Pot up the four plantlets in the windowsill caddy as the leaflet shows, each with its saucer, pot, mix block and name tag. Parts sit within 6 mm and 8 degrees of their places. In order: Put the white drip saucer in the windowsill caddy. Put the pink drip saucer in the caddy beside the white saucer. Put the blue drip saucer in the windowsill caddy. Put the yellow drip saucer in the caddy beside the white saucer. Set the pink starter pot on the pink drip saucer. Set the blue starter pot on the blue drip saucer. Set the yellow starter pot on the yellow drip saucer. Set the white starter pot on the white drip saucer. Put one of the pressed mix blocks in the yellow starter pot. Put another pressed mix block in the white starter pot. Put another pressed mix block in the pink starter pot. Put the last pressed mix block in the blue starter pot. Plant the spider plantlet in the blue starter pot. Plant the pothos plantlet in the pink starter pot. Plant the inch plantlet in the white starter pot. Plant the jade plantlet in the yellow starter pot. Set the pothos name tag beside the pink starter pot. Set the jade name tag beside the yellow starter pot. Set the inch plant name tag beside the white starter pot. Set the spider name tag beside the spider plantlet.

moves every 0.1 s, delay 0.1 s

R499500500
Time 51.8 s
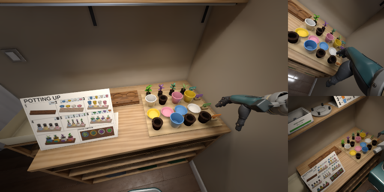C543 R592590316499600500492500600096t515488623i521606624m504606625r487607622l472604602e610514215 E495543

hold
Ri501500500r500489501l500498501
Ri502500500m501500500r500458494l502476507
Ri502500500m502500500r502437467l506446496
Rm502500500r503450448l507439468
Rl505462455
Rl501489465
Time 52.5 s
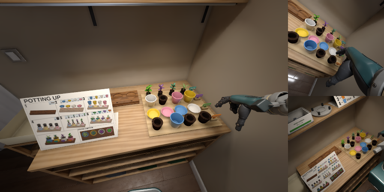C543 R592590316499600500492500600096t515488623i523606624m506606625r490540580l478541586e610514215 E495543

Rl500500486
Rr500501495l501500495
Rl501501497 B505499504
Rl500501497 B516495512
Rr500500499l500501499 B530491523
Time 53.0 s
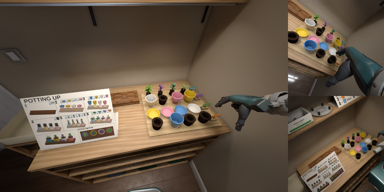C543 R593590316499600500492500600096t515488623i523606624m506606625r490540567l479538561e610514218 E495543

B539489529
R499502505 B538490528
B527492519
hold
hold
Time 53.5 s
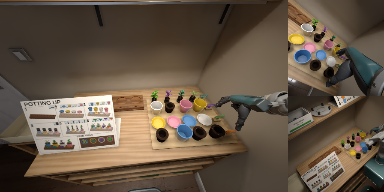C544 R592590315499600499492501600096t515488623i523606624m506606625r490540566l479539560e609514212 E495543

hold
hold
hold
hold
hold
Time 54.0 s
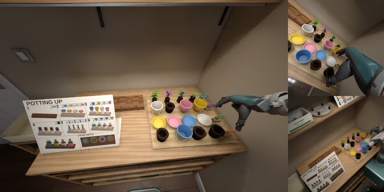C543 R592590316499600500492500600096t515488623i523606624m506606625r490540566l479539560e610514215 E495543

hold
hold
hold
hold
E493505
E482512
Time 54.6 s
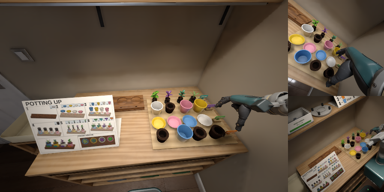C543 R592590316499600500492500600096t515488623i523606624m506606625r490540566l479539560e609514215 E495543

E475517
E479514
hold
hold
hold
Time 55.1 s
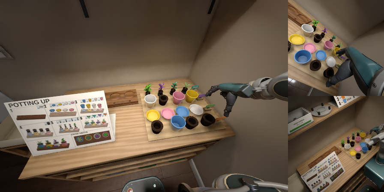C547 R584589324499600500483500599096t515488623i523606624m506606625r490540566l479539560e611513226 E490547

hold
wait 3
R500499501501499499500
R502497503502498497500
R504495506505495494500
R507492510507493490500
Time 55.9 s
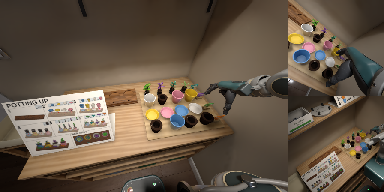C547 R585588326504600503479498598096t515488623i523606624m506606625r490540566l479539560e611513226 E490547

R510489514509490487500
R512485517511488483500e499498501
R513481520514485480500e498497500
R514476522515483476500e498497500
R514472524516480473500e500499500
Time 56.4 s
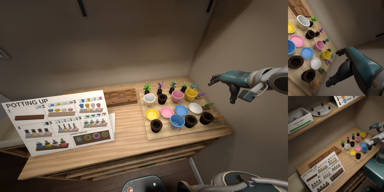C547 R593579336531591528454489588096t515488623i523606624m506606625r490540566l479539560e610512226 E490547

R513467525517479469500e499498500
R510462526519477466500e499498500
R506457526519475462500e499498501
R502453524520475459500e498497501
R496451522520474455500e498497501
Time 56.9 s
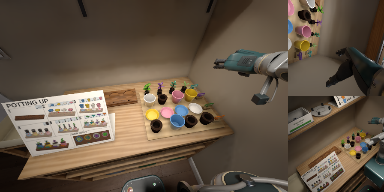C547 R600557351555545570419506559096t515488623i523606624m506606625r490540566l479539560e609511227 E490547

R490450519520473452500
R485450516520473450500
R479453511519473448500
R473457506519473445500
R469463502519473443500
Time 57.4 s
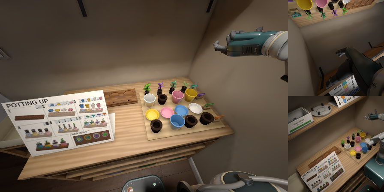C547 R590529360520476595431566531096t515488623i523606624m506606625r490540566l479539560e607508227 E490547

R468471498519474443500
R468480494517474442500
R470489491516474442500
R473496489515475442500
R479504489514476443500
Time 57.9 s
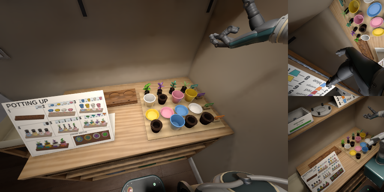C547 R572520356442470575504591540096t515488623i523606624m506606625r490540566l479539560e605505228 E490547

R487510488511477444500e499499503
R495514488509478445500
R503516488507479447500
R509517489506480450500e499498502
R516515490504482452500e501500503
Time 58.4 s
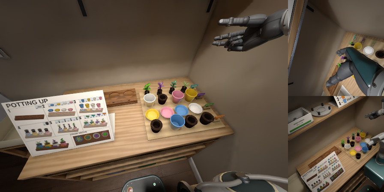C547 R570530349417535544556550566096t515488623i523606624m506606625r490540566l479539560e604503229 E490547

R522513491502484454500e500499503
R525510492500486457500e498497503
R527506493498488461500e498498503
R528503494497490465500e499498502
R528500494497492469500e500499502
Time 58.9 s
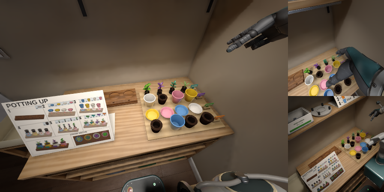C547 R585537345455585526558506581096t515488623i523606624m506606625r490540566l479539560e603502230 E490547

R525498494497493472500e500499501
R522496494497494476500e500500501
R519495495497496480500e499499501
R515495496497497485500e500500501
R511496497498498489500e501500501
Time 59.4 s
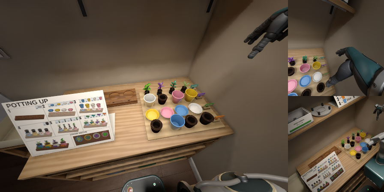C547 R598535342490598518549489586096t515488623i523606624m506606625r490540566l479539560e602501230 E490547

R506498498499499493500e501501501
R502499499e501501500
hold
R499499499
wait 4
R497499498
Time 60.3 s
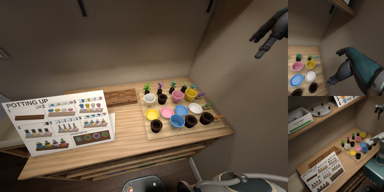C547 R600535342496598517548487587096t515488623i523606624m506606625r490540566l479539560e602501230 E490547

hold
hold
hold
R498500500
R496504506e507505509
R493510513e513511517
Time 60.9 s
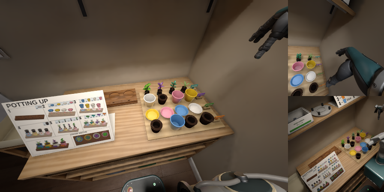C547 R600535343496598517548487587096t515488623i523606624m506606625r490540566l479539560e602501231 E490547

R490525519e519518524
R488539522e516516526
R489548521
R490551516
R492553511
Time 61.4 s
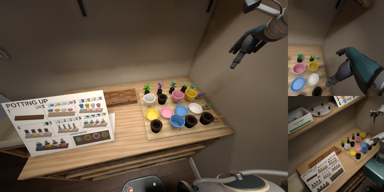C547 R595555353496599517548487587096t515488623i523606624m506606625r490540566l479539560e608507242 E490547

R494554508
R496555505
R497555503
R498555502498504500500
R498556501496509500500
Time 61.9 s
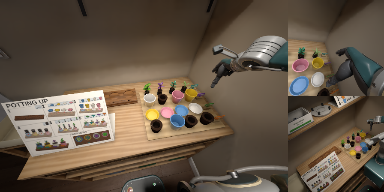C547 R593584356496599516549488586096t515488623i523606624m506606625r490540566l479539560e612514253 E490547

R498556501495513500500
R498555501494516499500
R499554501493518499500
R498553500492517500500
R498546499493515500500
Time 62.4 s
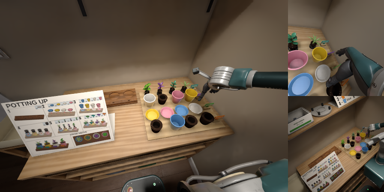C547 R593613356500600504571497570096t515488623i523606624m506606625r490540566l479539560e613526274 E490547

R498535499495512500500
R499519499
hold
R500499498500500500500
hold
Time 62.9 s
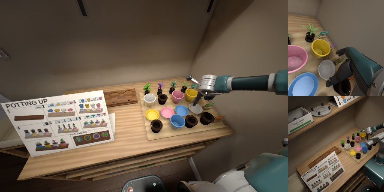C547 R593623356500600500578500562096t515488623i523606624m506606625r490540566l479539560e610528282 E490547

hold
hold
hold
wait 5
R502503496
R504508494501501500500
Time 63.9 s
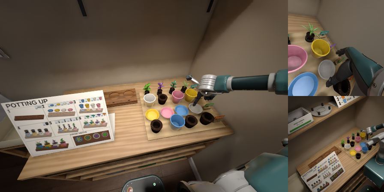C547 R593623356500600500578500562096t515488623i523606624m506606625r490540566l479539560e611528282 E490547

R503517495
R501525498
R499529499
R499528499
R498523499
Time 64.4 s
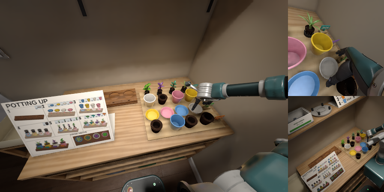C547 R594636355500600500579500562096t515488623i523606624m506606625r490540566l479539560e610533286 E490547

R499518499t500503501i500494501m500497500
R499513499t500508501i500492501m500492500
R499509498t500511501i501493501m500489500
R499504499t500506500i501495500m500495500
Rt500499500i500499500
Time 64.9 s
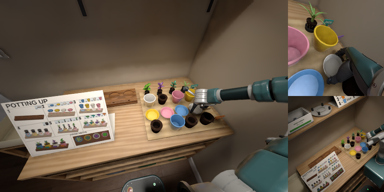C547 R594643355500600500579500562088t515495624i524598625m506598625r490540566l479539560e609536290 E490547

Rt500505501i499498500m500499500r500500499l500500499
Rt500511502i499496501m500496500r500500497l500500498
Rt500515502i500494501m500494500l501500497
R499494498t500513502r500500497
R499487498500499500500i500492501m500493500r500500497l501500497
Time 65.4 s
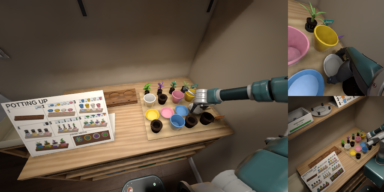C547 R594642355500600500579500562086t515497625i524598625m506598625r490540563l479539557e609536290 E490547

R497476498500497500500i499492501r500500497
R495466497500494500500t501512501r500500497l500500498
R492454496500490500500t501513501r500500497l500500498
R491447493500487500500
R490444491500486499500r500501497l500501498
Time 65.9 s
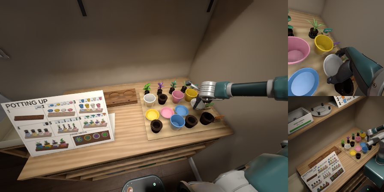C547 R592623353500600500570500572086t515496624i524597625m506597625r491540559l479539554e613528277 E490547

R490444488500486499500
R490444485500486500500e498469461
R491445481500485500500r499501499l500501499e495468457
R492447476500484500500e493470452
R493450472500483500500
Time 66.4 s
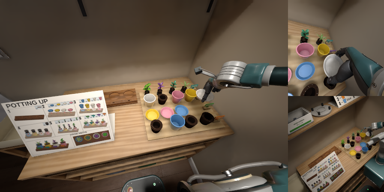C547 R587595345500600500548500588086t515496624i524597625m506597625r490542557l478541552e612513256 E490547

R494455469500482500500r500501499l500501499
R496461467500480499500
R498471468500480499500
R499480470499480500500
R498490475499480500500
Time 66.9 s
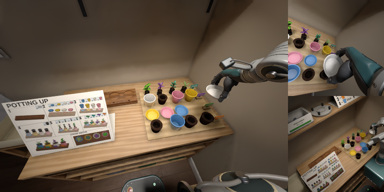C547 R586578330500600501516500599086t515496624i524597625m506597625r490542556l478542551e610511229 E490547

R497497480500480500500
R494503486500480499500
R491507492499480499500
R486511498499480499500
R482513504500481500500
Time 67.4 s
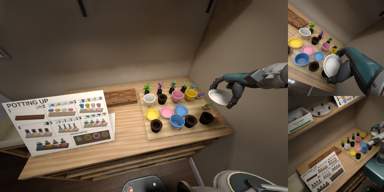C547 R582579323500600500480500598086t515496624i524597625m506597625r490542556l478542551e615522223 E490547

R480513507500484500500e519533520
R481512508499487500500e522545524
R481510509500489500500e522556527
R478510511500489500500e517552532
R472511514500489500500e510537538
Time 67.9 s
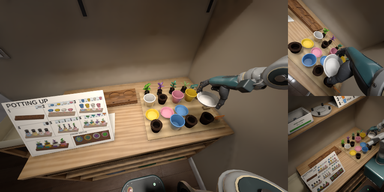C547 R572586328500600500457500590086t515496624i524597625m506597625r490542556l478542551e625545236 E490547

R469514515500489500500e504527540
R464515518500489500500e502525543
R459516521500488500500e498522550
R454517524500489500500
R451517524501490500500
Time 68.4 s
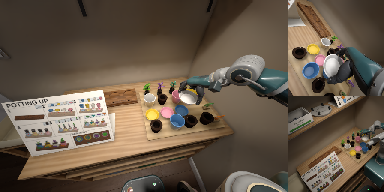C547 R553594338500600499439500579086t515496624i524597625m506597625r490542556l478542551e624557261 E490547

R450517524501492500500
R450516523500494500500
R450516523500495500500
R450516523501496500500e472516547
R450516522501497500500e469513544
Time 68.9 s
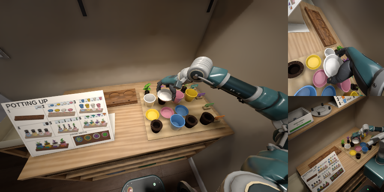C547 R527603351500600499430501572086t515496624i524597625m506597625r490542556l478542551e612568289 E490547

R450515522501497501500
R450515522
R450515522
R450516521
R449516521500501500500
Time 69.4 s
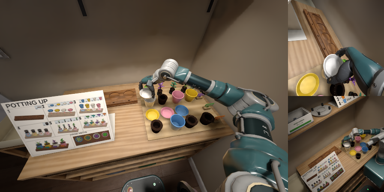C547 R502611363500600500428500570086t515496624i524597625m506597625r490542556l478542551e592575309 E490547

R449516521500502500500
R450516521501503500500
R450517521501503501500
R450517520501504501500
R450518520501504500500
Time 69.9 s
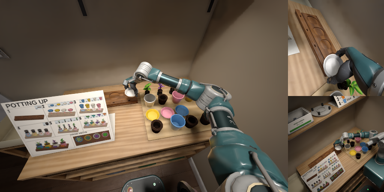C547 R476621374500600499431501573086t515496624i524597625m506597625r490542556l478542551e567580321 E490547

R450517520501505500500
R450517520500506500500
R450518520500506501500
R454517519501506501500
R461515515501506500500
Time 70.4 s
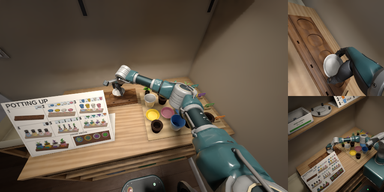C547 R450630384500600499438501579086t515496624i524597625m506597625r490542556l478542551e538582325 E490547

R473510511501505500500
R487504505
hold
hold
R501500499
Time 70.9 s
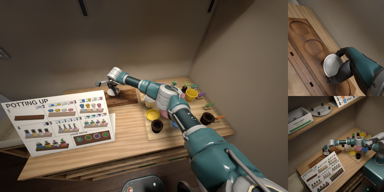C547 R443633388500600500442500581086t515496624i524597625m506597625r490542556l478542551e529582324 E490547

hold
hold
hold
R498506497
R496513496499500501500
R497516496
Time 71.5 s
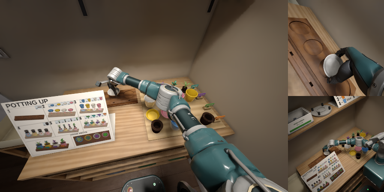C547 R443635387500600500442500581086t515496624i524597625m506597625r490542556l478542551e528583323 E490547

R499514498
R499511499
R499509499t501509501i499495501m501496500
R500505499t500503500i500498500m500499500
R500503498t500499500i500501500m500501500
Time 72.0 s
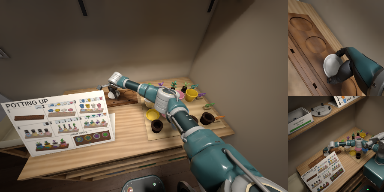C547 R442641387499600499442501581086t515496624i524597625m506597625r490542556l478542551e527585322 E490547

R500501499500500500500t500499500i500501500m500501500
Rt500499500i500502500m500502500
Rt500498500i500502500m500503500
Rt500495500i500505500m500506500r500499502l500499501
Ri500505500r500497503
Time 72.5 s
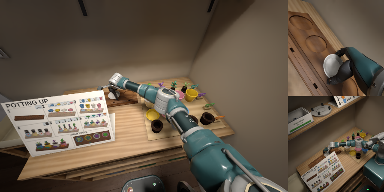C547 R443642387499600499442501581093t515493624i524600625m506600625r490542556l478542551e527586322 E490547

Rt500498500r500499506l501498505
R500498498r500499504l501499503
R500493498r500500503l501499506
R500486498t500499500m500501500r500500502
R503475497500503500500i500502499m500502500r500500502l500499504
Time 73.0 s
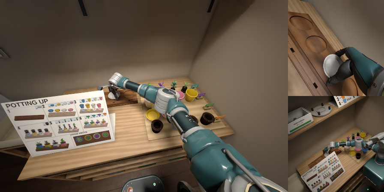C547 R443640387499600499442501581096t515489624i524604625m506604625r490540562l479539557e528584323 E490547

R509467495500506500500r500500502
R520462490500509500500t500499500r500500502l500500501e523489507
R533462486500512499500r500500502e535491505
R543468482500514499500
R548474480500514500500
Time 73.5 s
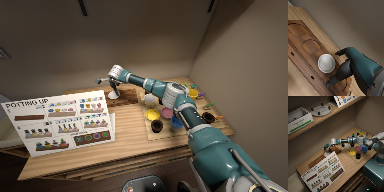C547 R453623383499600499455500589096t515488623i524602626m506606625r490540565l478539560e543579325 E490547

R550481478499513500500
R551485477499513499500
R552489477499513499500
R552491477499513499500
R552492477499514499500
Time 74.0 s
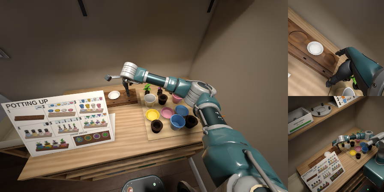C547 R479615372498600500477500597096t515487623i524602626m506606625r490540566l479539560e567577322 E490547

R552491477499514499500e539500485
R553491477500513499500
R553492477500513499500
R553493477499513499500
R552495477499514499500
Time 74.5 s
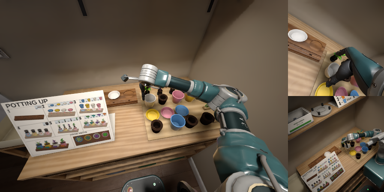C547 R506610361499600501501499600096t515487623i524602626m506606625r490540566l479539560e588575312 E490547

R552499477499514499500
R552505477499513499500
R549514479499513499500
R545525481500514499500
R535537485500514499500
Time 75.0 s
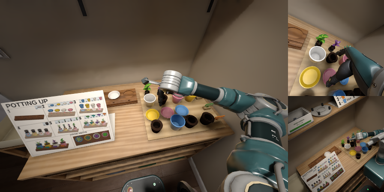C547 R533613350499600500526500597096t515487623i524602626m506606625r490540566l479539560e606574296 E490547

R525545489500513500500
R513544493499511500500
R506536496500509499500
R501521498500505499500
hold
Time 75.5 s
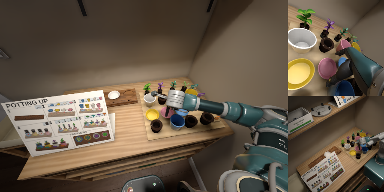C547 R543634346500600500545500589096t515488623i524602626m506606625r490540566l479539560e609579291 E490547

hold
hold
hold
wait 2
R497507499500501500500
R496514499
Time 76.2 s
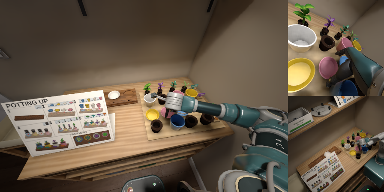C547 R543634346500600500545500589096t515488623i524602626m506606625r490540566l479539560e608580292 E490547

R497518499
R498517499t500505501i500500499m500497500
R498514498t500510501i500494499m500491500
R499510499t500504501i500499500m500498500
Rt500506502m500498501r500500499l500500499
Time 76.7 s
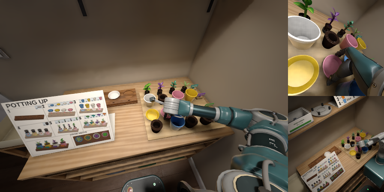C547 R542642346500600500545500589091t515493624i524597626m506600625r490540566l479539560e607583292 E490547

Rt500499501i500504500m500496500r500500501l501500500
Rm500495500
Rm500496500r500500501
Rt500501500m501500500
Rt500507502i500497501m500498500r500500498l500500499
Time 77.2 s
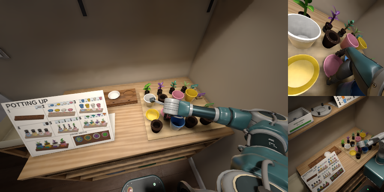C547 R542643346500600500545500589092t515493624i524601626m506597625r490540566l479539560e607583292 E490547

Rt500511502i500495501m500496500r500500497l500500497
R499494499t500511502i500495501m500495500r500500497
R499487499m500494500r500500497l501500497
R498476499i500496501m500493500r500500497
R495467499r500500497l501500498
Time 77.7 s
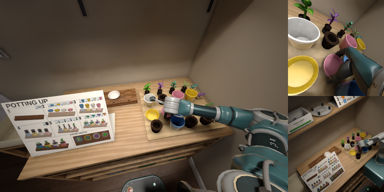C547 R542638346500600500546500589087t515496625i524599626m506597625r490540562l479539556e607581292 E490547

R487457501r500500497l500500498
R478453504m500494500l500500498
R464460507500500500500r500501497l500500498
R453472510e462495539
R446485512e457488541
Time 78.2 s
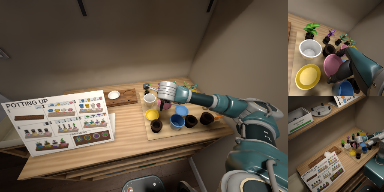C547 R528618349500600500546500589087t515496625i524599626m506596625r491540558l479539553e596578305 E490547

R444495514500500500500r499501499l500501499e454479539
R444501516e452475535
R446503520e452479529
R449503525r500501499l500501499
R451503530
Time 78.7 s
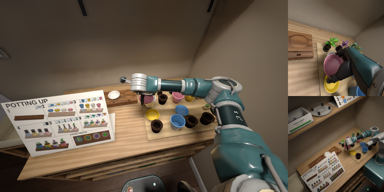C547 R501618360500600500546500589087t515496625i524599626m506596625r490541557l479541552e571569322 E490547

R454503535
R457504539i499496500r500502499l500501499
R461505542
R464508543
R466516541501499501500
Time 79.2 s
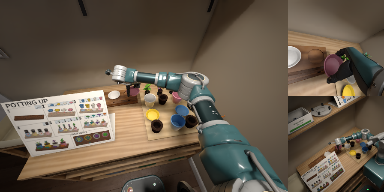C547 R479620380500600500546500589086t515496625i523598626m506596625r490543556l478542550e546568327 E490547

R470524537
R480530525
R490530513
R497519504
R500507501
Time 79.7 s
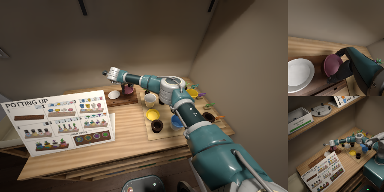C547 R470633392500600500545500589086t515496625i523598626m506596625r490543555l478542550e530574326 E490547

R500500499
hold
hold
Rt498509501i500497501
hold
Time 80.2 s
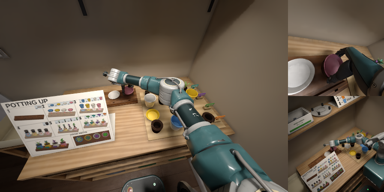C547 R470633392500600501545500589086t515496625i523598626m506596625r490543555l478542550e530574326 E490547

hold
R500507500497500497500
R500514501494500495500t501509502
R499514501
R499509500498500499500
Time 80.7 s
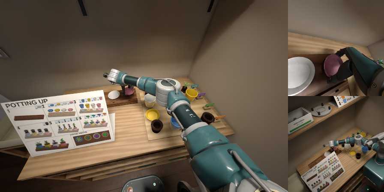C547 R470637393504600495545503589086t514496625i524598626m506596625r490543555l478542550e526575324 E490547

R500506499
R500506498t500507501m500495500
R500505498t500502500i500499500m500498500
R500503499t500499500i500501500m500501500
R500501499t500499500i500502500m500502500
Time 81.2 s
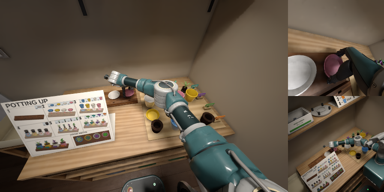C547 R470640393504600494545503589088t515494625i524599626m506596625r490543555l478542550e525577324 E490547

Rt500499500i500502500m500502500
Rt500498500i500502500m500503500
Rt500499500
R499498499t500499500i500501500m500504500r500499502l500499501
R499493499t500499500i500502500m500505500r500496504l501498505
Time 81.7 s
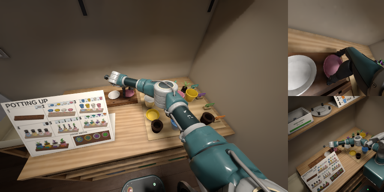C547 R470641393504600494545503589093t515493624i524601626m506601625r490543556l478542551e525577324 E490547

R500485497t500497499i500503499r500499505l500499504
R505475492t501496499i500504499m500504500r500499503l500500504
R510469485r500501504l501499504
R519470473r500500504l501499504e537492506
R526475462t500499500l501499503
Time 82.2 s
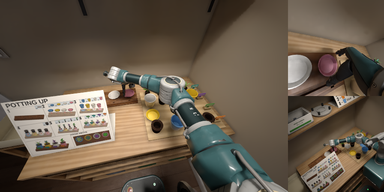C547 R474629387504600495545503589096t515489623i524606624m506606625r490541563l479539558e535572327 E490547

R532482455500501500500r500500502
R533487453500502500500
R534491453500504500500r500499501l500500501
R534493454501504500500e540487495
R537494456501504500500r500499501e539476494
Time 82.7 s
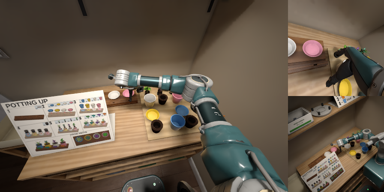C547 R491622364503600497549502587096t515488623i524606624m506606625r490540565l479539560e559569326 E490547

R542494459500504500500e540472491
R546494464499505500500
R550494470500505500500e546486482
R553494478500505500500
R555494485500504500500
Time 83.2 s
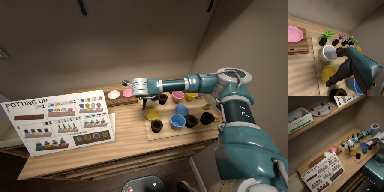C547 R516619348501600498556501583096t515488623i524606624m506606625r490540566l479539560e583559318 E490547

R556494492500504500500
R556494498501504500500
R556495503501505500500
R556497505501504500500
R556503506501504500500
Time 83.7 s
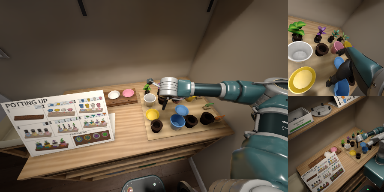C547 R545616348500600499562501579096t515488623i524606624m506606625r490540566l479539560e606558298 E490547

R554510506501503500500
R548522506
R539531505
R524535503
R511531501
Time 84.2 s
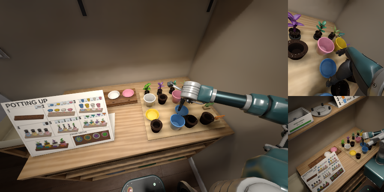C547 R567629351500600499564501577096t515488623i524606624m506606625r490540566l479539560e617562283 E490547

R502519500
hold
hold
hold
hold
hold
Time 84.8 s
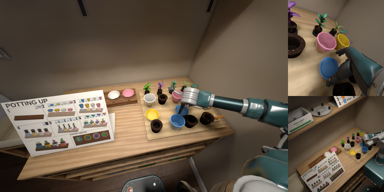C547 R568634351500600500564500577096t515488623i524606624m506606625r490540566l479539560e617563283 E490547

hold
R499506498
R498513498
R498517498
R498516499501500500500t500504501i500494501m500497500
R499513498t500506501i500492501m500492500
R499509499t500507501i500493501m500489500
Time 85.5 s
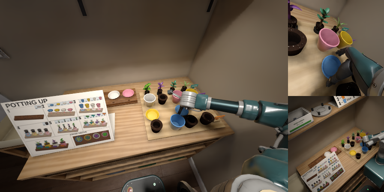C547 R568641351500600500564500577096t515490623i524602625m506605625r490540566l479539560e616565284 E490547

R499504499i500495500m500495500
Rt500502501i500496500m500495500
Rt500503502i500499500m500499500l500500499
Rt500508503i500498501m500497500r500501498l500500497
R499499499t500512503i500496501m500496500r500500497l501500497
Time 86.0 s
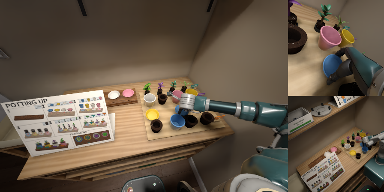C547 R568642351500600500564500577089t515493624i524597625m506597625r490540566l479539559e615565285 E490547

R499494499
R499488499i499494501m500495500r500500497l501501498
R499477499500497500500r500500497l500500498
R500466499500493499500l500500498
R500454499500490499500r500500497l500500498
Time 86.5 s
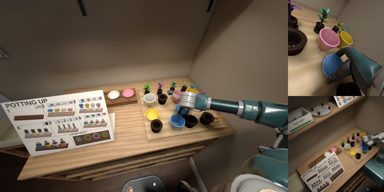C547 R568636351500600500561500579087t515495625i523596626m506597625r491540561l479540555e617563282 E490547

R499449502500488500500
R498459516500488500500r499500497l500501498
R498476531500488500500e498493507
R498493537500489500500e494496514
R498502532501491500500r500501499l500501499e494498513
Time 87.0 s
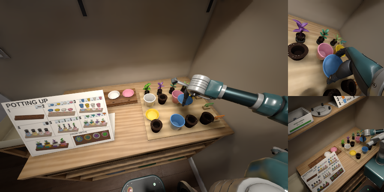C547 R568618360500600500544500590087t515495625i523596626m506597625r490540558l478541552e617560282 E490547

R499504518
hold
Rt500509502i500494501r500501499l500501499
hold
hold
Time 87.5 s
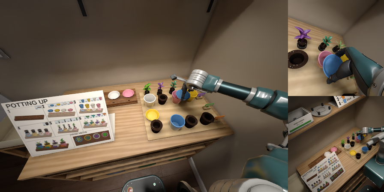C547 R568619366500600501539499592087t515495625i524596626m506597625r490541557l478542551e616559283 E490547

R499496499i500495501r500502499e500496500
R499489499e500489500
R499480499e500481500
R499474499e500477499
R499470499e501475499
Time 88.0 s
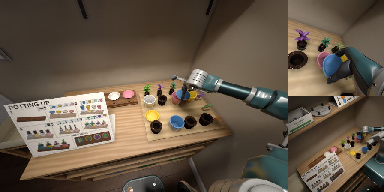C547 R568619366500600501539499592087t515495625i524596626m506597625r490543556l478542551e616558283 E490547

R499472498e501476499
R499474498e500477499
R499476499e500478499
R499478499e500479500
R499480499e500479500
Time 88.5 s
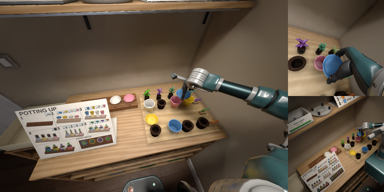C547 R568617366500600501539499592087t515495625i524596626m506597625r490543556l478542551e616558283 E490547

R499479498e500479499
R499479498e500479499
R499484498e500480500
R499492499
hold
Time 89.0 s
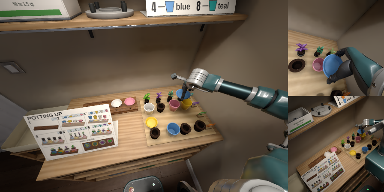C547 R568619366500600501539499592087t515495625i524596626m506597625r490543556l478542551e616559284 E490547

hold
hold
hold
hold
Rt501508502 B500503508
B501508522
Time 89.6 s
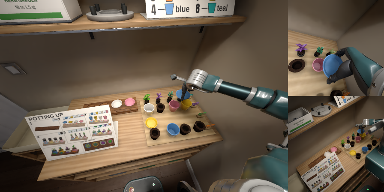C547 R567619366500600501539499592087t515495625i524596626m506597625r490543556l478542551e616559284 E490547

R498499499 B502515540
B503521554
B503525565
B503527571
B503527572
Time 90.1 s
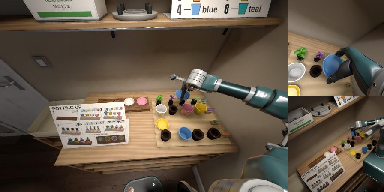C547 R567619366500600501538499592087t516494625i524596626m506596625r490543556l478542551e613559287 E490547

R501499497500500500500 B503526567
B502522559
B502517547
B501511531
B501505514
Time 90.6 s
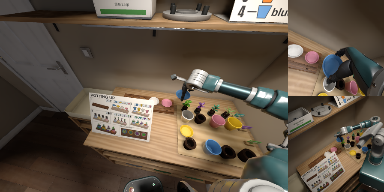C547 R568618366500600500538499592087t516494625i524596626m506596625r490543556l478542551e616559284 E490547

B501503510
B504506521
B508513539
B511519555
Rt499509502m500496501 B513524566
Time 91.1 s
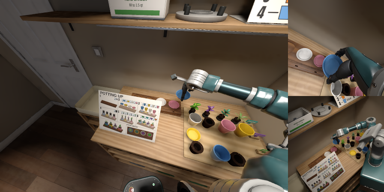C547 R567619367500600501539500592087t516494625i524596626m506596625r490543556l478542551e611559288 E490547

B513525571
B513525570
B512522565
B510519556
B508514543
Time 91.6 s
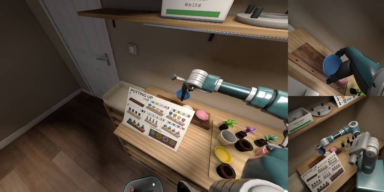C547 R568619366500600500539500592087t515494625i524596626m506596626r490543556l478542551e615559285 E490547

B505509526
hold
hold
hold
hold
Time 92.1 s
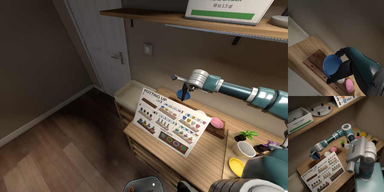C547 R568619366500600500539500592087t515495625i524596626m506596626r490543556l478542551e617559283 E490547

hold
hold
hold
hold
hold
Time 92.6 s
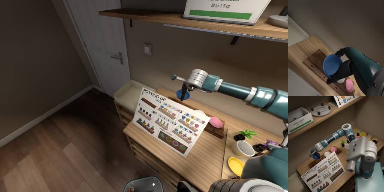C547 R568619366500600500538500592087t515495625i524596626m506596626r490543556l478542551e616559283 E490547

hold
R500509507500497500500t501508502i499495501m500495500
R500520515500493500500
R502533524500489500500
R502540529500487500500
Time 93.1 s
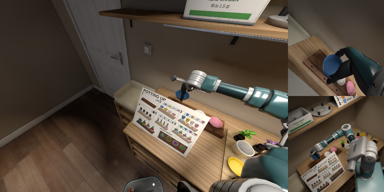C547 R568624371500600500532500595087t515494625i523596626m506596626r490543556l478542551e615561286 E490547

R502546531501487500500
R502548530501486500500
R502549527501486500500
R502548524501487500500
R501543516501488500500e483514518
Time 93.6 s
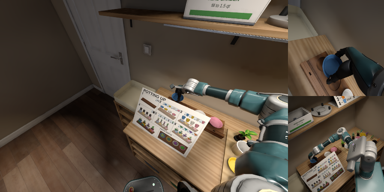C547 R569649386500600499508501600087t516494625i523596626m506596626r490543556l478542551e607569297 E490547

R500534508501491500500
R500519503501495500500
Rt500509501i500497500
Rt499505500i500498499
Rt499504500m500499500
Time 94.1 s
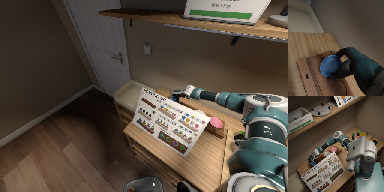C547 R570661390500600500497500600072t516504627i523591627m506592626r490543556l478542551e603572300 E490547

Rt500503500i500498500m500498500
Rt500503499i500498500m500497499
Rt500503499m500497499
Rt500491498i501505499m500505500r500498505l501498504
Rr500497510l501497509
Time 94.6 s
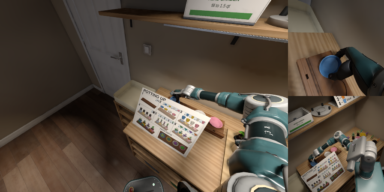C547 R570661390500600500497500600065t515509626i523589626m506589625r490543556l478542551e603572300 E490547

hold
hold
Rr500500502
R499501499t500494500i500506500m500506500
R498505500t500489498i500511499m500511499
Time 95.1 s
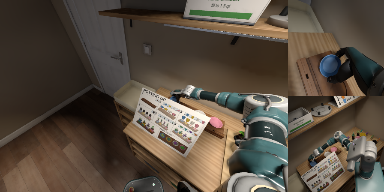C547 R570661390500600500497500600081t515499625i524595625m506595626r490540566l479539560e603572300 E490547

R496508501t500490498i500510499m500510499
R496510502m500506500
R496510503500504500500
R497510502500511500500
R496509501500517500500
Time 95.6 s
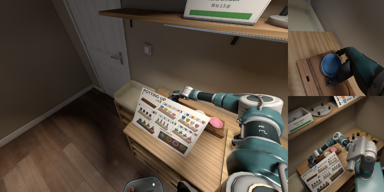C547 R569666392500600500501500600096t515488623i524606624m507606625r490540566l479539560e600575303 E490547

R498506500500519500500
R499504499500520500500
R500501499500520499500
R499500498500515499500
hold
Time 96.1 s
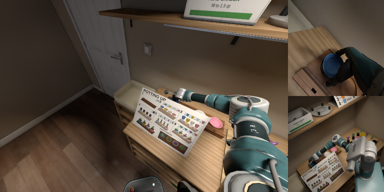C547 R568669392500600500535500594096t515488623i524606624m507606626r490540566l479539560e596579305 E490547

R499499499500502500500
hold
hold
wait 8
R498499497t500503501i500497501m500497500
R497499495t500505502
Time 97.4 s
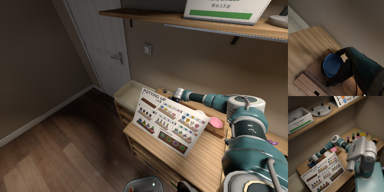C547 R568669392500600500538500593096t515488623i524606624m507606626r490540566l479539560e596579305 E490547

R496499495t500506502i500499500m500499500
R496499495t500511502i499498501m500498500r500500498l500500498
Rt500505500i500495500m500496500r499500500l501500500
R498499497i500493501m500491500
Ri500498500m500496500r500500501l500500501
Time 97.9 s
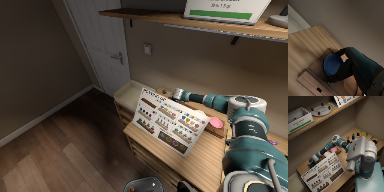C547 R567669391500600500538500593088t515498625i524600625m506601625r490540565l479539559e596579305 E490547

Rt500498500i500502500m500495500
Rt500505501i500499500m499500500
Rt500509501i500495501m500497500r500500498l500500498
Rt500514501i500492501m500495500r500500497l501500497
Rt500512501m500494500r500500497
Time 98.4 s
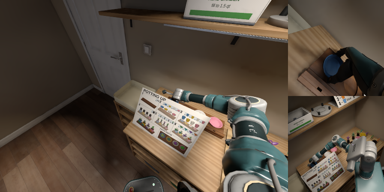C547 R567669390500600500538500593085t515498625i524597626m506598625r490540565l478539559e596579305 E490547

Ri499494501m500493500r500500497l501501497
R499502500t500510500i499495500r500500497
R498503500i499495500l500500498
Rt501502500i500499500m500499500r500501500l501500500
R499502499t501493500i500507500m500506500r500500502l501499502
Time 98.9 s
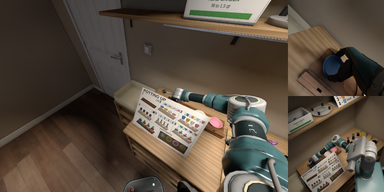C547 R567668391500600500538500593075t514504625i523593626m506594625r490540561l479540555e596579306 E490547

R499502499t501487499i500509500m500510500l500498503
Rt501486498r500500502l500499503
Rt501488498i500504499m500505500r500500502
Rt500495499r500500502
Rt500499500r500500502l500500501
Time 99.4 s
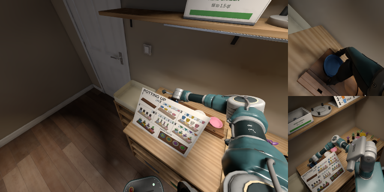C547 R566669391500600500538500593096t515488623i523603625m506604625r490540564l479539558e595579305 E490547

Rt500502501i500501500
hold
hold
R499492499
R499484498t500499500i500502499m500502500
R501472497500504500500
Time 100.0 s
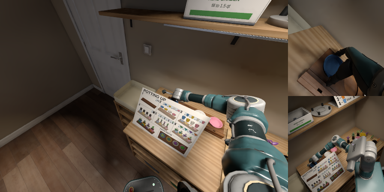C547 R566667391500600500538500593096t515489623i524603625m506604626r490540566l479538559e596578305 E490547

R504465494500508500500i500503499
R509456488500511500500
R517454479500513500500
R525459470500515500500
R531468464500515500500
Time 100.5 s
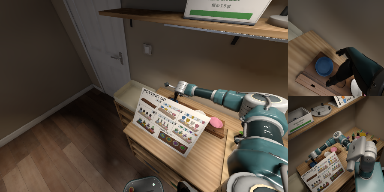C547 R572648385500600500553500585096t515488623i524606624m506606626r490540566l479538559e606569297 E490547

R534477461500515500500
R536485458499515500500
R537491457499515500500
R537494456499515500500
R536495455499514499500
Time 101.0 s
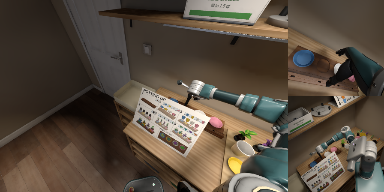C547 R590638365500600500574500567096t515488623i524606624m506606626r490540566l479538559e618565279 E490547

R535496454499514499500
R533496453500515500500
R531496452500515500500
R529496450500515500500
R527496449499515500500e508491457
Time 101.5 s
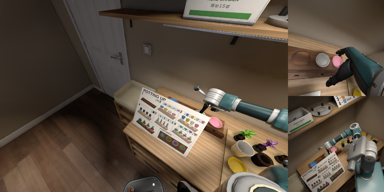C547 R608637341500600501589500545096t515488623i524606624m506606626r490540566l479538559e625560258 E490547

R525496448499515500500e505492456
R524496448500515500500e503493454
R522496447500515500500
R520496446500514500500
R518498445499514499500
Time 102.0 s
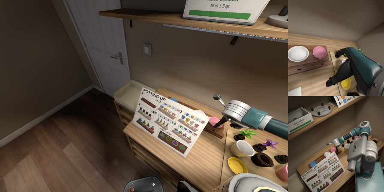C547 R621635314500600501598500520096t515488623i524606624m506606626r490540566l479538559e625555235 E490547

R517499445499515499500e492490456
R516505446499515500500e490493460
R516511448500515500500e489494464
R515521452500515500500e491495475
R512531457500515500500e495499487
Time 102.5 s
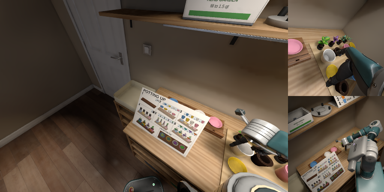C547 R630637287501600500600499493096t515488623i524606624m506606626r490540566l479538559e621550215 E490547

R509542467499515500500e502507503
R506547478500514500500
R503544490500512500500
R501534496499510500500e510506535
R499519499e507500527
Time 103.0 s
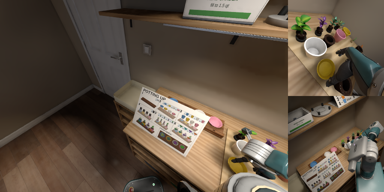C547 R634658274500600500595500469096t515488623i524606624m506606626r490540566l479538559e623554224 E490547

R498506500500502500500
R499499500
hold
hold
R499500500
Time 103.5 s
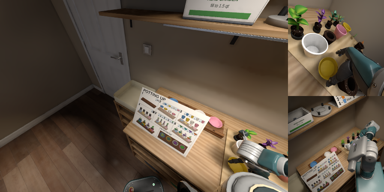C547 R634662273500600500594500466096t515488623i524606624m506606626r490540566l479538559e624554227 E490547

hold
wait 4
R498500501
hold
hold
hold
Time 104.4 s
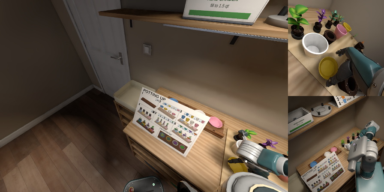C547 R634662273500600500594500466096t515488623i524606624m506606626r490540566l479538559e624554227 E490547

R498507503e503499513
R497514505e504501527
R497517506e504501532
R498517503t500507501i500497501m500498500e503501527
R499513501500500501500t500509501i500492501m500492500e502500520
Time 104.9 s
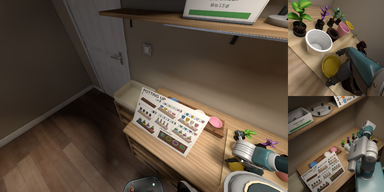C547 R634669275500600500594500466096t515490624i524605624m506606626r490540566l479538559e626554237 E490547

R499509499t500508501i500489501m500489500e501500514
R499504500t500505500i500495500m500496500
Rt500501500i500502500m500496500
R499500500t500506501i500498501m500499500l500501500
Rt500510502i500494501m500497500r500500498l500501498
R499499500t500514502i500492501m500495500r500500497l501500497
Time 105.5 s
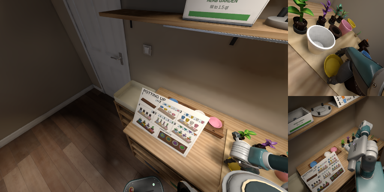C547 R634672275500600500594500466087t515496624i524599626m506597625r490540566l479539559e626555241 E490547

R499494500i500494501l501500497
R499488499500499499500m500494500r500500497l501501497
R499479499500495499500t501512501i499494501r500500497l500500498
R499470499500491500500l500500498
R499460499500486500500r500500497l500500498
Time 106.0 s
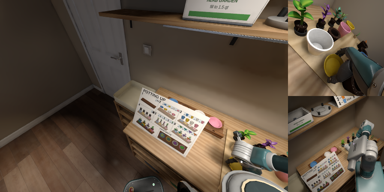C547 R634666275500600500596500470085t515498625i524598625m506597625r491540561l479540555e625551233 E490547

R498452501500482500500
R497448504500481499500r499501497l500501498e484472458
R496448508500481499500
R492452515500481500500
R489456523500481500500
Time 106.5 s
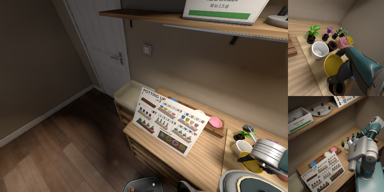C547 R633640277500600500600500501085t515498625i523598625m506597625r490541557l479540552e617535215 E490547

R485465533500480500500t500512501r500502499l500501499e495490496
R482475540500480500500e503499507
R479487546501481500500e510507519
R478496548500481500500e513512529
R478504548500481500500e514517532
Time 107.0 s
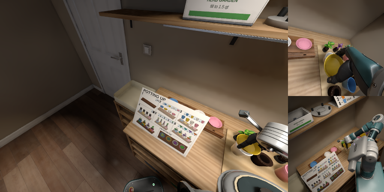C547 R624627297500600500593500536085t515498625i523598625m506597625r490542556l478541551e619535221 E490547

R478508547501481500500e513519534
R478511546501481500500e512520534
R478512546501481500500
R479513546500481500500
R479513546500481500500
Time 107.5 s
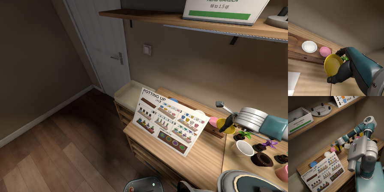C547 R614632321500600500576500565085t515498625i523598625m506597625r490542556l478542551e625545239 E490547

R479513545501482500500
R478513545501482500500
R478512545501481499500
R479513545501481499500
R480514545501481500500
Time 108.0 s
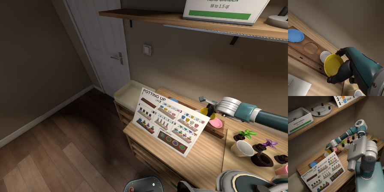C547 R603639345500600500549500587085t515498625i523598625m506596625r490542556l478542551e625557257 E490547

R480516544501481500500
R480517543501481500500
R480520541501481500500
R482524538501481500500
R484528533501482500500
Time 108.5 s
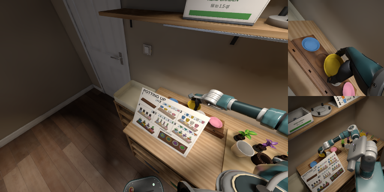C547 R593649368500600500517500599085t515498625i523598625m506596625r490542556l478541551e619570274 E490547

R489529523501485500500e486515526
R494525512501488500500e489512519
R498514504501493500500e495506507
hold
hold
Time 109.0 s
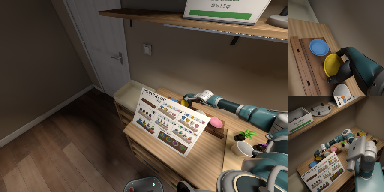C547 R589661377500600500495500600085t515498625i523598625m506596625r490542556l478542551e615575282 E490547

hold
hold
hold
Ri501493501m499495500
hold
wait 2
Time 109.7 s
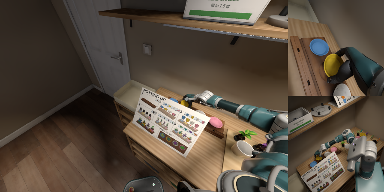C547 R589661377500600501495499600084t515498625i524598625m506596625r490542556l478541551e615575282 E490547

hold
R499499497
hold
hold
hold
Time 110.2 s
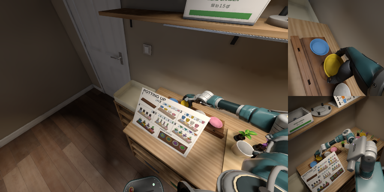C547 R589661376500600501495499600084t515498625i524598625m506596625r490542556l478541551e615575281 E490547

R499506495497500501500
R500513491494500503500
R500516492
R500513496498500501500
R499510498
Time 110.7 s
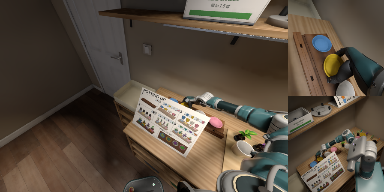C547 R590667374497600495495505600084t515498625i524598625m506596625r490542556l478541551e614577283 E490547

R499507499t500509501i500495501m500496500
R499505499t500503500i500498500m500499500
R499503499t500499500i500501500m500501500
Rt500499500i500501500m500502500
R498500498t500499500i500502500m500502500
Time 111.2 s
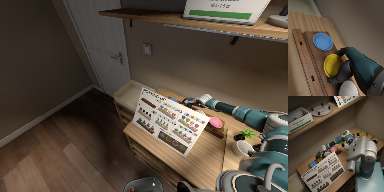C547 R590669374497600494495505600088t515496624i524599625m506598625r490542556l478542551e614578283 E490547

Rt500498500i500502500m500503500
Rt500495500i500505500m500506500r500499501l500499501
Rt500495500r500497503l501498503
Ri500502500r500498506l501498505
Rl500499503
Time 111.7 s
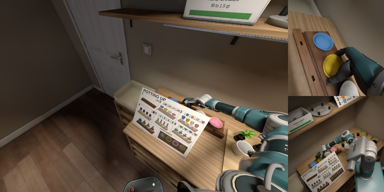C547 R589670374497600494495505600096t515490624i524605625m506604625r490540559l479539554e614578284 E490547

R499493499r500500503l500500502
R499486498t500501500i500498501m500499500r500500502l500500502
R501478498501504499500r500500502
R504472496501508499500r500500502
R512466493500513499500r500500502l501500502
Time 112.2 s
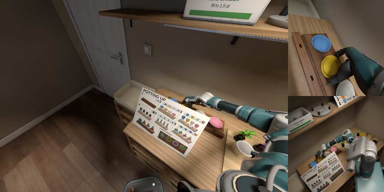C547 R590662374498600496501504600096t515491624i524603625m506603625r490540564l478539557e616575281 E490547

R522464489500517499500r500500502
R530467487501519499500
R535472485501519499500l500500501
R539478483500519499500
R541481482500519499500
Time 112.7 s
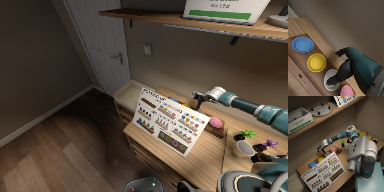C547 R607646367498600497533503594096t515491624i524603625m506603625r490540566l479539559e621566271 E490547

R542485482500519499500
R542486482501519499500
R543488482501519499500
R543489481501519499500
R543490482500519499500
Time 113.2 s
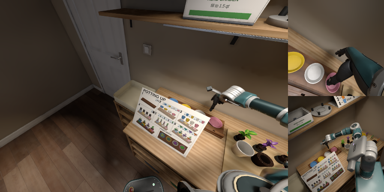C547 R629640359499600499563501578096t515491624i524603625m506603625r490540566l479539559e624560262 E490547

R541490482500519499500
R534492485500517499500
R527493488500513499500
R515496492500508499500
hold
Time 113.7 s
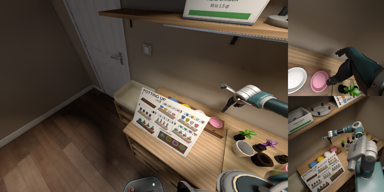C547 R646636352500600499581501558096t515491624i524603625m506603625r490540566l479539559e624558259 E490547

R499499499
hold
hold
B500500494
B500500482
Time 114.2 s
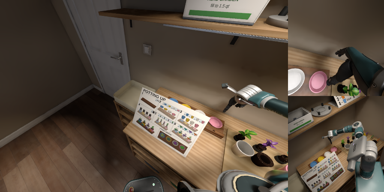C547 R646636352500600499581500558096t515491624i524603625m506603625r490540566l479539559e625558259 E490547

R499499498 B501501466
B501501452
B501502440
B501502432
B502502426
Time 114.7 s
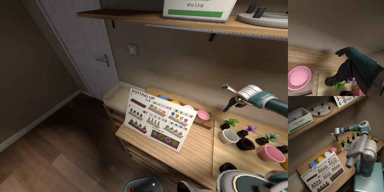C547 R646636352500600499581500558096t515491624i524603625m506603625r490540566l479539559e624558258 E490547

B502502424
B502502426
B501502431
B501501439
B501501449
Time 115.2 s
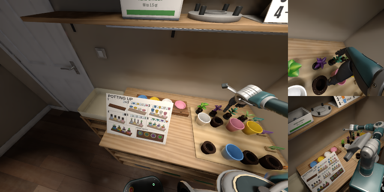C547 R646636352500600499581500558096t515491624i524603625m506603625r490540566l479539559e624558259 E490547

B501501462
B501501477
hold
hold
hold
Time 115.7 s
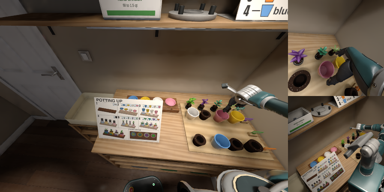C547 R646636352500600499581500558096t515491624i524603625m506603625r490540566l479539559e625558259 E490547

hold
hold
R497510499
R496522500
R496529501
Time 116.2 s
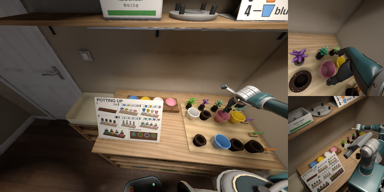C547 R645641353500600499581500558096t515491624i524603625m506603625r490540566l479539559e624559261 E490547

R499527500501500500500
R499517499
R499506497
hold
hold
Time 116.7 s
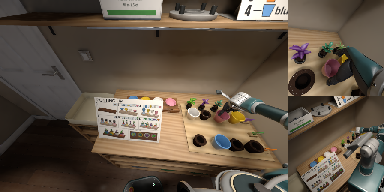C547 R645649353500600500581500558096t515491624i524603625m506603625r490540566l479539559e624561263 E490547

hold
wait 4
R499498500
hold
hold
hold
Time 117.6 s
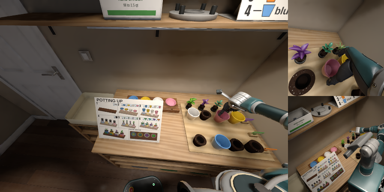C547 R645648353500600500581500558096t515491624i524603625m506603625r490540566l479539559e624562263 E490547

R504501494
R508504491
R507507492
R502510496
R499514498
R499516499t500505501i500498500m500497500
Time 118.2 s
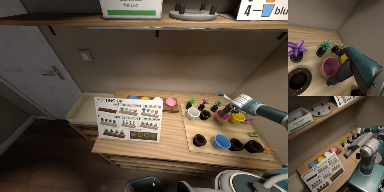C547 R648652351500600500581500558096t515491624i524603625m506603625r490540566l479539559e624562263 E490547

R499513499t500507501i500492500m500492500
R499509499i500490500m500489500
R499504498t500504500i500496500m500495500
Rt500503500i500497500m500496500
Rt500503500
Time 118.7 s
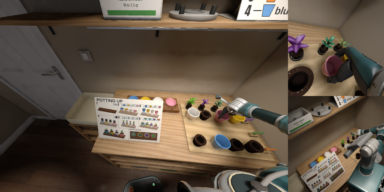C547 R648658351500600500581500558081t515499625i524594626m506594625r490540566l479539559e623564265 E490547

R499499499t500502500i500499500
R499498499t500506501i499498500m500496500r500501498l500500498
R499494499t500511501i499496500m500494500r500500497l501500497
R498487499r500500497
R497477499t500511501i500495501m500493500r500500497l501501497
R495467498r500500497
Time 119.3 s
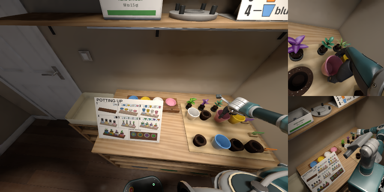C547 R647654351500600500581500558077t515501625i523592625m506593625r490540563l479539557e623562263 E490547

R487458497r500500497l500500498
R476454495i500495500r500500497l500500498
R464460494
R455469493499499500500r500501497l500501498
R448481492
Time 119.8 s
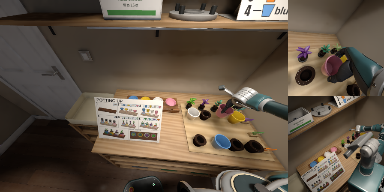C547 R636634349500600500581500558076t515501625i524591626m506592625r490540559l479540553e625555256 E490547

R445490492
R444498493500500500500r499501499l500501499
R443501496
R443502502
R444502508r500502499
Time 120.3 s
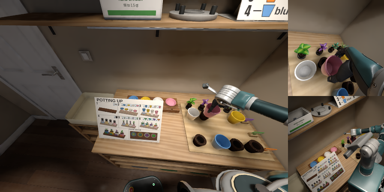C547 R608631347501600500581499559076t515501625i524591626m506592625r490542557l478542551e624560262 E490547

R447502516
R450502523e484524542
R454502531
R459501538
R464502542
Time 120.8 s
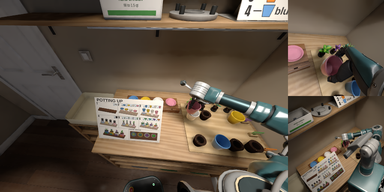C547 R583632359501600500581500559076t515501625i524591626m506592625r490543556l478542551e615573284 E490547

R468502544
R470504545
R471508545
R473515544
R475521539
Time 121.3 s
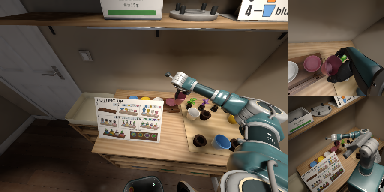C547 R567636382501600499581500559076t515501625i524591626m506592625r490543556l478542551e596581304 E490547

R483526527
R491526514501500501500
R498517504
hold
hold
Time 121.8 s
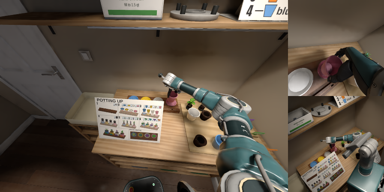C547 R561646393500600500581500559076t515501625i524591626m506592625r490543556l478542551e588585309 E490547

R499499498
hold
hold
hold
R503506499499500499500
R505513500499500498500
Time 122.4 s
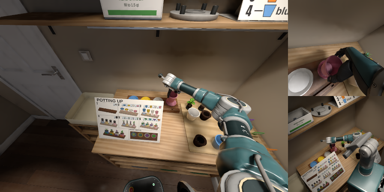C547 R561647393500600499581500559076t515501625i524591626m506592625r490543556l478542551e588586309 E490547

R504516499499500499500
R501513499
R499510498
R498507499t500508500i500497500m500495499
R499505499t500503500i500499500m500498500
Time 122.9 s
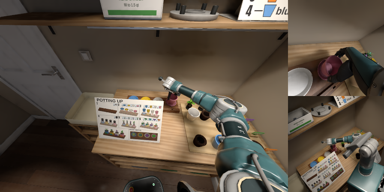C547 R562654393501600498581500559076t515500625i524591626m506592625r490543556l478542551e586588309 E490547

R499503499t500499500i500501500m500501500
Ri500501500m500502500
Rt500498500i500502500m500502500
Rt500498500i500503500m500503500
Rt500495500i500507500m500506500r500499501l500499501
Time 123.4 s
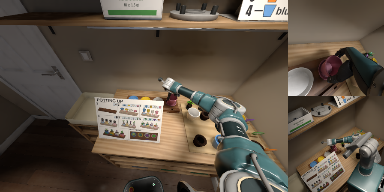C547 R562655393501600499581500559082t515498625i524594626m506595625r490543556l478542551e586589309 E490547

Rr500500503l500498504
Rt500498500r500499504l500499503
Rr500497505l501499505
R500493499r500498506l501499504
R500485498t500497499i499503500m500503500r500500504l501499504
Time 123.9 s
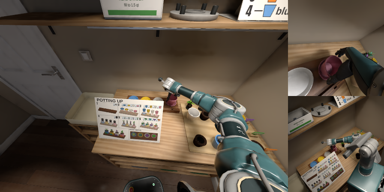C547 R562654393501600498581500559091t515494625i524600625m506600625r490540562l478539557e586588309 E490547

R502474495r500500503
R504467490r500500502
R512464479l500500501
R520465467
R526471458500499500500
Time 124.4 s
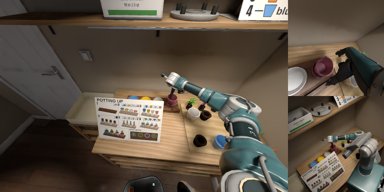C547 R568639385501600499581500559096t515491624i523603625m506603625r490541566l479539560e597581303 E490547

R529479454500498500500
R530487452500497500500
R530491451500496500500
R530494451499495500500
R530495451499495500500
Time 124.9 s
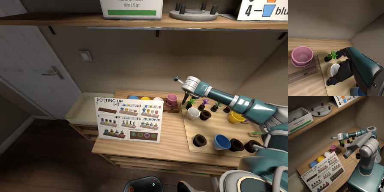C547 R583632361501600499577500564096t515491624i523603625m506603625r490541566l478539560e616571281 E490547

R530496451500495500500
R530496451500495500500
R530496451500495500500
R530497451500495500500
R531499451500495500500e503463444
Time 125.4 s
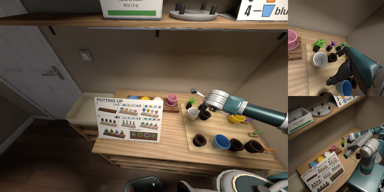C547 R599630336501600500571499570096t515491624i523603625m506603625r490541566l478539560e625554254 E490547

R531501451500496500500
R530506452500496500500
R529512453500497500500
R526522459
R522531465e496497485
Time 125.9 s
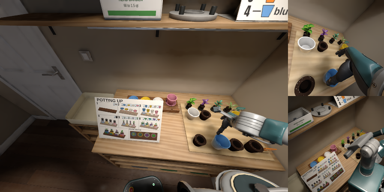C547 R615636313501600500567499574096t515491624i523603625m506603625r490541566l478539560e623538232 E490547

R515535477
R508532488
R501520496
R499508500
hold
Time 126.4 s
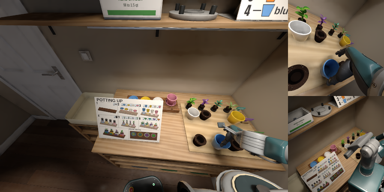C547 R619648306501600500567499574096t515491624i523603625m506603625r490541566l478539560e623541232 E490547

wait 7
R499500500
hold
hold
hold
R502501496500499501500
R505504492
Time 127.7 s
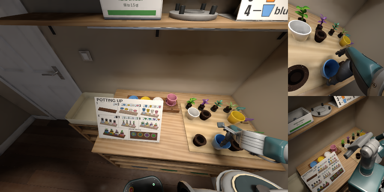C547 R619648306501600500567499574096t515491624i523603625m506603625r490541566l478539560e623541232 E490547

R504508493e501503496
R501511497e502512499
R500514500e503521495
R499516500t500505501i500499500m500497500e502529491
R499514500t500507501i500493500m500492500e501527490
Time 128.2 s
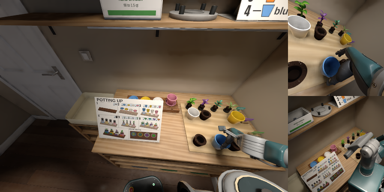C547 R621654304500600500566500575096t515491624i523603625m506603625r490541566l478539560e624549228 E490547

R499510499i500490500m500490500e500520493
R499504499t500504500i500496500m500495500e500509496
Rt500503500i500496500m500496500e500503499
Rt500503500
R499500500t500501500i501500500m500499500
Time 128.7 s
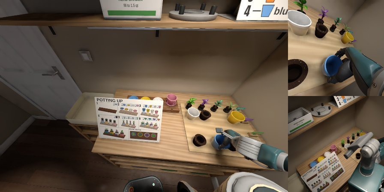C547 R621658304500600500566500575080t515499625i523593626m506593625r490541566l478539560e624553226 E490547

R499499500t500506501i500499500m500497500r500500499l500500499
R499494500t500511501i500497500m500495500r500500497l501500497
R498488500t500511501i500496501
R496478502t500511501i500495501m500493500r500500497l501501497
R492470506i500494501r500500497l501501497
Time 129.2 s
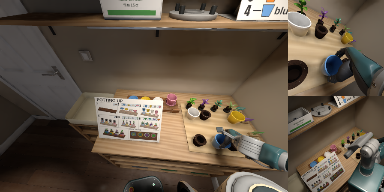C547 R621654304500600500566500575077t515501625i524593626m506593625r490541563l479539557e623551224 E490547

R482465515e499494499
R472465524r500500497l500500498e502501509
R464472533500496500500e506506521
R461480536499492500500r500501497l500500498e507508531
R459486538500489500500e506512537
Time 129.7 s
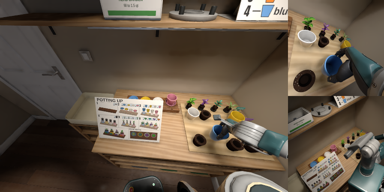C547 R609639315500600500564500577077t515501625i524592626m506592625r490540559l479540554e625552231 E490547

R458491538500487500500
R457493539500485500500r499501498l500501499
R457495538500485500500
R457496537500485500500
R457496537501485500500r500501499l500501499
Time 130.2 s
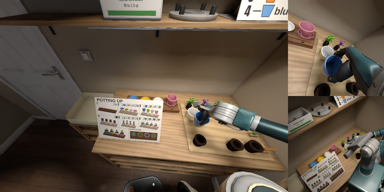C547 R587635335500600499543501590077t515501625i524592626m506592625r490542556l478541552e626558254 E490547

R456495537501486500500
R456495535501486500500
R455495533500485500500
R454495532500485500500
R453495531501485500500
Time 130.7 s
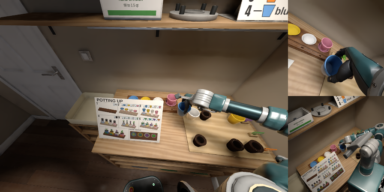C547 R562633356500600499515501599077t515501625i524592626m506592625r490543556l478542551e619564277 E490547

R452495530501486501500e479504540
R451495528501486501500
R450495527500485500500
R449496525500485500500
R449495525501485500500
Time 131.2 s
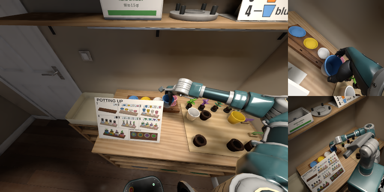C547 R540631370500600499491501600077t515501625i524592626m506592625r490543556l478542551e606567298 E490547

R449495523501486500500
R448495521501486500500
R447495520500485500500
R447496521500485501500e460499529
R447498521501486501500
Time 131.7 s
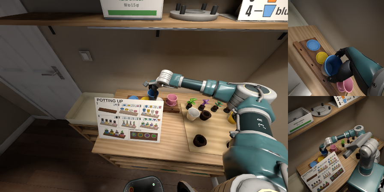C547 R513629382501600499465501594077t515501625i524592626m506592625r490543556l478542551e588568314 E490547

R448501521501486500500
R448506520501488500500
R450512520501491500500
R455523517500495500500
R462532514
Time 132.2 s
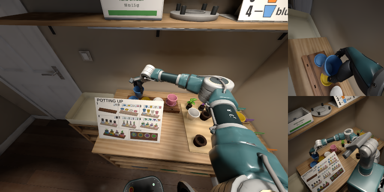C547 R487633393501600499446501584077t515501625i524592626m506592625r490543556l478542551e563571324 E490547

R476535508
R489531503
R498519500t501511501i499495500
R499507498501500501500
hold
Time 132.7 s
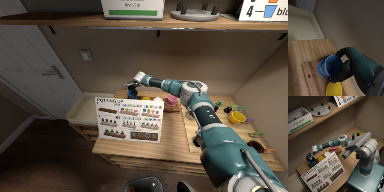C547 R479647397501600499445501584077t515500625i524592626m506592625r490543556l478542551e554578325 E490547

hold
hold
hold
R500499499
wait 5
R499499497
hold
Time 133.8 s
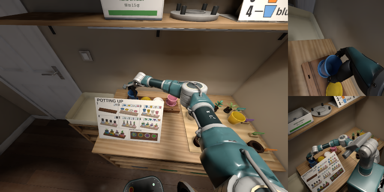C547 R478646397500600500445500584077t516501625i523592626m506592625r490543556l478542551e554578325 E490547

hold
R500499498
hold
R499499499
R497501505500500499500
R495503510
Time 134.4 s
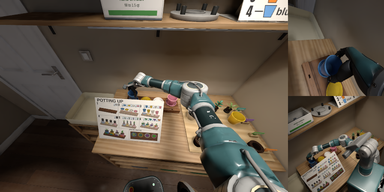C547 R478646397500600500445500584077t516501625i523592626m506592625r490543556l478542551e553578325 E490547

R495508508501500499500t499511500
R498511502
R500513498
R500512498
R499511498
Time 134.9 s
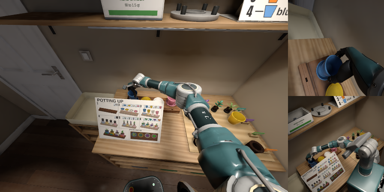C547 R477652400501600500445500584077t515501624i523592626m506592625r490543556l478542551e549581324 E490547

R499509499t500508501i500497500m500495500
R499506498t500503500i500499500m500498500
R500503498t500499500i500501500m500501500
Rt500499500i500501500
Rt500498500i500502500m500502500
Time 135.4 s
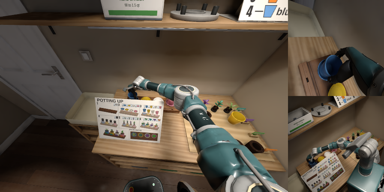C547 R477655400501600500445500584079t515499624i524593626m506593626r490543556l478542551e548583324 E490547

Rt500498500i500503500m500503500
Rt500495500i500506500m500506500r500499502l500499501
hold
Ri500503500r500500505l501498505
Rr500499504l501499504
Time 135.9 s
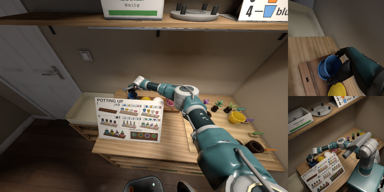C547 R477655400501600501445500584091t514493624i524600626m506599626r490542557l478541552e548583324 E490547

R499495498m500501500r500499507
R499488498t501499500i500501500m500502500l501499503
R503477498t501498500i500503500m500503500r500499504
R508468496r500500502l500499502
R520464493t500499500r500500501l500500502
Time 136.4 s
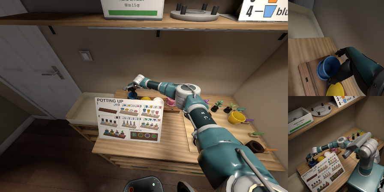C547 R479649400501600501445500584096t515491624i524603625m506602626r490540565l479539558e552578325 E490547

R535466488
R547473485499503500500
R552481484499507500500
R553490483500511500500
R553494484500514500500
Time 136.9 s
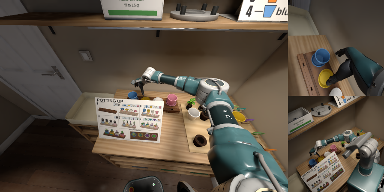C547 R499636394501600500451500587096t515491624i524603625m506603626r490540566l479539559e577571319 E490547

R554497483500516500500
R555499483499517500500
R555500483499517500500
R554500484499517499500
R554501484500517499500
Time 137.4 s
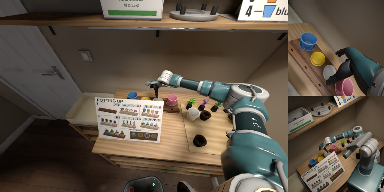C547 R528635386500600500479500598096t515491624i524603625m506603626r490540566l479539559e597569307 E490547

R554501484500517500500
R555500484500517500500
R555500484500517500500
R555500483500517499500
R554500483499517499500
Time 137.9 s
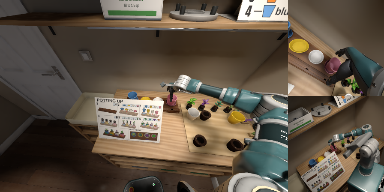C547 R557635378500600500510500600096t515491624i524603625m506603626r490540566l479539559e611568291 E490547

R554500484499517500500
R554500484500517500500
R555500484500517500500
R555500483500516500500
R555500484500516500500
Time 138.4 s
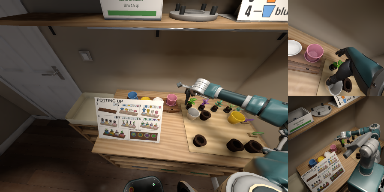C547 R586636371500600500539500592096t515491624i524603625m506603626r490540566l479539559e619565277 E490547

R554500484500517500500
R554499484500517499500
R554500483500517499500
R555500484500517500500
R555500484500517500500
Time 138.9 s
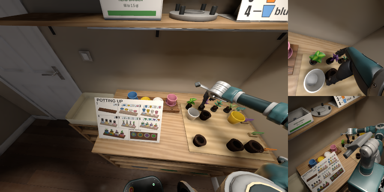C547 R615636362500600500565500576096t515491624i524603625m506603626r490540566l479539559e623562266 E490547

R555499484500517500500
R554500483500517500500
R554500483500517500500
R554501484500517499500
R554503484500515499500
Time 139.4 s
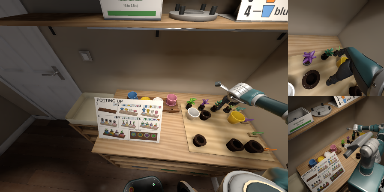C547 R643637355499600500585501553096t515491624i524603625m506603626r490540566l479539559e624560262 E490547

R554506484500512500500
R553511484500508500500
R550517484
R538522488
R523525492
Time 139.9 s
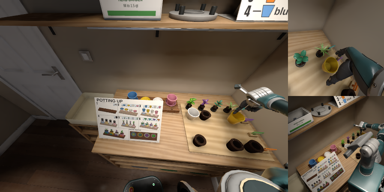C547 R671643347499600499592501539096t515491624i524603625m506603626r490540566l479539559e623562264 E490547

R509519496
hold
R499500498
hold
hold
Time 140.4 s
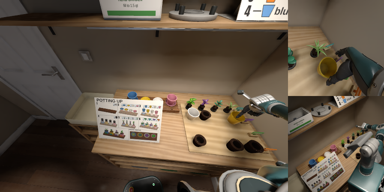C547 R676649346499600500592501539096t515491624i524603625m506603626r490540566l479539559e623564266 E490547

hold
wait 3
R498498499
R497498500
hold
R498499499
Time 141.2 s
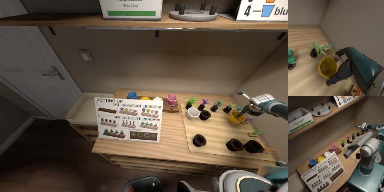C547 R675649346500600499592501539096t515491624i524603625m506603626r490540566l479539559e623564266 E490547

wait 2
R496501500
R493502504
R492506504
R495509502501500499500
R498512499
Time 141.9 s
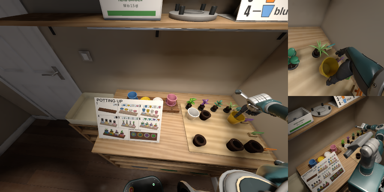C547 R673651348500600500592501539096t515491624i524603625m506603626r490540566l479539559e622565268 E490547

R499514497t500502500i500499500
R499513498t500507500i500494500m500494500
R498510499t500505500i500489500m500489500
R498505499t500505500i500495500
R498502498t500505500i500496500m500496500
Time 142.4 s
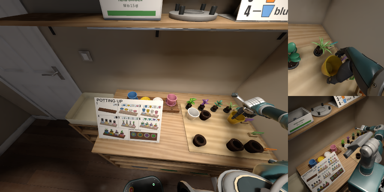C547 R673658348500600500592500539083t515497624i524594626m506595626r490540566l479539559e621567270 E490547

Ri500499500
Rt500508501i500496500m500498500r500500498l500501499
Rt500512501i500495500m500494499r500500497l501500497
R499495498m500494500l501501497
R499489498t500512501i499493501m500492500r500500497
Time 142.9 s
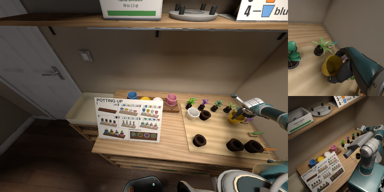C547 R673658348500600500592500539077t515501625i524592625m506593625r490540563l479539557e621567270 E490547

R497478499t500511501i499494501m500493500r500500497l501500498
R494469499l500500498
R486460500t500512500r500500497l500500498
R475455501l500500498
R462460504500496500500r500501497l500501498
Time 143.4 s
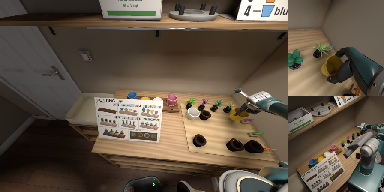C547 R668642348501600500592499539077t515501624i524592626m506593625r490540560l479540554e623561263 E490547

R452469505500491500500l500501498
R446480506500486501500t500510501i500495500m500495500r500501498
R444488506500483501500t500508501i500496500m500496500l500501499
R442495506500481500500t500507501i500497500m500497500r499501499
R442499506500480500500m500496500
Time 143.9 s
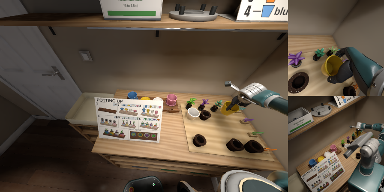C547 R642632352500600500580499560077t515500624i524592625m506593626r490541557l478541551e625557256 E490547

R441501506500480500500t501509501m500495500
R441503506499480501500t501511501i499495501m500494500r500501500
R442503507499480501500t501512501
R443502508500480500500i499494500m500493499r500501499
R443502509501480500500
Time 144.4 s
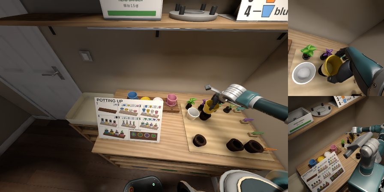C547 R612633356500600500553500585077t516501625i523592626m506593625r490543557l478541551e625559259 E490547

R442503510500480500500i500494500
R443503512500481501500m500494500
R444502514500481501500
R444502515500480500500t500511500i500495500e492510527
R444502516500480500500
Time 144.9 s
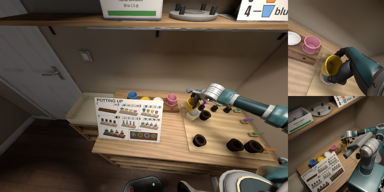C547 R583635363500600499520501598077t516501625i524592625m506593625r490543556l478542551e621565271 E490547

R445501518501480500500t499510501
R445503519500481500500t499508501i499496501m500496500
R446503520500481500500t499506501i500498501m500498500r500500501
R447502522500481501500m500497500l500500501
R448502523501480501500t501510501i500495501m500495500
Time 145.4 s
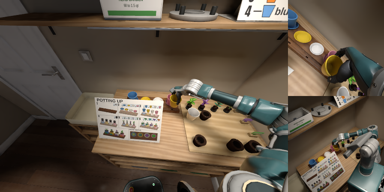C547 R555637374500600499485501599078t515500625i524592626m506593625r490543557l478542552e612571288 E490547

R448502524501480500500t501512500i499494500m500493499e473507535
R448502524500480500500r500500499l501500499
R448502524500481500500i499494500m500493500
R448504524501483500500i500495500m500495500l500500499
R448505524501486500500t500508501i500497500m500497500
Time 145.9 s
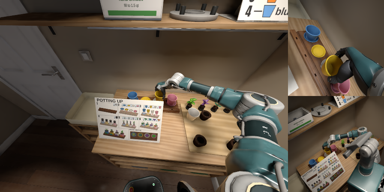C547 R528639387500600499452501588076t515501624i524592625m506592625r490543556l478542551e596575306 E490547

R448506524501491501500t500505501m500498500l500500501
R449508523t500504500i500498500r500500501
R458512518r500499503l501499502
R469516513m500497500l501499502
R484513507t501504501m501498500r500499502l501499502
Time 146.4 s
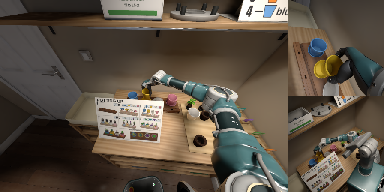C547 R506645398500600499445500583078t515500624i524592625m506593625r490542559l478541553e575580318 E490547

R494505502t501503501i499499501r500500502l500499502
Rm500499500
Rm500498500r500500502l500500502
R499500498t500508501i500496500m500495500
Rt500513501i500493500m500493500r500500499l501501499
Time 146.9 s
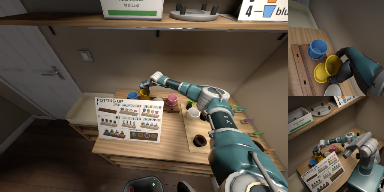C547 R504646399500600500445500584078t516500624i523592626m506593625r490541561l478540556e573581319 E490547

Rr500500497l501501498
hold
Rr500501497l500500498
Rt500511501l500500498
hold
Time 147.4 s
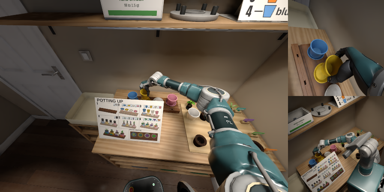C547 R504646399500600500445500584077t516500625i524591625m506592625r490542557l479541552e573581319 E490547

Ri499495501r499501498l500501498
hold
R500499498t500512500
hold
hold
hold
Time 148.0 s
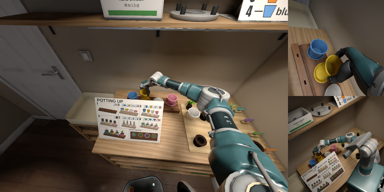C547 R504646399500600500445500584077t516501624i523592626m506592625r489543556l478542551e573581319 E490547

R503499494
R508500490500500499500t499510501i500495500m500495500
R511500487t499509501
R510499488t500508501i500496500
R506499492
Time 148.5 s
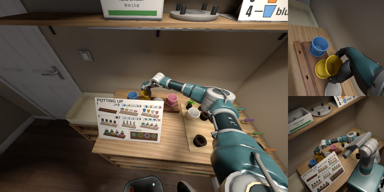C547 R508646395500600500445500584077t515500624i524591626m506592625r489543556l478542551e578580316 E490547

Rt501510501
Rt501511501
Ri499495501m500494500
Rt500511500i499494500
Rt500512500
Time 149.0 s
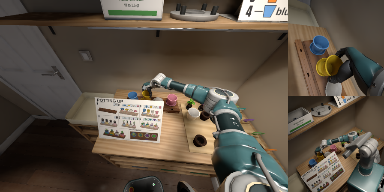C547 R509647394500600500445500584077t515501624i523592626m506593626r489543556l478542551e579580316 E490547

hold
Rt500511501i500495501m500495500
Rt500508501i500496501m500496500
Rt500505501i500497501m501497500r500500501l500500501
R498499499t500506501m500496500r500499502
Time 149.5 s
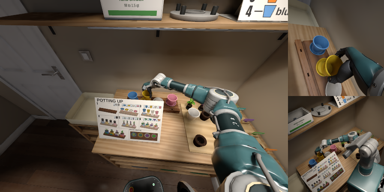C547 R509647394500600500445500584077t515500624i524592626m506593626r490543556l478542551e579580316 E490547

R493501503t500511501i499495500m500494500r500500501
R488503506501500499500t500513501i499494500
R490507504r500501499
R495511500m500494499l501500499
R500514498501500500500
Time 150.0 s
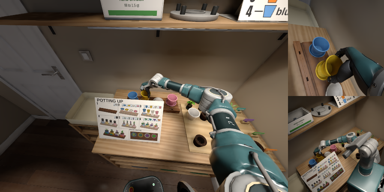C547 R506650396501600500445500584077t515501625i523592626m506592626r490543557l478542552e575582317 E490547

R500513498
R499512498
R498509499t500509500i500496500m500495500
R499506499t500503500i500499500m500498500
R500503499t500499500i500501500m500501500
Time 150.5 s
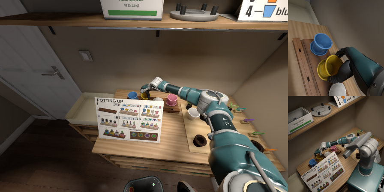C547 R506655397501600501445499584077t515500624i524592625m506592625r490543556l478542551e574585317 E490547

Rt500499500i500501500
Rt500498500i500502500m500502500
R499499498t500498500i500503500m500503500
Rt500495500i500506500m500507500r500499501l500499501
Rr500500503
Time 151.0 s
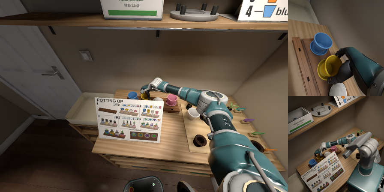C547 R506656397501600501445499583086t515496624i524596625m506597625r490543557l478542551e573585317 E490547

Ri500504500r500498506l500498505
Rm500501500r500499503l501499504
R499493498r500500502l501498504
R500486498t500498500i500502500m500502500r500500502l501499503
R507478495500504500500
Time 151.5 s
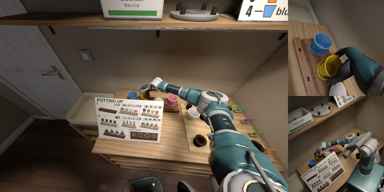C547 R506653396501600501445499583094t515493624i524601625m506601625r490542562l479539557e574584317 E490547

R516475491500510500500r500500502
R530478485500515500500r500500502l500500502
R541483479500517500500
R548487477500519500500
R549489476499520500500r500499501
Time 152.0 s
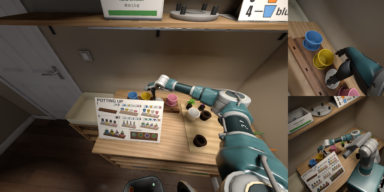C547 R523643389501600502468499595096t515491624i524603625m506602625r490541565l479538559e591579310 E490547

R548490476499520500500
R548490476499519500500r500499501
R548489477500519500500
R548488477500519500500
R548489476499519500500
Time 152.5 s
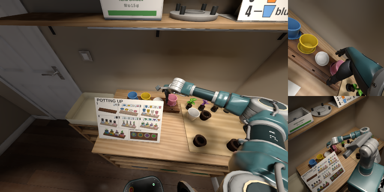C547 R548638377500600501503499600096t515491624i524603625m506602625r490540566l479539560e607574295 E490547

R549490476499520500500
R549489477499520500500
R548489477500519500500
R548489476500519499500
R548490476499520499500
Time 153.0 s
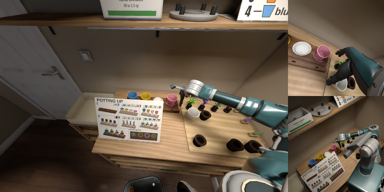C547 R574633366500600501538499593096t515491624i524603625m506602625r490540566l479539560e618568279 E490547

R546494478499520500500
R543502479499519500500
R530520485500516500500
R515537492500513500500
R504541497500508500500
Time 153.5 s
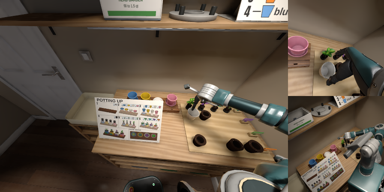C547 R592639358500600500565500576096t515491624i524603625m506603625r490540566l479539560e621566272 E490547

R500534499
R499520499
hold
hold
hold
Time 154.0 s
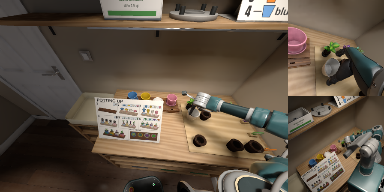C547 R592649357500600500567500575096t515491624i524603625m506603625r490540566l479539560e620569274 E490547

R499499499
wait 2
R505501496
R511503493
R509507494
R503510497
R499514499
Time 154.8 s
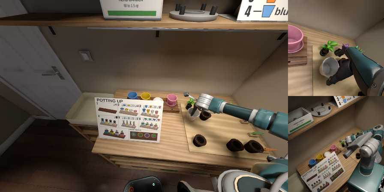C547 R596651356500600500567500575096t515491624i524603625m506603625r490540566l479539560e620568273 E490547

R499515499t500503500i500498500m500497500
R499513499t500509500i500492500m500492500
R499509498t500505500i500490500m500490500
Rt500504500i500496500m500495500
Ri500501500m501500500
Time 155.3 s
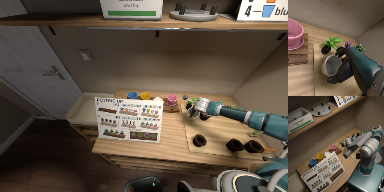C547 R596658356500600500567500575081t515498624i524593626m506594625r490540566l479539560e620570274 E490547

R499499499t500506501i500500501m500499500r500500499l500501499
Rt500511501i500496500m500496500r500500497l501501498
Rt500513501i500494500m500494500l501501497
Rt500511500m500494500r500500497
R499499500m500493500r500500497l501500498
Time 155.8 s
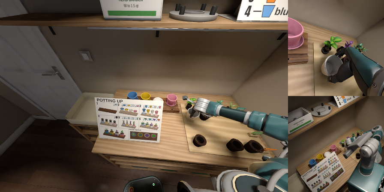C547 R596658356500600500567500575077t515502625i524593626m506594625r490540563l479540557e619570274 E490547

Ri499495501r500500497l500500498
Rr500500497l500500498
Rr500500497l500500498
hold
Rt501511501r500501498l500501498
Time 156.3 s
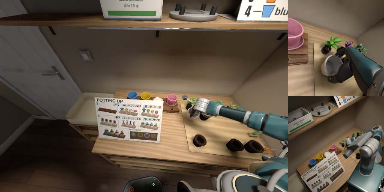C547 R596658356500600500567500575077t515501624i524593626m506594625r490540559l479540554e619571274 E490547

R499496499
R499491499
R499482499r500501498l500501499
R498471499
R493460500
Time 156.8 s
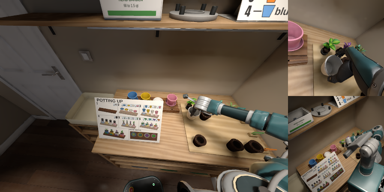C547 R595651356500600500567500575077t515501625i523593626m506594625r490542556l478541552e620568273 E490547

R485452501t500511500r499502499
R473454503500498500500
R459464506500493500500e496497513
R449478508500488500500
R445490511500483500500
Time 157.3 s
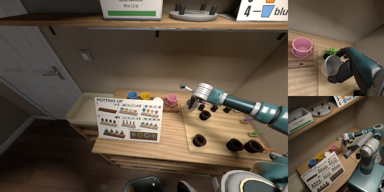C547 R580632359500600500560500580077t515502624i523593626m506594625r490543556l478542551e619566277 E490547

R444499514500481500500
R446502520500481500500
R449503526500481500500
R453503533500481500500
R458503538501480501500
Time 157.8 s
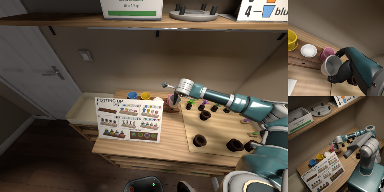C547 R553633371500600499529501596077t515502624i523593626m506594625r490543556l478542551e609572293 E490547

R462504542501480501500e473504531
R466509543501481500500e472505529
R469518541501481500500
R476527532501483500500
R487530519501486500500
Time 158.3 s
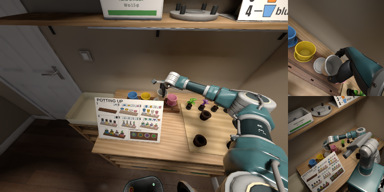C547 R536640392500600499495501600077t515502624i523593626m506594625r490543556l478542551e594576307 E490547

R495524507501490501500
R499512500
R500503498
Rt499511501
hold
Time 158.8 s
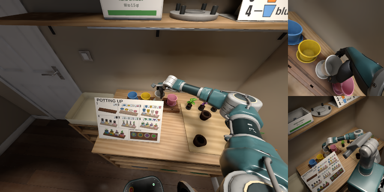C547 R535646394499600500486500599077t515502624i523593626m506594625r490543556l478542551e592579308 E490547

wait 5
R499499498
hold
hold
hold
R497506499500500499500
R496513499500500498500
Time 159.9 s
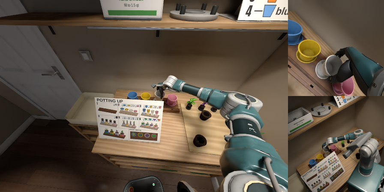C547 R535647394499600500486500599077t514501625i523593626m506594625r490543556l478542551e592579308 E490547

R496516499
R498512499
R499510498
R500508498500500500500t501508501i500496501m500496500
R499505499t500503500i500499500m500498500
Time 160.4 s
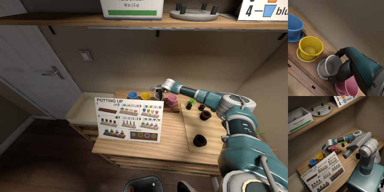C547 R534654394501600500486500599077t514501625i523593626m506594625r490543556l478542551e590582309 E490547

R499503499t500499500i500501500m500501500
Rt500499500m500501500
Rt500498500i500502500m500502500
Rt500498500i500503500m500503500
Rt500495500i500505500m500505500r500499501l500499501
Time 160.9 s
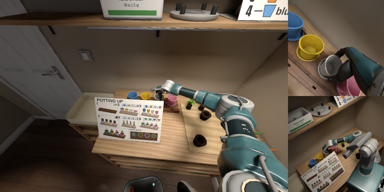C547 R534655394501600500486500599082t514499624i524596626m506596625r490543556l478542551e590583309 E490547

Rr500499502l500499504
R499498499r500498506l500499503
R499492499t501499500r500499504l501498504
R500485498t501503500i500499500m500497500r500498508l501499505
R505475494t501504500i500497500m500496500
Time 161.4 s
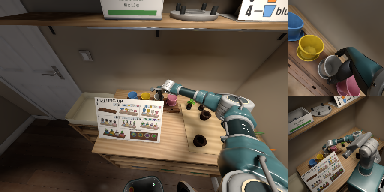C547 R534653394501600500486500599091t515494624i524600626m506600625r490541561l478539556e590582309 E490547

R512469488t500503500
R523470477i500501500m500499500
R534476468t500505501i500499500m500497500r500501499l501500500
R540483462t500500499i500499500m500499500r500501500
R542489461t500501500i500501500
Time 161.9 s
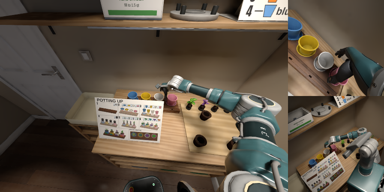C547 R546640384501600500486500599082t515500625i524597626m506595625r490540566l479539559e606574297 E490547

R541493460t500505500i500499500m500497500r500500499l500500499
R540494459500500500500t500499500i500498499m500501500r500499500l500500501
R537495456i500499499
R535495454i500500499r500500501
R532495452t500498500
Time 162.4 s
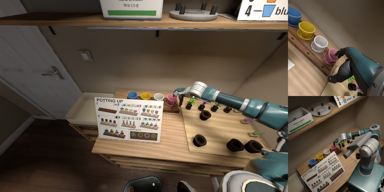C547 R566637363501600501486500599082t515499625i524596625m506596625r490540566l479539560e621565273 E490547

R529496450
R525496448
R522495447
R520496445e503475446
R517498445e499475447
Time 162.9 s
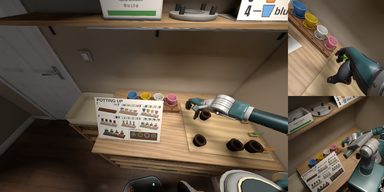C547 R581635337500600500486500599083t515498625i524596625m506596625r490540567l479539560e626552246 E490547

R516503445e495477449
R515511446
R513524453
R510535463
R506538478
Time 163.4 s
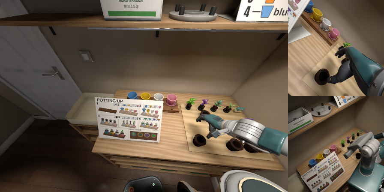C547 R590643310500600500486500599083t515498625i524596625m506596625r490540567l479539560e623546226 E490547

R502533490500501500500
R499520497
hold
hold
hold
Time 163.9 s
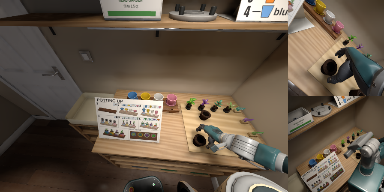C547 R590652307500600500487500599083t515498625i524596625m506596625r490540567l479539560e624552225 E490547

R499500500
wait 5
R499500501
hold
hold
R499500500
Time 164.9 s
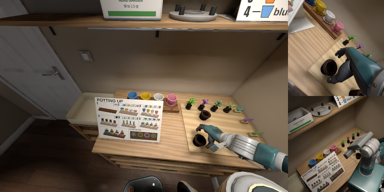C547 R590652307500600500487500599083t515498625i524596625m506596625r490540567l479539560e624553226 E490547

hold
R499501500
R500508500
R500514500499500500500
R500518500
R499518500t500502500i500496501m500497500e502515503
R499514500t500508500i500490501m500492500e501515501
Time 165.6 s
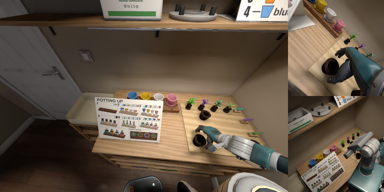C547 R591658307500600499487501599083t515498625i524596625m506596625r490540567l479539560e625558228 E490547

R499509500t500511500i500489500m500489500e501510501
R499505500t500502500i500499500m500499500r500500499l500500499
Rt500507500i500497500m500497500r500500497l500500498
Rt500512500i500494500m500495499l501500497
Rr500500497
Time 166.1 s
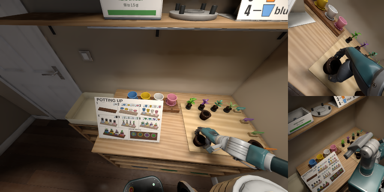C547 R591661307500600499487501599065t515507625i524587626m506588625r490540565l478539559e625560228 E490547

R499498499t501510499i500494499m500494499r500500497l501501497
R499494499t501511500i499494500r500500497
R498488500r500500497l500500498
R495479506r500500497l500500498
R491472513t501511499l500500498
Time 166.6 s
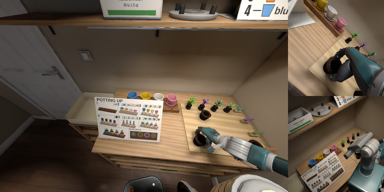C547 R591658307500600499487501599062t515509625i524585626m506586625r490540560l479540555e624556227 E490547

R484471526r500501497l500501498
R477474537
R473479545500503500500
R471484548500508500500r500501499l500501498
R470488549500513500500
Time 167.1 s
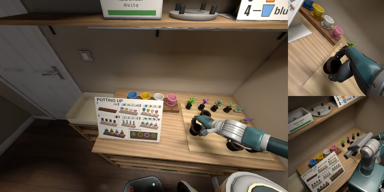C547 R581645324500600499490501600062t515509624i523585626m506586625r490541557l478541552e626557244 E490547

R470490549501516500500
R469491548501517500500t500511500r499501499
R467491546501517500500e483506566
R464490544500516500500
R463490543500516500500
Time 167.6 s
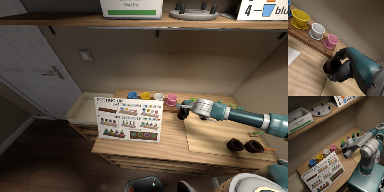C547 R565641349500600500519500598063t515508625i523585626m506586625r490542556l478542551e619563278 E490547

R461492540500517500500
R459491538501517500500
R457491537501516500500e456502553
R456491535500516500500
R454491533500517500500
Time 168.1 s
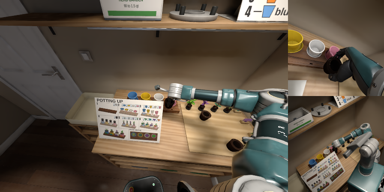C547 R545637370500600500547500588063t515508625i523585626m506586625r490542556l478542551e598565306 E490547

R453491531500516500500
R452492530500514499500
R452493530501511499500
R451496529501506500500
R454500528
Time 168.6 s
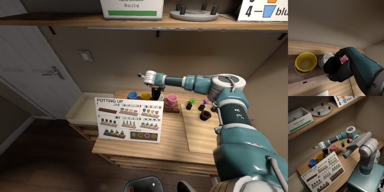C547 R521633387500600500567500574063t515508625i523585626m506586625r490542556l478542551e569566323 E490547

R463506522
R474510515
R487508507
R496503502
hold
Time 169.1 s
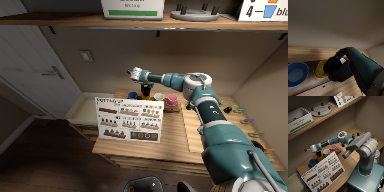C547 R507636396500600500568500574063t515508625i523585626m506586625r490542556l478542551e554569326 E490547

hold
hold
hold
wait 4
R499498497
hold
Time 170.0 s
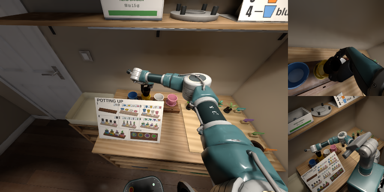C547 R507636396500600501567500574063t515508625i523585626m506586625r490542556l478542551e554569326 E490547

hold
hold
R499506500500500501500
R499514501
R499520500500500501500
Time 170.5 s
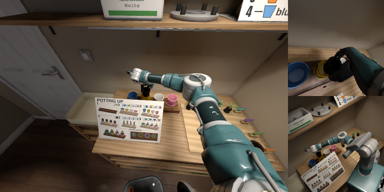C547 R507639396499600500567500574063t515508625i523585626m506586625r490542556l478542551e554571326 E490547

R498521499
R499520498
R499519498
R500514499
R500510499t500508500i500495500m500496500r500501500
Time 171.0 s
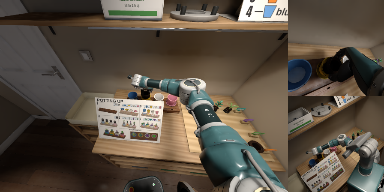C547 R507649397498600500567501574063t515508625i523585626m506586625r490542556l478542551e552576325 E490547

R499505499t500503500i500498500m500499500
R499503498t500499500i500501500m500501500r500499500
Rt500499500i500502500m500501500r500499500
Rt500498500i500502500m500502500
Rt500498500i500503500m500503500
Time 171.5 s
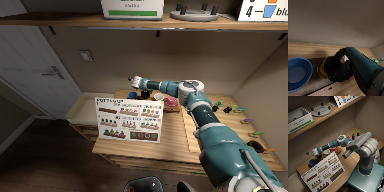C547 R506651397498600501567501574067t515506625i524587626m506588625r490542556l478542551e551577325 E490547

Rt500494500i500505500m500505500r500500501l500499501
Rr500498503
Ri500503500r500499506l501498505
R499498499m500501500r500499504l501499504
R499493499l501499506
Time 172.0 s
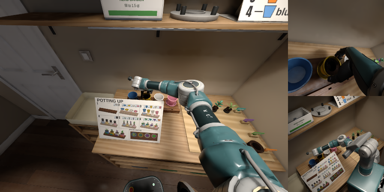C547 R507651397498600501567501574077t515501625i524593626m506593625r490540561l478540555e551577325 E490547

R500487498t500497500i500503500m500503500r500501504
R510482492500503500500l500499504
R521480484500506500500l500500502
R534482475500509500500r500500502
R542486469500510499500
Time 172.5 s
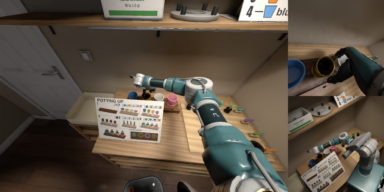C547 R515643391498600501573501569083t515498625i524595626m506596625r490541565l478539560e562572324 E490547

R547491467499511499500r500499501
R547493466499512499500
R547494467499512500500
R548495468499512499500
R550495470499512499500
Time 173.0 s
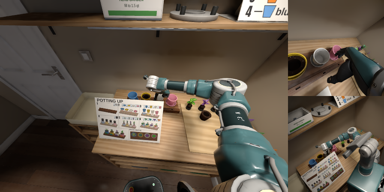C547 R539640375499600501585500552083t515498625i524595626m506596625r490540566l478539560e584569316 E490547

R551495472500512499500
R552494474500510499500
R553495477499508499500
R554494480
R555494483500502500500
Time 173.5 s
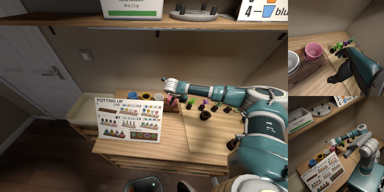C547 R567637362500600500592500538083t515498625i524595626m506596625r490540566l478539560e604566300 E490547

R556494485
R556495487
R556496490
R556497491
R556502492
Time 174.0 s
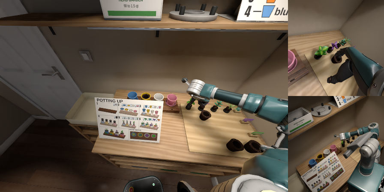C547 R596635357500600500593500538083t515498625i524595626m506596625r490540566l478539560e618563280 E490547

R555509492
R549521493
R541532494
R526536496
R513532497
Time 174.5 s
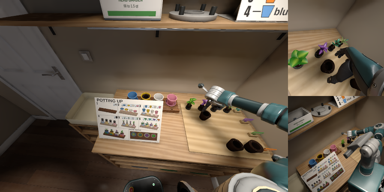C547 R619648354500600500593501538083t515498625i524595626m506596625r490540566l478539560e621564272 E490547

R503520498
hold
hold
hold
hold
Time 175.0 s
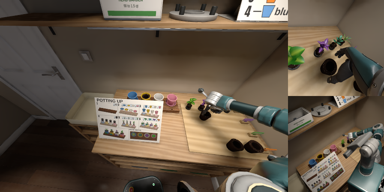C547 R621653354500600500593500538083t515498625i524595626m506596625r490540566l478539560e620565273 E490547

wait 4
R499499499
hold
hold
R499506500
R499513501500499500500
R499517501
R499517500t500501500i500499500m500497500e496502510
R499513499t500507500i500493500m500491500
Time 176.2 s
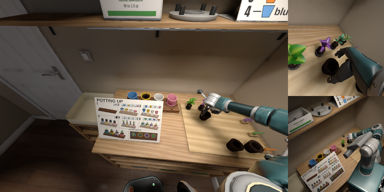C547 R620658355500600500592500539083t515498625i524595626m506596625r490540566l478539560e619566277 E490547

R499508500t500511500i500489500m500489500
Rt500510500m500495500
R499501498t500503500i500497500m500496500
Rt500499500i500501500m500499500
Rt500503500i500499500m500496500r500500499l500500499
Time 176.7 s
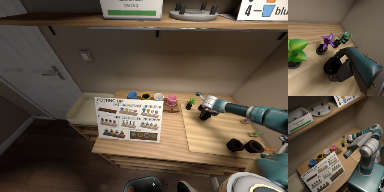C547 R621661355500600500592500539065t515506625i524586626m506586625r490540566l478539560e618566278 E490547

R499498499t500509500i499496500m500495500r500500497l501500497
R499494499t500511500
R499487499t500511499i500495499m500493499r500500497l501501497
R496476499r500500497l501500498
R491467500i500495500r500500497l500500498
R479460501t500511500r500500497l500500498
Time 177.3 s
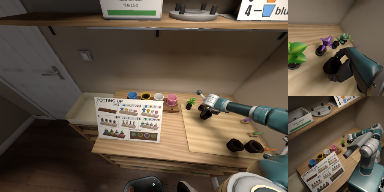C547 R620655355500600500592500539062t515508624i524584625m506585625r490540562l479540556e620564275 E490547

R466460503t500510500m500494499r500500497l500500498
R454467505t500509500i499496500l500501498
R447477507r500501498l500501498
R443485508t501511500r500501498l500501498
R442490509
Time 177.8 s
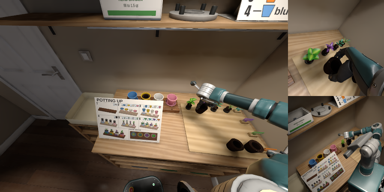C547 R599639358500600500592500538062t515507624i523584626m506585625r490540558l478541552e617563282 E490547

R443492511r500501499l500501499e478500537
R444492515m500493499e473499540
R445492520e469503540
R446493523499500500500i500495500r499502499e466504539
R449493527
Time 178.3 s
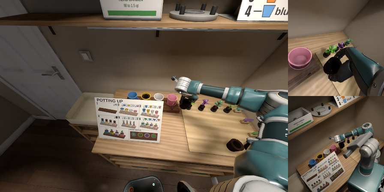C547 R570635366500600500592500538062t515508625i523584626m506585625r490541557l478542551e602565302 E490547

R452491531
R454492534
R455493535
R456496536
R458500536
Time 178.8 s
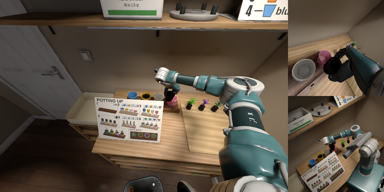C547 R546631384501600499592500538062t515508625i524584626m506584625r490543556l478542551e579565319 E490547

R467507528
R477512519
R489510509
Rt499511500
hold
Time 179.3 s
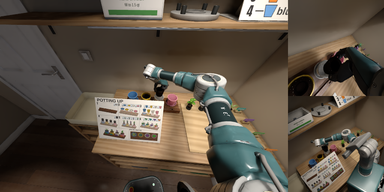C547 R534635395501600499592500538062t515508625i524584626m506584625r490543556l478542551e565568324 E490547

hold
hold
hold
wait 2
R501506498501500501500
R502514499
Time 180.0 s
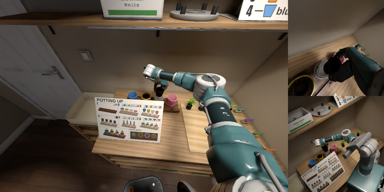C547 R534636395500600500592500539062t514508625i524584626m506584625r490543556l478542551e565569324 E490547

R501522498
R499525499
R499524498t501511499
R499520498
R500514498
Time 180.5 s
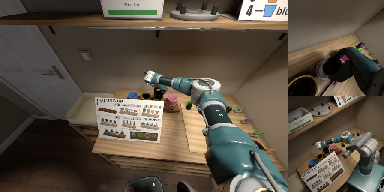C547 R535648395500600501592500538062t515508624i524584626m506584625r490543556l478542551e563575323 E490547

R500510499t501509500i500497500m500495499
R500505499t500503500i500499500m500498500
R499503498t500499500i500501500m500501500
Ri500501500
Rt500498500i500502500m500502500
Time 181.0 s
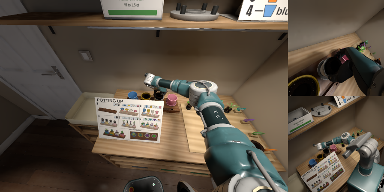C547 R535651395500600501592500539065t515506624i524585626m506586625r490543556l478542551e562576323 E490547

Rt500498500i500503500m500503500
Rt500494500i500507500m500506500r500499501l500499501
R499499499t500495500i500507500m500506500r500499502l500500503
Rt500497500r500498506l500499504
Rr500499504l501497504
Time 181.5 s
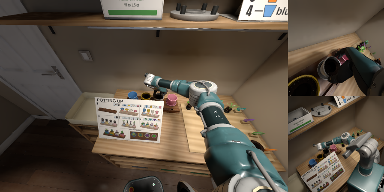C547 R535651395500600501592500539077t515500624i524593626m506593625r490541559l478541554e562576323 E490547

R499494498r501497504l501498505
R500486498t500498500i500502500m500502500r500498503
R505477495t500497500i500503500m500503500r500499503
R513472489l500500502
R525473480
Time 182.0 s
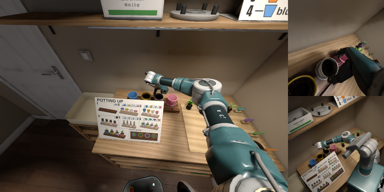C547 R537644393500600501592500539083t515498624i524596626m506595625r490539564l478539559e568572322 E490547

R537477473r500501501
R544484468r500501501l501500500
R545489466r500501501
R545493466
R545495466
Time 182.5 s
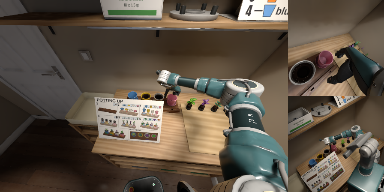C547 R559636378499600501592500539084t515497624i524596626m506596625r490540566l479539560e593566310 E490547

R546496466
R546497466
R546498466
R546498466
R546498465
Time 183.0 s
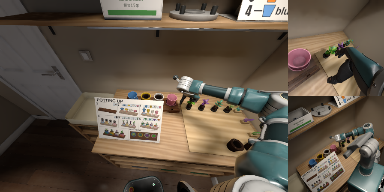C547 R583635361499600501592501538084t515497624i524596626m506596625r490540566l479539560e612564290 E490547

R545497465
R546497466
R546498466
R546498466
R545498466
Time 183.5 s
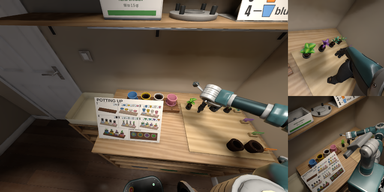C547 R607634344499600500592501538084t515497624i524596626m506596625r490540566l479539560e624561264 E490547

R546497466
R546497466
R546497466500501499500e503495453
R546497466e500497454
R545498466
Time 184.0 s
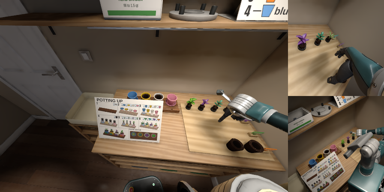C547 R631633327499600500593501538084t515497624i524596626m506596625r490540566l479539560e626558239 E490547

R546498466
R546500466
R546502466e494496471
R545507467e494497474
R544513468e495498481
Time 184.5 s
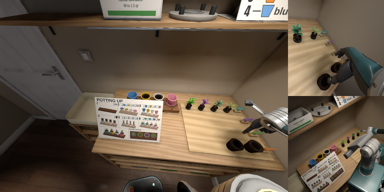C547 R656635309499600500593501538084t515497624i524596626m506596625r490540566l479539560e623555222 E490547

R539523471500500499500e498502492
R533532475
R522535484
R511532492
R503520498
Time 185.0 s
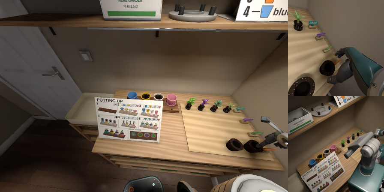C547 R671650298499600500592501538084t515497624i524596626m506596625r490540566l479539560e623557222 E490547

R499508500
hold
hold
hold
hold
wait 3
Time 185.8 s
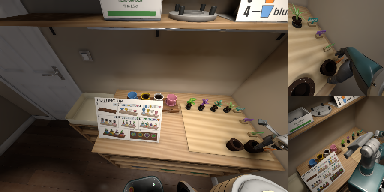C547 R671652298500600500593500538084t515497624i524596626m506596625r490540566l479539560e623557223 E490547

R498500501
hold
hold
hold
R498507500e502506505
R497514501
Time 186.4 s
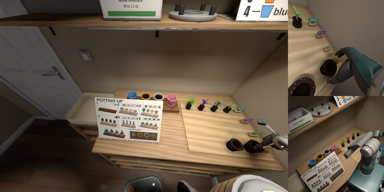C547 R671654298500600500593500538084t515497624i524596626m506596625r490540566l479539560e623558224 E490547

R497518501
R497517500t500503500i500498500m500497500
R498514500t500509500i500493500m500492500
R498509500t500512500i500489500m500489500
R499504500t500502500i500501500m500499500
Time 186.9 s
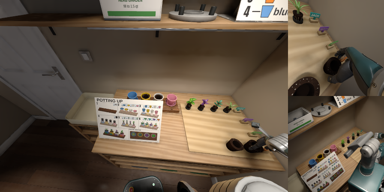C547 R670662299500600500593500538069t515505624i524589626m506588625r490540566l479539560e624561228 E490547

R498501500t500506500i499499500m500497500r500500499l500500499
Rt501510500i499496500m500495500r500500497l500500497
Rt501513500i499492500m500493500
R499498500i500494500m500493499r500500497l501500497
R499494500t500511500m500492499r500500497l501501498
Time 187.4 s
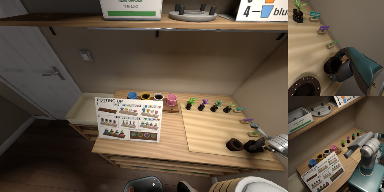C547 R670662299500600500593500538062t515510625i523587626m506587626r490540562l479539557e624561228 E490547

R499487500t500511499l501501498
R497476500m500493499r500500497l500500498e498496489
R494466502l500500498
R484458508r500501497l500500498
R474456513500499500500
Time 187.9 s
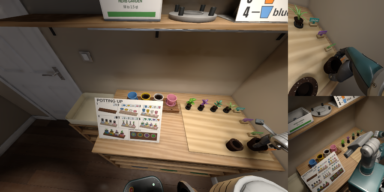C547 R668649300500600500593500538062t515510624i524586626m506586625r490540558l479540553e623557222 E490547

R464462519l500501498e498495494
R456471524e501501504
R451481527t499511499r499501499e504504514
R449488529e505504522
R448495529t499511499i500495500m500492499r500501499l500501499e507505528
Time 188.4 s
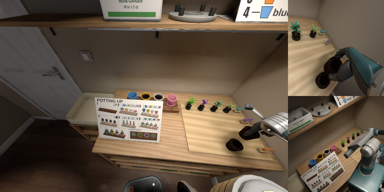C547 R646635313500600501592500538061t515510624i524586626m506586625r490541557l478541551e624556224 E490547

R448499529e506507534
R449498531e506504539
R449502531t501511500i499496500r499501500e504506545
R451500533e502506549
R452501534
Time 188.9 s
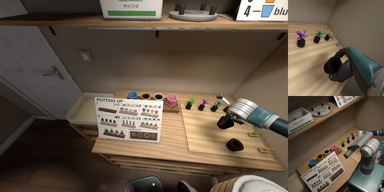C547 R620635328500600500592500538061t515510625i524585626m506586625r490542556l478542551e626559245 E490547

R453500536
R454500537
R456500539
R457500539
R459500540500500501500e479503553
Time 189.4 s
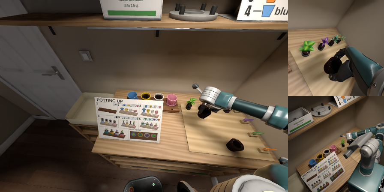C547 R597635348500600500592500538061t515510625i524585626m506586625r489543556l478542551e620562274 E490547

R460499541e474501553
R462499544e471501550
R463499544e468504547
R463500544
R464500544
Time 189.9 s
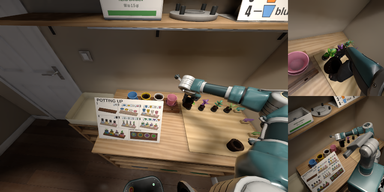C547 R578635371500600500592500538061t515510625i524585626m506586625r489543556l478542551e605563299 E490547

R464500544
R465499543
R470499536
R477499527
R488499514
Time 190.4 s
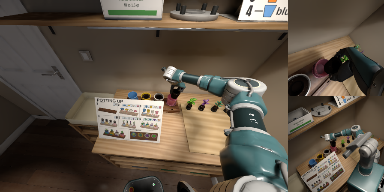C547 R562636392500600500592500538060t515510625i524584626m506586625r489543556l478542551e586566315 E490547

hold
R500499498500500500500
hold
hold
hold
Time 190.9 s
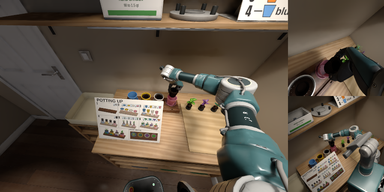C547 R561636393500600500592500538060t515510625i524584626m506586625r489543556l478542551e584566316 E490547

R499499499
Rt500512499
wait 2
Rt499510499
Ri500498499
R499498498t499509499
R500498497m500494500
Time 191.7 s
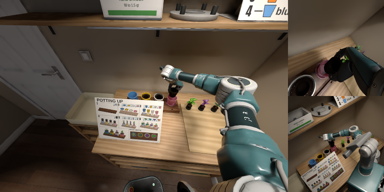C547 R561636393500600500592500539060t514510624i524584625m506586625r489543556l478542551e584566316 E490547

Rt500507499i499499500
Rt500506500i499500501m501495500l501500501
Rt500504500m501496499r500500501l501499502
Rt500503500r500499502l501499503
R500503499498500499500t501506500m500494499r500499503
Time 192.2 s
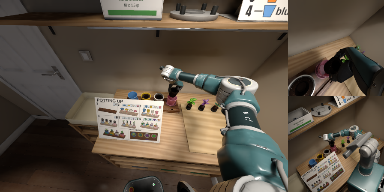C547 R561635393500600500592500538062t514509624i523585626m507586626r489542557l478541552e584566316 E490547

R501510500495500497500t501511500i500497500m500492499r500500501l500500501
R502518501494500496500t501512499i500496499r500501499l500500499
R500523500t500512499r500501498l500501498
R500524499r500501498
R500522498500500500500t500509499i500498500m499493499r500501498
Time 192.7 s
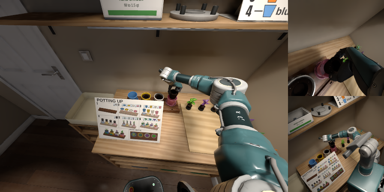C547 R562644393504600493592499538060t515510624i523585625m507586625r490543557l478542552e579570318 E490547

R499517498t500507500m499495500
R499512498t500505500i500499500r500499500
R499507499t500503500i500499500m500498500r500500501
R499504499t500501500i500499500m501500500
Rt500499500i500501500m501501500
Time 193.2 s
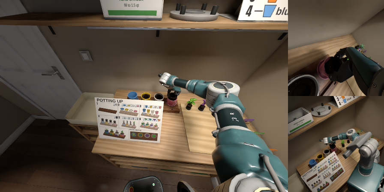C547 R562651393503600493592499539062t515509624i524585625m506587626r490543557l478542551e577574318 E490547

Rt500499500i500502500m500502500r500500499
Rt500498500i500503500m500502500
R500499498t500497500i500503500m500503500
Rt500492500i500507500m500507500r500499502l501498502
Rt500493500m500504499r500497504l500499503
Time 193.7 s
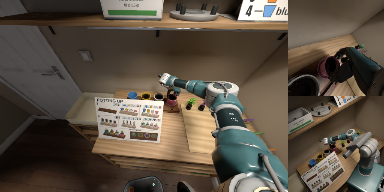C547 R562652393503600493592499539069t515506624i524588625m507590626r490543557l478542551e578574318 E490547

R499499499r500498506l501498505
R499497499t500499500i500501500l500500504
R499492499l500500503
R500484498t500498500i500502500m500503500r500500502l500500502
R503473494r500500502
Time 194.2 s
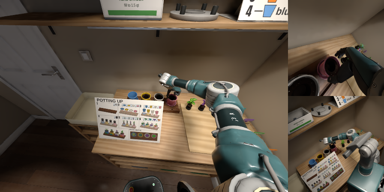C547 R562650393503600493592499539079t515500624i524594625m507593625r490541563l478540557e578572318 E490547

R508466488t500498500r500500502
R519467476501500500500r500500502l501500501
R529473465
R536483458501500501500
R537492456l500499501
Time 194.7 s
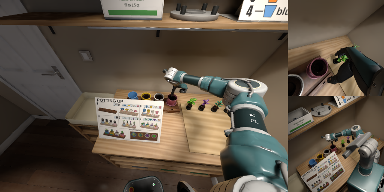C547 R572635383503600495592499539083t515498624i524595625m507596625r490540566l479540559e597564307 E490547

R537499456
R536503456500500500500
R537505456501500500500
R537506456
R537506456
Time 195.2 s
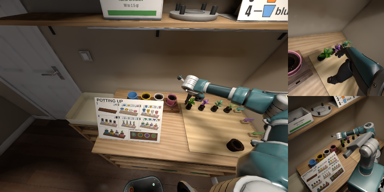C547 R591636360502600496592499539083t515498624i524595625m507596625r490540566l479539560e615563285 E490547

R537507456501500500500
R537507456
R537507456
R537506456
R537506456501500500500
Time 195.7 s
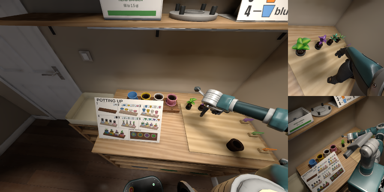C547 R611640338502600497592499539083t515498624i524595625m507596625r490540566l479539560e625560259 E490547

R537506456e506494446
R537507456501500501500e502494448
R537508457e499492451
R537509457501501500500e496492456
R536512457e495491460
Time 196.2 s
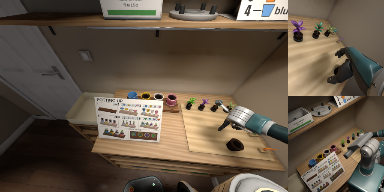C547 R630644316500600499592500539083t515498624i524595625m507596625r490540566l479539560e625556233 E490547

R534514460501500500500e494492467
R527517469e495496480
R518518479
R508511491
hold
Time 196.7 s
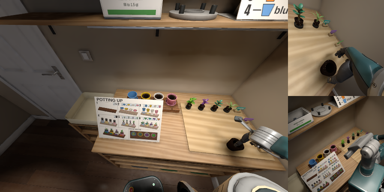C547 R645651300500600500592500539083t515498624i524595625m507596625r490540566l479539560e623553223 E490547

hold
R498499500
hold
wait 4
R499500501
R499500502
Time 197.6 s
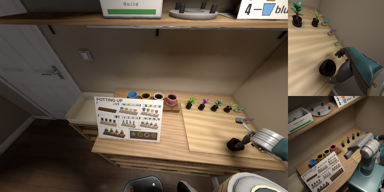C547 R645651300500600500592500538083t515498624i524595625m507596625r490540566l479539560e623553223 E490547

hold
hold
hold
R496507501
R493514501
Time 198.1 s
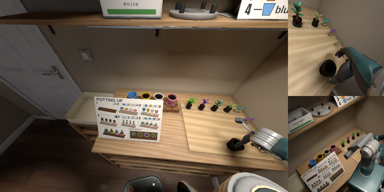C547 R645652301500600500592500538083t515498624i524595625m507596625r490540566l479539560e624553224 E490547

R494517502501500501500
R496516501t500503500i500497500m500497500
R498513500500500500500t500509500i500491500m500491500
R499509499t500503500i500499500m500499500
R499505499t500506500i500497500m500497500r500500499l500500499
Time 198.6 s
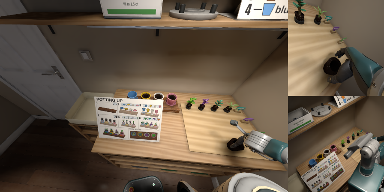C547 R643660301500600500592500538072t515503624i524590625m507591625r490540566l479539560e625555229 E490547

Rt500502500i500497500m500497500r500499500l501500500
Rt500505500i500495500m500495500r500500501
R499499500t500504500i500495500m500495500r500500501
Rt500502500i500499500m500499500
Rt500506500i500497500m500497500r500500498l500500499
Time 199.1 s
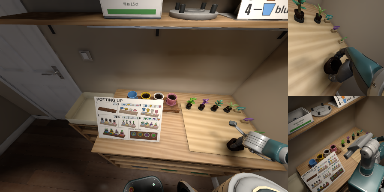C547 R643661301500600500592500538065t515507624i524586625m507587625r490540566l479539560e625556229 E490547

Rt501511500i500495500m499496500r500500497l500500497
R499498500t501512500m499495500r500500497
R499494500t501512499i499493500m500493499r500500497l501500497
R498488500t500511499r500500497l501501497
R495477502r500500497e497498487
R491469506r500500497l500500498
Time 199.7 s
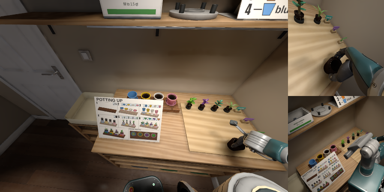C547 R643657301500600500592500538062t515509624i524585625m506586625r490540561l479539555e624555226 E490547

R481464514m500494500r500500497l500500498
R470465523
R461472532500498500500t500510500i500495500m500495500r500501498l500501498
R457480536500496500500
R455487537500493500500l500501499
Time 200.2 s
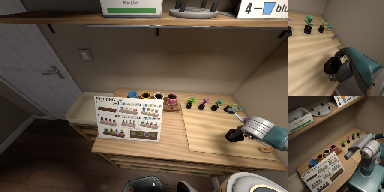C547 R630640312500600501592500540062t515509624i524585625m506586625r490540558l479540552e625553231 E490547

R454491536500491500500r499501499l500501499
R454494536500491500500t500512499i499494500m500494499
R454495536500491500500r500501499l500501499
R454496537500491500500r500502499
R454496536500491500500
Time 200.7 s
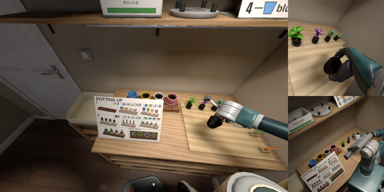C547 R606636331500600500585500553062t515509624i524585625m506586625r490542556l478542551e626558253 E490547

R454496536500491500500e491507547
R454495535500491500500t500511500i499495500e489506547
R454495534501491500500t500510500m500495500e486504546
R453496533500490500500
R452495532500490500500t501511499m500495499
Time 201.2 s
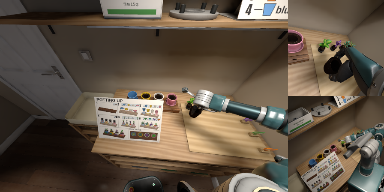C547 R583636350500600500575499566062t515509625i523585625m506586625r490543556l478542551e619563278 E490547

R450495530500491501500t501512499i500494500m500494499
R450495528501491501500
R449495528501491500500
R449495527501491500500e468502539
R448496526500491500500t500510500i499495500m500495500e468499536
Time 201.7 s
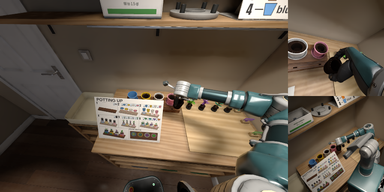C547 R557634366500600500563500578062t515509624i524585626m506586625r490543556l478542551e605565299 E490547

R447496524500491500500
R447495522500491500500t500509500m500495499
R446494521501491500500t500511500
R446496521501491500500t500512499i500494500m500494499
R446496520500491500500
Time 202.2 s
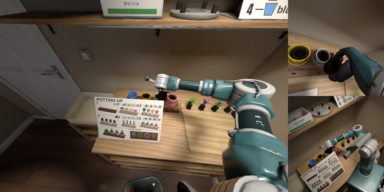C547 R530632379500600500549500587062t515509625i524585626m506586625r490543556l478542551e586565315 E490547

R446496520500491500500
R446495520501491501500
R446496520501491501500
R446497520500492500500
R446498521500494500500t500510500i499495500m500495500
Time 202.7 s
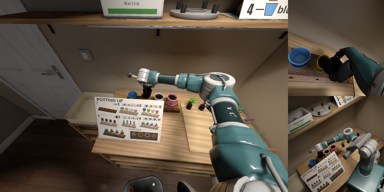C547 R503630390500600500534500594062t515509624i524585626m506586625r490543556l478542551e563566325 E490547

R446500521
R448504519501499500500m500495499
R458509514t501511500
R471512510t501512499i499494500m500494499
R486509505
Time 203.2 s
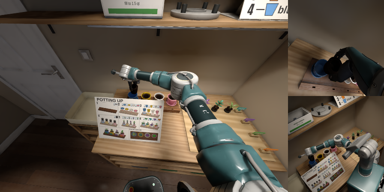C547 R478632400500600500530500595062t515509625i524585626m506586625r490543556l478542551e537570327 E490547

hold
hold
hold
hold
Rt500511500i500495500m500495500
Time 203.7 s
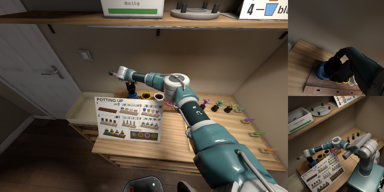C547 R476634401500600500530500595062t515509624i523585626m506586625r490543556l478542551e535570327 E490547

hold
hold
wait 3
R500499497
hold
Rt500512499i499494499
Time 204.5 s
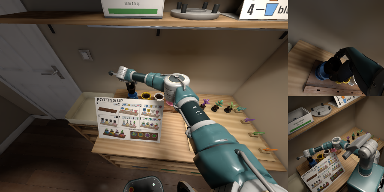C547 R476634401500600500530500595062t515509625i524585626m506586626r490543556l478542551e535570327 E490547

R499499498
Ri499494500m500494499
hold
R501505497t501510500
R503513496
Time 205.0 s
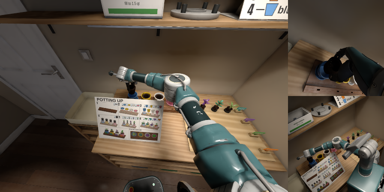C547 R476634400500600500531500595062t515509624i524585626m506586625r490543556l478542551e535571327 E490547

R503521496
R501525497t500512499
R499525498
R499521499
R499514499501500500500
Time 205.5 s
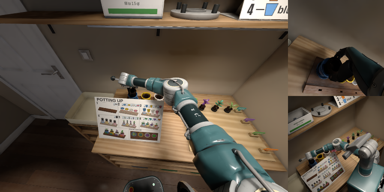C547 R477646400500600500530500595062t515509624i524585626m506586625r490543556l478542551e534577325 E490547

R500510498t500510500i499496500m500496499
R500506498t500504500i500498500m500498500
Rt500499500i500501500m500501500
R499501499t500499500i500501500
Rt500498500i500502500m500502500
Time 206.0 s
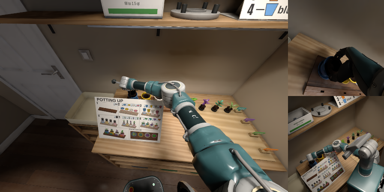C547 R477650400500600501530499595064t514507624i524586626m506587625r490543556l478542551e533578325 E490547

Rt500498500i500502500m500502500
Rt500495500i500505500m500505500r500500501l500500501
Rt500494500i500506500m500505500r500498504l500498504
Rm500504500r500499503l500499503
Rr500498506l501498505
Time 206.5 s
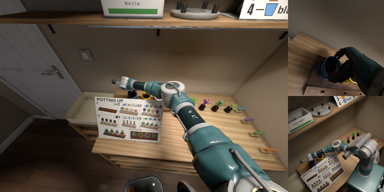C547 R477650400500600501530499595076t514501624i524592626m506592625r490542558l478541553e533579325 E490547

R499495498l500500503
R499488498r500500504l500500503
R503478495501502500500r500500502l500500502
R508471491502504501500r500500502
R516465483504506502500l501500501
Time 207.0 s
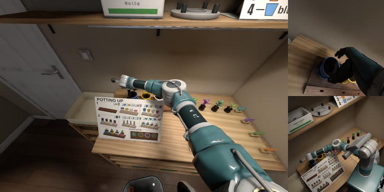C547 R478644399500600502532498595078t514500624i524593626m506593625r490541564l478540558e538574326 E490547

R524464474505508503500r500500502l501500501
R531466467506509503500r500500501
R534470464506510503500
R534474462506510503500l500499501
R534477462506510503500
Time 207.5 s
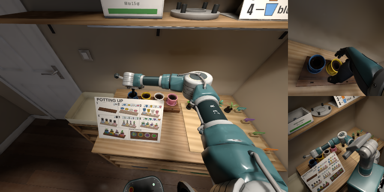C547 R492628385495599513546491588078t514500624i524593626m506593625r490540566l479540559e561566325 E490547

R531481466505509502500
R526485472504507502500
R516491481502505501500
R506496491
hold
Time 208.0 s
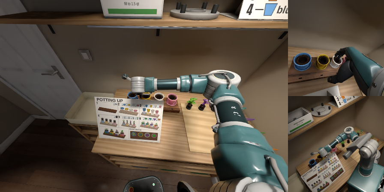C547 R505620372494597521557486581078t514500624i524593626m506593625r490540566l479539560e573563322 E490547

hold
hold
Rt501500500i500501500m500499500
Rt501497500i498505500m499484496
Rt500493500i494509500m498461479
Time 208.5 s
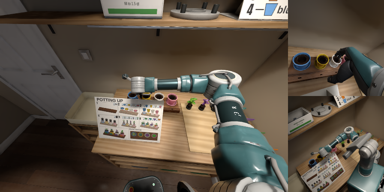C547 R505620372494598521557486581078t515499624i523595626m506589625r490540566l479539560e573563322 E490547

Rt500490499i493510498m499456461
Rt500491498i494507498m501470457
Rm501489471
hold
Rt500499500m501500496
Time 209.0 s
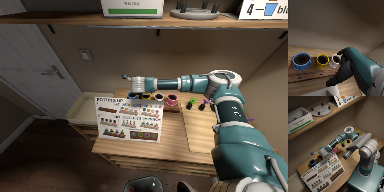C547 R505620372494598521557486581072t515488623i515606624m506544576r490540566l479539560e573563322 E490547

hold
Rm500500499
B500499501
B498493500
B496484500
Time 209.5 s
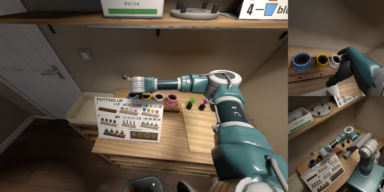C547 R505620372494598521557486581072t515487623i515606624m506544574r490540566l479539560e574563322 E490547

B493473499
B491463500
B489456499
B488452500
B487451499
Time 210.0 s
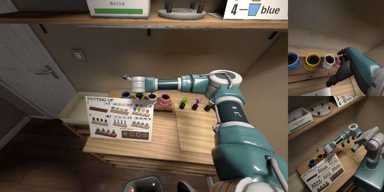C547 R505620372494598521558486581072t515487623i515606624m506544574r490540566l479539560e573563322 E490547

B488452500
B489455499
B490460500
B491467500
B494477500
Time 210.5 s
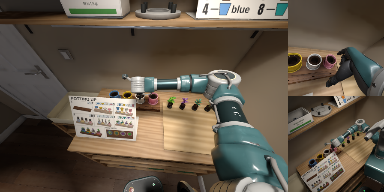C547 R504620372494598521557487581072t515487623i515606624m506544574r490540566l479539560e572563322 E490547

B497487500
hold
hold
hold
hold
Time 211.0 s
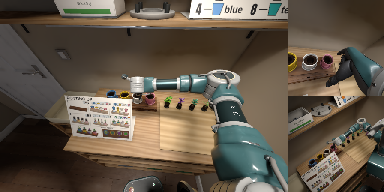C547 R504620372494598521557486581072t515487623i515606624m506544574r490540566l479539560e573563322 E490547

hold
hold
hold
hold
R507494495503504501500t500502501i499493502
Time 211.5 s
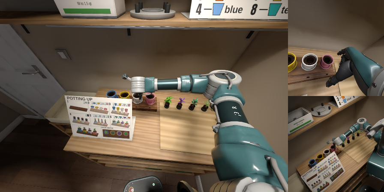C547 R505620372494598521557486581072t515487623i515606624m506544574r490540566l479539560e573563322 E490547

R518490491505508503500t500508502i499487502
R533498485508512504500t500511501i500484501
R544511481510515504500t500512501i500488500
R550520479510516505500t500511500i500491500e535509480
R550521479510516505500t500511500i500495500e534505479
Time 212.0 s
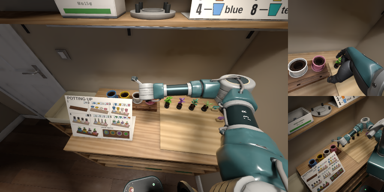C547 R523622365493593536574481564048t515502625i515587626m506544574r490540566l479539560e586566315 E490547

R550521479510516505500t500501500e531505478
R549521479510516505500t500505500i501493500m500500498r500500498l500501499e529502478
R550521479511516505500t500503500i500499500m501500500r500499500l501500500e527503477
R550521479511516504500t500503500i500501500m500500501r500500501
R550521480510516504500t500499500i500502500r500500501l500500501
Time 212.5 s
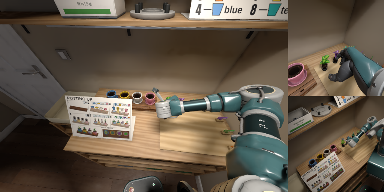C547 R549633356498584554591479537039t515509625i515582626m506544574r490540566l479539560e601568304 E490547

R550521483510516505500t500501500i500501500e521502477
R551521489510516505500e514489486
R551521497510516505500e508484493
R551521503510516505500e506487495
R551521505510516505500e504493496
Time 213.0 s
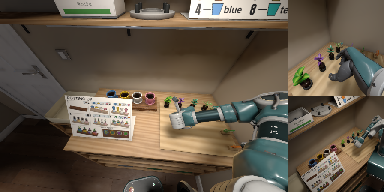C547 R577644353508573568598484506039t515510625i515583626m506544575r490540566l478539560e607565297 E490547

R552520505511516505500e505499494
R552520505511517505500e506505492
R552521505510517505500
R552521505509516505500
R551520506508513504500
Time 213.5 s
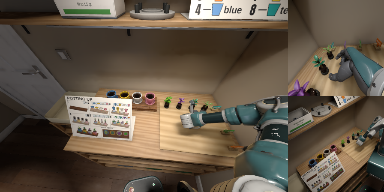C547 R605655357523560577597495475039t515510625i515583626m506544575r490540566l478539560e609568293 E490547

R550519505507510503500
R543515505504506502500
R533511503
R517506501
hold
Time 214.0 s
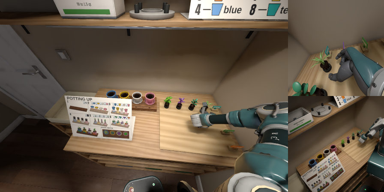C547 R624662359528556578594500466039t515510625i515583626m506544575r490540566l478539560e610571291 E490547

R499499499
hold
hold
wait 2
R501504507
R504508515501500500500e493511507
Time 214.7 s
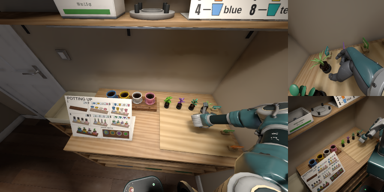C547 R625662360528556578594500466039t515510625i515583626m506544575r490540566l478539560e610572292 E490547

R507508522e491513509
R509505523
R507501521
R505499516
R503499510
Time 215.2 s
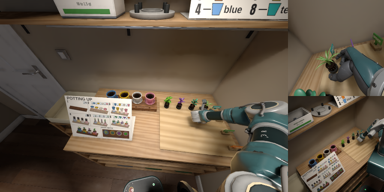C547 R629665371528556578594500466039t515510625i515583626m506544575r490540566l478539560e606576296 E490547

R502499505
R500499501
hold
Rt500501500i500498500
Rt500507500i500492500
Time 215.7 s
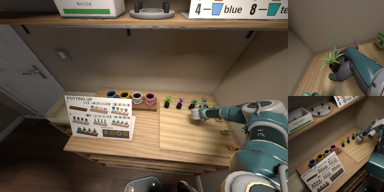C547 R630665373528556578594500466039t515510625i515583626m506544575r490540566l478539560e605576297 E490547

Rt500511500i500488500
Rt500511500i500488500
Rt500510500i500494500
Rt500501499i500496499l500500499
Rt500504498i500492498m500500497r500500498l501500498
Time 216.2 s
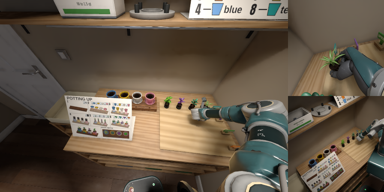C547 R629665373528556578594500466021t515522625i515571626m506544575r490540566l478539560e605576297 E490547

Rt500504498i501491498r500500497l501500497
Rt501507499m500500497r500500497
Ri501494499m500500497r500500497l500500497
Rm500500497r500500497
Rm500500497r500500497l500500498
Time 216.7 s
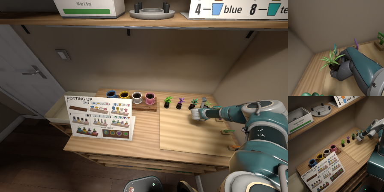C547 R629665373528556578594500466020t515521624i515568625m506544570r490540562l479539556e605576297 E490547

Rm500500497r500500497l501501498
R499498499
R499495499m500500497r500501498l500501498
R499490499
R499484499
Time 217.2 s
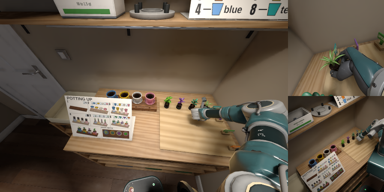C547 R629664373528556578594500466020t515522624i515568625m506544566r491541558l479541553e606575296 E490547

R499480498m500501499r499501499l500501499
R498480495500504500500
R496481492500509500500
R494480490500514500500
R493478489500517500500
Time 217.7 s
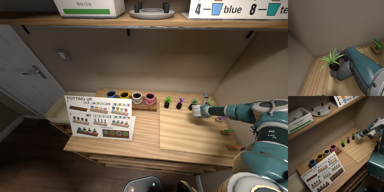C547 R629655371534556575591500458020t515522624i515568625m506545564r490542557l478542552e608571294 E490547

R492477488500519500500
R492476487500519500500
R492475487500519500500
R493475486500519500500i500493499r500501500
R493475487500519500500
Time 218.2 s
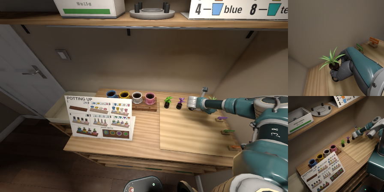C547 R626643364557556560572500431020t515522624i515568625m506545564r490542557l478542552e607568296 E490547

R493476488500519499500e493494509
R493478490500519499500t500507499i501493499e491495511
R494481491500518500500
R496485492500516500500
R497488493500512500500
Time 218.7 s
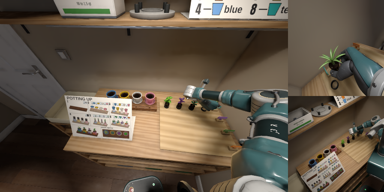C547 R624632358573556538546500411019t515522624i515567626m506545564r490542557l478542552e604566300 E490547

R497493496500507500500
Rt501505499i501494498m500500501l500499501
Ri501495499r500500501
Rm500499502
Rt501507499i501493499 B500501500
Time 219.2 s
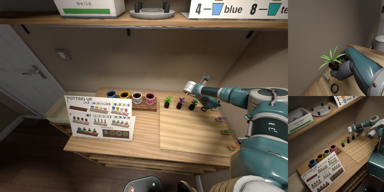C547 R623630357577556531538500407019t515522624i515567625m506545565r490542558l478541553e603565301 E490547

Rt500507499m501500500 B503507504
Rm500501499r500500499 B507518512
R497498499 B512532522
Rt500506499 B515544531
Rt500505500i500494499m500500501r500500501 B518554537
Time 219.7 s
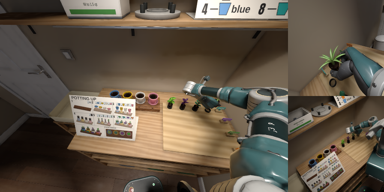C547 R622630357576556532538500408019t515523624i515567626m506545565r490542558l478541553e597565304 E490547

Rt500504500i500495499l501500501 B520559540
Ri500496499m500499502r500500502 B521561541
Rt501503499i501497499m500499503r500499502l501500502 B520560541
Rr500499502 B518556538
Rt500502499i500497499m500500503r500499502l500499502 B516548533
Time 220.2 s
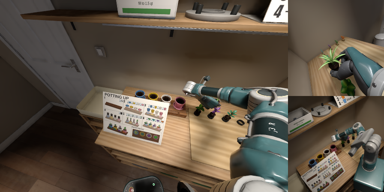C547 R623630357577556531538500408019t515522624i515567626m506544567r490541560l479540554e599565302 E490547

Rt500505499i500496499 B513538526
Rt501508499i501493499m500501500 B509526518
Rm500501498r500501498l500501498 B505513509
Ri501492498m500500497l501501498 B504506505
Rm500500497r500500497l501501498 B509510510
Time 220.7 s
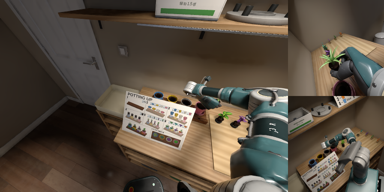C547 R625630357577556531538500407018t515523624i516567626m507544568r490541560l478540555e605565301 E490547

Rt500506499i500493498r500501498l500501498 B517523519
B525536529
Rt501508499 B531546537
B535552542
B537554544
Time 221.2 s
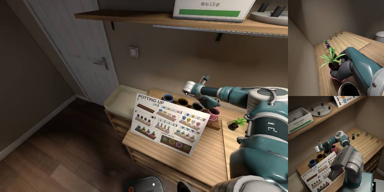C547 R622630357577556532538500408018t515522624i515567625m507544565r490542558l478541552e597565305 E490547

Rt500506499m500500499r500500499 B536553543
B533550540
Rt500505499i501494499m500500501r499500500 B529544535
Rr500500501l501499501 B524535529
B517525521
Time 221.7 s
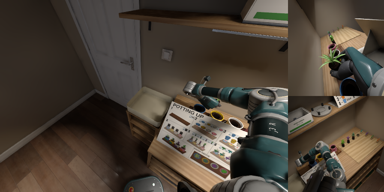C547 R624630357577556531538500407018t515522624i515567625m507544565r490542558l478541552e602565302 E490547

Rt500505499i501495499 B509513511
Rm500500501r500499501
Rl500500501
Rt500506499i500494499
Rt501507499i501493499
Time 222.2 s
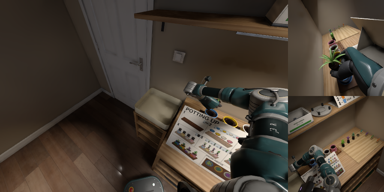C547 R624630357576556531538500407019t515522624i515567625m507544566r490541559l479540554e603565301 E490547

Rm500500499r500501499l500500499
Rt500506499
Rt500504500i500495499
Rt500503500i500496499m500500502r500499501l501500501
Rt500503500i500497499m500500503r500499502l501500502
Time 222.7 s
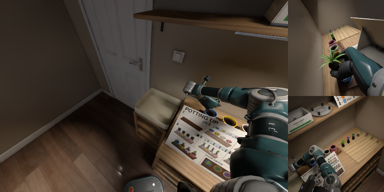C547 R623630357577556531538500408019t515522625i515567626m507544566r490542559l478540553e603565301 E490547

Rt500503499m500500503r500499503
R499500498500501500500t500502499i500498499m500500503l500499502
R501503492500506500500r500500502l500499502
R504509486500512500500t501505499i501496499
R504516486500515500500t501508499i501493499m500500499r500500499l500501500
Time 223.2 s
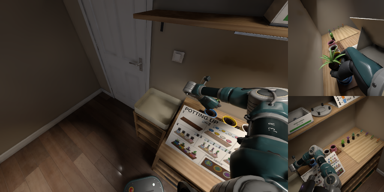C547 R624631355578556527533500406020t515521624i515568625m507544570r490541562l479539556e603567302 E490547

R502519491500515500500t501508499m500500497r500500497l500501498
R500513495i501492499
R499504498501503500500m500500497r499501497l501501498
Rl500501498
R499499498500500500500t501505499i501494498
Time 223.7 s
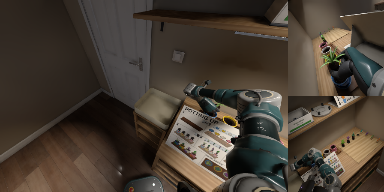C547 R625637352582556514517500401018t515522624i515567626m507544566r490542559l479541554e599571304 E490547

Rt500504500i500496499
R499499499t500503500i500497499m500500502r500500502l501499501
Rt501506499i501495499l501499502
Rt501505499i501495499l501499501
Ri501496499
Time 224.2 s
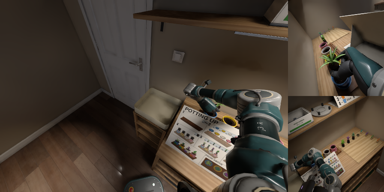C547 R625637352582556514517500401018t515522624i515567625m507544567r490542560l479540554e599571304 E490547

hold
Rt500506499i500494499
Rt500507499i500493499m500500499r500500499
Rt501508499m500501498r500500498l500501499
R500499499t501507499
Rt501505499i501494498
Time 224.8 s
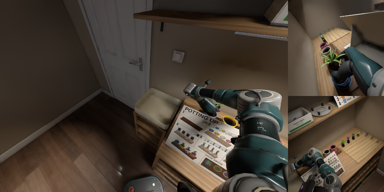C547 R625637352582556514517500401018t515523624i515567626m507544566r490542559l478541554e599571304 E490547

Rt500504500i501495499m499500501r500500501l501500500
Rt500503499i501496499m499499502r500500502l501499501
Rm500499503l501499502
R498503500t500503499r500499502
R498510503t500506499i500495499m500500502
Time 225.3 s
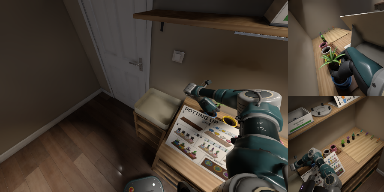C547 R626638352582556514517500401019t515522624i515567625m506543568r490542560l479540555e599571304 E490547

R498515503t501508499i501493499m500501500r500500499
R498516501t501509499m500501498l500501498
R498516499i501492498m500500497r500501498
R499517498t501506499i501493498m500500498r500501498
R499516498t500504499i500494498
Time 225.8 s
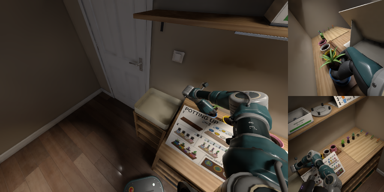C547 R625646353582556514517500401018t515523624i515567626m507544566r490542559l479541554e595576307 E490547

R499512498t500503499i500496499m500500501r500500501l500499501
R499507498t500502500i500498500m500500501r500500501
R499504499t500501500i501500500m500499500l500501500
R499502499t501500500i500501500m500500499r500500499l500501499
Rt500499500i500502500
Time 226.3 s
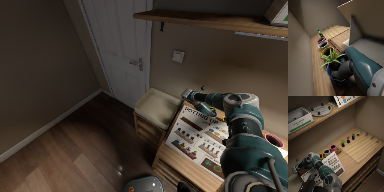C547 R625651353582556514517500401020t515521624i515568626m507544567r490542560l478541554e593579308 E490547

Rt500498500i500502500
Rt500497500i500503500
Rt500495500i500507500m500500503r500500502l500500502
Rm500500506r500498503
Rt500498500m500500506r500497504l501498503
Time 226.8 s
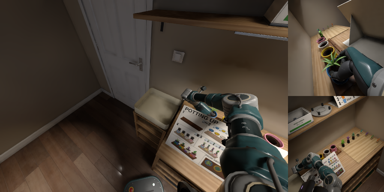C547 R625651353582556514517500401027t515517624i515574626m507544568r490542560l478541554e593579308 E490547

Rt500501500i500501500m500500505r500498503l501498503
Rr500500502l501499503
R498498498t500495500i500505500r500500502
R496496498t500494500i500507500r500500502l500500502
R491495497t500494500r500500502
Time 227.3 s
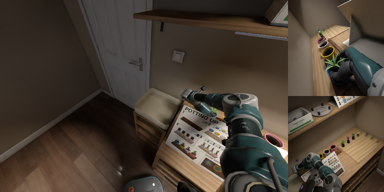C547 R625651353582556514517500401032t515514624i515579626m507544574r490539564l479539558e593579308 E490547

R485496496r500501501
R476497495m499500501
R466496493
R470483494500499500500e499488504
R486463496500497500500e510473498
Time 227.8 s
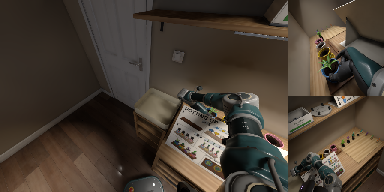C547 R613649351582556514517500402039t515510624i515583626m506544575r490540566l479539559e592576309 E490547

R508453493500494500500e524467486
R525458487500491500500e533471474
R539470482500490499500
R548482480500490499500
R551491479500490499500
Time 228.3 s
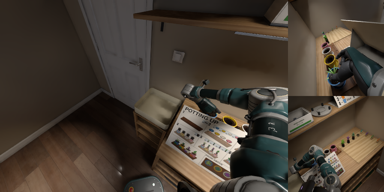C547 R623630346579556525531500405039t515510624i515583626m506544575r490540566l479539559e608563295 E490547

R551493479501489499500
R545493481501490499500
R537493483500492500500
R523495489500495500500
R509497495
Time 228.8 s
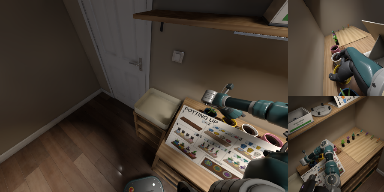C547 R647627338573556538546500411039t515510624i515583626m506544575r490540566l479539559e620561276 E490547

hold
hold
hold
B498498500
B492492500
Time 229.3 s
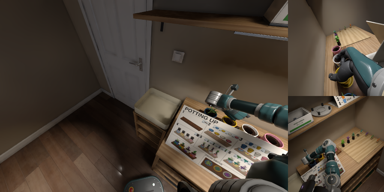C547 R648627338573556539547500412039t515510624i515583626m506544575r490540566l479539559e620561275 E490547

B484484499
R502500497 B476475499
B469468499
B464462499
B460459499
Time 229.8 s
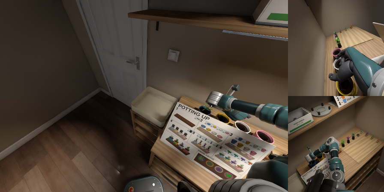C547 R649627337573556539547500412039t515510624i515583626m506544575r490540566l479539559e623561272 E490547

B458457499
B457456499
B458457498
B460459498
B464463499
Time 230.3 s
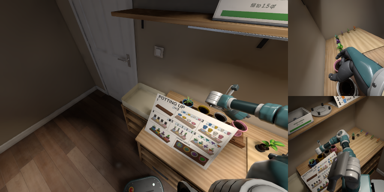C547 R648627338573556539547500412039t515510624i515583626m506544575r490540566l479539559e622561274 E490547

B470468500
B476475500
B483483499
B491491499
hold
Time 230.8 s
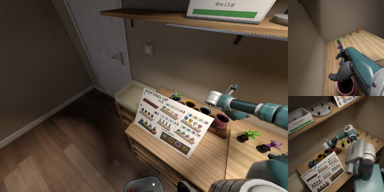C547 R647627338573556539547500412039t515510624i515583626m506544575r490540566l479539559e619561276 E490547

hold
hold
hold
hold
hold
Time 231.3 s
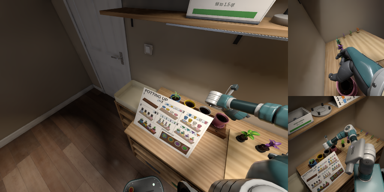C547 R648627338573556539547500412039t515510624i515583626m506544575r490540566l479539559e620561275 E490547

hold
hold
hold
R506492493500497500500
R514487485500493500500
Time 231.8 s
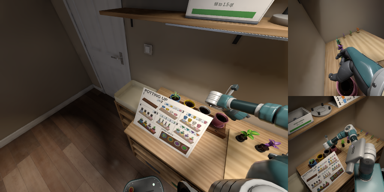C547 R648627337573556539547500412039t515510624i515583626m506544575r490540566l479539559e621561273 E490547

R526491473501490500500
R532501465501488499500
R527508456500488499500
R513511452500490499500e505494448
R495515452e502490464
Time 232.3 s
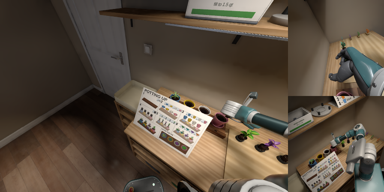C547 R660627322565556552563500422039t515510624i515583626m506544575r490540566l479539559e626561245 E490547

R483522457
R481534468
R486545479
R491552489
R494552493
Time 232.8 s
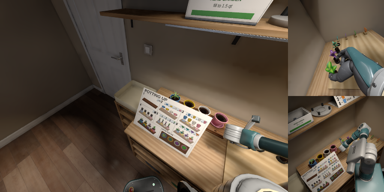C547 R654644305563555554565500424039t515510624i515583626m506544575r490540566l479539559e626561251 E490547

R496544496499500501500
R497533497e493514531
R498518498e495510514
R499506499e498505503
hold
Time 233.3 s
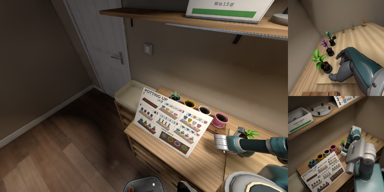C547 R653661303563556554565500424039t515510624i515583626m506544575r490540566l479539559e623565264 E490547

hold
hold
hold
hold
R504505503e496501512
R510510508e494506516
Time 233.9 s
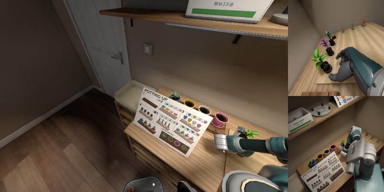C547 R653661303563556554565500424039t515510624i515583626m506544575r490540566l479539559e623565265 E490547

R516510514e495507513
R518506516e497508507
R517501514
R513499510
R508499507
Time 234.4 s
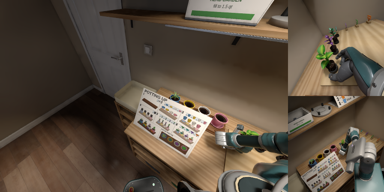C547 R662666310563556554565500424039t515510624i515583626m506544575r490540566l479539559e621569269 E490547

R504499504
hold
hold
R499499499t500503500i500498500
Rt500508500i500492500
Rt500512500i500488500
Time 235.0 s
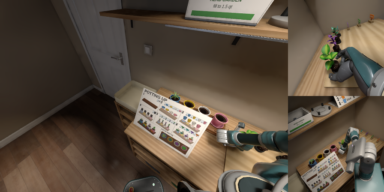C547 R664666312563556554565500424037t515511624i515582626m506544575r490540566l479539559e621569270 E490547

Rt500511500i500488500
Rt500508500i500494500
Rt500503500i500496500
Rt500500499i500495499m500500499
Rt501504499i501491498m501500497r500501498l500500498
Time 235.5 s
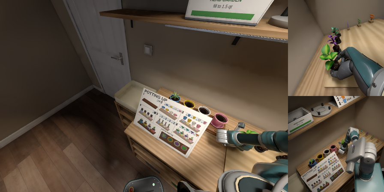C547 R664666312563556554565500424021t515522625i515571626m506543574r490540566l479539559e621569270 E490547

Rt501505499r500500497l501500497
Rt501508499i501493499m500500497
Rm500500497r500500497l501501497
Rm500500497r500500497
Rm500500497l500500498
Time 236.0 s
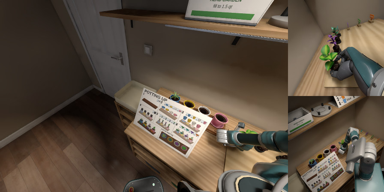C547 R664666312563556554565500424019t515522624i515569626m507544569r491540561l479540555e621569270 E490547

R499498499m500500497r500500497l500500498
R499495499
R499490499m500500497r499501498l500501498
R499485499
R500479500500501500500
R502473507500506500500m500501499r500502499
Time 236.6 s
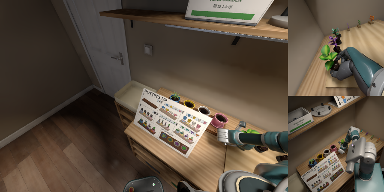C547 R664662312563556554565500424019t515522624i515569626m506544565r490541558l479541552e623566266 E490547

R503467515501511500500
R501462524501514499500
R496459528500515499500
R484462528500515500500
R472466526500515500500
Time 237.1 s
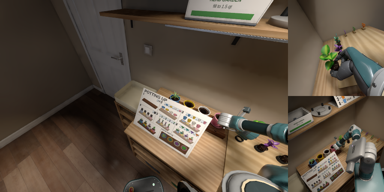C547 R664644322573556539547500412020t515522624i515569626m506545564r490543557l479541552e622565268 E490547

R463470524500515500500
R459473521500515500500
R460477518500514499500
R463479515500514499500e485500531
R465483515500513500500e481489538
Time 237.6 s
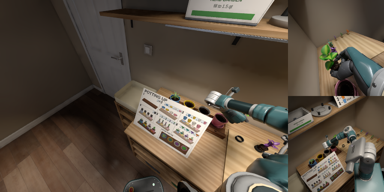C547 R646630333581556519523500403020t515522624i515569626m506545564r490543557l479541552e616566282 E490547

R466486517500513500500e475480544
R476497518500509499500e474484539
R493518517500500500500e479500528
R506532513500494500500
R509532508500492500500
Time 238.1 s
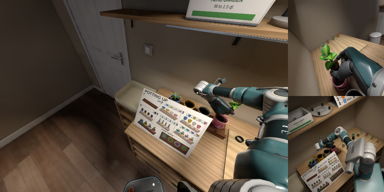C547 R636631342583556509511500401020t515522624i515569626m506545564r490543557l479541552e606563298 E490547

R505522505500494500500
hold
R499501499
R499499498501499501500
hold
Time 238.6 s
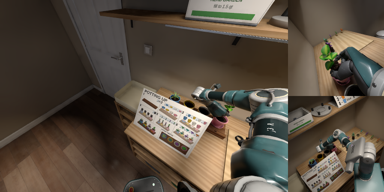C547 R637639344582555514517500402020t515522624i515569626m506545564r490543557l479541552e604565299 E490547

hold
hold
hold
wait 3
R498499499
hold
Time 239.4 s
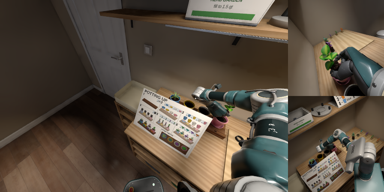C547 R637639344582556515518500402020t515522624i515569626m506545564r490543557l479541552e605565299 E490547

hold
hold
R502500493
R505502489
R504507490
R501511495
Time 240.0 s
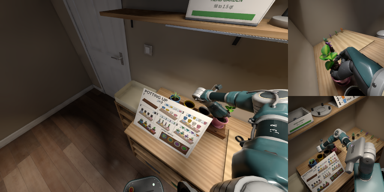C547 R639640342581556515518500402020t515522624i515569626m506545564r490543557l479541552e606566298 E490547

R499513499
R499514499
R499516498
R499517498
R499514499
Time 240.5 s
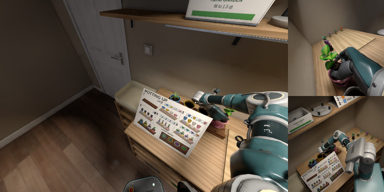C547 R639648342582556515518500402020t515522624i515569626m506545564r490543557l479541552e603570300 E490547

R498510499t501505499i500495499
R498506498t500502500i500498500
R499502498t500499500i500501500
Rt500499500
Rt500498500i500502500
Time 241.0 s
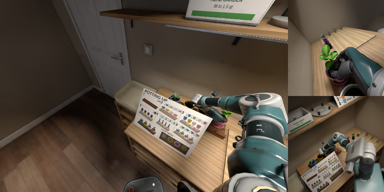C547 R639652342582556515518500402022t515521625i515571626m506545564r490543557l479541552e602572301 E490547

Rt500498500i500502500
R499499499t500495500i500506500m500500502r500499501l500500501
Rt500497500m500499505r500498504l500498503
Ri500503500m500499507r500499504l500499505
Rm500499507r500499503
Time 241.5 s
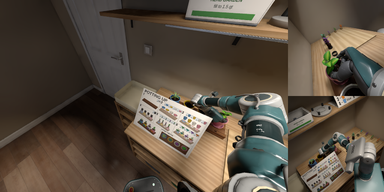C547 R639652342582556515518500402028t515517624i515576626m506544567r490541560l478539554e602572301 E490547

Rt500499500i500501500m500500505r500500502l501500503
R497498498t500494500i500507500r500500502l500500502
R495496498t500494500r500500502l500500502
R489496497m500500501r500500502
R483497495r500500502
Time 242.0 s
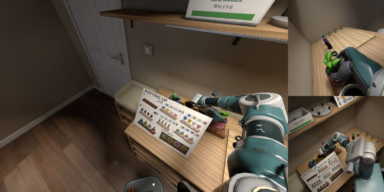C547 R638651341582556515518500402037t515512625i515583626m506544574r490541564l478539559e602572301 E490547

R473497494r500500502
R467493493
R475477494
R491458496e512479491
R506446496e517473485
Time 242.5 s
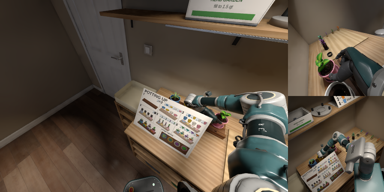C547 R626645339581556515518500402038t515511624i515583626m506543574r490541566l478539559e605566299 E490547

R513445494
R523453490
R533464486
R542484482
R547503479
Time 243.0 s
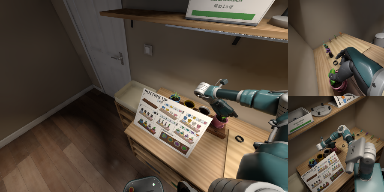C547 R637622335581557515518501402038t515511624i515583626m506543574r490541566l478539559e615558285 E490547

R546516474
R543519470
R537520464500500499500
R532520459
R526520455
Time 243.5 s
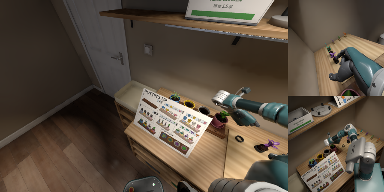C547 R659631320582556515518500402038t515511624i515583626m506543574r490541566l478539559e622561270 E490547

R521521453
R517526454
R514532458
R510540467
R507545476e494509522
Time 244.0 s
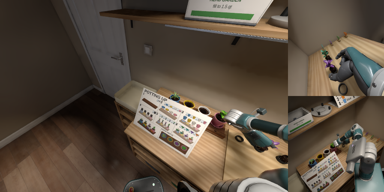C547 R670645298582556515518500402038t515511624i515583626m506543574r490541566l478539559e624563262 E490547

R503542487e491514528
R501535493e491518523
R499520497
R498507497
hold
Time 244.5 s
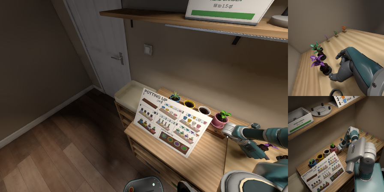C547 R671662293582556515518500402038t515511624i515583626m506543574r490541566l478539559e621568270 E490547

R499499498
hold
hold
hold
R505504505
R512509510
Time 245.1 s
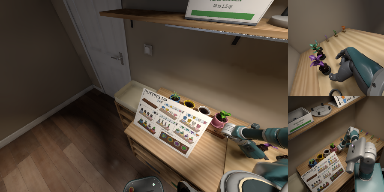C547 R671662293582556515518500402038t515511624i515583626m506543574r490541566l478539559e621569271 E490547

R520509510
R524505506
R522501503
R517499501
R511499500
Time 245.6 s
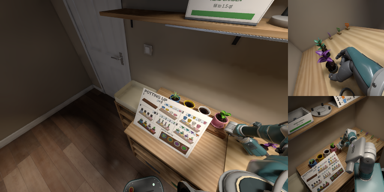C547 R682666297582556515518500402038t515511624i515583626m506543574r490541566l478539559e618573276 E490547

R506499500
hold
hold
hold
Rt500505500i500496500
Rt500511500i500490500
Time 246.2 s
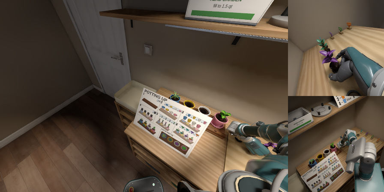C547 R685666298582556515518500402037t515511624i515583626m506543574r490541566l478539559e618574276 E490547

Rt500511500i500489500
Rt500510500i500489500
Rt500503499i500495499m500500499l501500500
Rt501506498i501492498m500500497r500500497l501500498
hold
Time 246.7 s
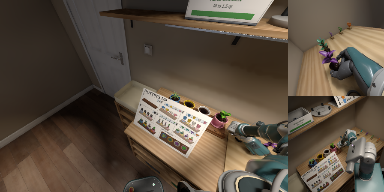C547 R685666298582556515518500402021t515522624i515571625m506543573r490541565l479539559e618574276 E490547

Rt501508499m500500497r500500497l501500497
Rm500500497r500500497
Rm500500497l500500498
Rm500500497r500500497l500500498
R499497499
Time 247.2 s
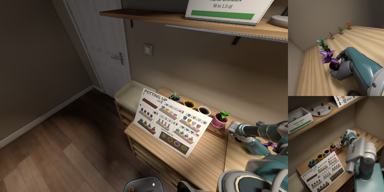C547 R685666298582556515518500402019t515523624i515570625m507544568r490541561l479540555e618574276 E490547

R499493499t500506499m500500497r500501497l500501498
R499487499
R499482498
R498473499m500501499r499501499l500501499
R496463500
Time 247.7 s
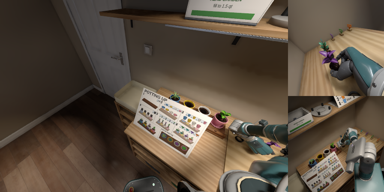C547 R685659298582556515518500402019t515523624i515570625m507544565r490542558l479541553e621569271 E490547

R491455502
R484450505
R473452510
R463458515
R456468519
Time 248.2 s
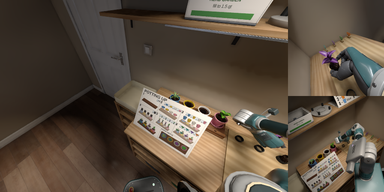C547 R674636302581557515518500402019t515523624i515570625m507544565r490542557l478541552e625561257 E490547

R451478521
R448486523
R448489526
R455491525
R466494521
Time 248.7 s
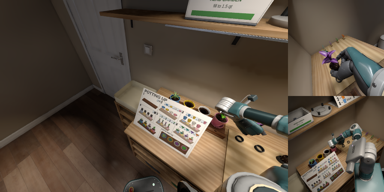C547 R650628314581556515518500402019t515523624i515570625m507544565r490542557l478541552e623562266 E490547

R475496517500500500500
R479496515
R477494518
R470491528500500500500
R465490538
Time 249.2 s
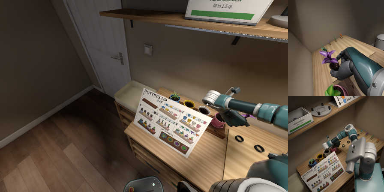C547 R637625326581556515518500402019t515523624i515570625m507544565r490542557l478541552e618560280 E490547

R464491544e469484551
R467492546e467488548
R469497546e464497545
R471508544500500501500
R475522539
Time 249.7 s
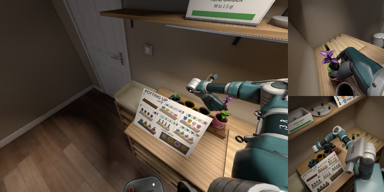C547 R620623349582556514518500402019t515523624i515570625m507544565r490542557l478541552e600557304 E490547

R480533529
R488536516
R494530505
R498516500
R499504498
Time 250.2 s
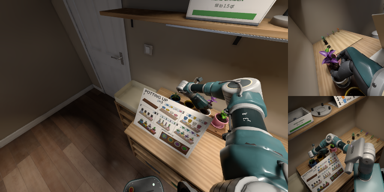C547 R615638358582556514518500402019t515523624i515570625m507544565r490542557l478541552e588567313 E490547

hold
hold
hold
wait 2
R501506499
R502513499
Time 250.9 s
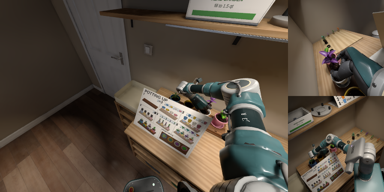C547 R615639358581556515518500402019t515523624i515570625m507544565r490542557l478541552e588567314 E490547

R502516499
R500516498
R499516498
R499517498
R499514498
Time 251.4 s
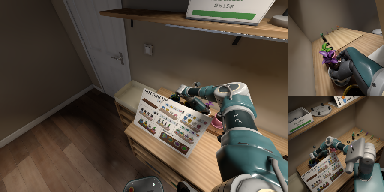C547 R616648358581556515518500402019t515523624i515570625m507544565r490542557l478541552e585573315 E490547

R499510498t501505499i500496499
R499505499t500502500i500499500
R499502499t500499500i500501500
Rt500498500i500501500
R499500498t500498500i500502500
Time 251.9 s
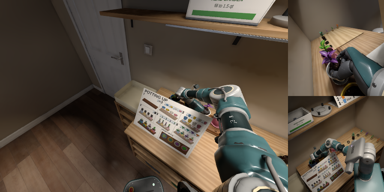C547 R616652358581556515518500402022t515522624i515572625m507544565r490542557l478541552e583576315 E490547

Rt500498500i500502500
Rt500497500i500503500
Rm500499502r500500502l500500502
Rt500498500m500499505r500500503l501498503
Ri500501500m500500506r500499504l500499502
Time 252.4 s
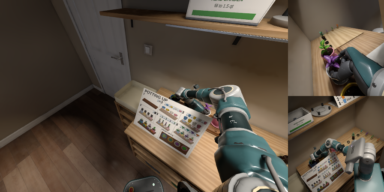C547 R616652358581556515518500402026t515518624i515575625m507544567r490542559l478541554e583576315 E490547

Rm500500506r500500504l501498503
Rt500497500i500503500m500500504l501498503
R497497498t500492500i500508500m500500503r500500502
R494495497i500507500r500500502l500500502
R488496496
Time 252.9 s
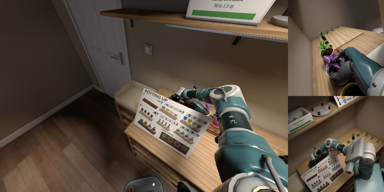C547 R615651358581556515518500402036t515512624i515582625m507544574r490541564l479538558e583575315 E490547

R481497496r500500502
R471497494r500499501l500500501
R467491493
R477472495r500499501
R492452497500500501500
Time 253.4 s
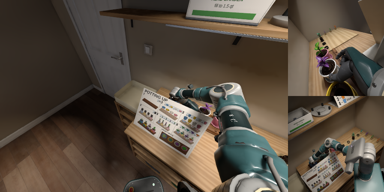C547 R603646356581556515518500402039t515510624i515583625m507544574r490540566l478539559e583572316 E490547

R502441497500500502500
R506441496499500502500
R511443494
R519448489499501501500e514452486
R532461482500501502500e522463478
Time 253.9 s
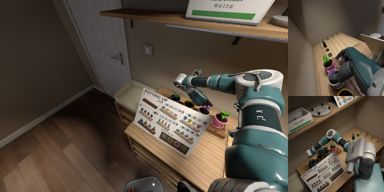C547 R607617353579559515518500402039t515510624i515583625m507544574r490540566l478539560e594551309 E490547

R542477477500500502500e530481470
R549496474
R549510474499500501500e530512469
R547520474499501502500e528520469
R545523474e526523467
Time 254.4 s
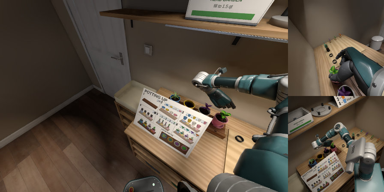C547 R631617342577563514518499402039t515510624i515583625m507544574r490540566l478539560e609550293 E490547

R544524472500500501500e523524468
R543525470500500501500e520522468
R542524468500500501500e517517469
R540525467500500502500
R538525466
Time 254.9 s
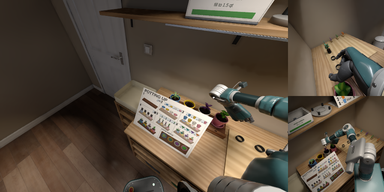C547 R654629326575565513518499402039t515510624i515583625m507544574r490540566l478539560e619559276 E490547

R536525464500500502500
R535525462
R534525460500500502500
R532525458500499502500
R531525457500500502500e504499484
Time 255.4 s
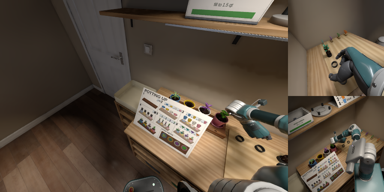C547 R672643307573567513518500402039t515510624i515583625m507544574r490540566l478539560e624562263 E490547

R530525457500500502500e502498489
R529524458500500502500e501499493
R528525457500500502500e501501496
R527523458500500502500e500502501
R523519465499500502500
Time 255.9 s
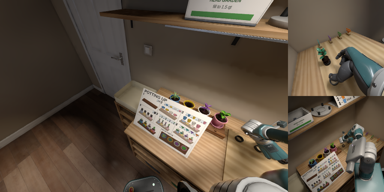C547 R688658285571570513518500402039t515510624i515583625m507544574r490540566l478539560e624563259 E490547

R516514474
R507507486500500501500
hold
hold
hold
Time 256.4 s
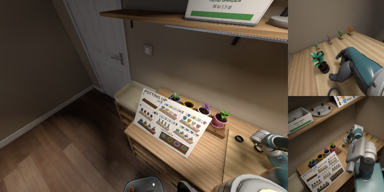C547 R693662279569571513518500402039t515510624i515583625m507544574r490540566l478539560e624563260 E490547

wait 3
R499498499
hold
R502502501
R508508505
R515510508
R521507507e490519528
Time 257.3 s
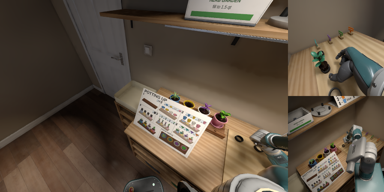C547 R696664280570571513518500402039t515510624i515583625m507544574r490540566l478539560e622566268 E490547

R522503504e491519518
R518500502e494519511
R512498501e495514507
R507498500e496511504
hold
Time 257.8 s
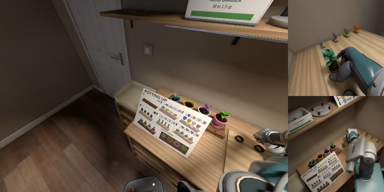C547 R706666282569571513518500402039t515510624i515583625m507544574r490540566l478539560e619573273 E490547

R499498499
Rt500501500i500499500
Rt500506500i500493500
Rt500512500i500488500
Rt500512500i500488500
Rt500510500i500495500
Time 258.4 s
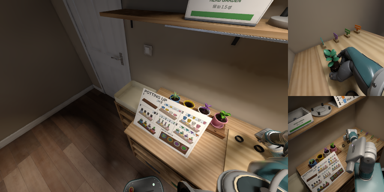C547 R706666283569571513518500402026t515518624i515574625m507544574r490540566l478539560e619573273 E490547

Rt500502500i500496500
Rt500499500
Rt501502499i501492499m500500498r500500498l501501498
Rt501505499m500500497r500500497
Rt501508499i501493499m500500497r500500497l501501497
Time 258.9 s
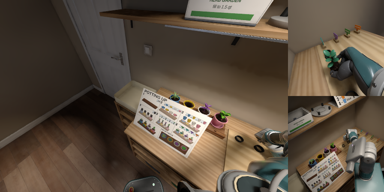C547 R706666283569571513518500402021t515521624i515569625m507544573r490540565l479539559e619573273 E490547

Rm500500497r500500497
Ri500493499m500500497r500500497l500500498
Rm500500497r500500497l500500498
Rm500500497r500500497l500500498
hold
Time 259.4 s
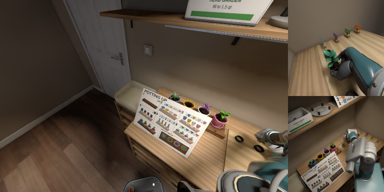C547 R706666283569571513518500402020t515522624i515569626m507544568r490540561l479540555e619573273 E490547

Rm500500497r500501498l500501498
R497498499
hold
Rt500507499m500501499r500501499
hold
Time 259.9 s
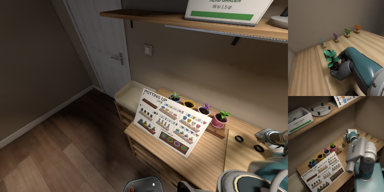C547 R706666283569571513518500402020t515522624i515569626m507544564r490541558l478541553e619573273 E490547

hold
R498494499
R498490499
R498483498
R496478500e507488482
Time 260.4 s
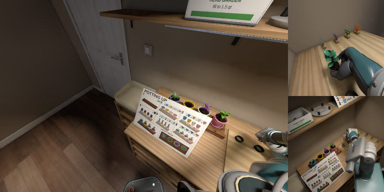C547 R706663283569571513518500402020t515522624i515569626m507545564r490542558l478541553e621570270 E490547

R487474508
R476471516500499499500
R467469525501498500500
R465467527501498500500
R469471524500498499500
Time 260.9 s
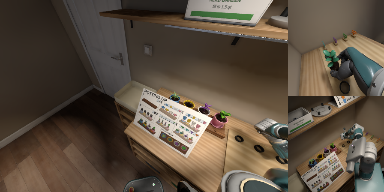C547 R694648292569571514520500402020t515522624i515569626m507545564r490542558l478541553e625561257 E490547

R476477518
R486488510500499500500
hold
hold
R499499499
B501501500
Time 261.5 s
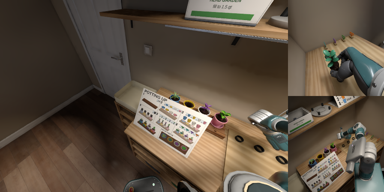C547 R688642297569571515521500402020t515522624i515569626m507545564r490542558l478541553e625560255 E490547

B507507500
B517517501
B529528501
B537536502
B540539502
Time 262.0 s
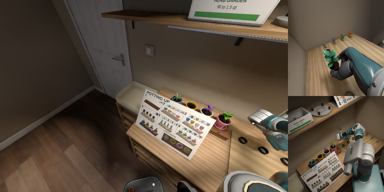C547 R687642298569571516521501402020t515522624i515569626m507545564r490542558l478541553e621560257 E490547

B537536502
B528528501
B516516500
hold
hold
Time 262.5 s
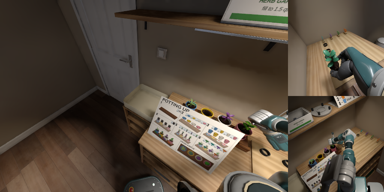C547 R690642296569571515521500402020t515522624i515569626m507545564r490542558l478541553e627559253 E490547

hold
hold
hold
hold
hold
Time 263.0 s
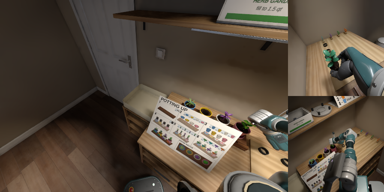C547 R688642297569571515521500402020t515522624i515569626m507545564r490542558l478541553e625560255 E490547

hold
hold
hold
R498487500
R496474502500499500500
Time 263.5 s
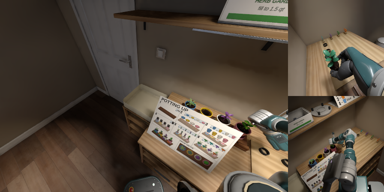C547 R688642297569571515521500402020t515522624i515569626m507545564r490542558l478541553e625559254 E490547

R490462505
R482457511500498499500
R473460520500498499500
R467468526500498500500t499506499i502492498r500501499
R462478532500498500500
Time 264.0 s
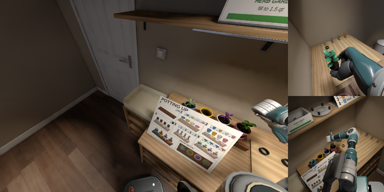C547 R680623304569571517524500403020t515522624i515569626m507545564r490542558l478541553e626557249 E490547

R459485534500498499500
R457491535500498499500
R456496534500498500500
R456499534
R457500533500498500500t502507499i500494499
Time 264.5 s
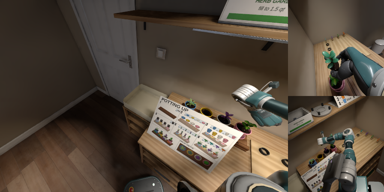C547 R659618322568571520528500404020t513521624i516568625m507545564r490543557l478541552e624560262 E490547

R459501532
R460502531500498500500
R459503531
R458506532500498500500e481489545
R458508533501498500500e477488546
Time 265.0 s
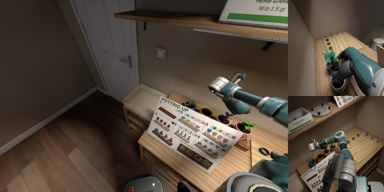C547 R637619339567571521530500405020t514522624i515568625m507545564r490543557l478541552e617562282 E490547

R459515531500498500500e474499543
R464525527500498500500
R470533522
R479535514500498501500
R488532507
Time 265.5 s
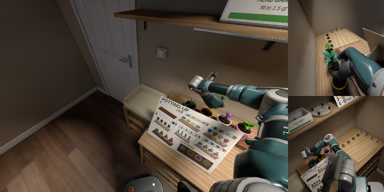C547 R620630354567570523533500406020t514522624i515568625m507545564r490543557l478541552e604565300 E490547

R496520501
hold
R499500498
hold
hold
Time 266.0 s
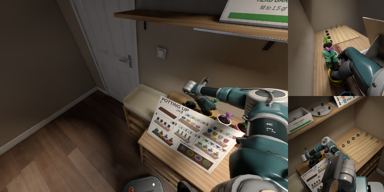C547 R618638355567571524534500406020t514522624i515568625m507545564r490543557l478541552e602567302 E490547

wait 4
R500499499
hold
R500499498
hold
hold
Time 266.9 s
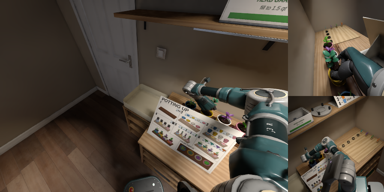C547 R618638355566571524534500406020t514522624i515568625m507545564r490543557l478541552e602567301 E490547

R501507498
R502514497
R501518498
R500518498
R499518498
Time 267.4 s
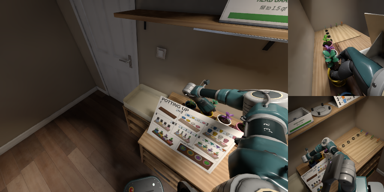C547 R619644355566571524534500406020t514522624i515568625m507545564r490543557l478541552e601570303 E490547

R499518498
R499514499
R499510498t501506499i501495499
R499505499t500502500i500498500
R499503499t500499500i500501500
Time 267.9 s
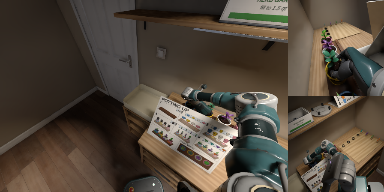C547 R619652354567571524534500406020t514521624i515569625m507545564r490543557l478541552e599574304 E490547

Rt500498500i500501500
Rt500498500i500502500
Rt500498500i500502500
Rt500496500i500506500m500500502r500499501l500500501
Rt501497500m500499505r500498503l500499504
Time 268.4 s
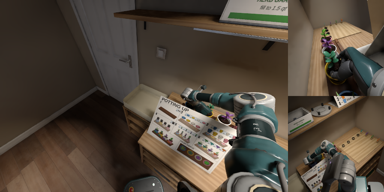C547 R619652355566571524534500406025t514519625i515572626m507545564r490543557l478541553e598574304 E490547

R499499498t501499500m500500506r500497504l500499503
Rm500500506r500499506l500500503
Rm499499505l500500502
Rr500501503
Rm500500502r500500502l500500502
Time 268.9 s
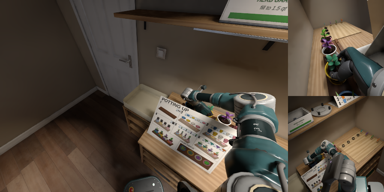C547 R619652355566571524534500406028t515517625i515576626m506544573r490540564l478540557e598574304 E490547

Rl501499502
Rl501499502
R498498499t500496500i500504500r500500501
R497497498t500494500i500507500
R493496497t500494500
R488496494
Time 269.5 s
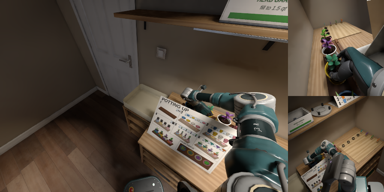C547 R619652354566571524534500406035t515513625i515582626m506544574r490540566l479539560e599574304 E490547

R480497491
R470497488
R470488488500499501500t500496500i500504500
R483469491498496502500t500492500i500508500
R501452491496494504500
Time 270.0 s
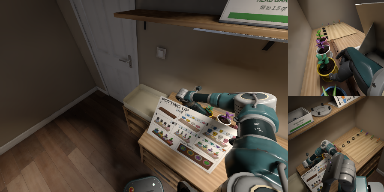C547 R607648350565571525536500407041t515508625i515586626m506544574r490540566l479539560e601571303 E490547

R514447487494492506500
R522452481493490507500
R530462474492489507500
R536474468492489507500
R540487465492489507500
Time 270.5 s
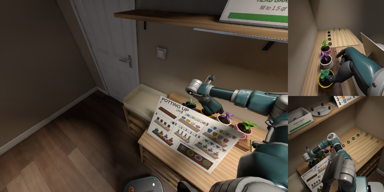C547 R617625341552581526551494414050t515503625i515591626m506544574r490540566l479539560e617561282 E490547

R542498464493489507500
R542506464493489507500
R541511464493489507500
R540513464492488507500
R537512467493489506500
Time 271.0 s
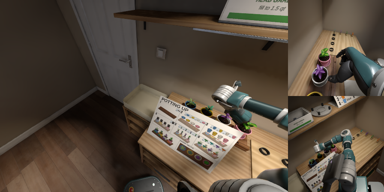C547 R638628323535591523568492427050t515503625i515591626m506544574r490540566l479539560e625561254 E490547

R530510472494491505500
R521507481496494504500e500502475
R510503490498497502500
hold
hold
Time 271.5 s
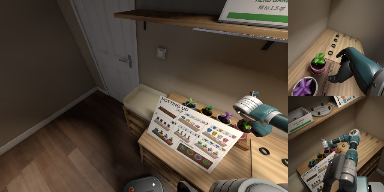C547 R649632313525595519577492437050t515503625i515591626m506544574r490540566l479539560e626561243 E490547

hold
hold
R499500499
R499501500
hold
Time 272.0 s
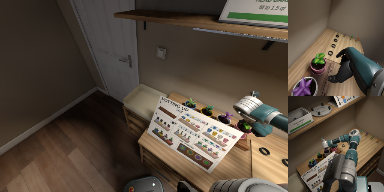C547 R649632313525595519577492437050t515503625i515591626m506544574r490540566l479539560e626561243 E490547

hold
hold
B499499499
B496495497
R499499499 B491489493
B485481489
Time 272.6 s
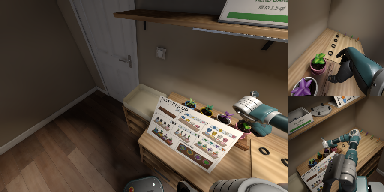C547 R649632313526595519577492436050t515503625i515591626m506544574r490540566l479539560e628561242 E490547

B480475484
B475469481
B471465478
B468460476
B466458473
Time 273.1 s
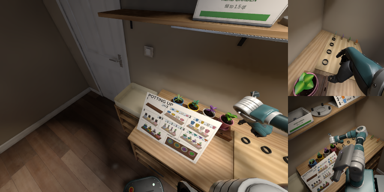C547 R649632313525595519577492436050t515503625i515591626m506544574r490540566l479539560e629561240 E490547

B465456472
B464456471
B463456472
B464457473
B466459474
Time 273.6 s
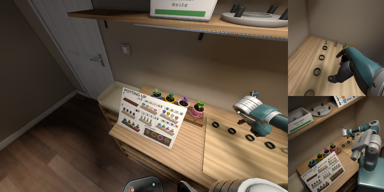C547 R649632313525595519577492436050t515503625i515591626m506544574r490540566l479539560e629561240 E490547

B469462476
B473466479
B477471482
B482477485
B487483489
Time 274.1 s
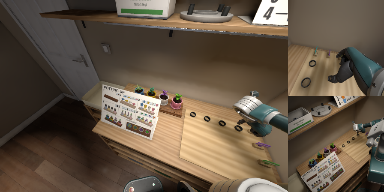C547 R648632313525595519577492437050t515503625i515591626m506544574r490540566l479539560e626561242 E490547

B492490494
hold
hold
hold
hold
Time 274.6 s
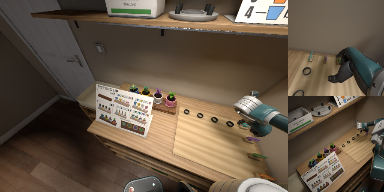C547 R649632313526595519577492437050t515503625i515591626m506544574r490540566l479539560e626561243 E490547

hold
hold
hold
hold
R501495489499498501500
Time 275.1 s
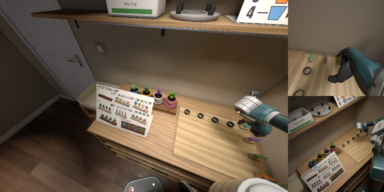C547 R649632313525595519577492437050t515503625i515591626m506544574r490540566l479539560e626561243 E490547

R504492476497495503500
R507496461495493504500
R509503450494492505500e494495451
R510509445494491506500e489496447
R510512445494490506500e486494449
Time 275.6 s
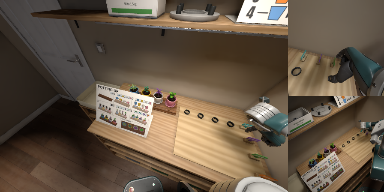C547 R652632296517598514583493445050t515503625i515591626m506544574r490540566l479539560e623559222 E490547

R510515446494490505500e485489457
R510519448494491505500e485489464
R509526453493491506500e488492474
R508532459493491506500e491497482
R506533472495493505500
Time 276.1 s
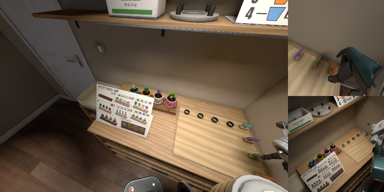C547 R657643270504600505592498461050t515503625i515591626m506544574r490540566l479539560e616555205 E490547

R503529485496495503500
R500517496498497502500
R499506499
R498500500
hold
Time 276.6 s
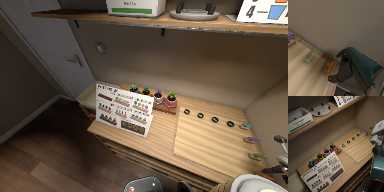C547 R658652263500600501595501468050t515503625i515591626m506544574r490540566l479539560e616554205 E490547

hold
hold
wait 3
R498499502
hold
hold
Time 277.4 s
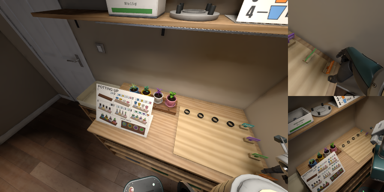C547 R658652263500600501595500467050t515503625i515591626m506544574r490540566l479539560e617554206 E490547

hold
R498507501499501499500
R498514501499502499500t500502500i500499500
R499517501499502500500t500508500i500493500
R499516500t500511500i500490500e504510507
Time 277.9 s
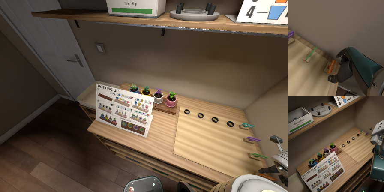C547 R658657263500600499594500465047t515505625i515589626m506544574r490540566l479539560e618556209 E490547

R498513500t500505500i500496500
R499509500t500504500i500497500r500500499l500500499
Rt501508499i501492499m500500497r500500497l500500497
Rl501500497
Rt501508499i501491499m500500497r500500497
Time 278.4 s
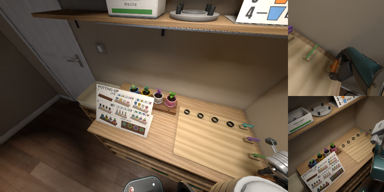C547 R658662263500600499594500465029t516517624i516577625m507544572r490540564l479539557e619559210 E490547

Rt500507500i500494500m500500497r500500497l501501497
Rt500503500i500498500m500500497
Rt499498500i499502500m500500497r500501498l500501498
Rt499496500i499503500m500500499r499501499
R499496500i499503500m500500501r499501500l500500501
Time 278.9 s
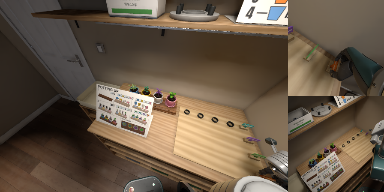C547 R658662263500600499594500465025t516519624i515574625m507544568r490541560l479540554e619559210 E490547

R498491500t500497500i500503500m500500502r500500502l500500502
R498485500t500496501i500505501m500500506r500499505l500499504
R498481501l500499504e497495494
R498485502t500498500r500500502
Rr500500502
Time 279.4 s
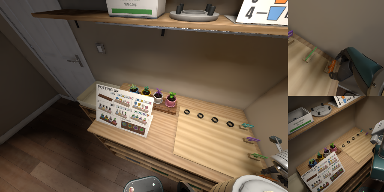C547 R658655264500600499594500465033t515514625i515580626m507544574r490540565l479539559e618556208 E490547

Ri500499500r500500501l500500501
R499499501t500499500i500500499
R499497500t500493500i500506499
R500495498t500488500i500512500
R500495498
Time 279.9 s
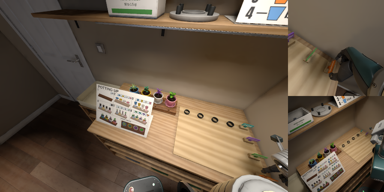C547 R658654263500600499594500465042t515508624i515586625m507544574r490540566l478539560e617556207 E490547

hold
hold
hold
hold
R500507498
R500515495501500500500t500504500i500498500
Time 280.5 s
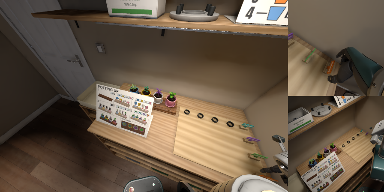C547 R658654263500600499594500465051t515502624i515591626m507544574r490540566l478539560e618556207 E490547

R500519496t500510500i500492500
R500518498t500511500i500489500e504511506
R499514500t500505500i500497500
R499509501t500499500i500501500
R499505501t500503500i500496500
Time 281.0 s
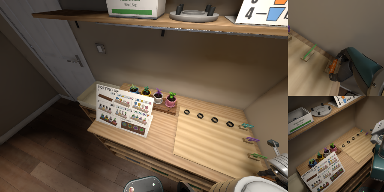C547 R659663262500600500594500465039t515510624i515585626m507544574r490540566l478539560e619560209 E490547

Rt500508500i500491500m500500497r500500497l501500497
Rt500509500i500491500
R498499500t501509499i501491499m500500497r500500497
Rm500500497r500500497l501501497
R499495500m500500497r500500497
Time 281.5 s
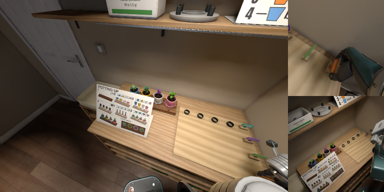C547 R659663262500600500594500465037t515511624i515582625m507544570r490540562l479539556e619560209 E490547

R499491500t500509500m500500497r500500497
R499485500m500500497r500500497l500500498
R498479502
R495470506m500500497r500501498l500500498e496491493
R490463513499500500500e497491495
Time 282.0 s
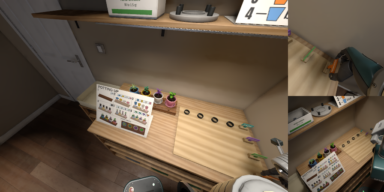C547 R658654263500600500594500465037t515511625i515582625m507544566r491540558l479540553e617555206 E490547

R482464525e502496506
R475471538499500500500m500501498r499501499l500501499e509499520
R470482547498499501500e514506531
R468490550e516508541
R466496550r500501499l500501499e515512546
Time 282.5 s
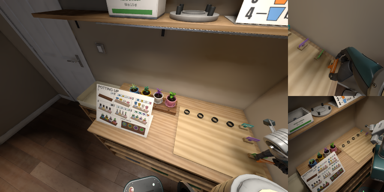C547 R646641281499600498594500466037t515511625i515582625m507545563r490541557l478541552e621555216 E490547

R466499549499500500500e514512550
R466501549498500501500e511511554
R466503549
R464504547499499501500
R463503546499499501500
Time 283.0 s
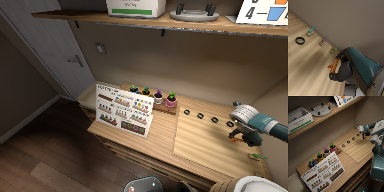C547 R629642306499600495594500466037t515511625i515582625m507545563r490542556l478542551e626560244 E490547

R461502545
R460502543499500501500
R459503541498500501500
R458503540
R456503539499499500500
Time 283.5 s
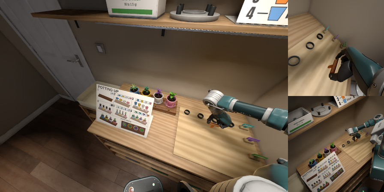C547 R608644329498600493594500467037t515511625i515582625m507545563r490542556l478542551e620562274 E490547

R455503537499499501500e475502552
R454502535e471503550
R453501534499500501500
R452503532
R452503532499499501500
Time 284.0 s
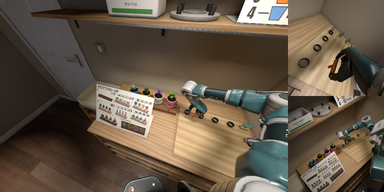C547 R585645348497599490594500467037t515511625i515582625m507545563r490542556l478542551e605564299 E490547

R451504532
R451505531499499500500
R452507531499500500500
R455510529499500501500
R463514523
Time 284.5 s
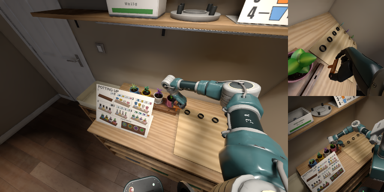C547 R560649364496599488595500468037t515511625i515582625m507545563r490542556l478542551e583570316 E490547

R474516516500499501500
R487511507500499500500
hold
hold
hold
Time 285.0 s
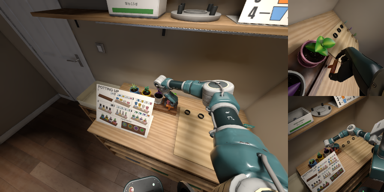C547 R554653369496599487595500469037t515511625i515582625m507545563r490542556l478542551e574573320 E490547

hold
hold
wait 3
R500499497
hold
hold
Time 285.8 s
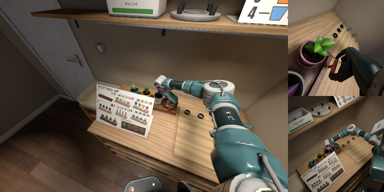C547 R554653368496599488595500469037t515511625i515582625m507545563r490542556l478542551e575573320 E490547

hold
R500500499
R501501501499501499500
R501502502499501498500
R501503502499501497500
R500504500
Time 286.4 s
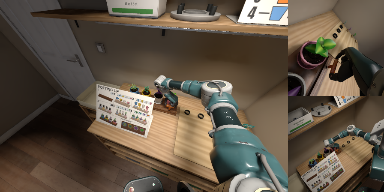C547 R555654370498599486595497468037t515511625i515582625m507545563r490542556l478542551e572574321 E490547

R499504498
R499504497
R499504497
R499504498
R499504499
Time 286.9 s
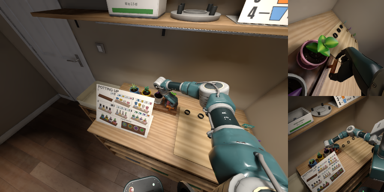C547 R555657369499599486595497468037t515511625i515582625m507545563r490542556l478542551e572575321 E490547

R499504499
R499504499
R499504499
R500504498
R500504498
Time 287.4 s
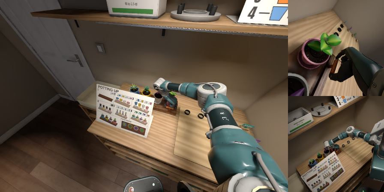C547 R555659369499599486595497468037t515511625i515582625m507545563r490542556l478542551e571577321 E490547

R500504499
R499502499
R499501499
hold
hold
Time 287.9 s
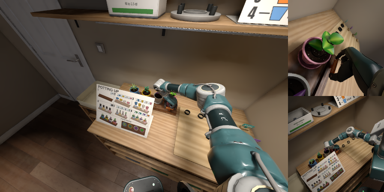C547 R555661369499599486595497468038t515511625i515582625m507545563r490542556l478542551e570578321 E490547

hold
Rt500505500i500496500r500501500
Rt500501500i500499500r500501500
Rt500499500i500501500r500499500
Rt500498500i500501500r500499500
Rt500498500i500502500
Rt500497500i500503500
Rt500495500i500506500m500499504r500499502l500499501
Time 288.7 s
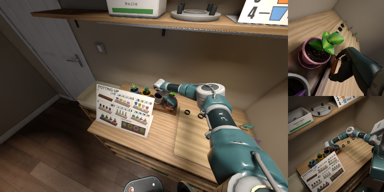C547 R555661369499599486595497468042t515508625i515585625m507545563r490542556l478542551e570578321 E490547

Rm500498507r500499506l501498505
Rm500498507l500499504
Rm500500506l500500504
Rm500500505r500500502l500499504
Rr500500502
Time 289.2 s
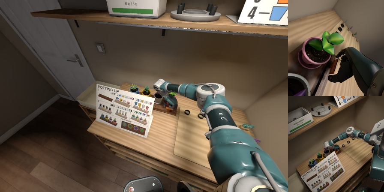C547 R555661369499599486595497468048t515504625i515590625m507543572r490541562l478540556e570578321 E490547

Rr500500502l501499503
Rr500500502
Rr500500502
R499496498
R499491498
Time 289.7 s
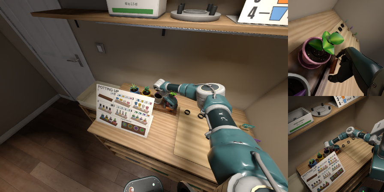C547 R555661369499599486595497468047t515504625i515590625m507543574r490540566l479539559e570577321 E490547

R499484499
R500478499
R508479496t500498500i500502500
R526487491501500500500
R543495486i500501500
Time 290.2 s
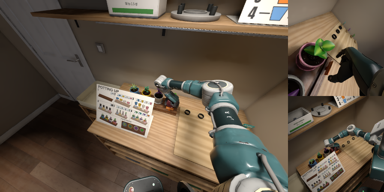C547 R559652368499599487595497468049t515503625i515591625m507543574r490540566l479539559e578572319 E490547

R552497483502500500500
R554497482502500500500
R555497482502500500500
R555497482502500499500
R555497482
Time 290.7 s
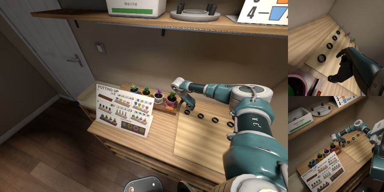C547 R587651360499599490595498467050t515502625i515591625m507543574r490540566l479539559e598568306 E490547

R555497483502500499500
R555497483e526493472
R555497482502500500500e523493474
R555497482
R555497482502500499500
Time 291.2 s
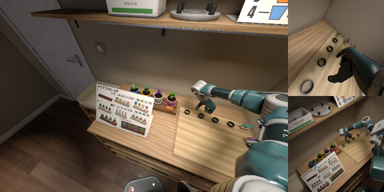C547 R616650351498600493595499467050t515502625i515591625m507543574r490540566l479539559e611564291 E490547

R555497482502500499500
R554497482502500499500
R555497483502500499500
R555497483502500499500
R555497482502501500500
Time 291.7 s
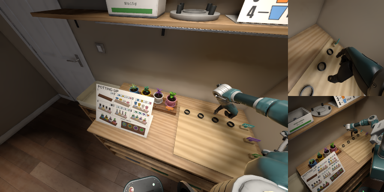C547 R645649343499600495595499467050t515502625i515591625m507543574r490540566l479539559e618563278 E490547

R554498482502501500500
R554499482502500499500
R554501483502500499500
R554503482502500499500
R548507484502500499500
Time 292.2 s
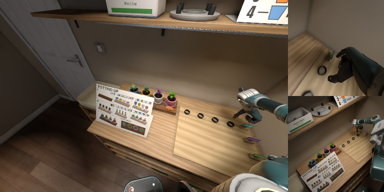C547 R674650335499600498594500467050t515502625i515591625m507543574r490540566l479539559e620564274 E490547

R537512487502500499500
R522512492
R508506496
hold
R498498498
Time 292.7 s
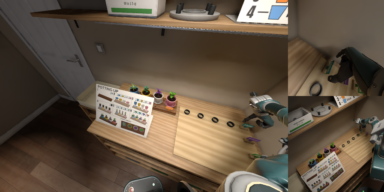C547 R685654331500600500594500467050t515502625i515591625m507543574r490540566l479539559e618567277 E490547

hold
hold
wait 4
R497498498
R497498497
hold
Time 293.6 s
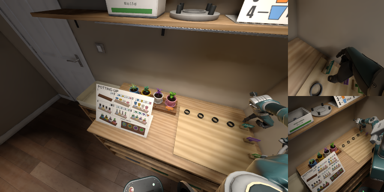C547 R685654331500600500594500467050t515502625i515591625m507543574r490540566l479539559e619567277 E490547

hold
hold
R497505499500501500500e495505511
R497512499500502500500t500501500i500497500e491508514
R497515500t500507500i500491500e491513515
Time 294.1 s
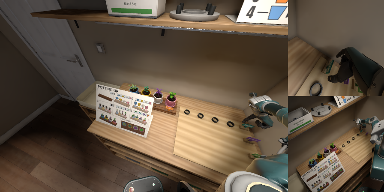C547 R685657332500600500594500466049t515503625i515590625m507543574r490540566l479539559e617568279 E490547

R498515498t500511500i500489500e491512513
R498512497t500510500i500495500e493511510
R498507498t500503500i500496500
Rt500499500i500496500
Rt501503500i501490500m500500498r500500498l500500498
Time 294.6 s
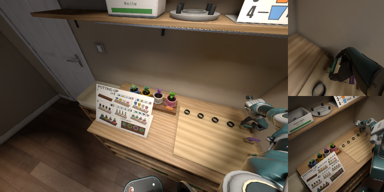C547 R685662331500600500594500465038t515510625i515582625m507543574r490540566l479539559e615572282 E490547

Rt501507499m500500497r500500497
R497499498t501509499i501491499m500500497l501500497
Rt500509499m500500497r500500497
Rm500500497r500500497l501501497
Rm500500497
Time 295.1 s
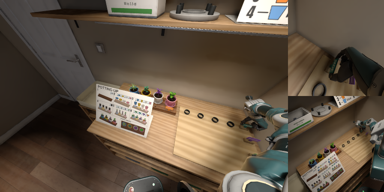C547 R685663331500600500594500465037t515511624i515581625m507543569r490540561l479539556e615572282 E490547

R497498498t500507500i500490499m500500497r500500497l500500498
Rm500500497l500500498
R497498498m500500497r500501497l500500498
hold
Rm500501498l500501498
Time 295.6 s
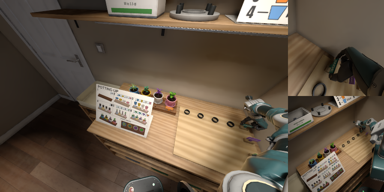C547 R685663331500600500594500465037t515510624i514581625m507543565r491541558l479540553e615572282 E490547

R497496499r499501499
R497493499
R497487498
R497481498m500501499r500501499l500501500
R489482498
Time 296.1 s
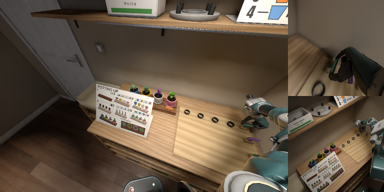C547 R684658332500600500594500465038t515510624i514581625m507544563r490542556l478541551e617569280 E490547

R474489497500501500500
R459495497500502500500
R449497498500502500500
R445498498500502500500
R445498498499503501500
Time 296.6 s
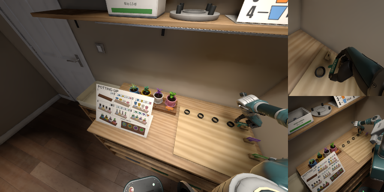C547 R664655331501600500593500463038t515510624i514581625m507545563r490543556l478542551e621564271 E490547

R445498498499503501500
R444499499499503501500t499509500i502491500
R445499498
R446499498499503501500
R451499498
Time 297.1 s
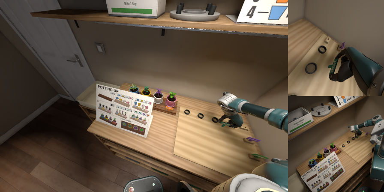C547 R636655331500600499591500458038t514510625i516580626m507545563r490543556l478542551e621563271 E490547

R460499499500502501500
R474499499
R488500498
R496500498t502509499i500491499
hold
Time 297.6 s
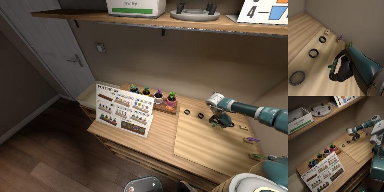C547 R625655331499600499590500456038t514510625i516580626m507545563r490543556l478542551e621564273 E490547

hold
hold
R500499499
R501499500
R502499500
hold
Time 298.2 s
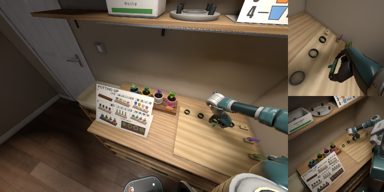C547 R625655331499600499590501456038t515510624i515580625m507545563r490543556l478542551e620564273 E490547

hold
hold
B500501503
B502503515
B505507533
B508511551
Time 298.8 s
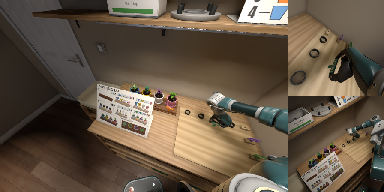C547 R625655331499600499590501456038t515510624i515580625m507545563r490543556l478542551e618564276 E490547

B510514561
B510515563
B509514557
B507510545
B504506527
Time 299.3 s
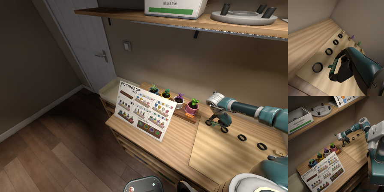C547 R625655331499600499590500457038t515510624i515580625m507545563r490543556l478542551e620564275 E490547

hold
R501500497
R499499498500500500500
hold
R497499501
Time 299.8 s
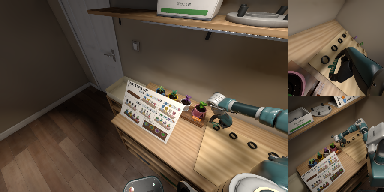C547 R625655331499600499590500456038t515510624i515580625m507545563r490543556l478542551e620564274 E490547

hold
hold
hold
R497487500
R492475504500501500500
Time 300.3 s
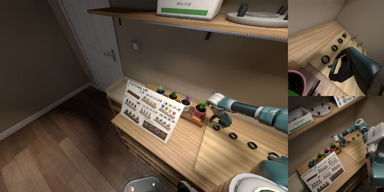C547 R625655331499600499590500456038t515510624i515580625m507545563r490543556l478542551e621564273 E490547

R479468512500502500500
R467470519499503500500
R457478526
R453488529500502500500
R450496529500503500500
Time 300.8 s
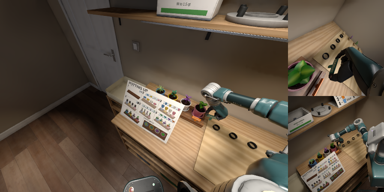C547 R611641341499600498589500454038t515510624i515580625m507545563r490543556l478542551e616563284 E490547

R450500528499503501500
R450503529499503501500e468505543
R451505529
R451505529500502500500
R451506528500503500500
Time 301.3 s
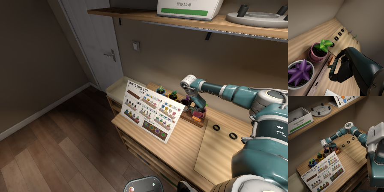C547 R586643356498600497586500449038t515510624i515580625m507545563r490543556l478542551e599567304 E490547

R451507529500503501500
R451508529500502501500
R452511528500502500500
R454513526500502500500
R463516521500502500500
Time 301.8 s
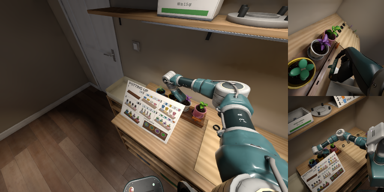C547 R561648372498600496584500445038t515510624i515580625m507545563r490543556l478542551e574573320 E490547

R475517514
R488511506501501500500
hold
hold
hold
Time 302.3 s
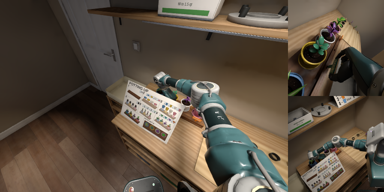C547 R552653377498600497583500444038t515510624i515580625m507545563r490543556l478542551e565577322 E490547

R499499499500500500500
hold
hold
hold
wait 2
R499500499
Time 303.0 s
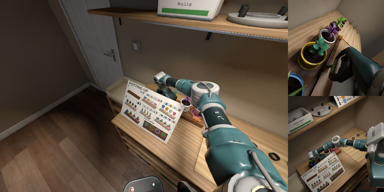C547 R552653377498600496583500444038t515510624i515580625m507545563r490543556l478542551e564577323 E490547

R500503499498499501500
R502505499497499502500
R502505499498499502500
R500504499
R499503497
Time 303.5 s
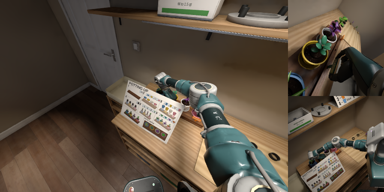C547 R553656377495600494583500445038t515510624i515580625m507545563r490543556l478542551e563579323 E490547

R498503497500500500500
R499504497
R499505498
R499505498
R499504499
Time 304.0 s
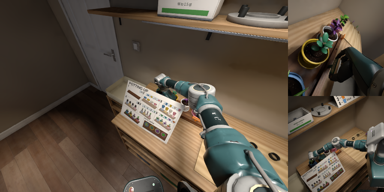C547 R553658377495600493583500445038t515510624i515580625m507545563r490543556l478542551e562580323 E490547

R499503499
R499503499
R499504498
R500504498
R500503498
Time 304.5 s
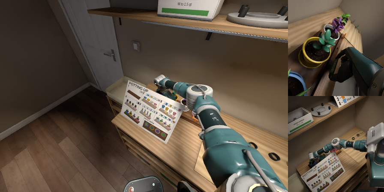C547 R553661377495600493583500445038t515510624i515580625m507545563r490543556l478542551e561581323 E490547

R500502498
hold
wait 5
R499499497
hold
hold
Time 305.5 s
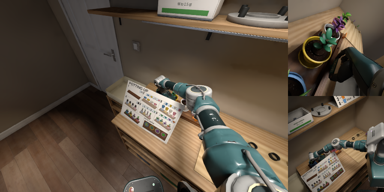C547 R553662377495600493583500445038t515510624i515580625m507545563r490543556l478542551e561582322 E490547

hold
Rt500505500i500495500
Rt500501500i500499500
Rt500499500i500501500
Rt500498500i500501500
Rt500498500i500502500
Rt500497500i500503500
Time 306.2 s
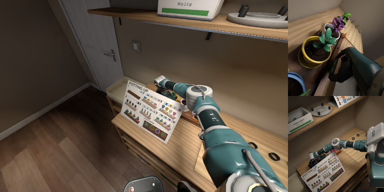C547 R553662377495600493583500445042t515507624i515582626m507545563r490543556l478542551e561582322 E490547

Rt500495500i500507500m500499504r500498502l500499501
Rt500497500m500498507r500498506l500499503
Rm500498507r500500505l500499503
Rm500500506r500500503l501498506
Rm500500505r500500502l500500503
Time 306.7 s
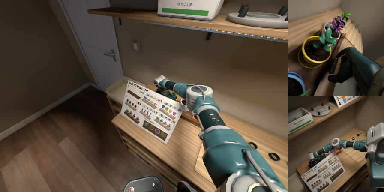C547 R553662377495600493583500445048t515504624i515589626m507543571r490541561l478540555e561582322 E490547

Rr500500502l500500503
Rr500500502l500500502
Rr500500502
Rr500500502
Rl501500501
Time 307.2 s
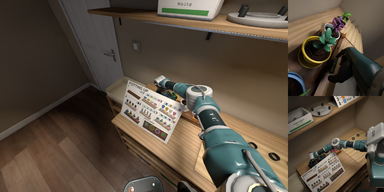C547 R553662377495600493583500445048t515504624i515589626m507543574r490541564l478539559e561582322 E490547

Rr500499501
Rr500499501
hold
hold
hold
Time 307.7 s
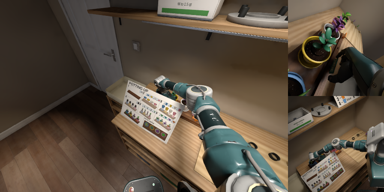C547 R553662377495600493583500445048t515504624i515589626m507543574r490540566l479539559e561582322 E490547

hold
hold
R500493499
R500486499
R499479498
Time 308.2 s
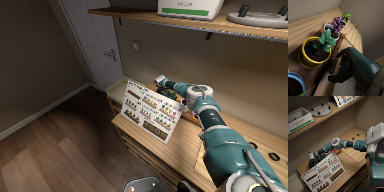C547 R553659377495600493583500445048t515504624i515589626m507543574r490540566l479539559e562580322 E490547

R500474497t500499500i500502500
R509469493
R521467486
R534471478
R543478473501500500500e548476481
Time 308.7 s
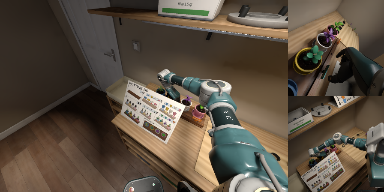C547 R561645372495600494583500445049t515503624i515591626m507543574r490540566l479539559e577572319 E490547

R547486470e546480478
R548491470500501499500e543487473
R548494470e540491470
R549495470500500499500
R548496470
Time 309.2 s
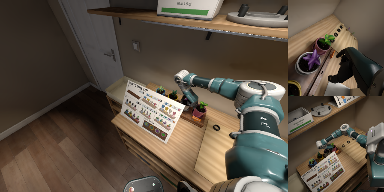C547 R586640357496600495583500444049t515503624i515591626m507543574r490540566l479539559e600563304 E490547

R549497469
R549497470501500500500
R549497470501500499500
R548497469
R547497468
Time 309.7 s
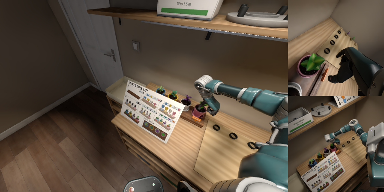C547 R612639342496600496583501444049t515503624i515591626m507543574r490540566l479539559e615562285 E490547

R546497466501501499500
R546497465
R545496464
R545496463500500499500
R543497462501500499500
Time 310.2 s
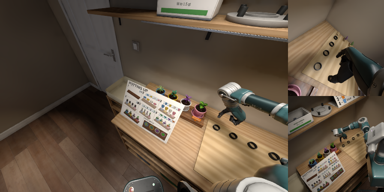C547 R636638325497600496583500444049t515503624i515591626m507543574r490540566l479539559e624561263 E490547

R542497461
R541496460
R541496459500500499500
R540497458e502498462
R539497457501500499500e500499463
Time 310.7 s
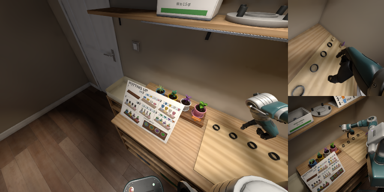C547 R658636304497600497583501444049t515503624i515591626m507543574r490540566l479539559e626559242 E490547

R537497456501500499500e498499465
R537497456e497499469
R537497457e496499474
R538498457501500499500e495498475
R538499457e496499480
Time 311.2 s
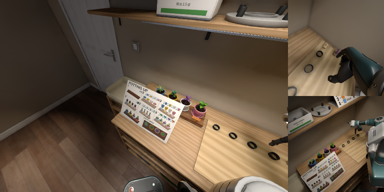C547 R678635282498600499583501444049t515503624i515591626m507543574r490540566l479539559e624558225 E490547

R537502457e496500484
R536507458500501499500e497501490
R535514459500501498500e499505495
R531524463
R526532470501500499500
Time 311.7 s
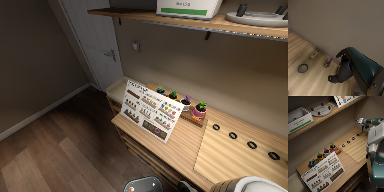C547 R697641260499600499582500443049t515503624i515591626m507543574r490540566l479539559e622559219 E490547

R516534482e503517513
R507530492e503518514
R501518499
R499506500
hold
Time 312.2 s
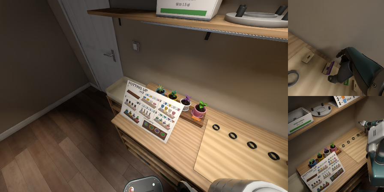C547 R702654255499600500582500443049t515503624i515591626m507543574r490540566l479539559e623565223 E490547

hold
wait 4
R497499501
R496499502
R497500502
hold
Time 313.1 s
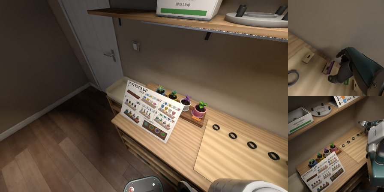C547 R702654256500600500582500443049t515503624i515591626m507543574r490540566l479539559e623565223 E490547

R498499501
hold
R498499500
R497504499500501499500
R496510499500502499500t500501500
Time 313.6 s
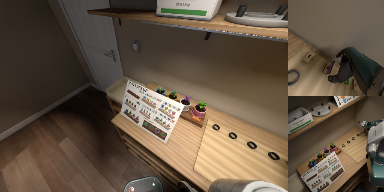C547 R702655255500600500582500443049t515503624i515591626m507543574r490540566l479539559e623565223 E490547

R496515500t500507500i500494500
R498516500t500511500i500489500
R498513500t500505500i500490500
R498509500t500504500i500496500
R498505500i500499500
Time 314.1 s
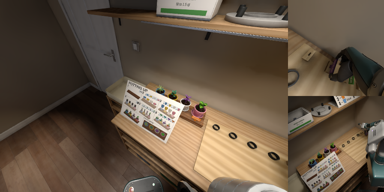C547 R701662255500600500581500442038t515510624i515583626m507543574r490540566l479539559e623568227 E490547

R498501500t500507500i500495500m500500498r500500498l500500498
Rt501508500i501492500m500500497r500500497
Rt501509499i501491499m500500497r500500497l501500497
Ri501491499m500500497r500500497
R498496500m500500497r500500497l501500498
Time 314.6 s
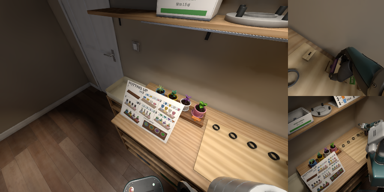C547 R701663255500600500581500442036t515512624i515582625m507543570r490540562l479540557e624568227 E490547

R498492500t500508500m500500497r500500497l500500498
R497486500m500500497r500500497l500500498e499499495
R497481500
R492475505m500500497r500501497l500501498
R484469512
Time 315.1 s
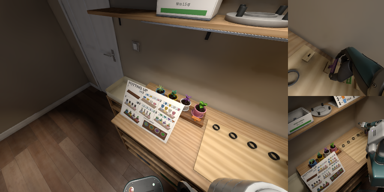C547 R700655256500600500581500442036t515512625i515582625m507543566r491540558l479540554e623565223 E490547

R473470522
R463477530m500501498r499501499l500501498e500492497
R456485537e501497502
R454491539e502499507
R454494539499499501500m500501499r500502499e504500514
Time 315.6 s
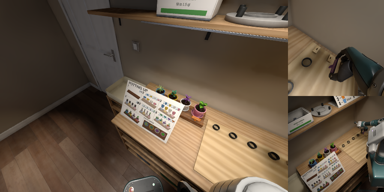C547 R682645271501600500581499442037t515512625i515582625m507544563r490541557l478541551e623560220 E490547

R454496539e505501518
R454498539e505501521
R454499538e505503524
R454498538e505504529
R454498538e505502534
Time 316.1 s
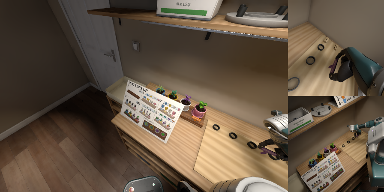C547 R659643291500600499582499442037t515511625i515582625m507545562r490543556l478541551e625560231 E490547

R454499538500500501500e503503536
R454499538e502504538
R454498538
R454498537499499501500
R454498537
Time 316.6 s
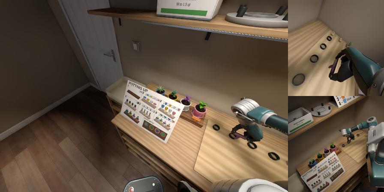C547 R636643311500600499582499443037t515511625i515582625m507545562r490543556l478541551e626561251 E490547

R454498537
R454498537500500501500
R455498537
R455499537
R454498536500500501500
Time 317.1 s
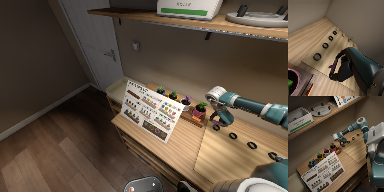C547 R613642331499600498582499443037t515511625i515582625m507545562r490543556l478541551e620561276 E490547

R454498536
R455499536500499501500e472501548
R455501536e468501547
R455503536
R456509535500500500500
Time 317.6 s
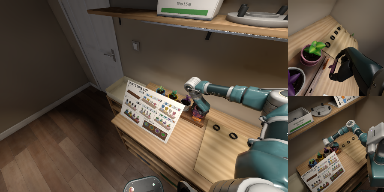C547 R589643350499600498583500444037t515511625i515582625m507545562r490543556l478541551e605562299 E490547

R458515534499500500500
R467521526
R479526515
R491520506
R497508501
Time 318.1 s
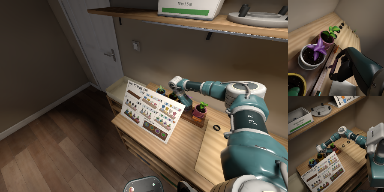C547 R576653362499600496583499444037t515511625i515582625m507545562r490543556l478541551e590569312 E490547

hold
hold
hold
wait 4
R500499498
R501499497
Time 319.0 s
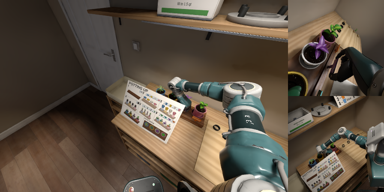C547 R575653362499600497583499444037t515511625i515582625m507545562r490543556l478541551e589569312 E490547

hold
hold
hold
hold
R500501499501500501500
R502503499
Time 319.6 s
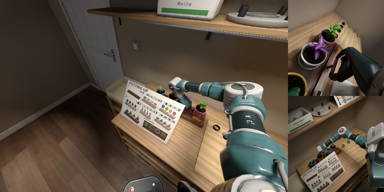C547 R576654362498600497583500444037t515511625i515582625m507545562r490543556l478541551e590569312 E490547

R502504498
R500504498
R498504497
R497504497
R498504497
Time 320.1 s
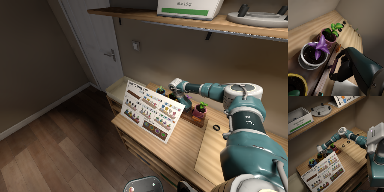C547 R576656361498600498583501444037t515511625i515582625m507545562r490543556l478541551e590570312 E490547

R499505498
R500505499
R500504499
R499503499
R499504499
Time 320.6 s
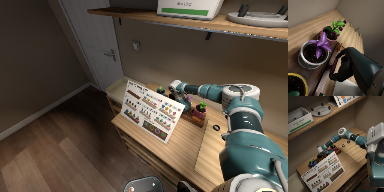C547 R576659361498600498583501444037t515511625i515582625m507545562r490543556l478541551e589571312 E490547

R499504499
R499504499
hold
R499501498
hold
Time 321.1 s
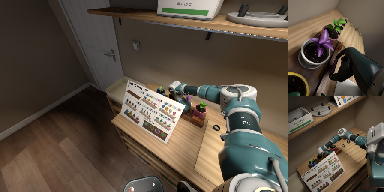C547 R576661361498600498583501444037t515511625i515582625m507545562r490543556l478541551e589572312 E490547

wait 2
Rt501505500i500495500
Rt500501500i500499500
Rt500499500i500501500
Rt500499500i500502500
Rt500498500i500502500
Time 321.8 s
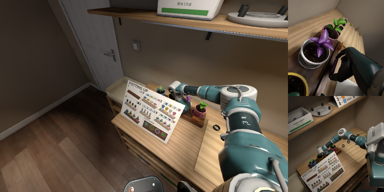C547 R576661361498600498583501444039t515510625i515583625m507545562r490543556l478541551e589572312 E490547

Rt500497500i500502500
Rt500495500i500505500m500499503r500498502l500499501
R499500499m500498507r500499504l500499503
Rt500497500m500499508r500497505l501498506
Rm500499507r500499506
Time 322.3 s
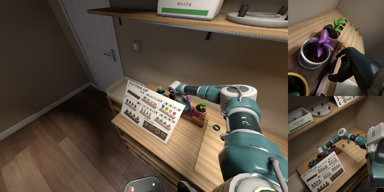C547 R576661361498600498583501444046t515505625i515589625m507543567r490541559l478540553e589573312 E490547

Rm500500505l500500502
Rr500501503l500500502
Rr500500502
Rr500500502l501499502
Rl500500502
R500497499r500500501
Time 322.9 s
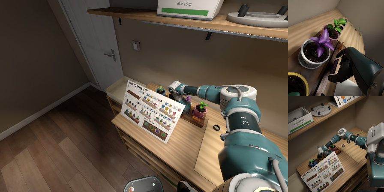C547 R576661361498600498583501444047t515504625i515589625m507543574r490540565l479539559e588573312 E490547

R500491499l500500501
R499484499
R499478498
R503473496t500498500i500502500
R511468489501500500500
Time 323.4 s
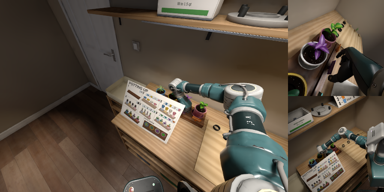C547 R577653361498600498583501444048t515504625i515590625m507543574r490540566l478539560e592568311 E490547

R522468481
R533474472
R540481466
R543487464500500499500
R544491463
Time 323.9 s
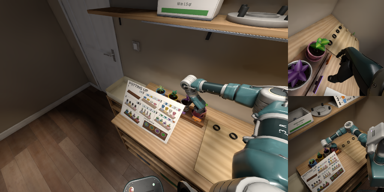C547 R594641347498600499583501444050t515503625i515591625m507543574r490540566l478539560e609562294 E490547

R544495463
R544496463
R544497463500500499500
R544497463
R543497462
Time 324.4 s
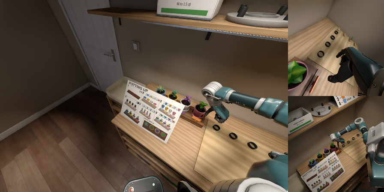C547 R617639329498600499583501444050t515503625i515591625m507543574r490540566l478539560e622561271 E490547

R542496461
R541496459e509502450
R540497458501500499500e505504450
R539497457e503504450
R537497456e500502452
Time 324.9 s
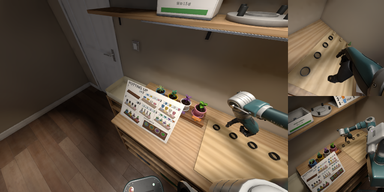C547 R639638308498600500583501444050t515503625i515591625m507543574r490540566l478539560e626562244 E490547

R536497455500500499500e497502452
R535497454
R533496454
R532496453e491495460
R531497452500500499500e489496462
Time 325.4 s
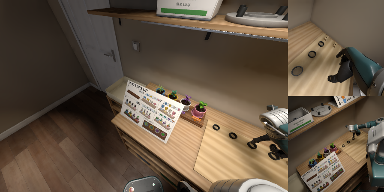C547 R657636285498600500583501444050t515503625i515591625m507543574r490540566l478539560e623561221 E490547

R530497451e487497463
R529497451e487495466
R529498451e486496469
R529500451500500499500e486498472
R529503452e488500478
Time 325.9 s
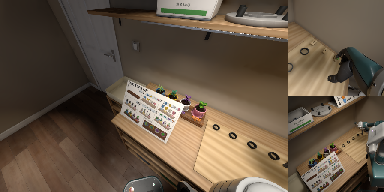C547 R673636259499600500583501444050t515503625i515591625m507543574r490540566l478539560e615559203 E490547

R528509452e490502482
R526517455500501499500e493505488
R523527461
R518533470500500499500e500515501
R511534482e502519505
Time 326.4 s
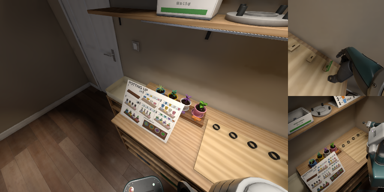C547 R686646237499600500583501444050t515503625i515591625m507543574r490540566l478539560e611562197 E490547

R504528493e503518507
R500515499
hold
hold
hold
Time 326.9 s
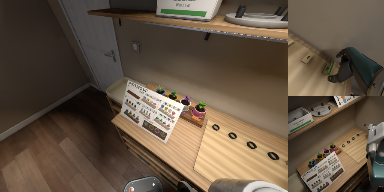C547 R688655235500600500583500444050t515503625i515591625m507543574r490540566l479539560e612567198 E490547

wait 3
R498499501
hold
R497505501500502500500
R495512501500503500500i500498500
R496516501t500506500i500492500
R497517500500501500500t500510500i500489500
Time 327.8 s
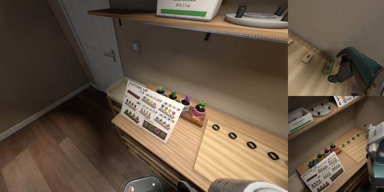C547 R687658235500600500581500442049t515503625i515590625m507543574r490540566l479539560e612569199 E490547

R498514501t500510500i500495500
R498510501t500503500i500496500
R498505501t500499500e501508503
Rt500503500i501491500m500500498r500500498l500500498
Rt500507500i501490500m500500497r500500497l501500497
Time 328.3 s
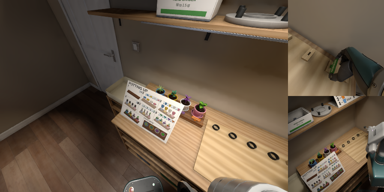C547 R687663235500600500581500441039t515509625i515582625m507543574r490540566l478539560e613571200 E490547

Rm500500497
Rt501509499m500500497r500500497l501501497
Rm500500497r500500497
Rt501508499m500500497l501500498
R498500503t500507500i500490499m500500497r500500497l500500498
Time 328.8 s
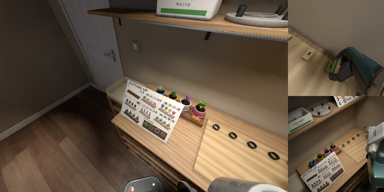C547 R687663235500600500581500441037t515511624i515581626m507543569r490540561l479540555e613571200 E490547

hold
Ri501490499m500500497r500501497l500500498
hold
Rm500501498l500501498
Rm500501498r499501499
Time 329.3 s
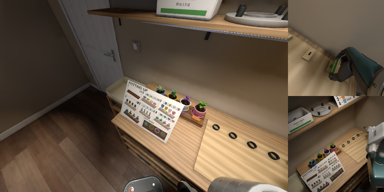C547 R687663236500600500581500441037t515511625i515581626m507544564r491541557l479540552e613571201 E490547

R498496502
R498492502
R498485501m500501500r500501499l500501499
R497481501
R497485501
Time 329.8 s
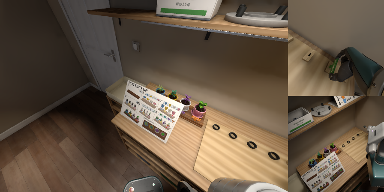C547 R686658236500600500581500441038t515510625i515581626m507545563r490542556l478541551e612568199 E490547

hold
hold
hold
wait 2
R499499500
R499499499
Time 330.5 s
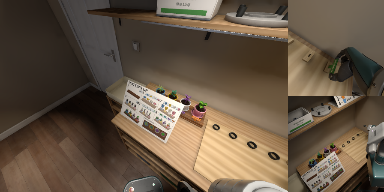C547 R686657236500600500581500441038t515510625i515581626m507545563r490542556l478542550e612567199 E490547

hold
hold
hold
B502501500
B507507500
B516516501
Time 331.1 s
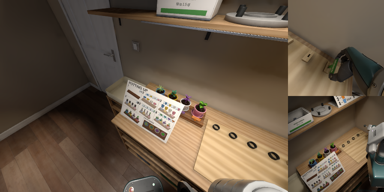C547 R686657236500600501581501441038t515510625i515581626m507545563r490542556l478542550e611567200 E490547

B526526501
B535534501
B541541501
B545545502
B547547502
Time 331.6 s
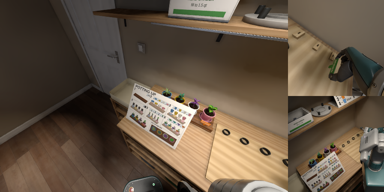C547 R686656236500600500581500441038t515510625i515581626m507545563r490542556l478542550e609566201 E490547

B547547502
B545545501
B542541501
Rt501508499i500491499r500501500 B537536501
B530530501
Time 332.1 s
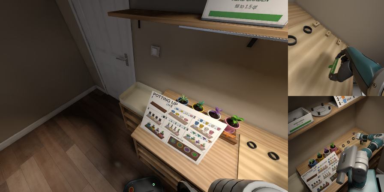C547 R687656235500600500581500441038t515510625i515581626m507545563r490542556l478542550e611567200 E490547

B522522501
B513512501
hold
hold
hold
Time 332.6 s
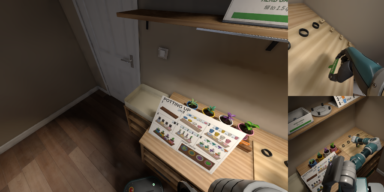C547 R687657235500600500581500441038t516509624i514580625m507545563r490543556l478542550e613567199 E490547

hold
hold
hold
hold
hold
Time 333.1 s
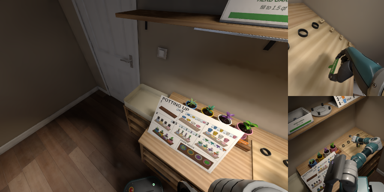C547 R686656235500600500581500441038t516509624i514580625m507545563r490543556l478542550e613567199 E490547

hold
hold
R497487504
R494474508
R487466520e501486500
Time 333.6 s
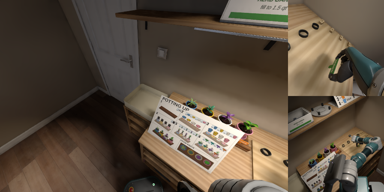C547 R685652237500600500581500441038t516509624i514580625m507545563r490543556l478542550e612563198 E490547

R480466532e504488505
R475473544499499500500e509493514
R472482549e512499520
R471490552e514503525
R470495551500500501500e515504529
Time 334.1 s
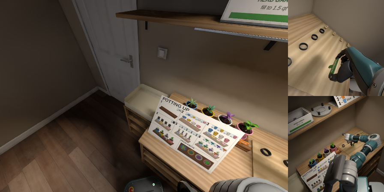C547 R674640258500600500581500442038t516509624i514580625m507545563r490543556l478542550e616560204 E490547

R470498551t499509500i501492499e516503534
R469500552e515505536
R469500551e514506539
R468500551499500501500e513506543
R466501549e511505544
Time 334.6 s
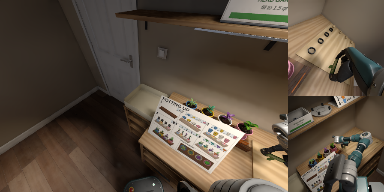C547 R658640284499600499581500442038t514510624i515580625m507545563r490543556l478542550e623562222 E490547

R464501548e509502546
R463500546500499501500e506501547
R462500545e504499549
R461500544e501498550
R459501542
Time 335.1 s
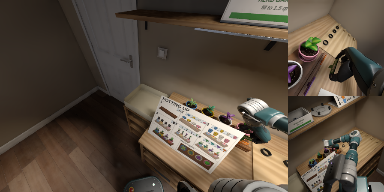C547 R639640308499600498582500442038t514510624i515580625m507545563r490543556l478542550e626562246 E490547

R457500541499500501500
R456500540
R455500539
R455500537
R454500535500499501500e482496549
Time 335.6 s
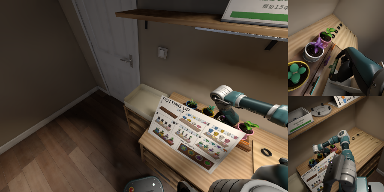C547 R617640329499600497582500442038t514510624i515580625m507545563r490543556l478542550e621561273 E490547

R454502535e478496549
R454504535e474497549
R454507535
R456512534t502508500
R459519530
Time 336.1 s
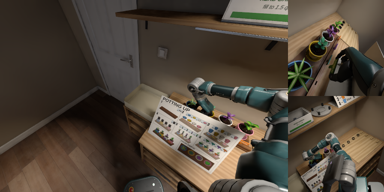C547 R594644348498600497582500443038t515509624i515580625m507545563r490543556l478542550e607560297 E490547

R470524521499500501500
R482525512
R493516504t500509500
R498506500
hold
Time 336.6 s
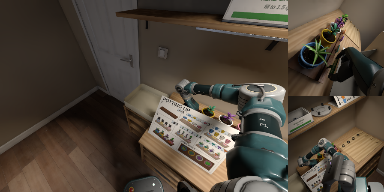C547 R585653354498600496582500443039t516509625i515580625m507545563r490543556l478542550e598565306 E490547

hold
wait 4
Rt499509500
R500498498
R500498497
hold
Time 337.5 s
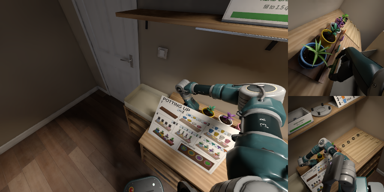C547 R586653354497600496582500443039t515509625i515580625m507545563r490543556l478542550e598565306 E490547

hold
hold
R500501499501500501500
R501503499503500502500
R502504498505500504500
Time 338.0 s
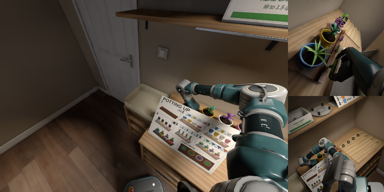C547 R586654354496600498582502443038t515509625i515580625m507545563r490543556l478542550e599565305 E490547

R501504497505500504500
R500504497
R498504497
R497504498
R498505498
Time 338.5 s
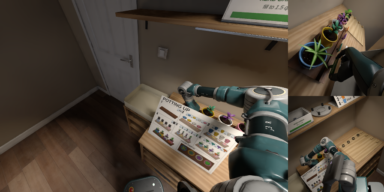C547 R586656354492600502582507443038t515509625i515580625m507545563r490543556l478542550e601566303 E490547

R499505498
R500504499
R500504499
R499504499
R499504499
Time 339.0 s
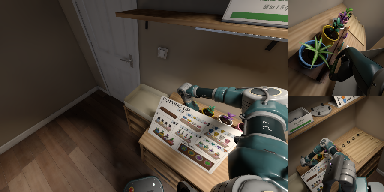C547 R586659354493600502582507443038t515509625i515580625m507545563r490543556l478542550e600567304 E490547

R499504499
R499504498
R499503498
R500501499
R500500499
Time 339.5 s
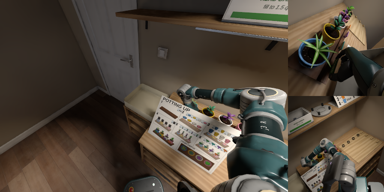C547 R586661354493600502582507443038t515509625i515580625m507545563r490543556l478542550e600568304 E490547

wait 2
R499499499t501507500i501494500
Rt500503500i500498500
Rt500499500i500501500
Ri500501500
Rt500498500i500501500
Rt500497500i500502500
Rt500495500i500506500m500500501r500499501l500500501
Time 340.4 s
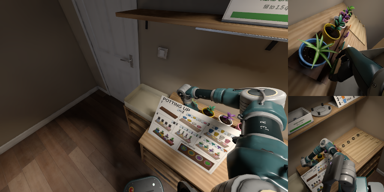C547 R586661354492600502582507443042t515507625i515583625m507545563r490543556l478542550e600568304 E490547

Ri500507500m500499505r500498503l501497503
Rt500498500m500500506r500499503l500499504
Rt500500499m500500506r500498506l501498504
Rm500500505r500499505l500500505
Rm500499504r500500504
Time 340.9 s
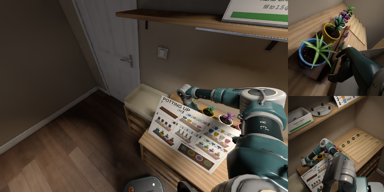C547 R586661354492600502582507443048t515504624i515589625m507545571r490540563l478539557e600568304 E490547

Rm500499503r500500502l500500503
Rr500500502
Rm500500501
Rr500500502l501500501
R499494499
R499488499
R499480499
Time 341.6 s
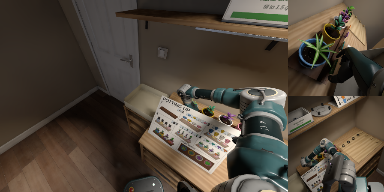C547 R586660354493600502582507443048t515504624i515589625m507544574r490541566l479539560e600567304 E490547

R499476498
R499471498
R499467498
R499460498
R498454497
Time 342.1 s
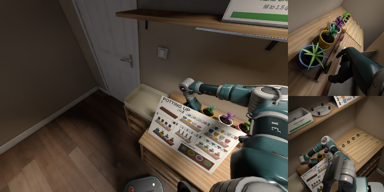C547 R586646354492600502582508443048t515504624i515590625m507544574r490541566l479539560e604561300 E490547

R497451496e506481492
R496450495
R495452492
R494455489e506485491
R492463487e503483494
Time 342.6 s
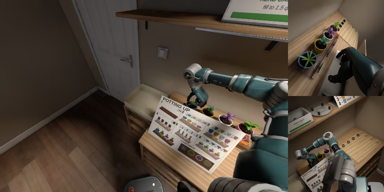C547 R585621351492600502582508443048t515504624i515590625m507544574r490541566l479539560e608553295 E490547

R491472487e501484496
R494485491
hold
hold
hold
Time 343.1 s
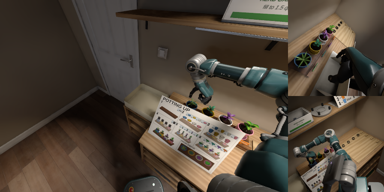C547 R582611348492600502582508443048t515504624i515590625m507544574r490541566l479539560e609548294 E490547

hold
hold
hold
hold
hold
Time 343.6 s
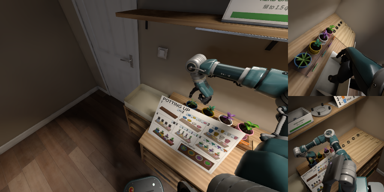C547 R582611348492600502582507443048t515504624i515590625m507544574r490541566l479539560e609548294 E490547

hold
hold
hold
hold
hold
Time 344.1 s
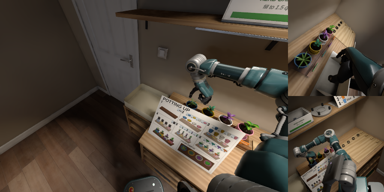C547 R582611348492600502582507443048t515504624i515590625m507544574r490541566l479539560e609548294 E490547

done
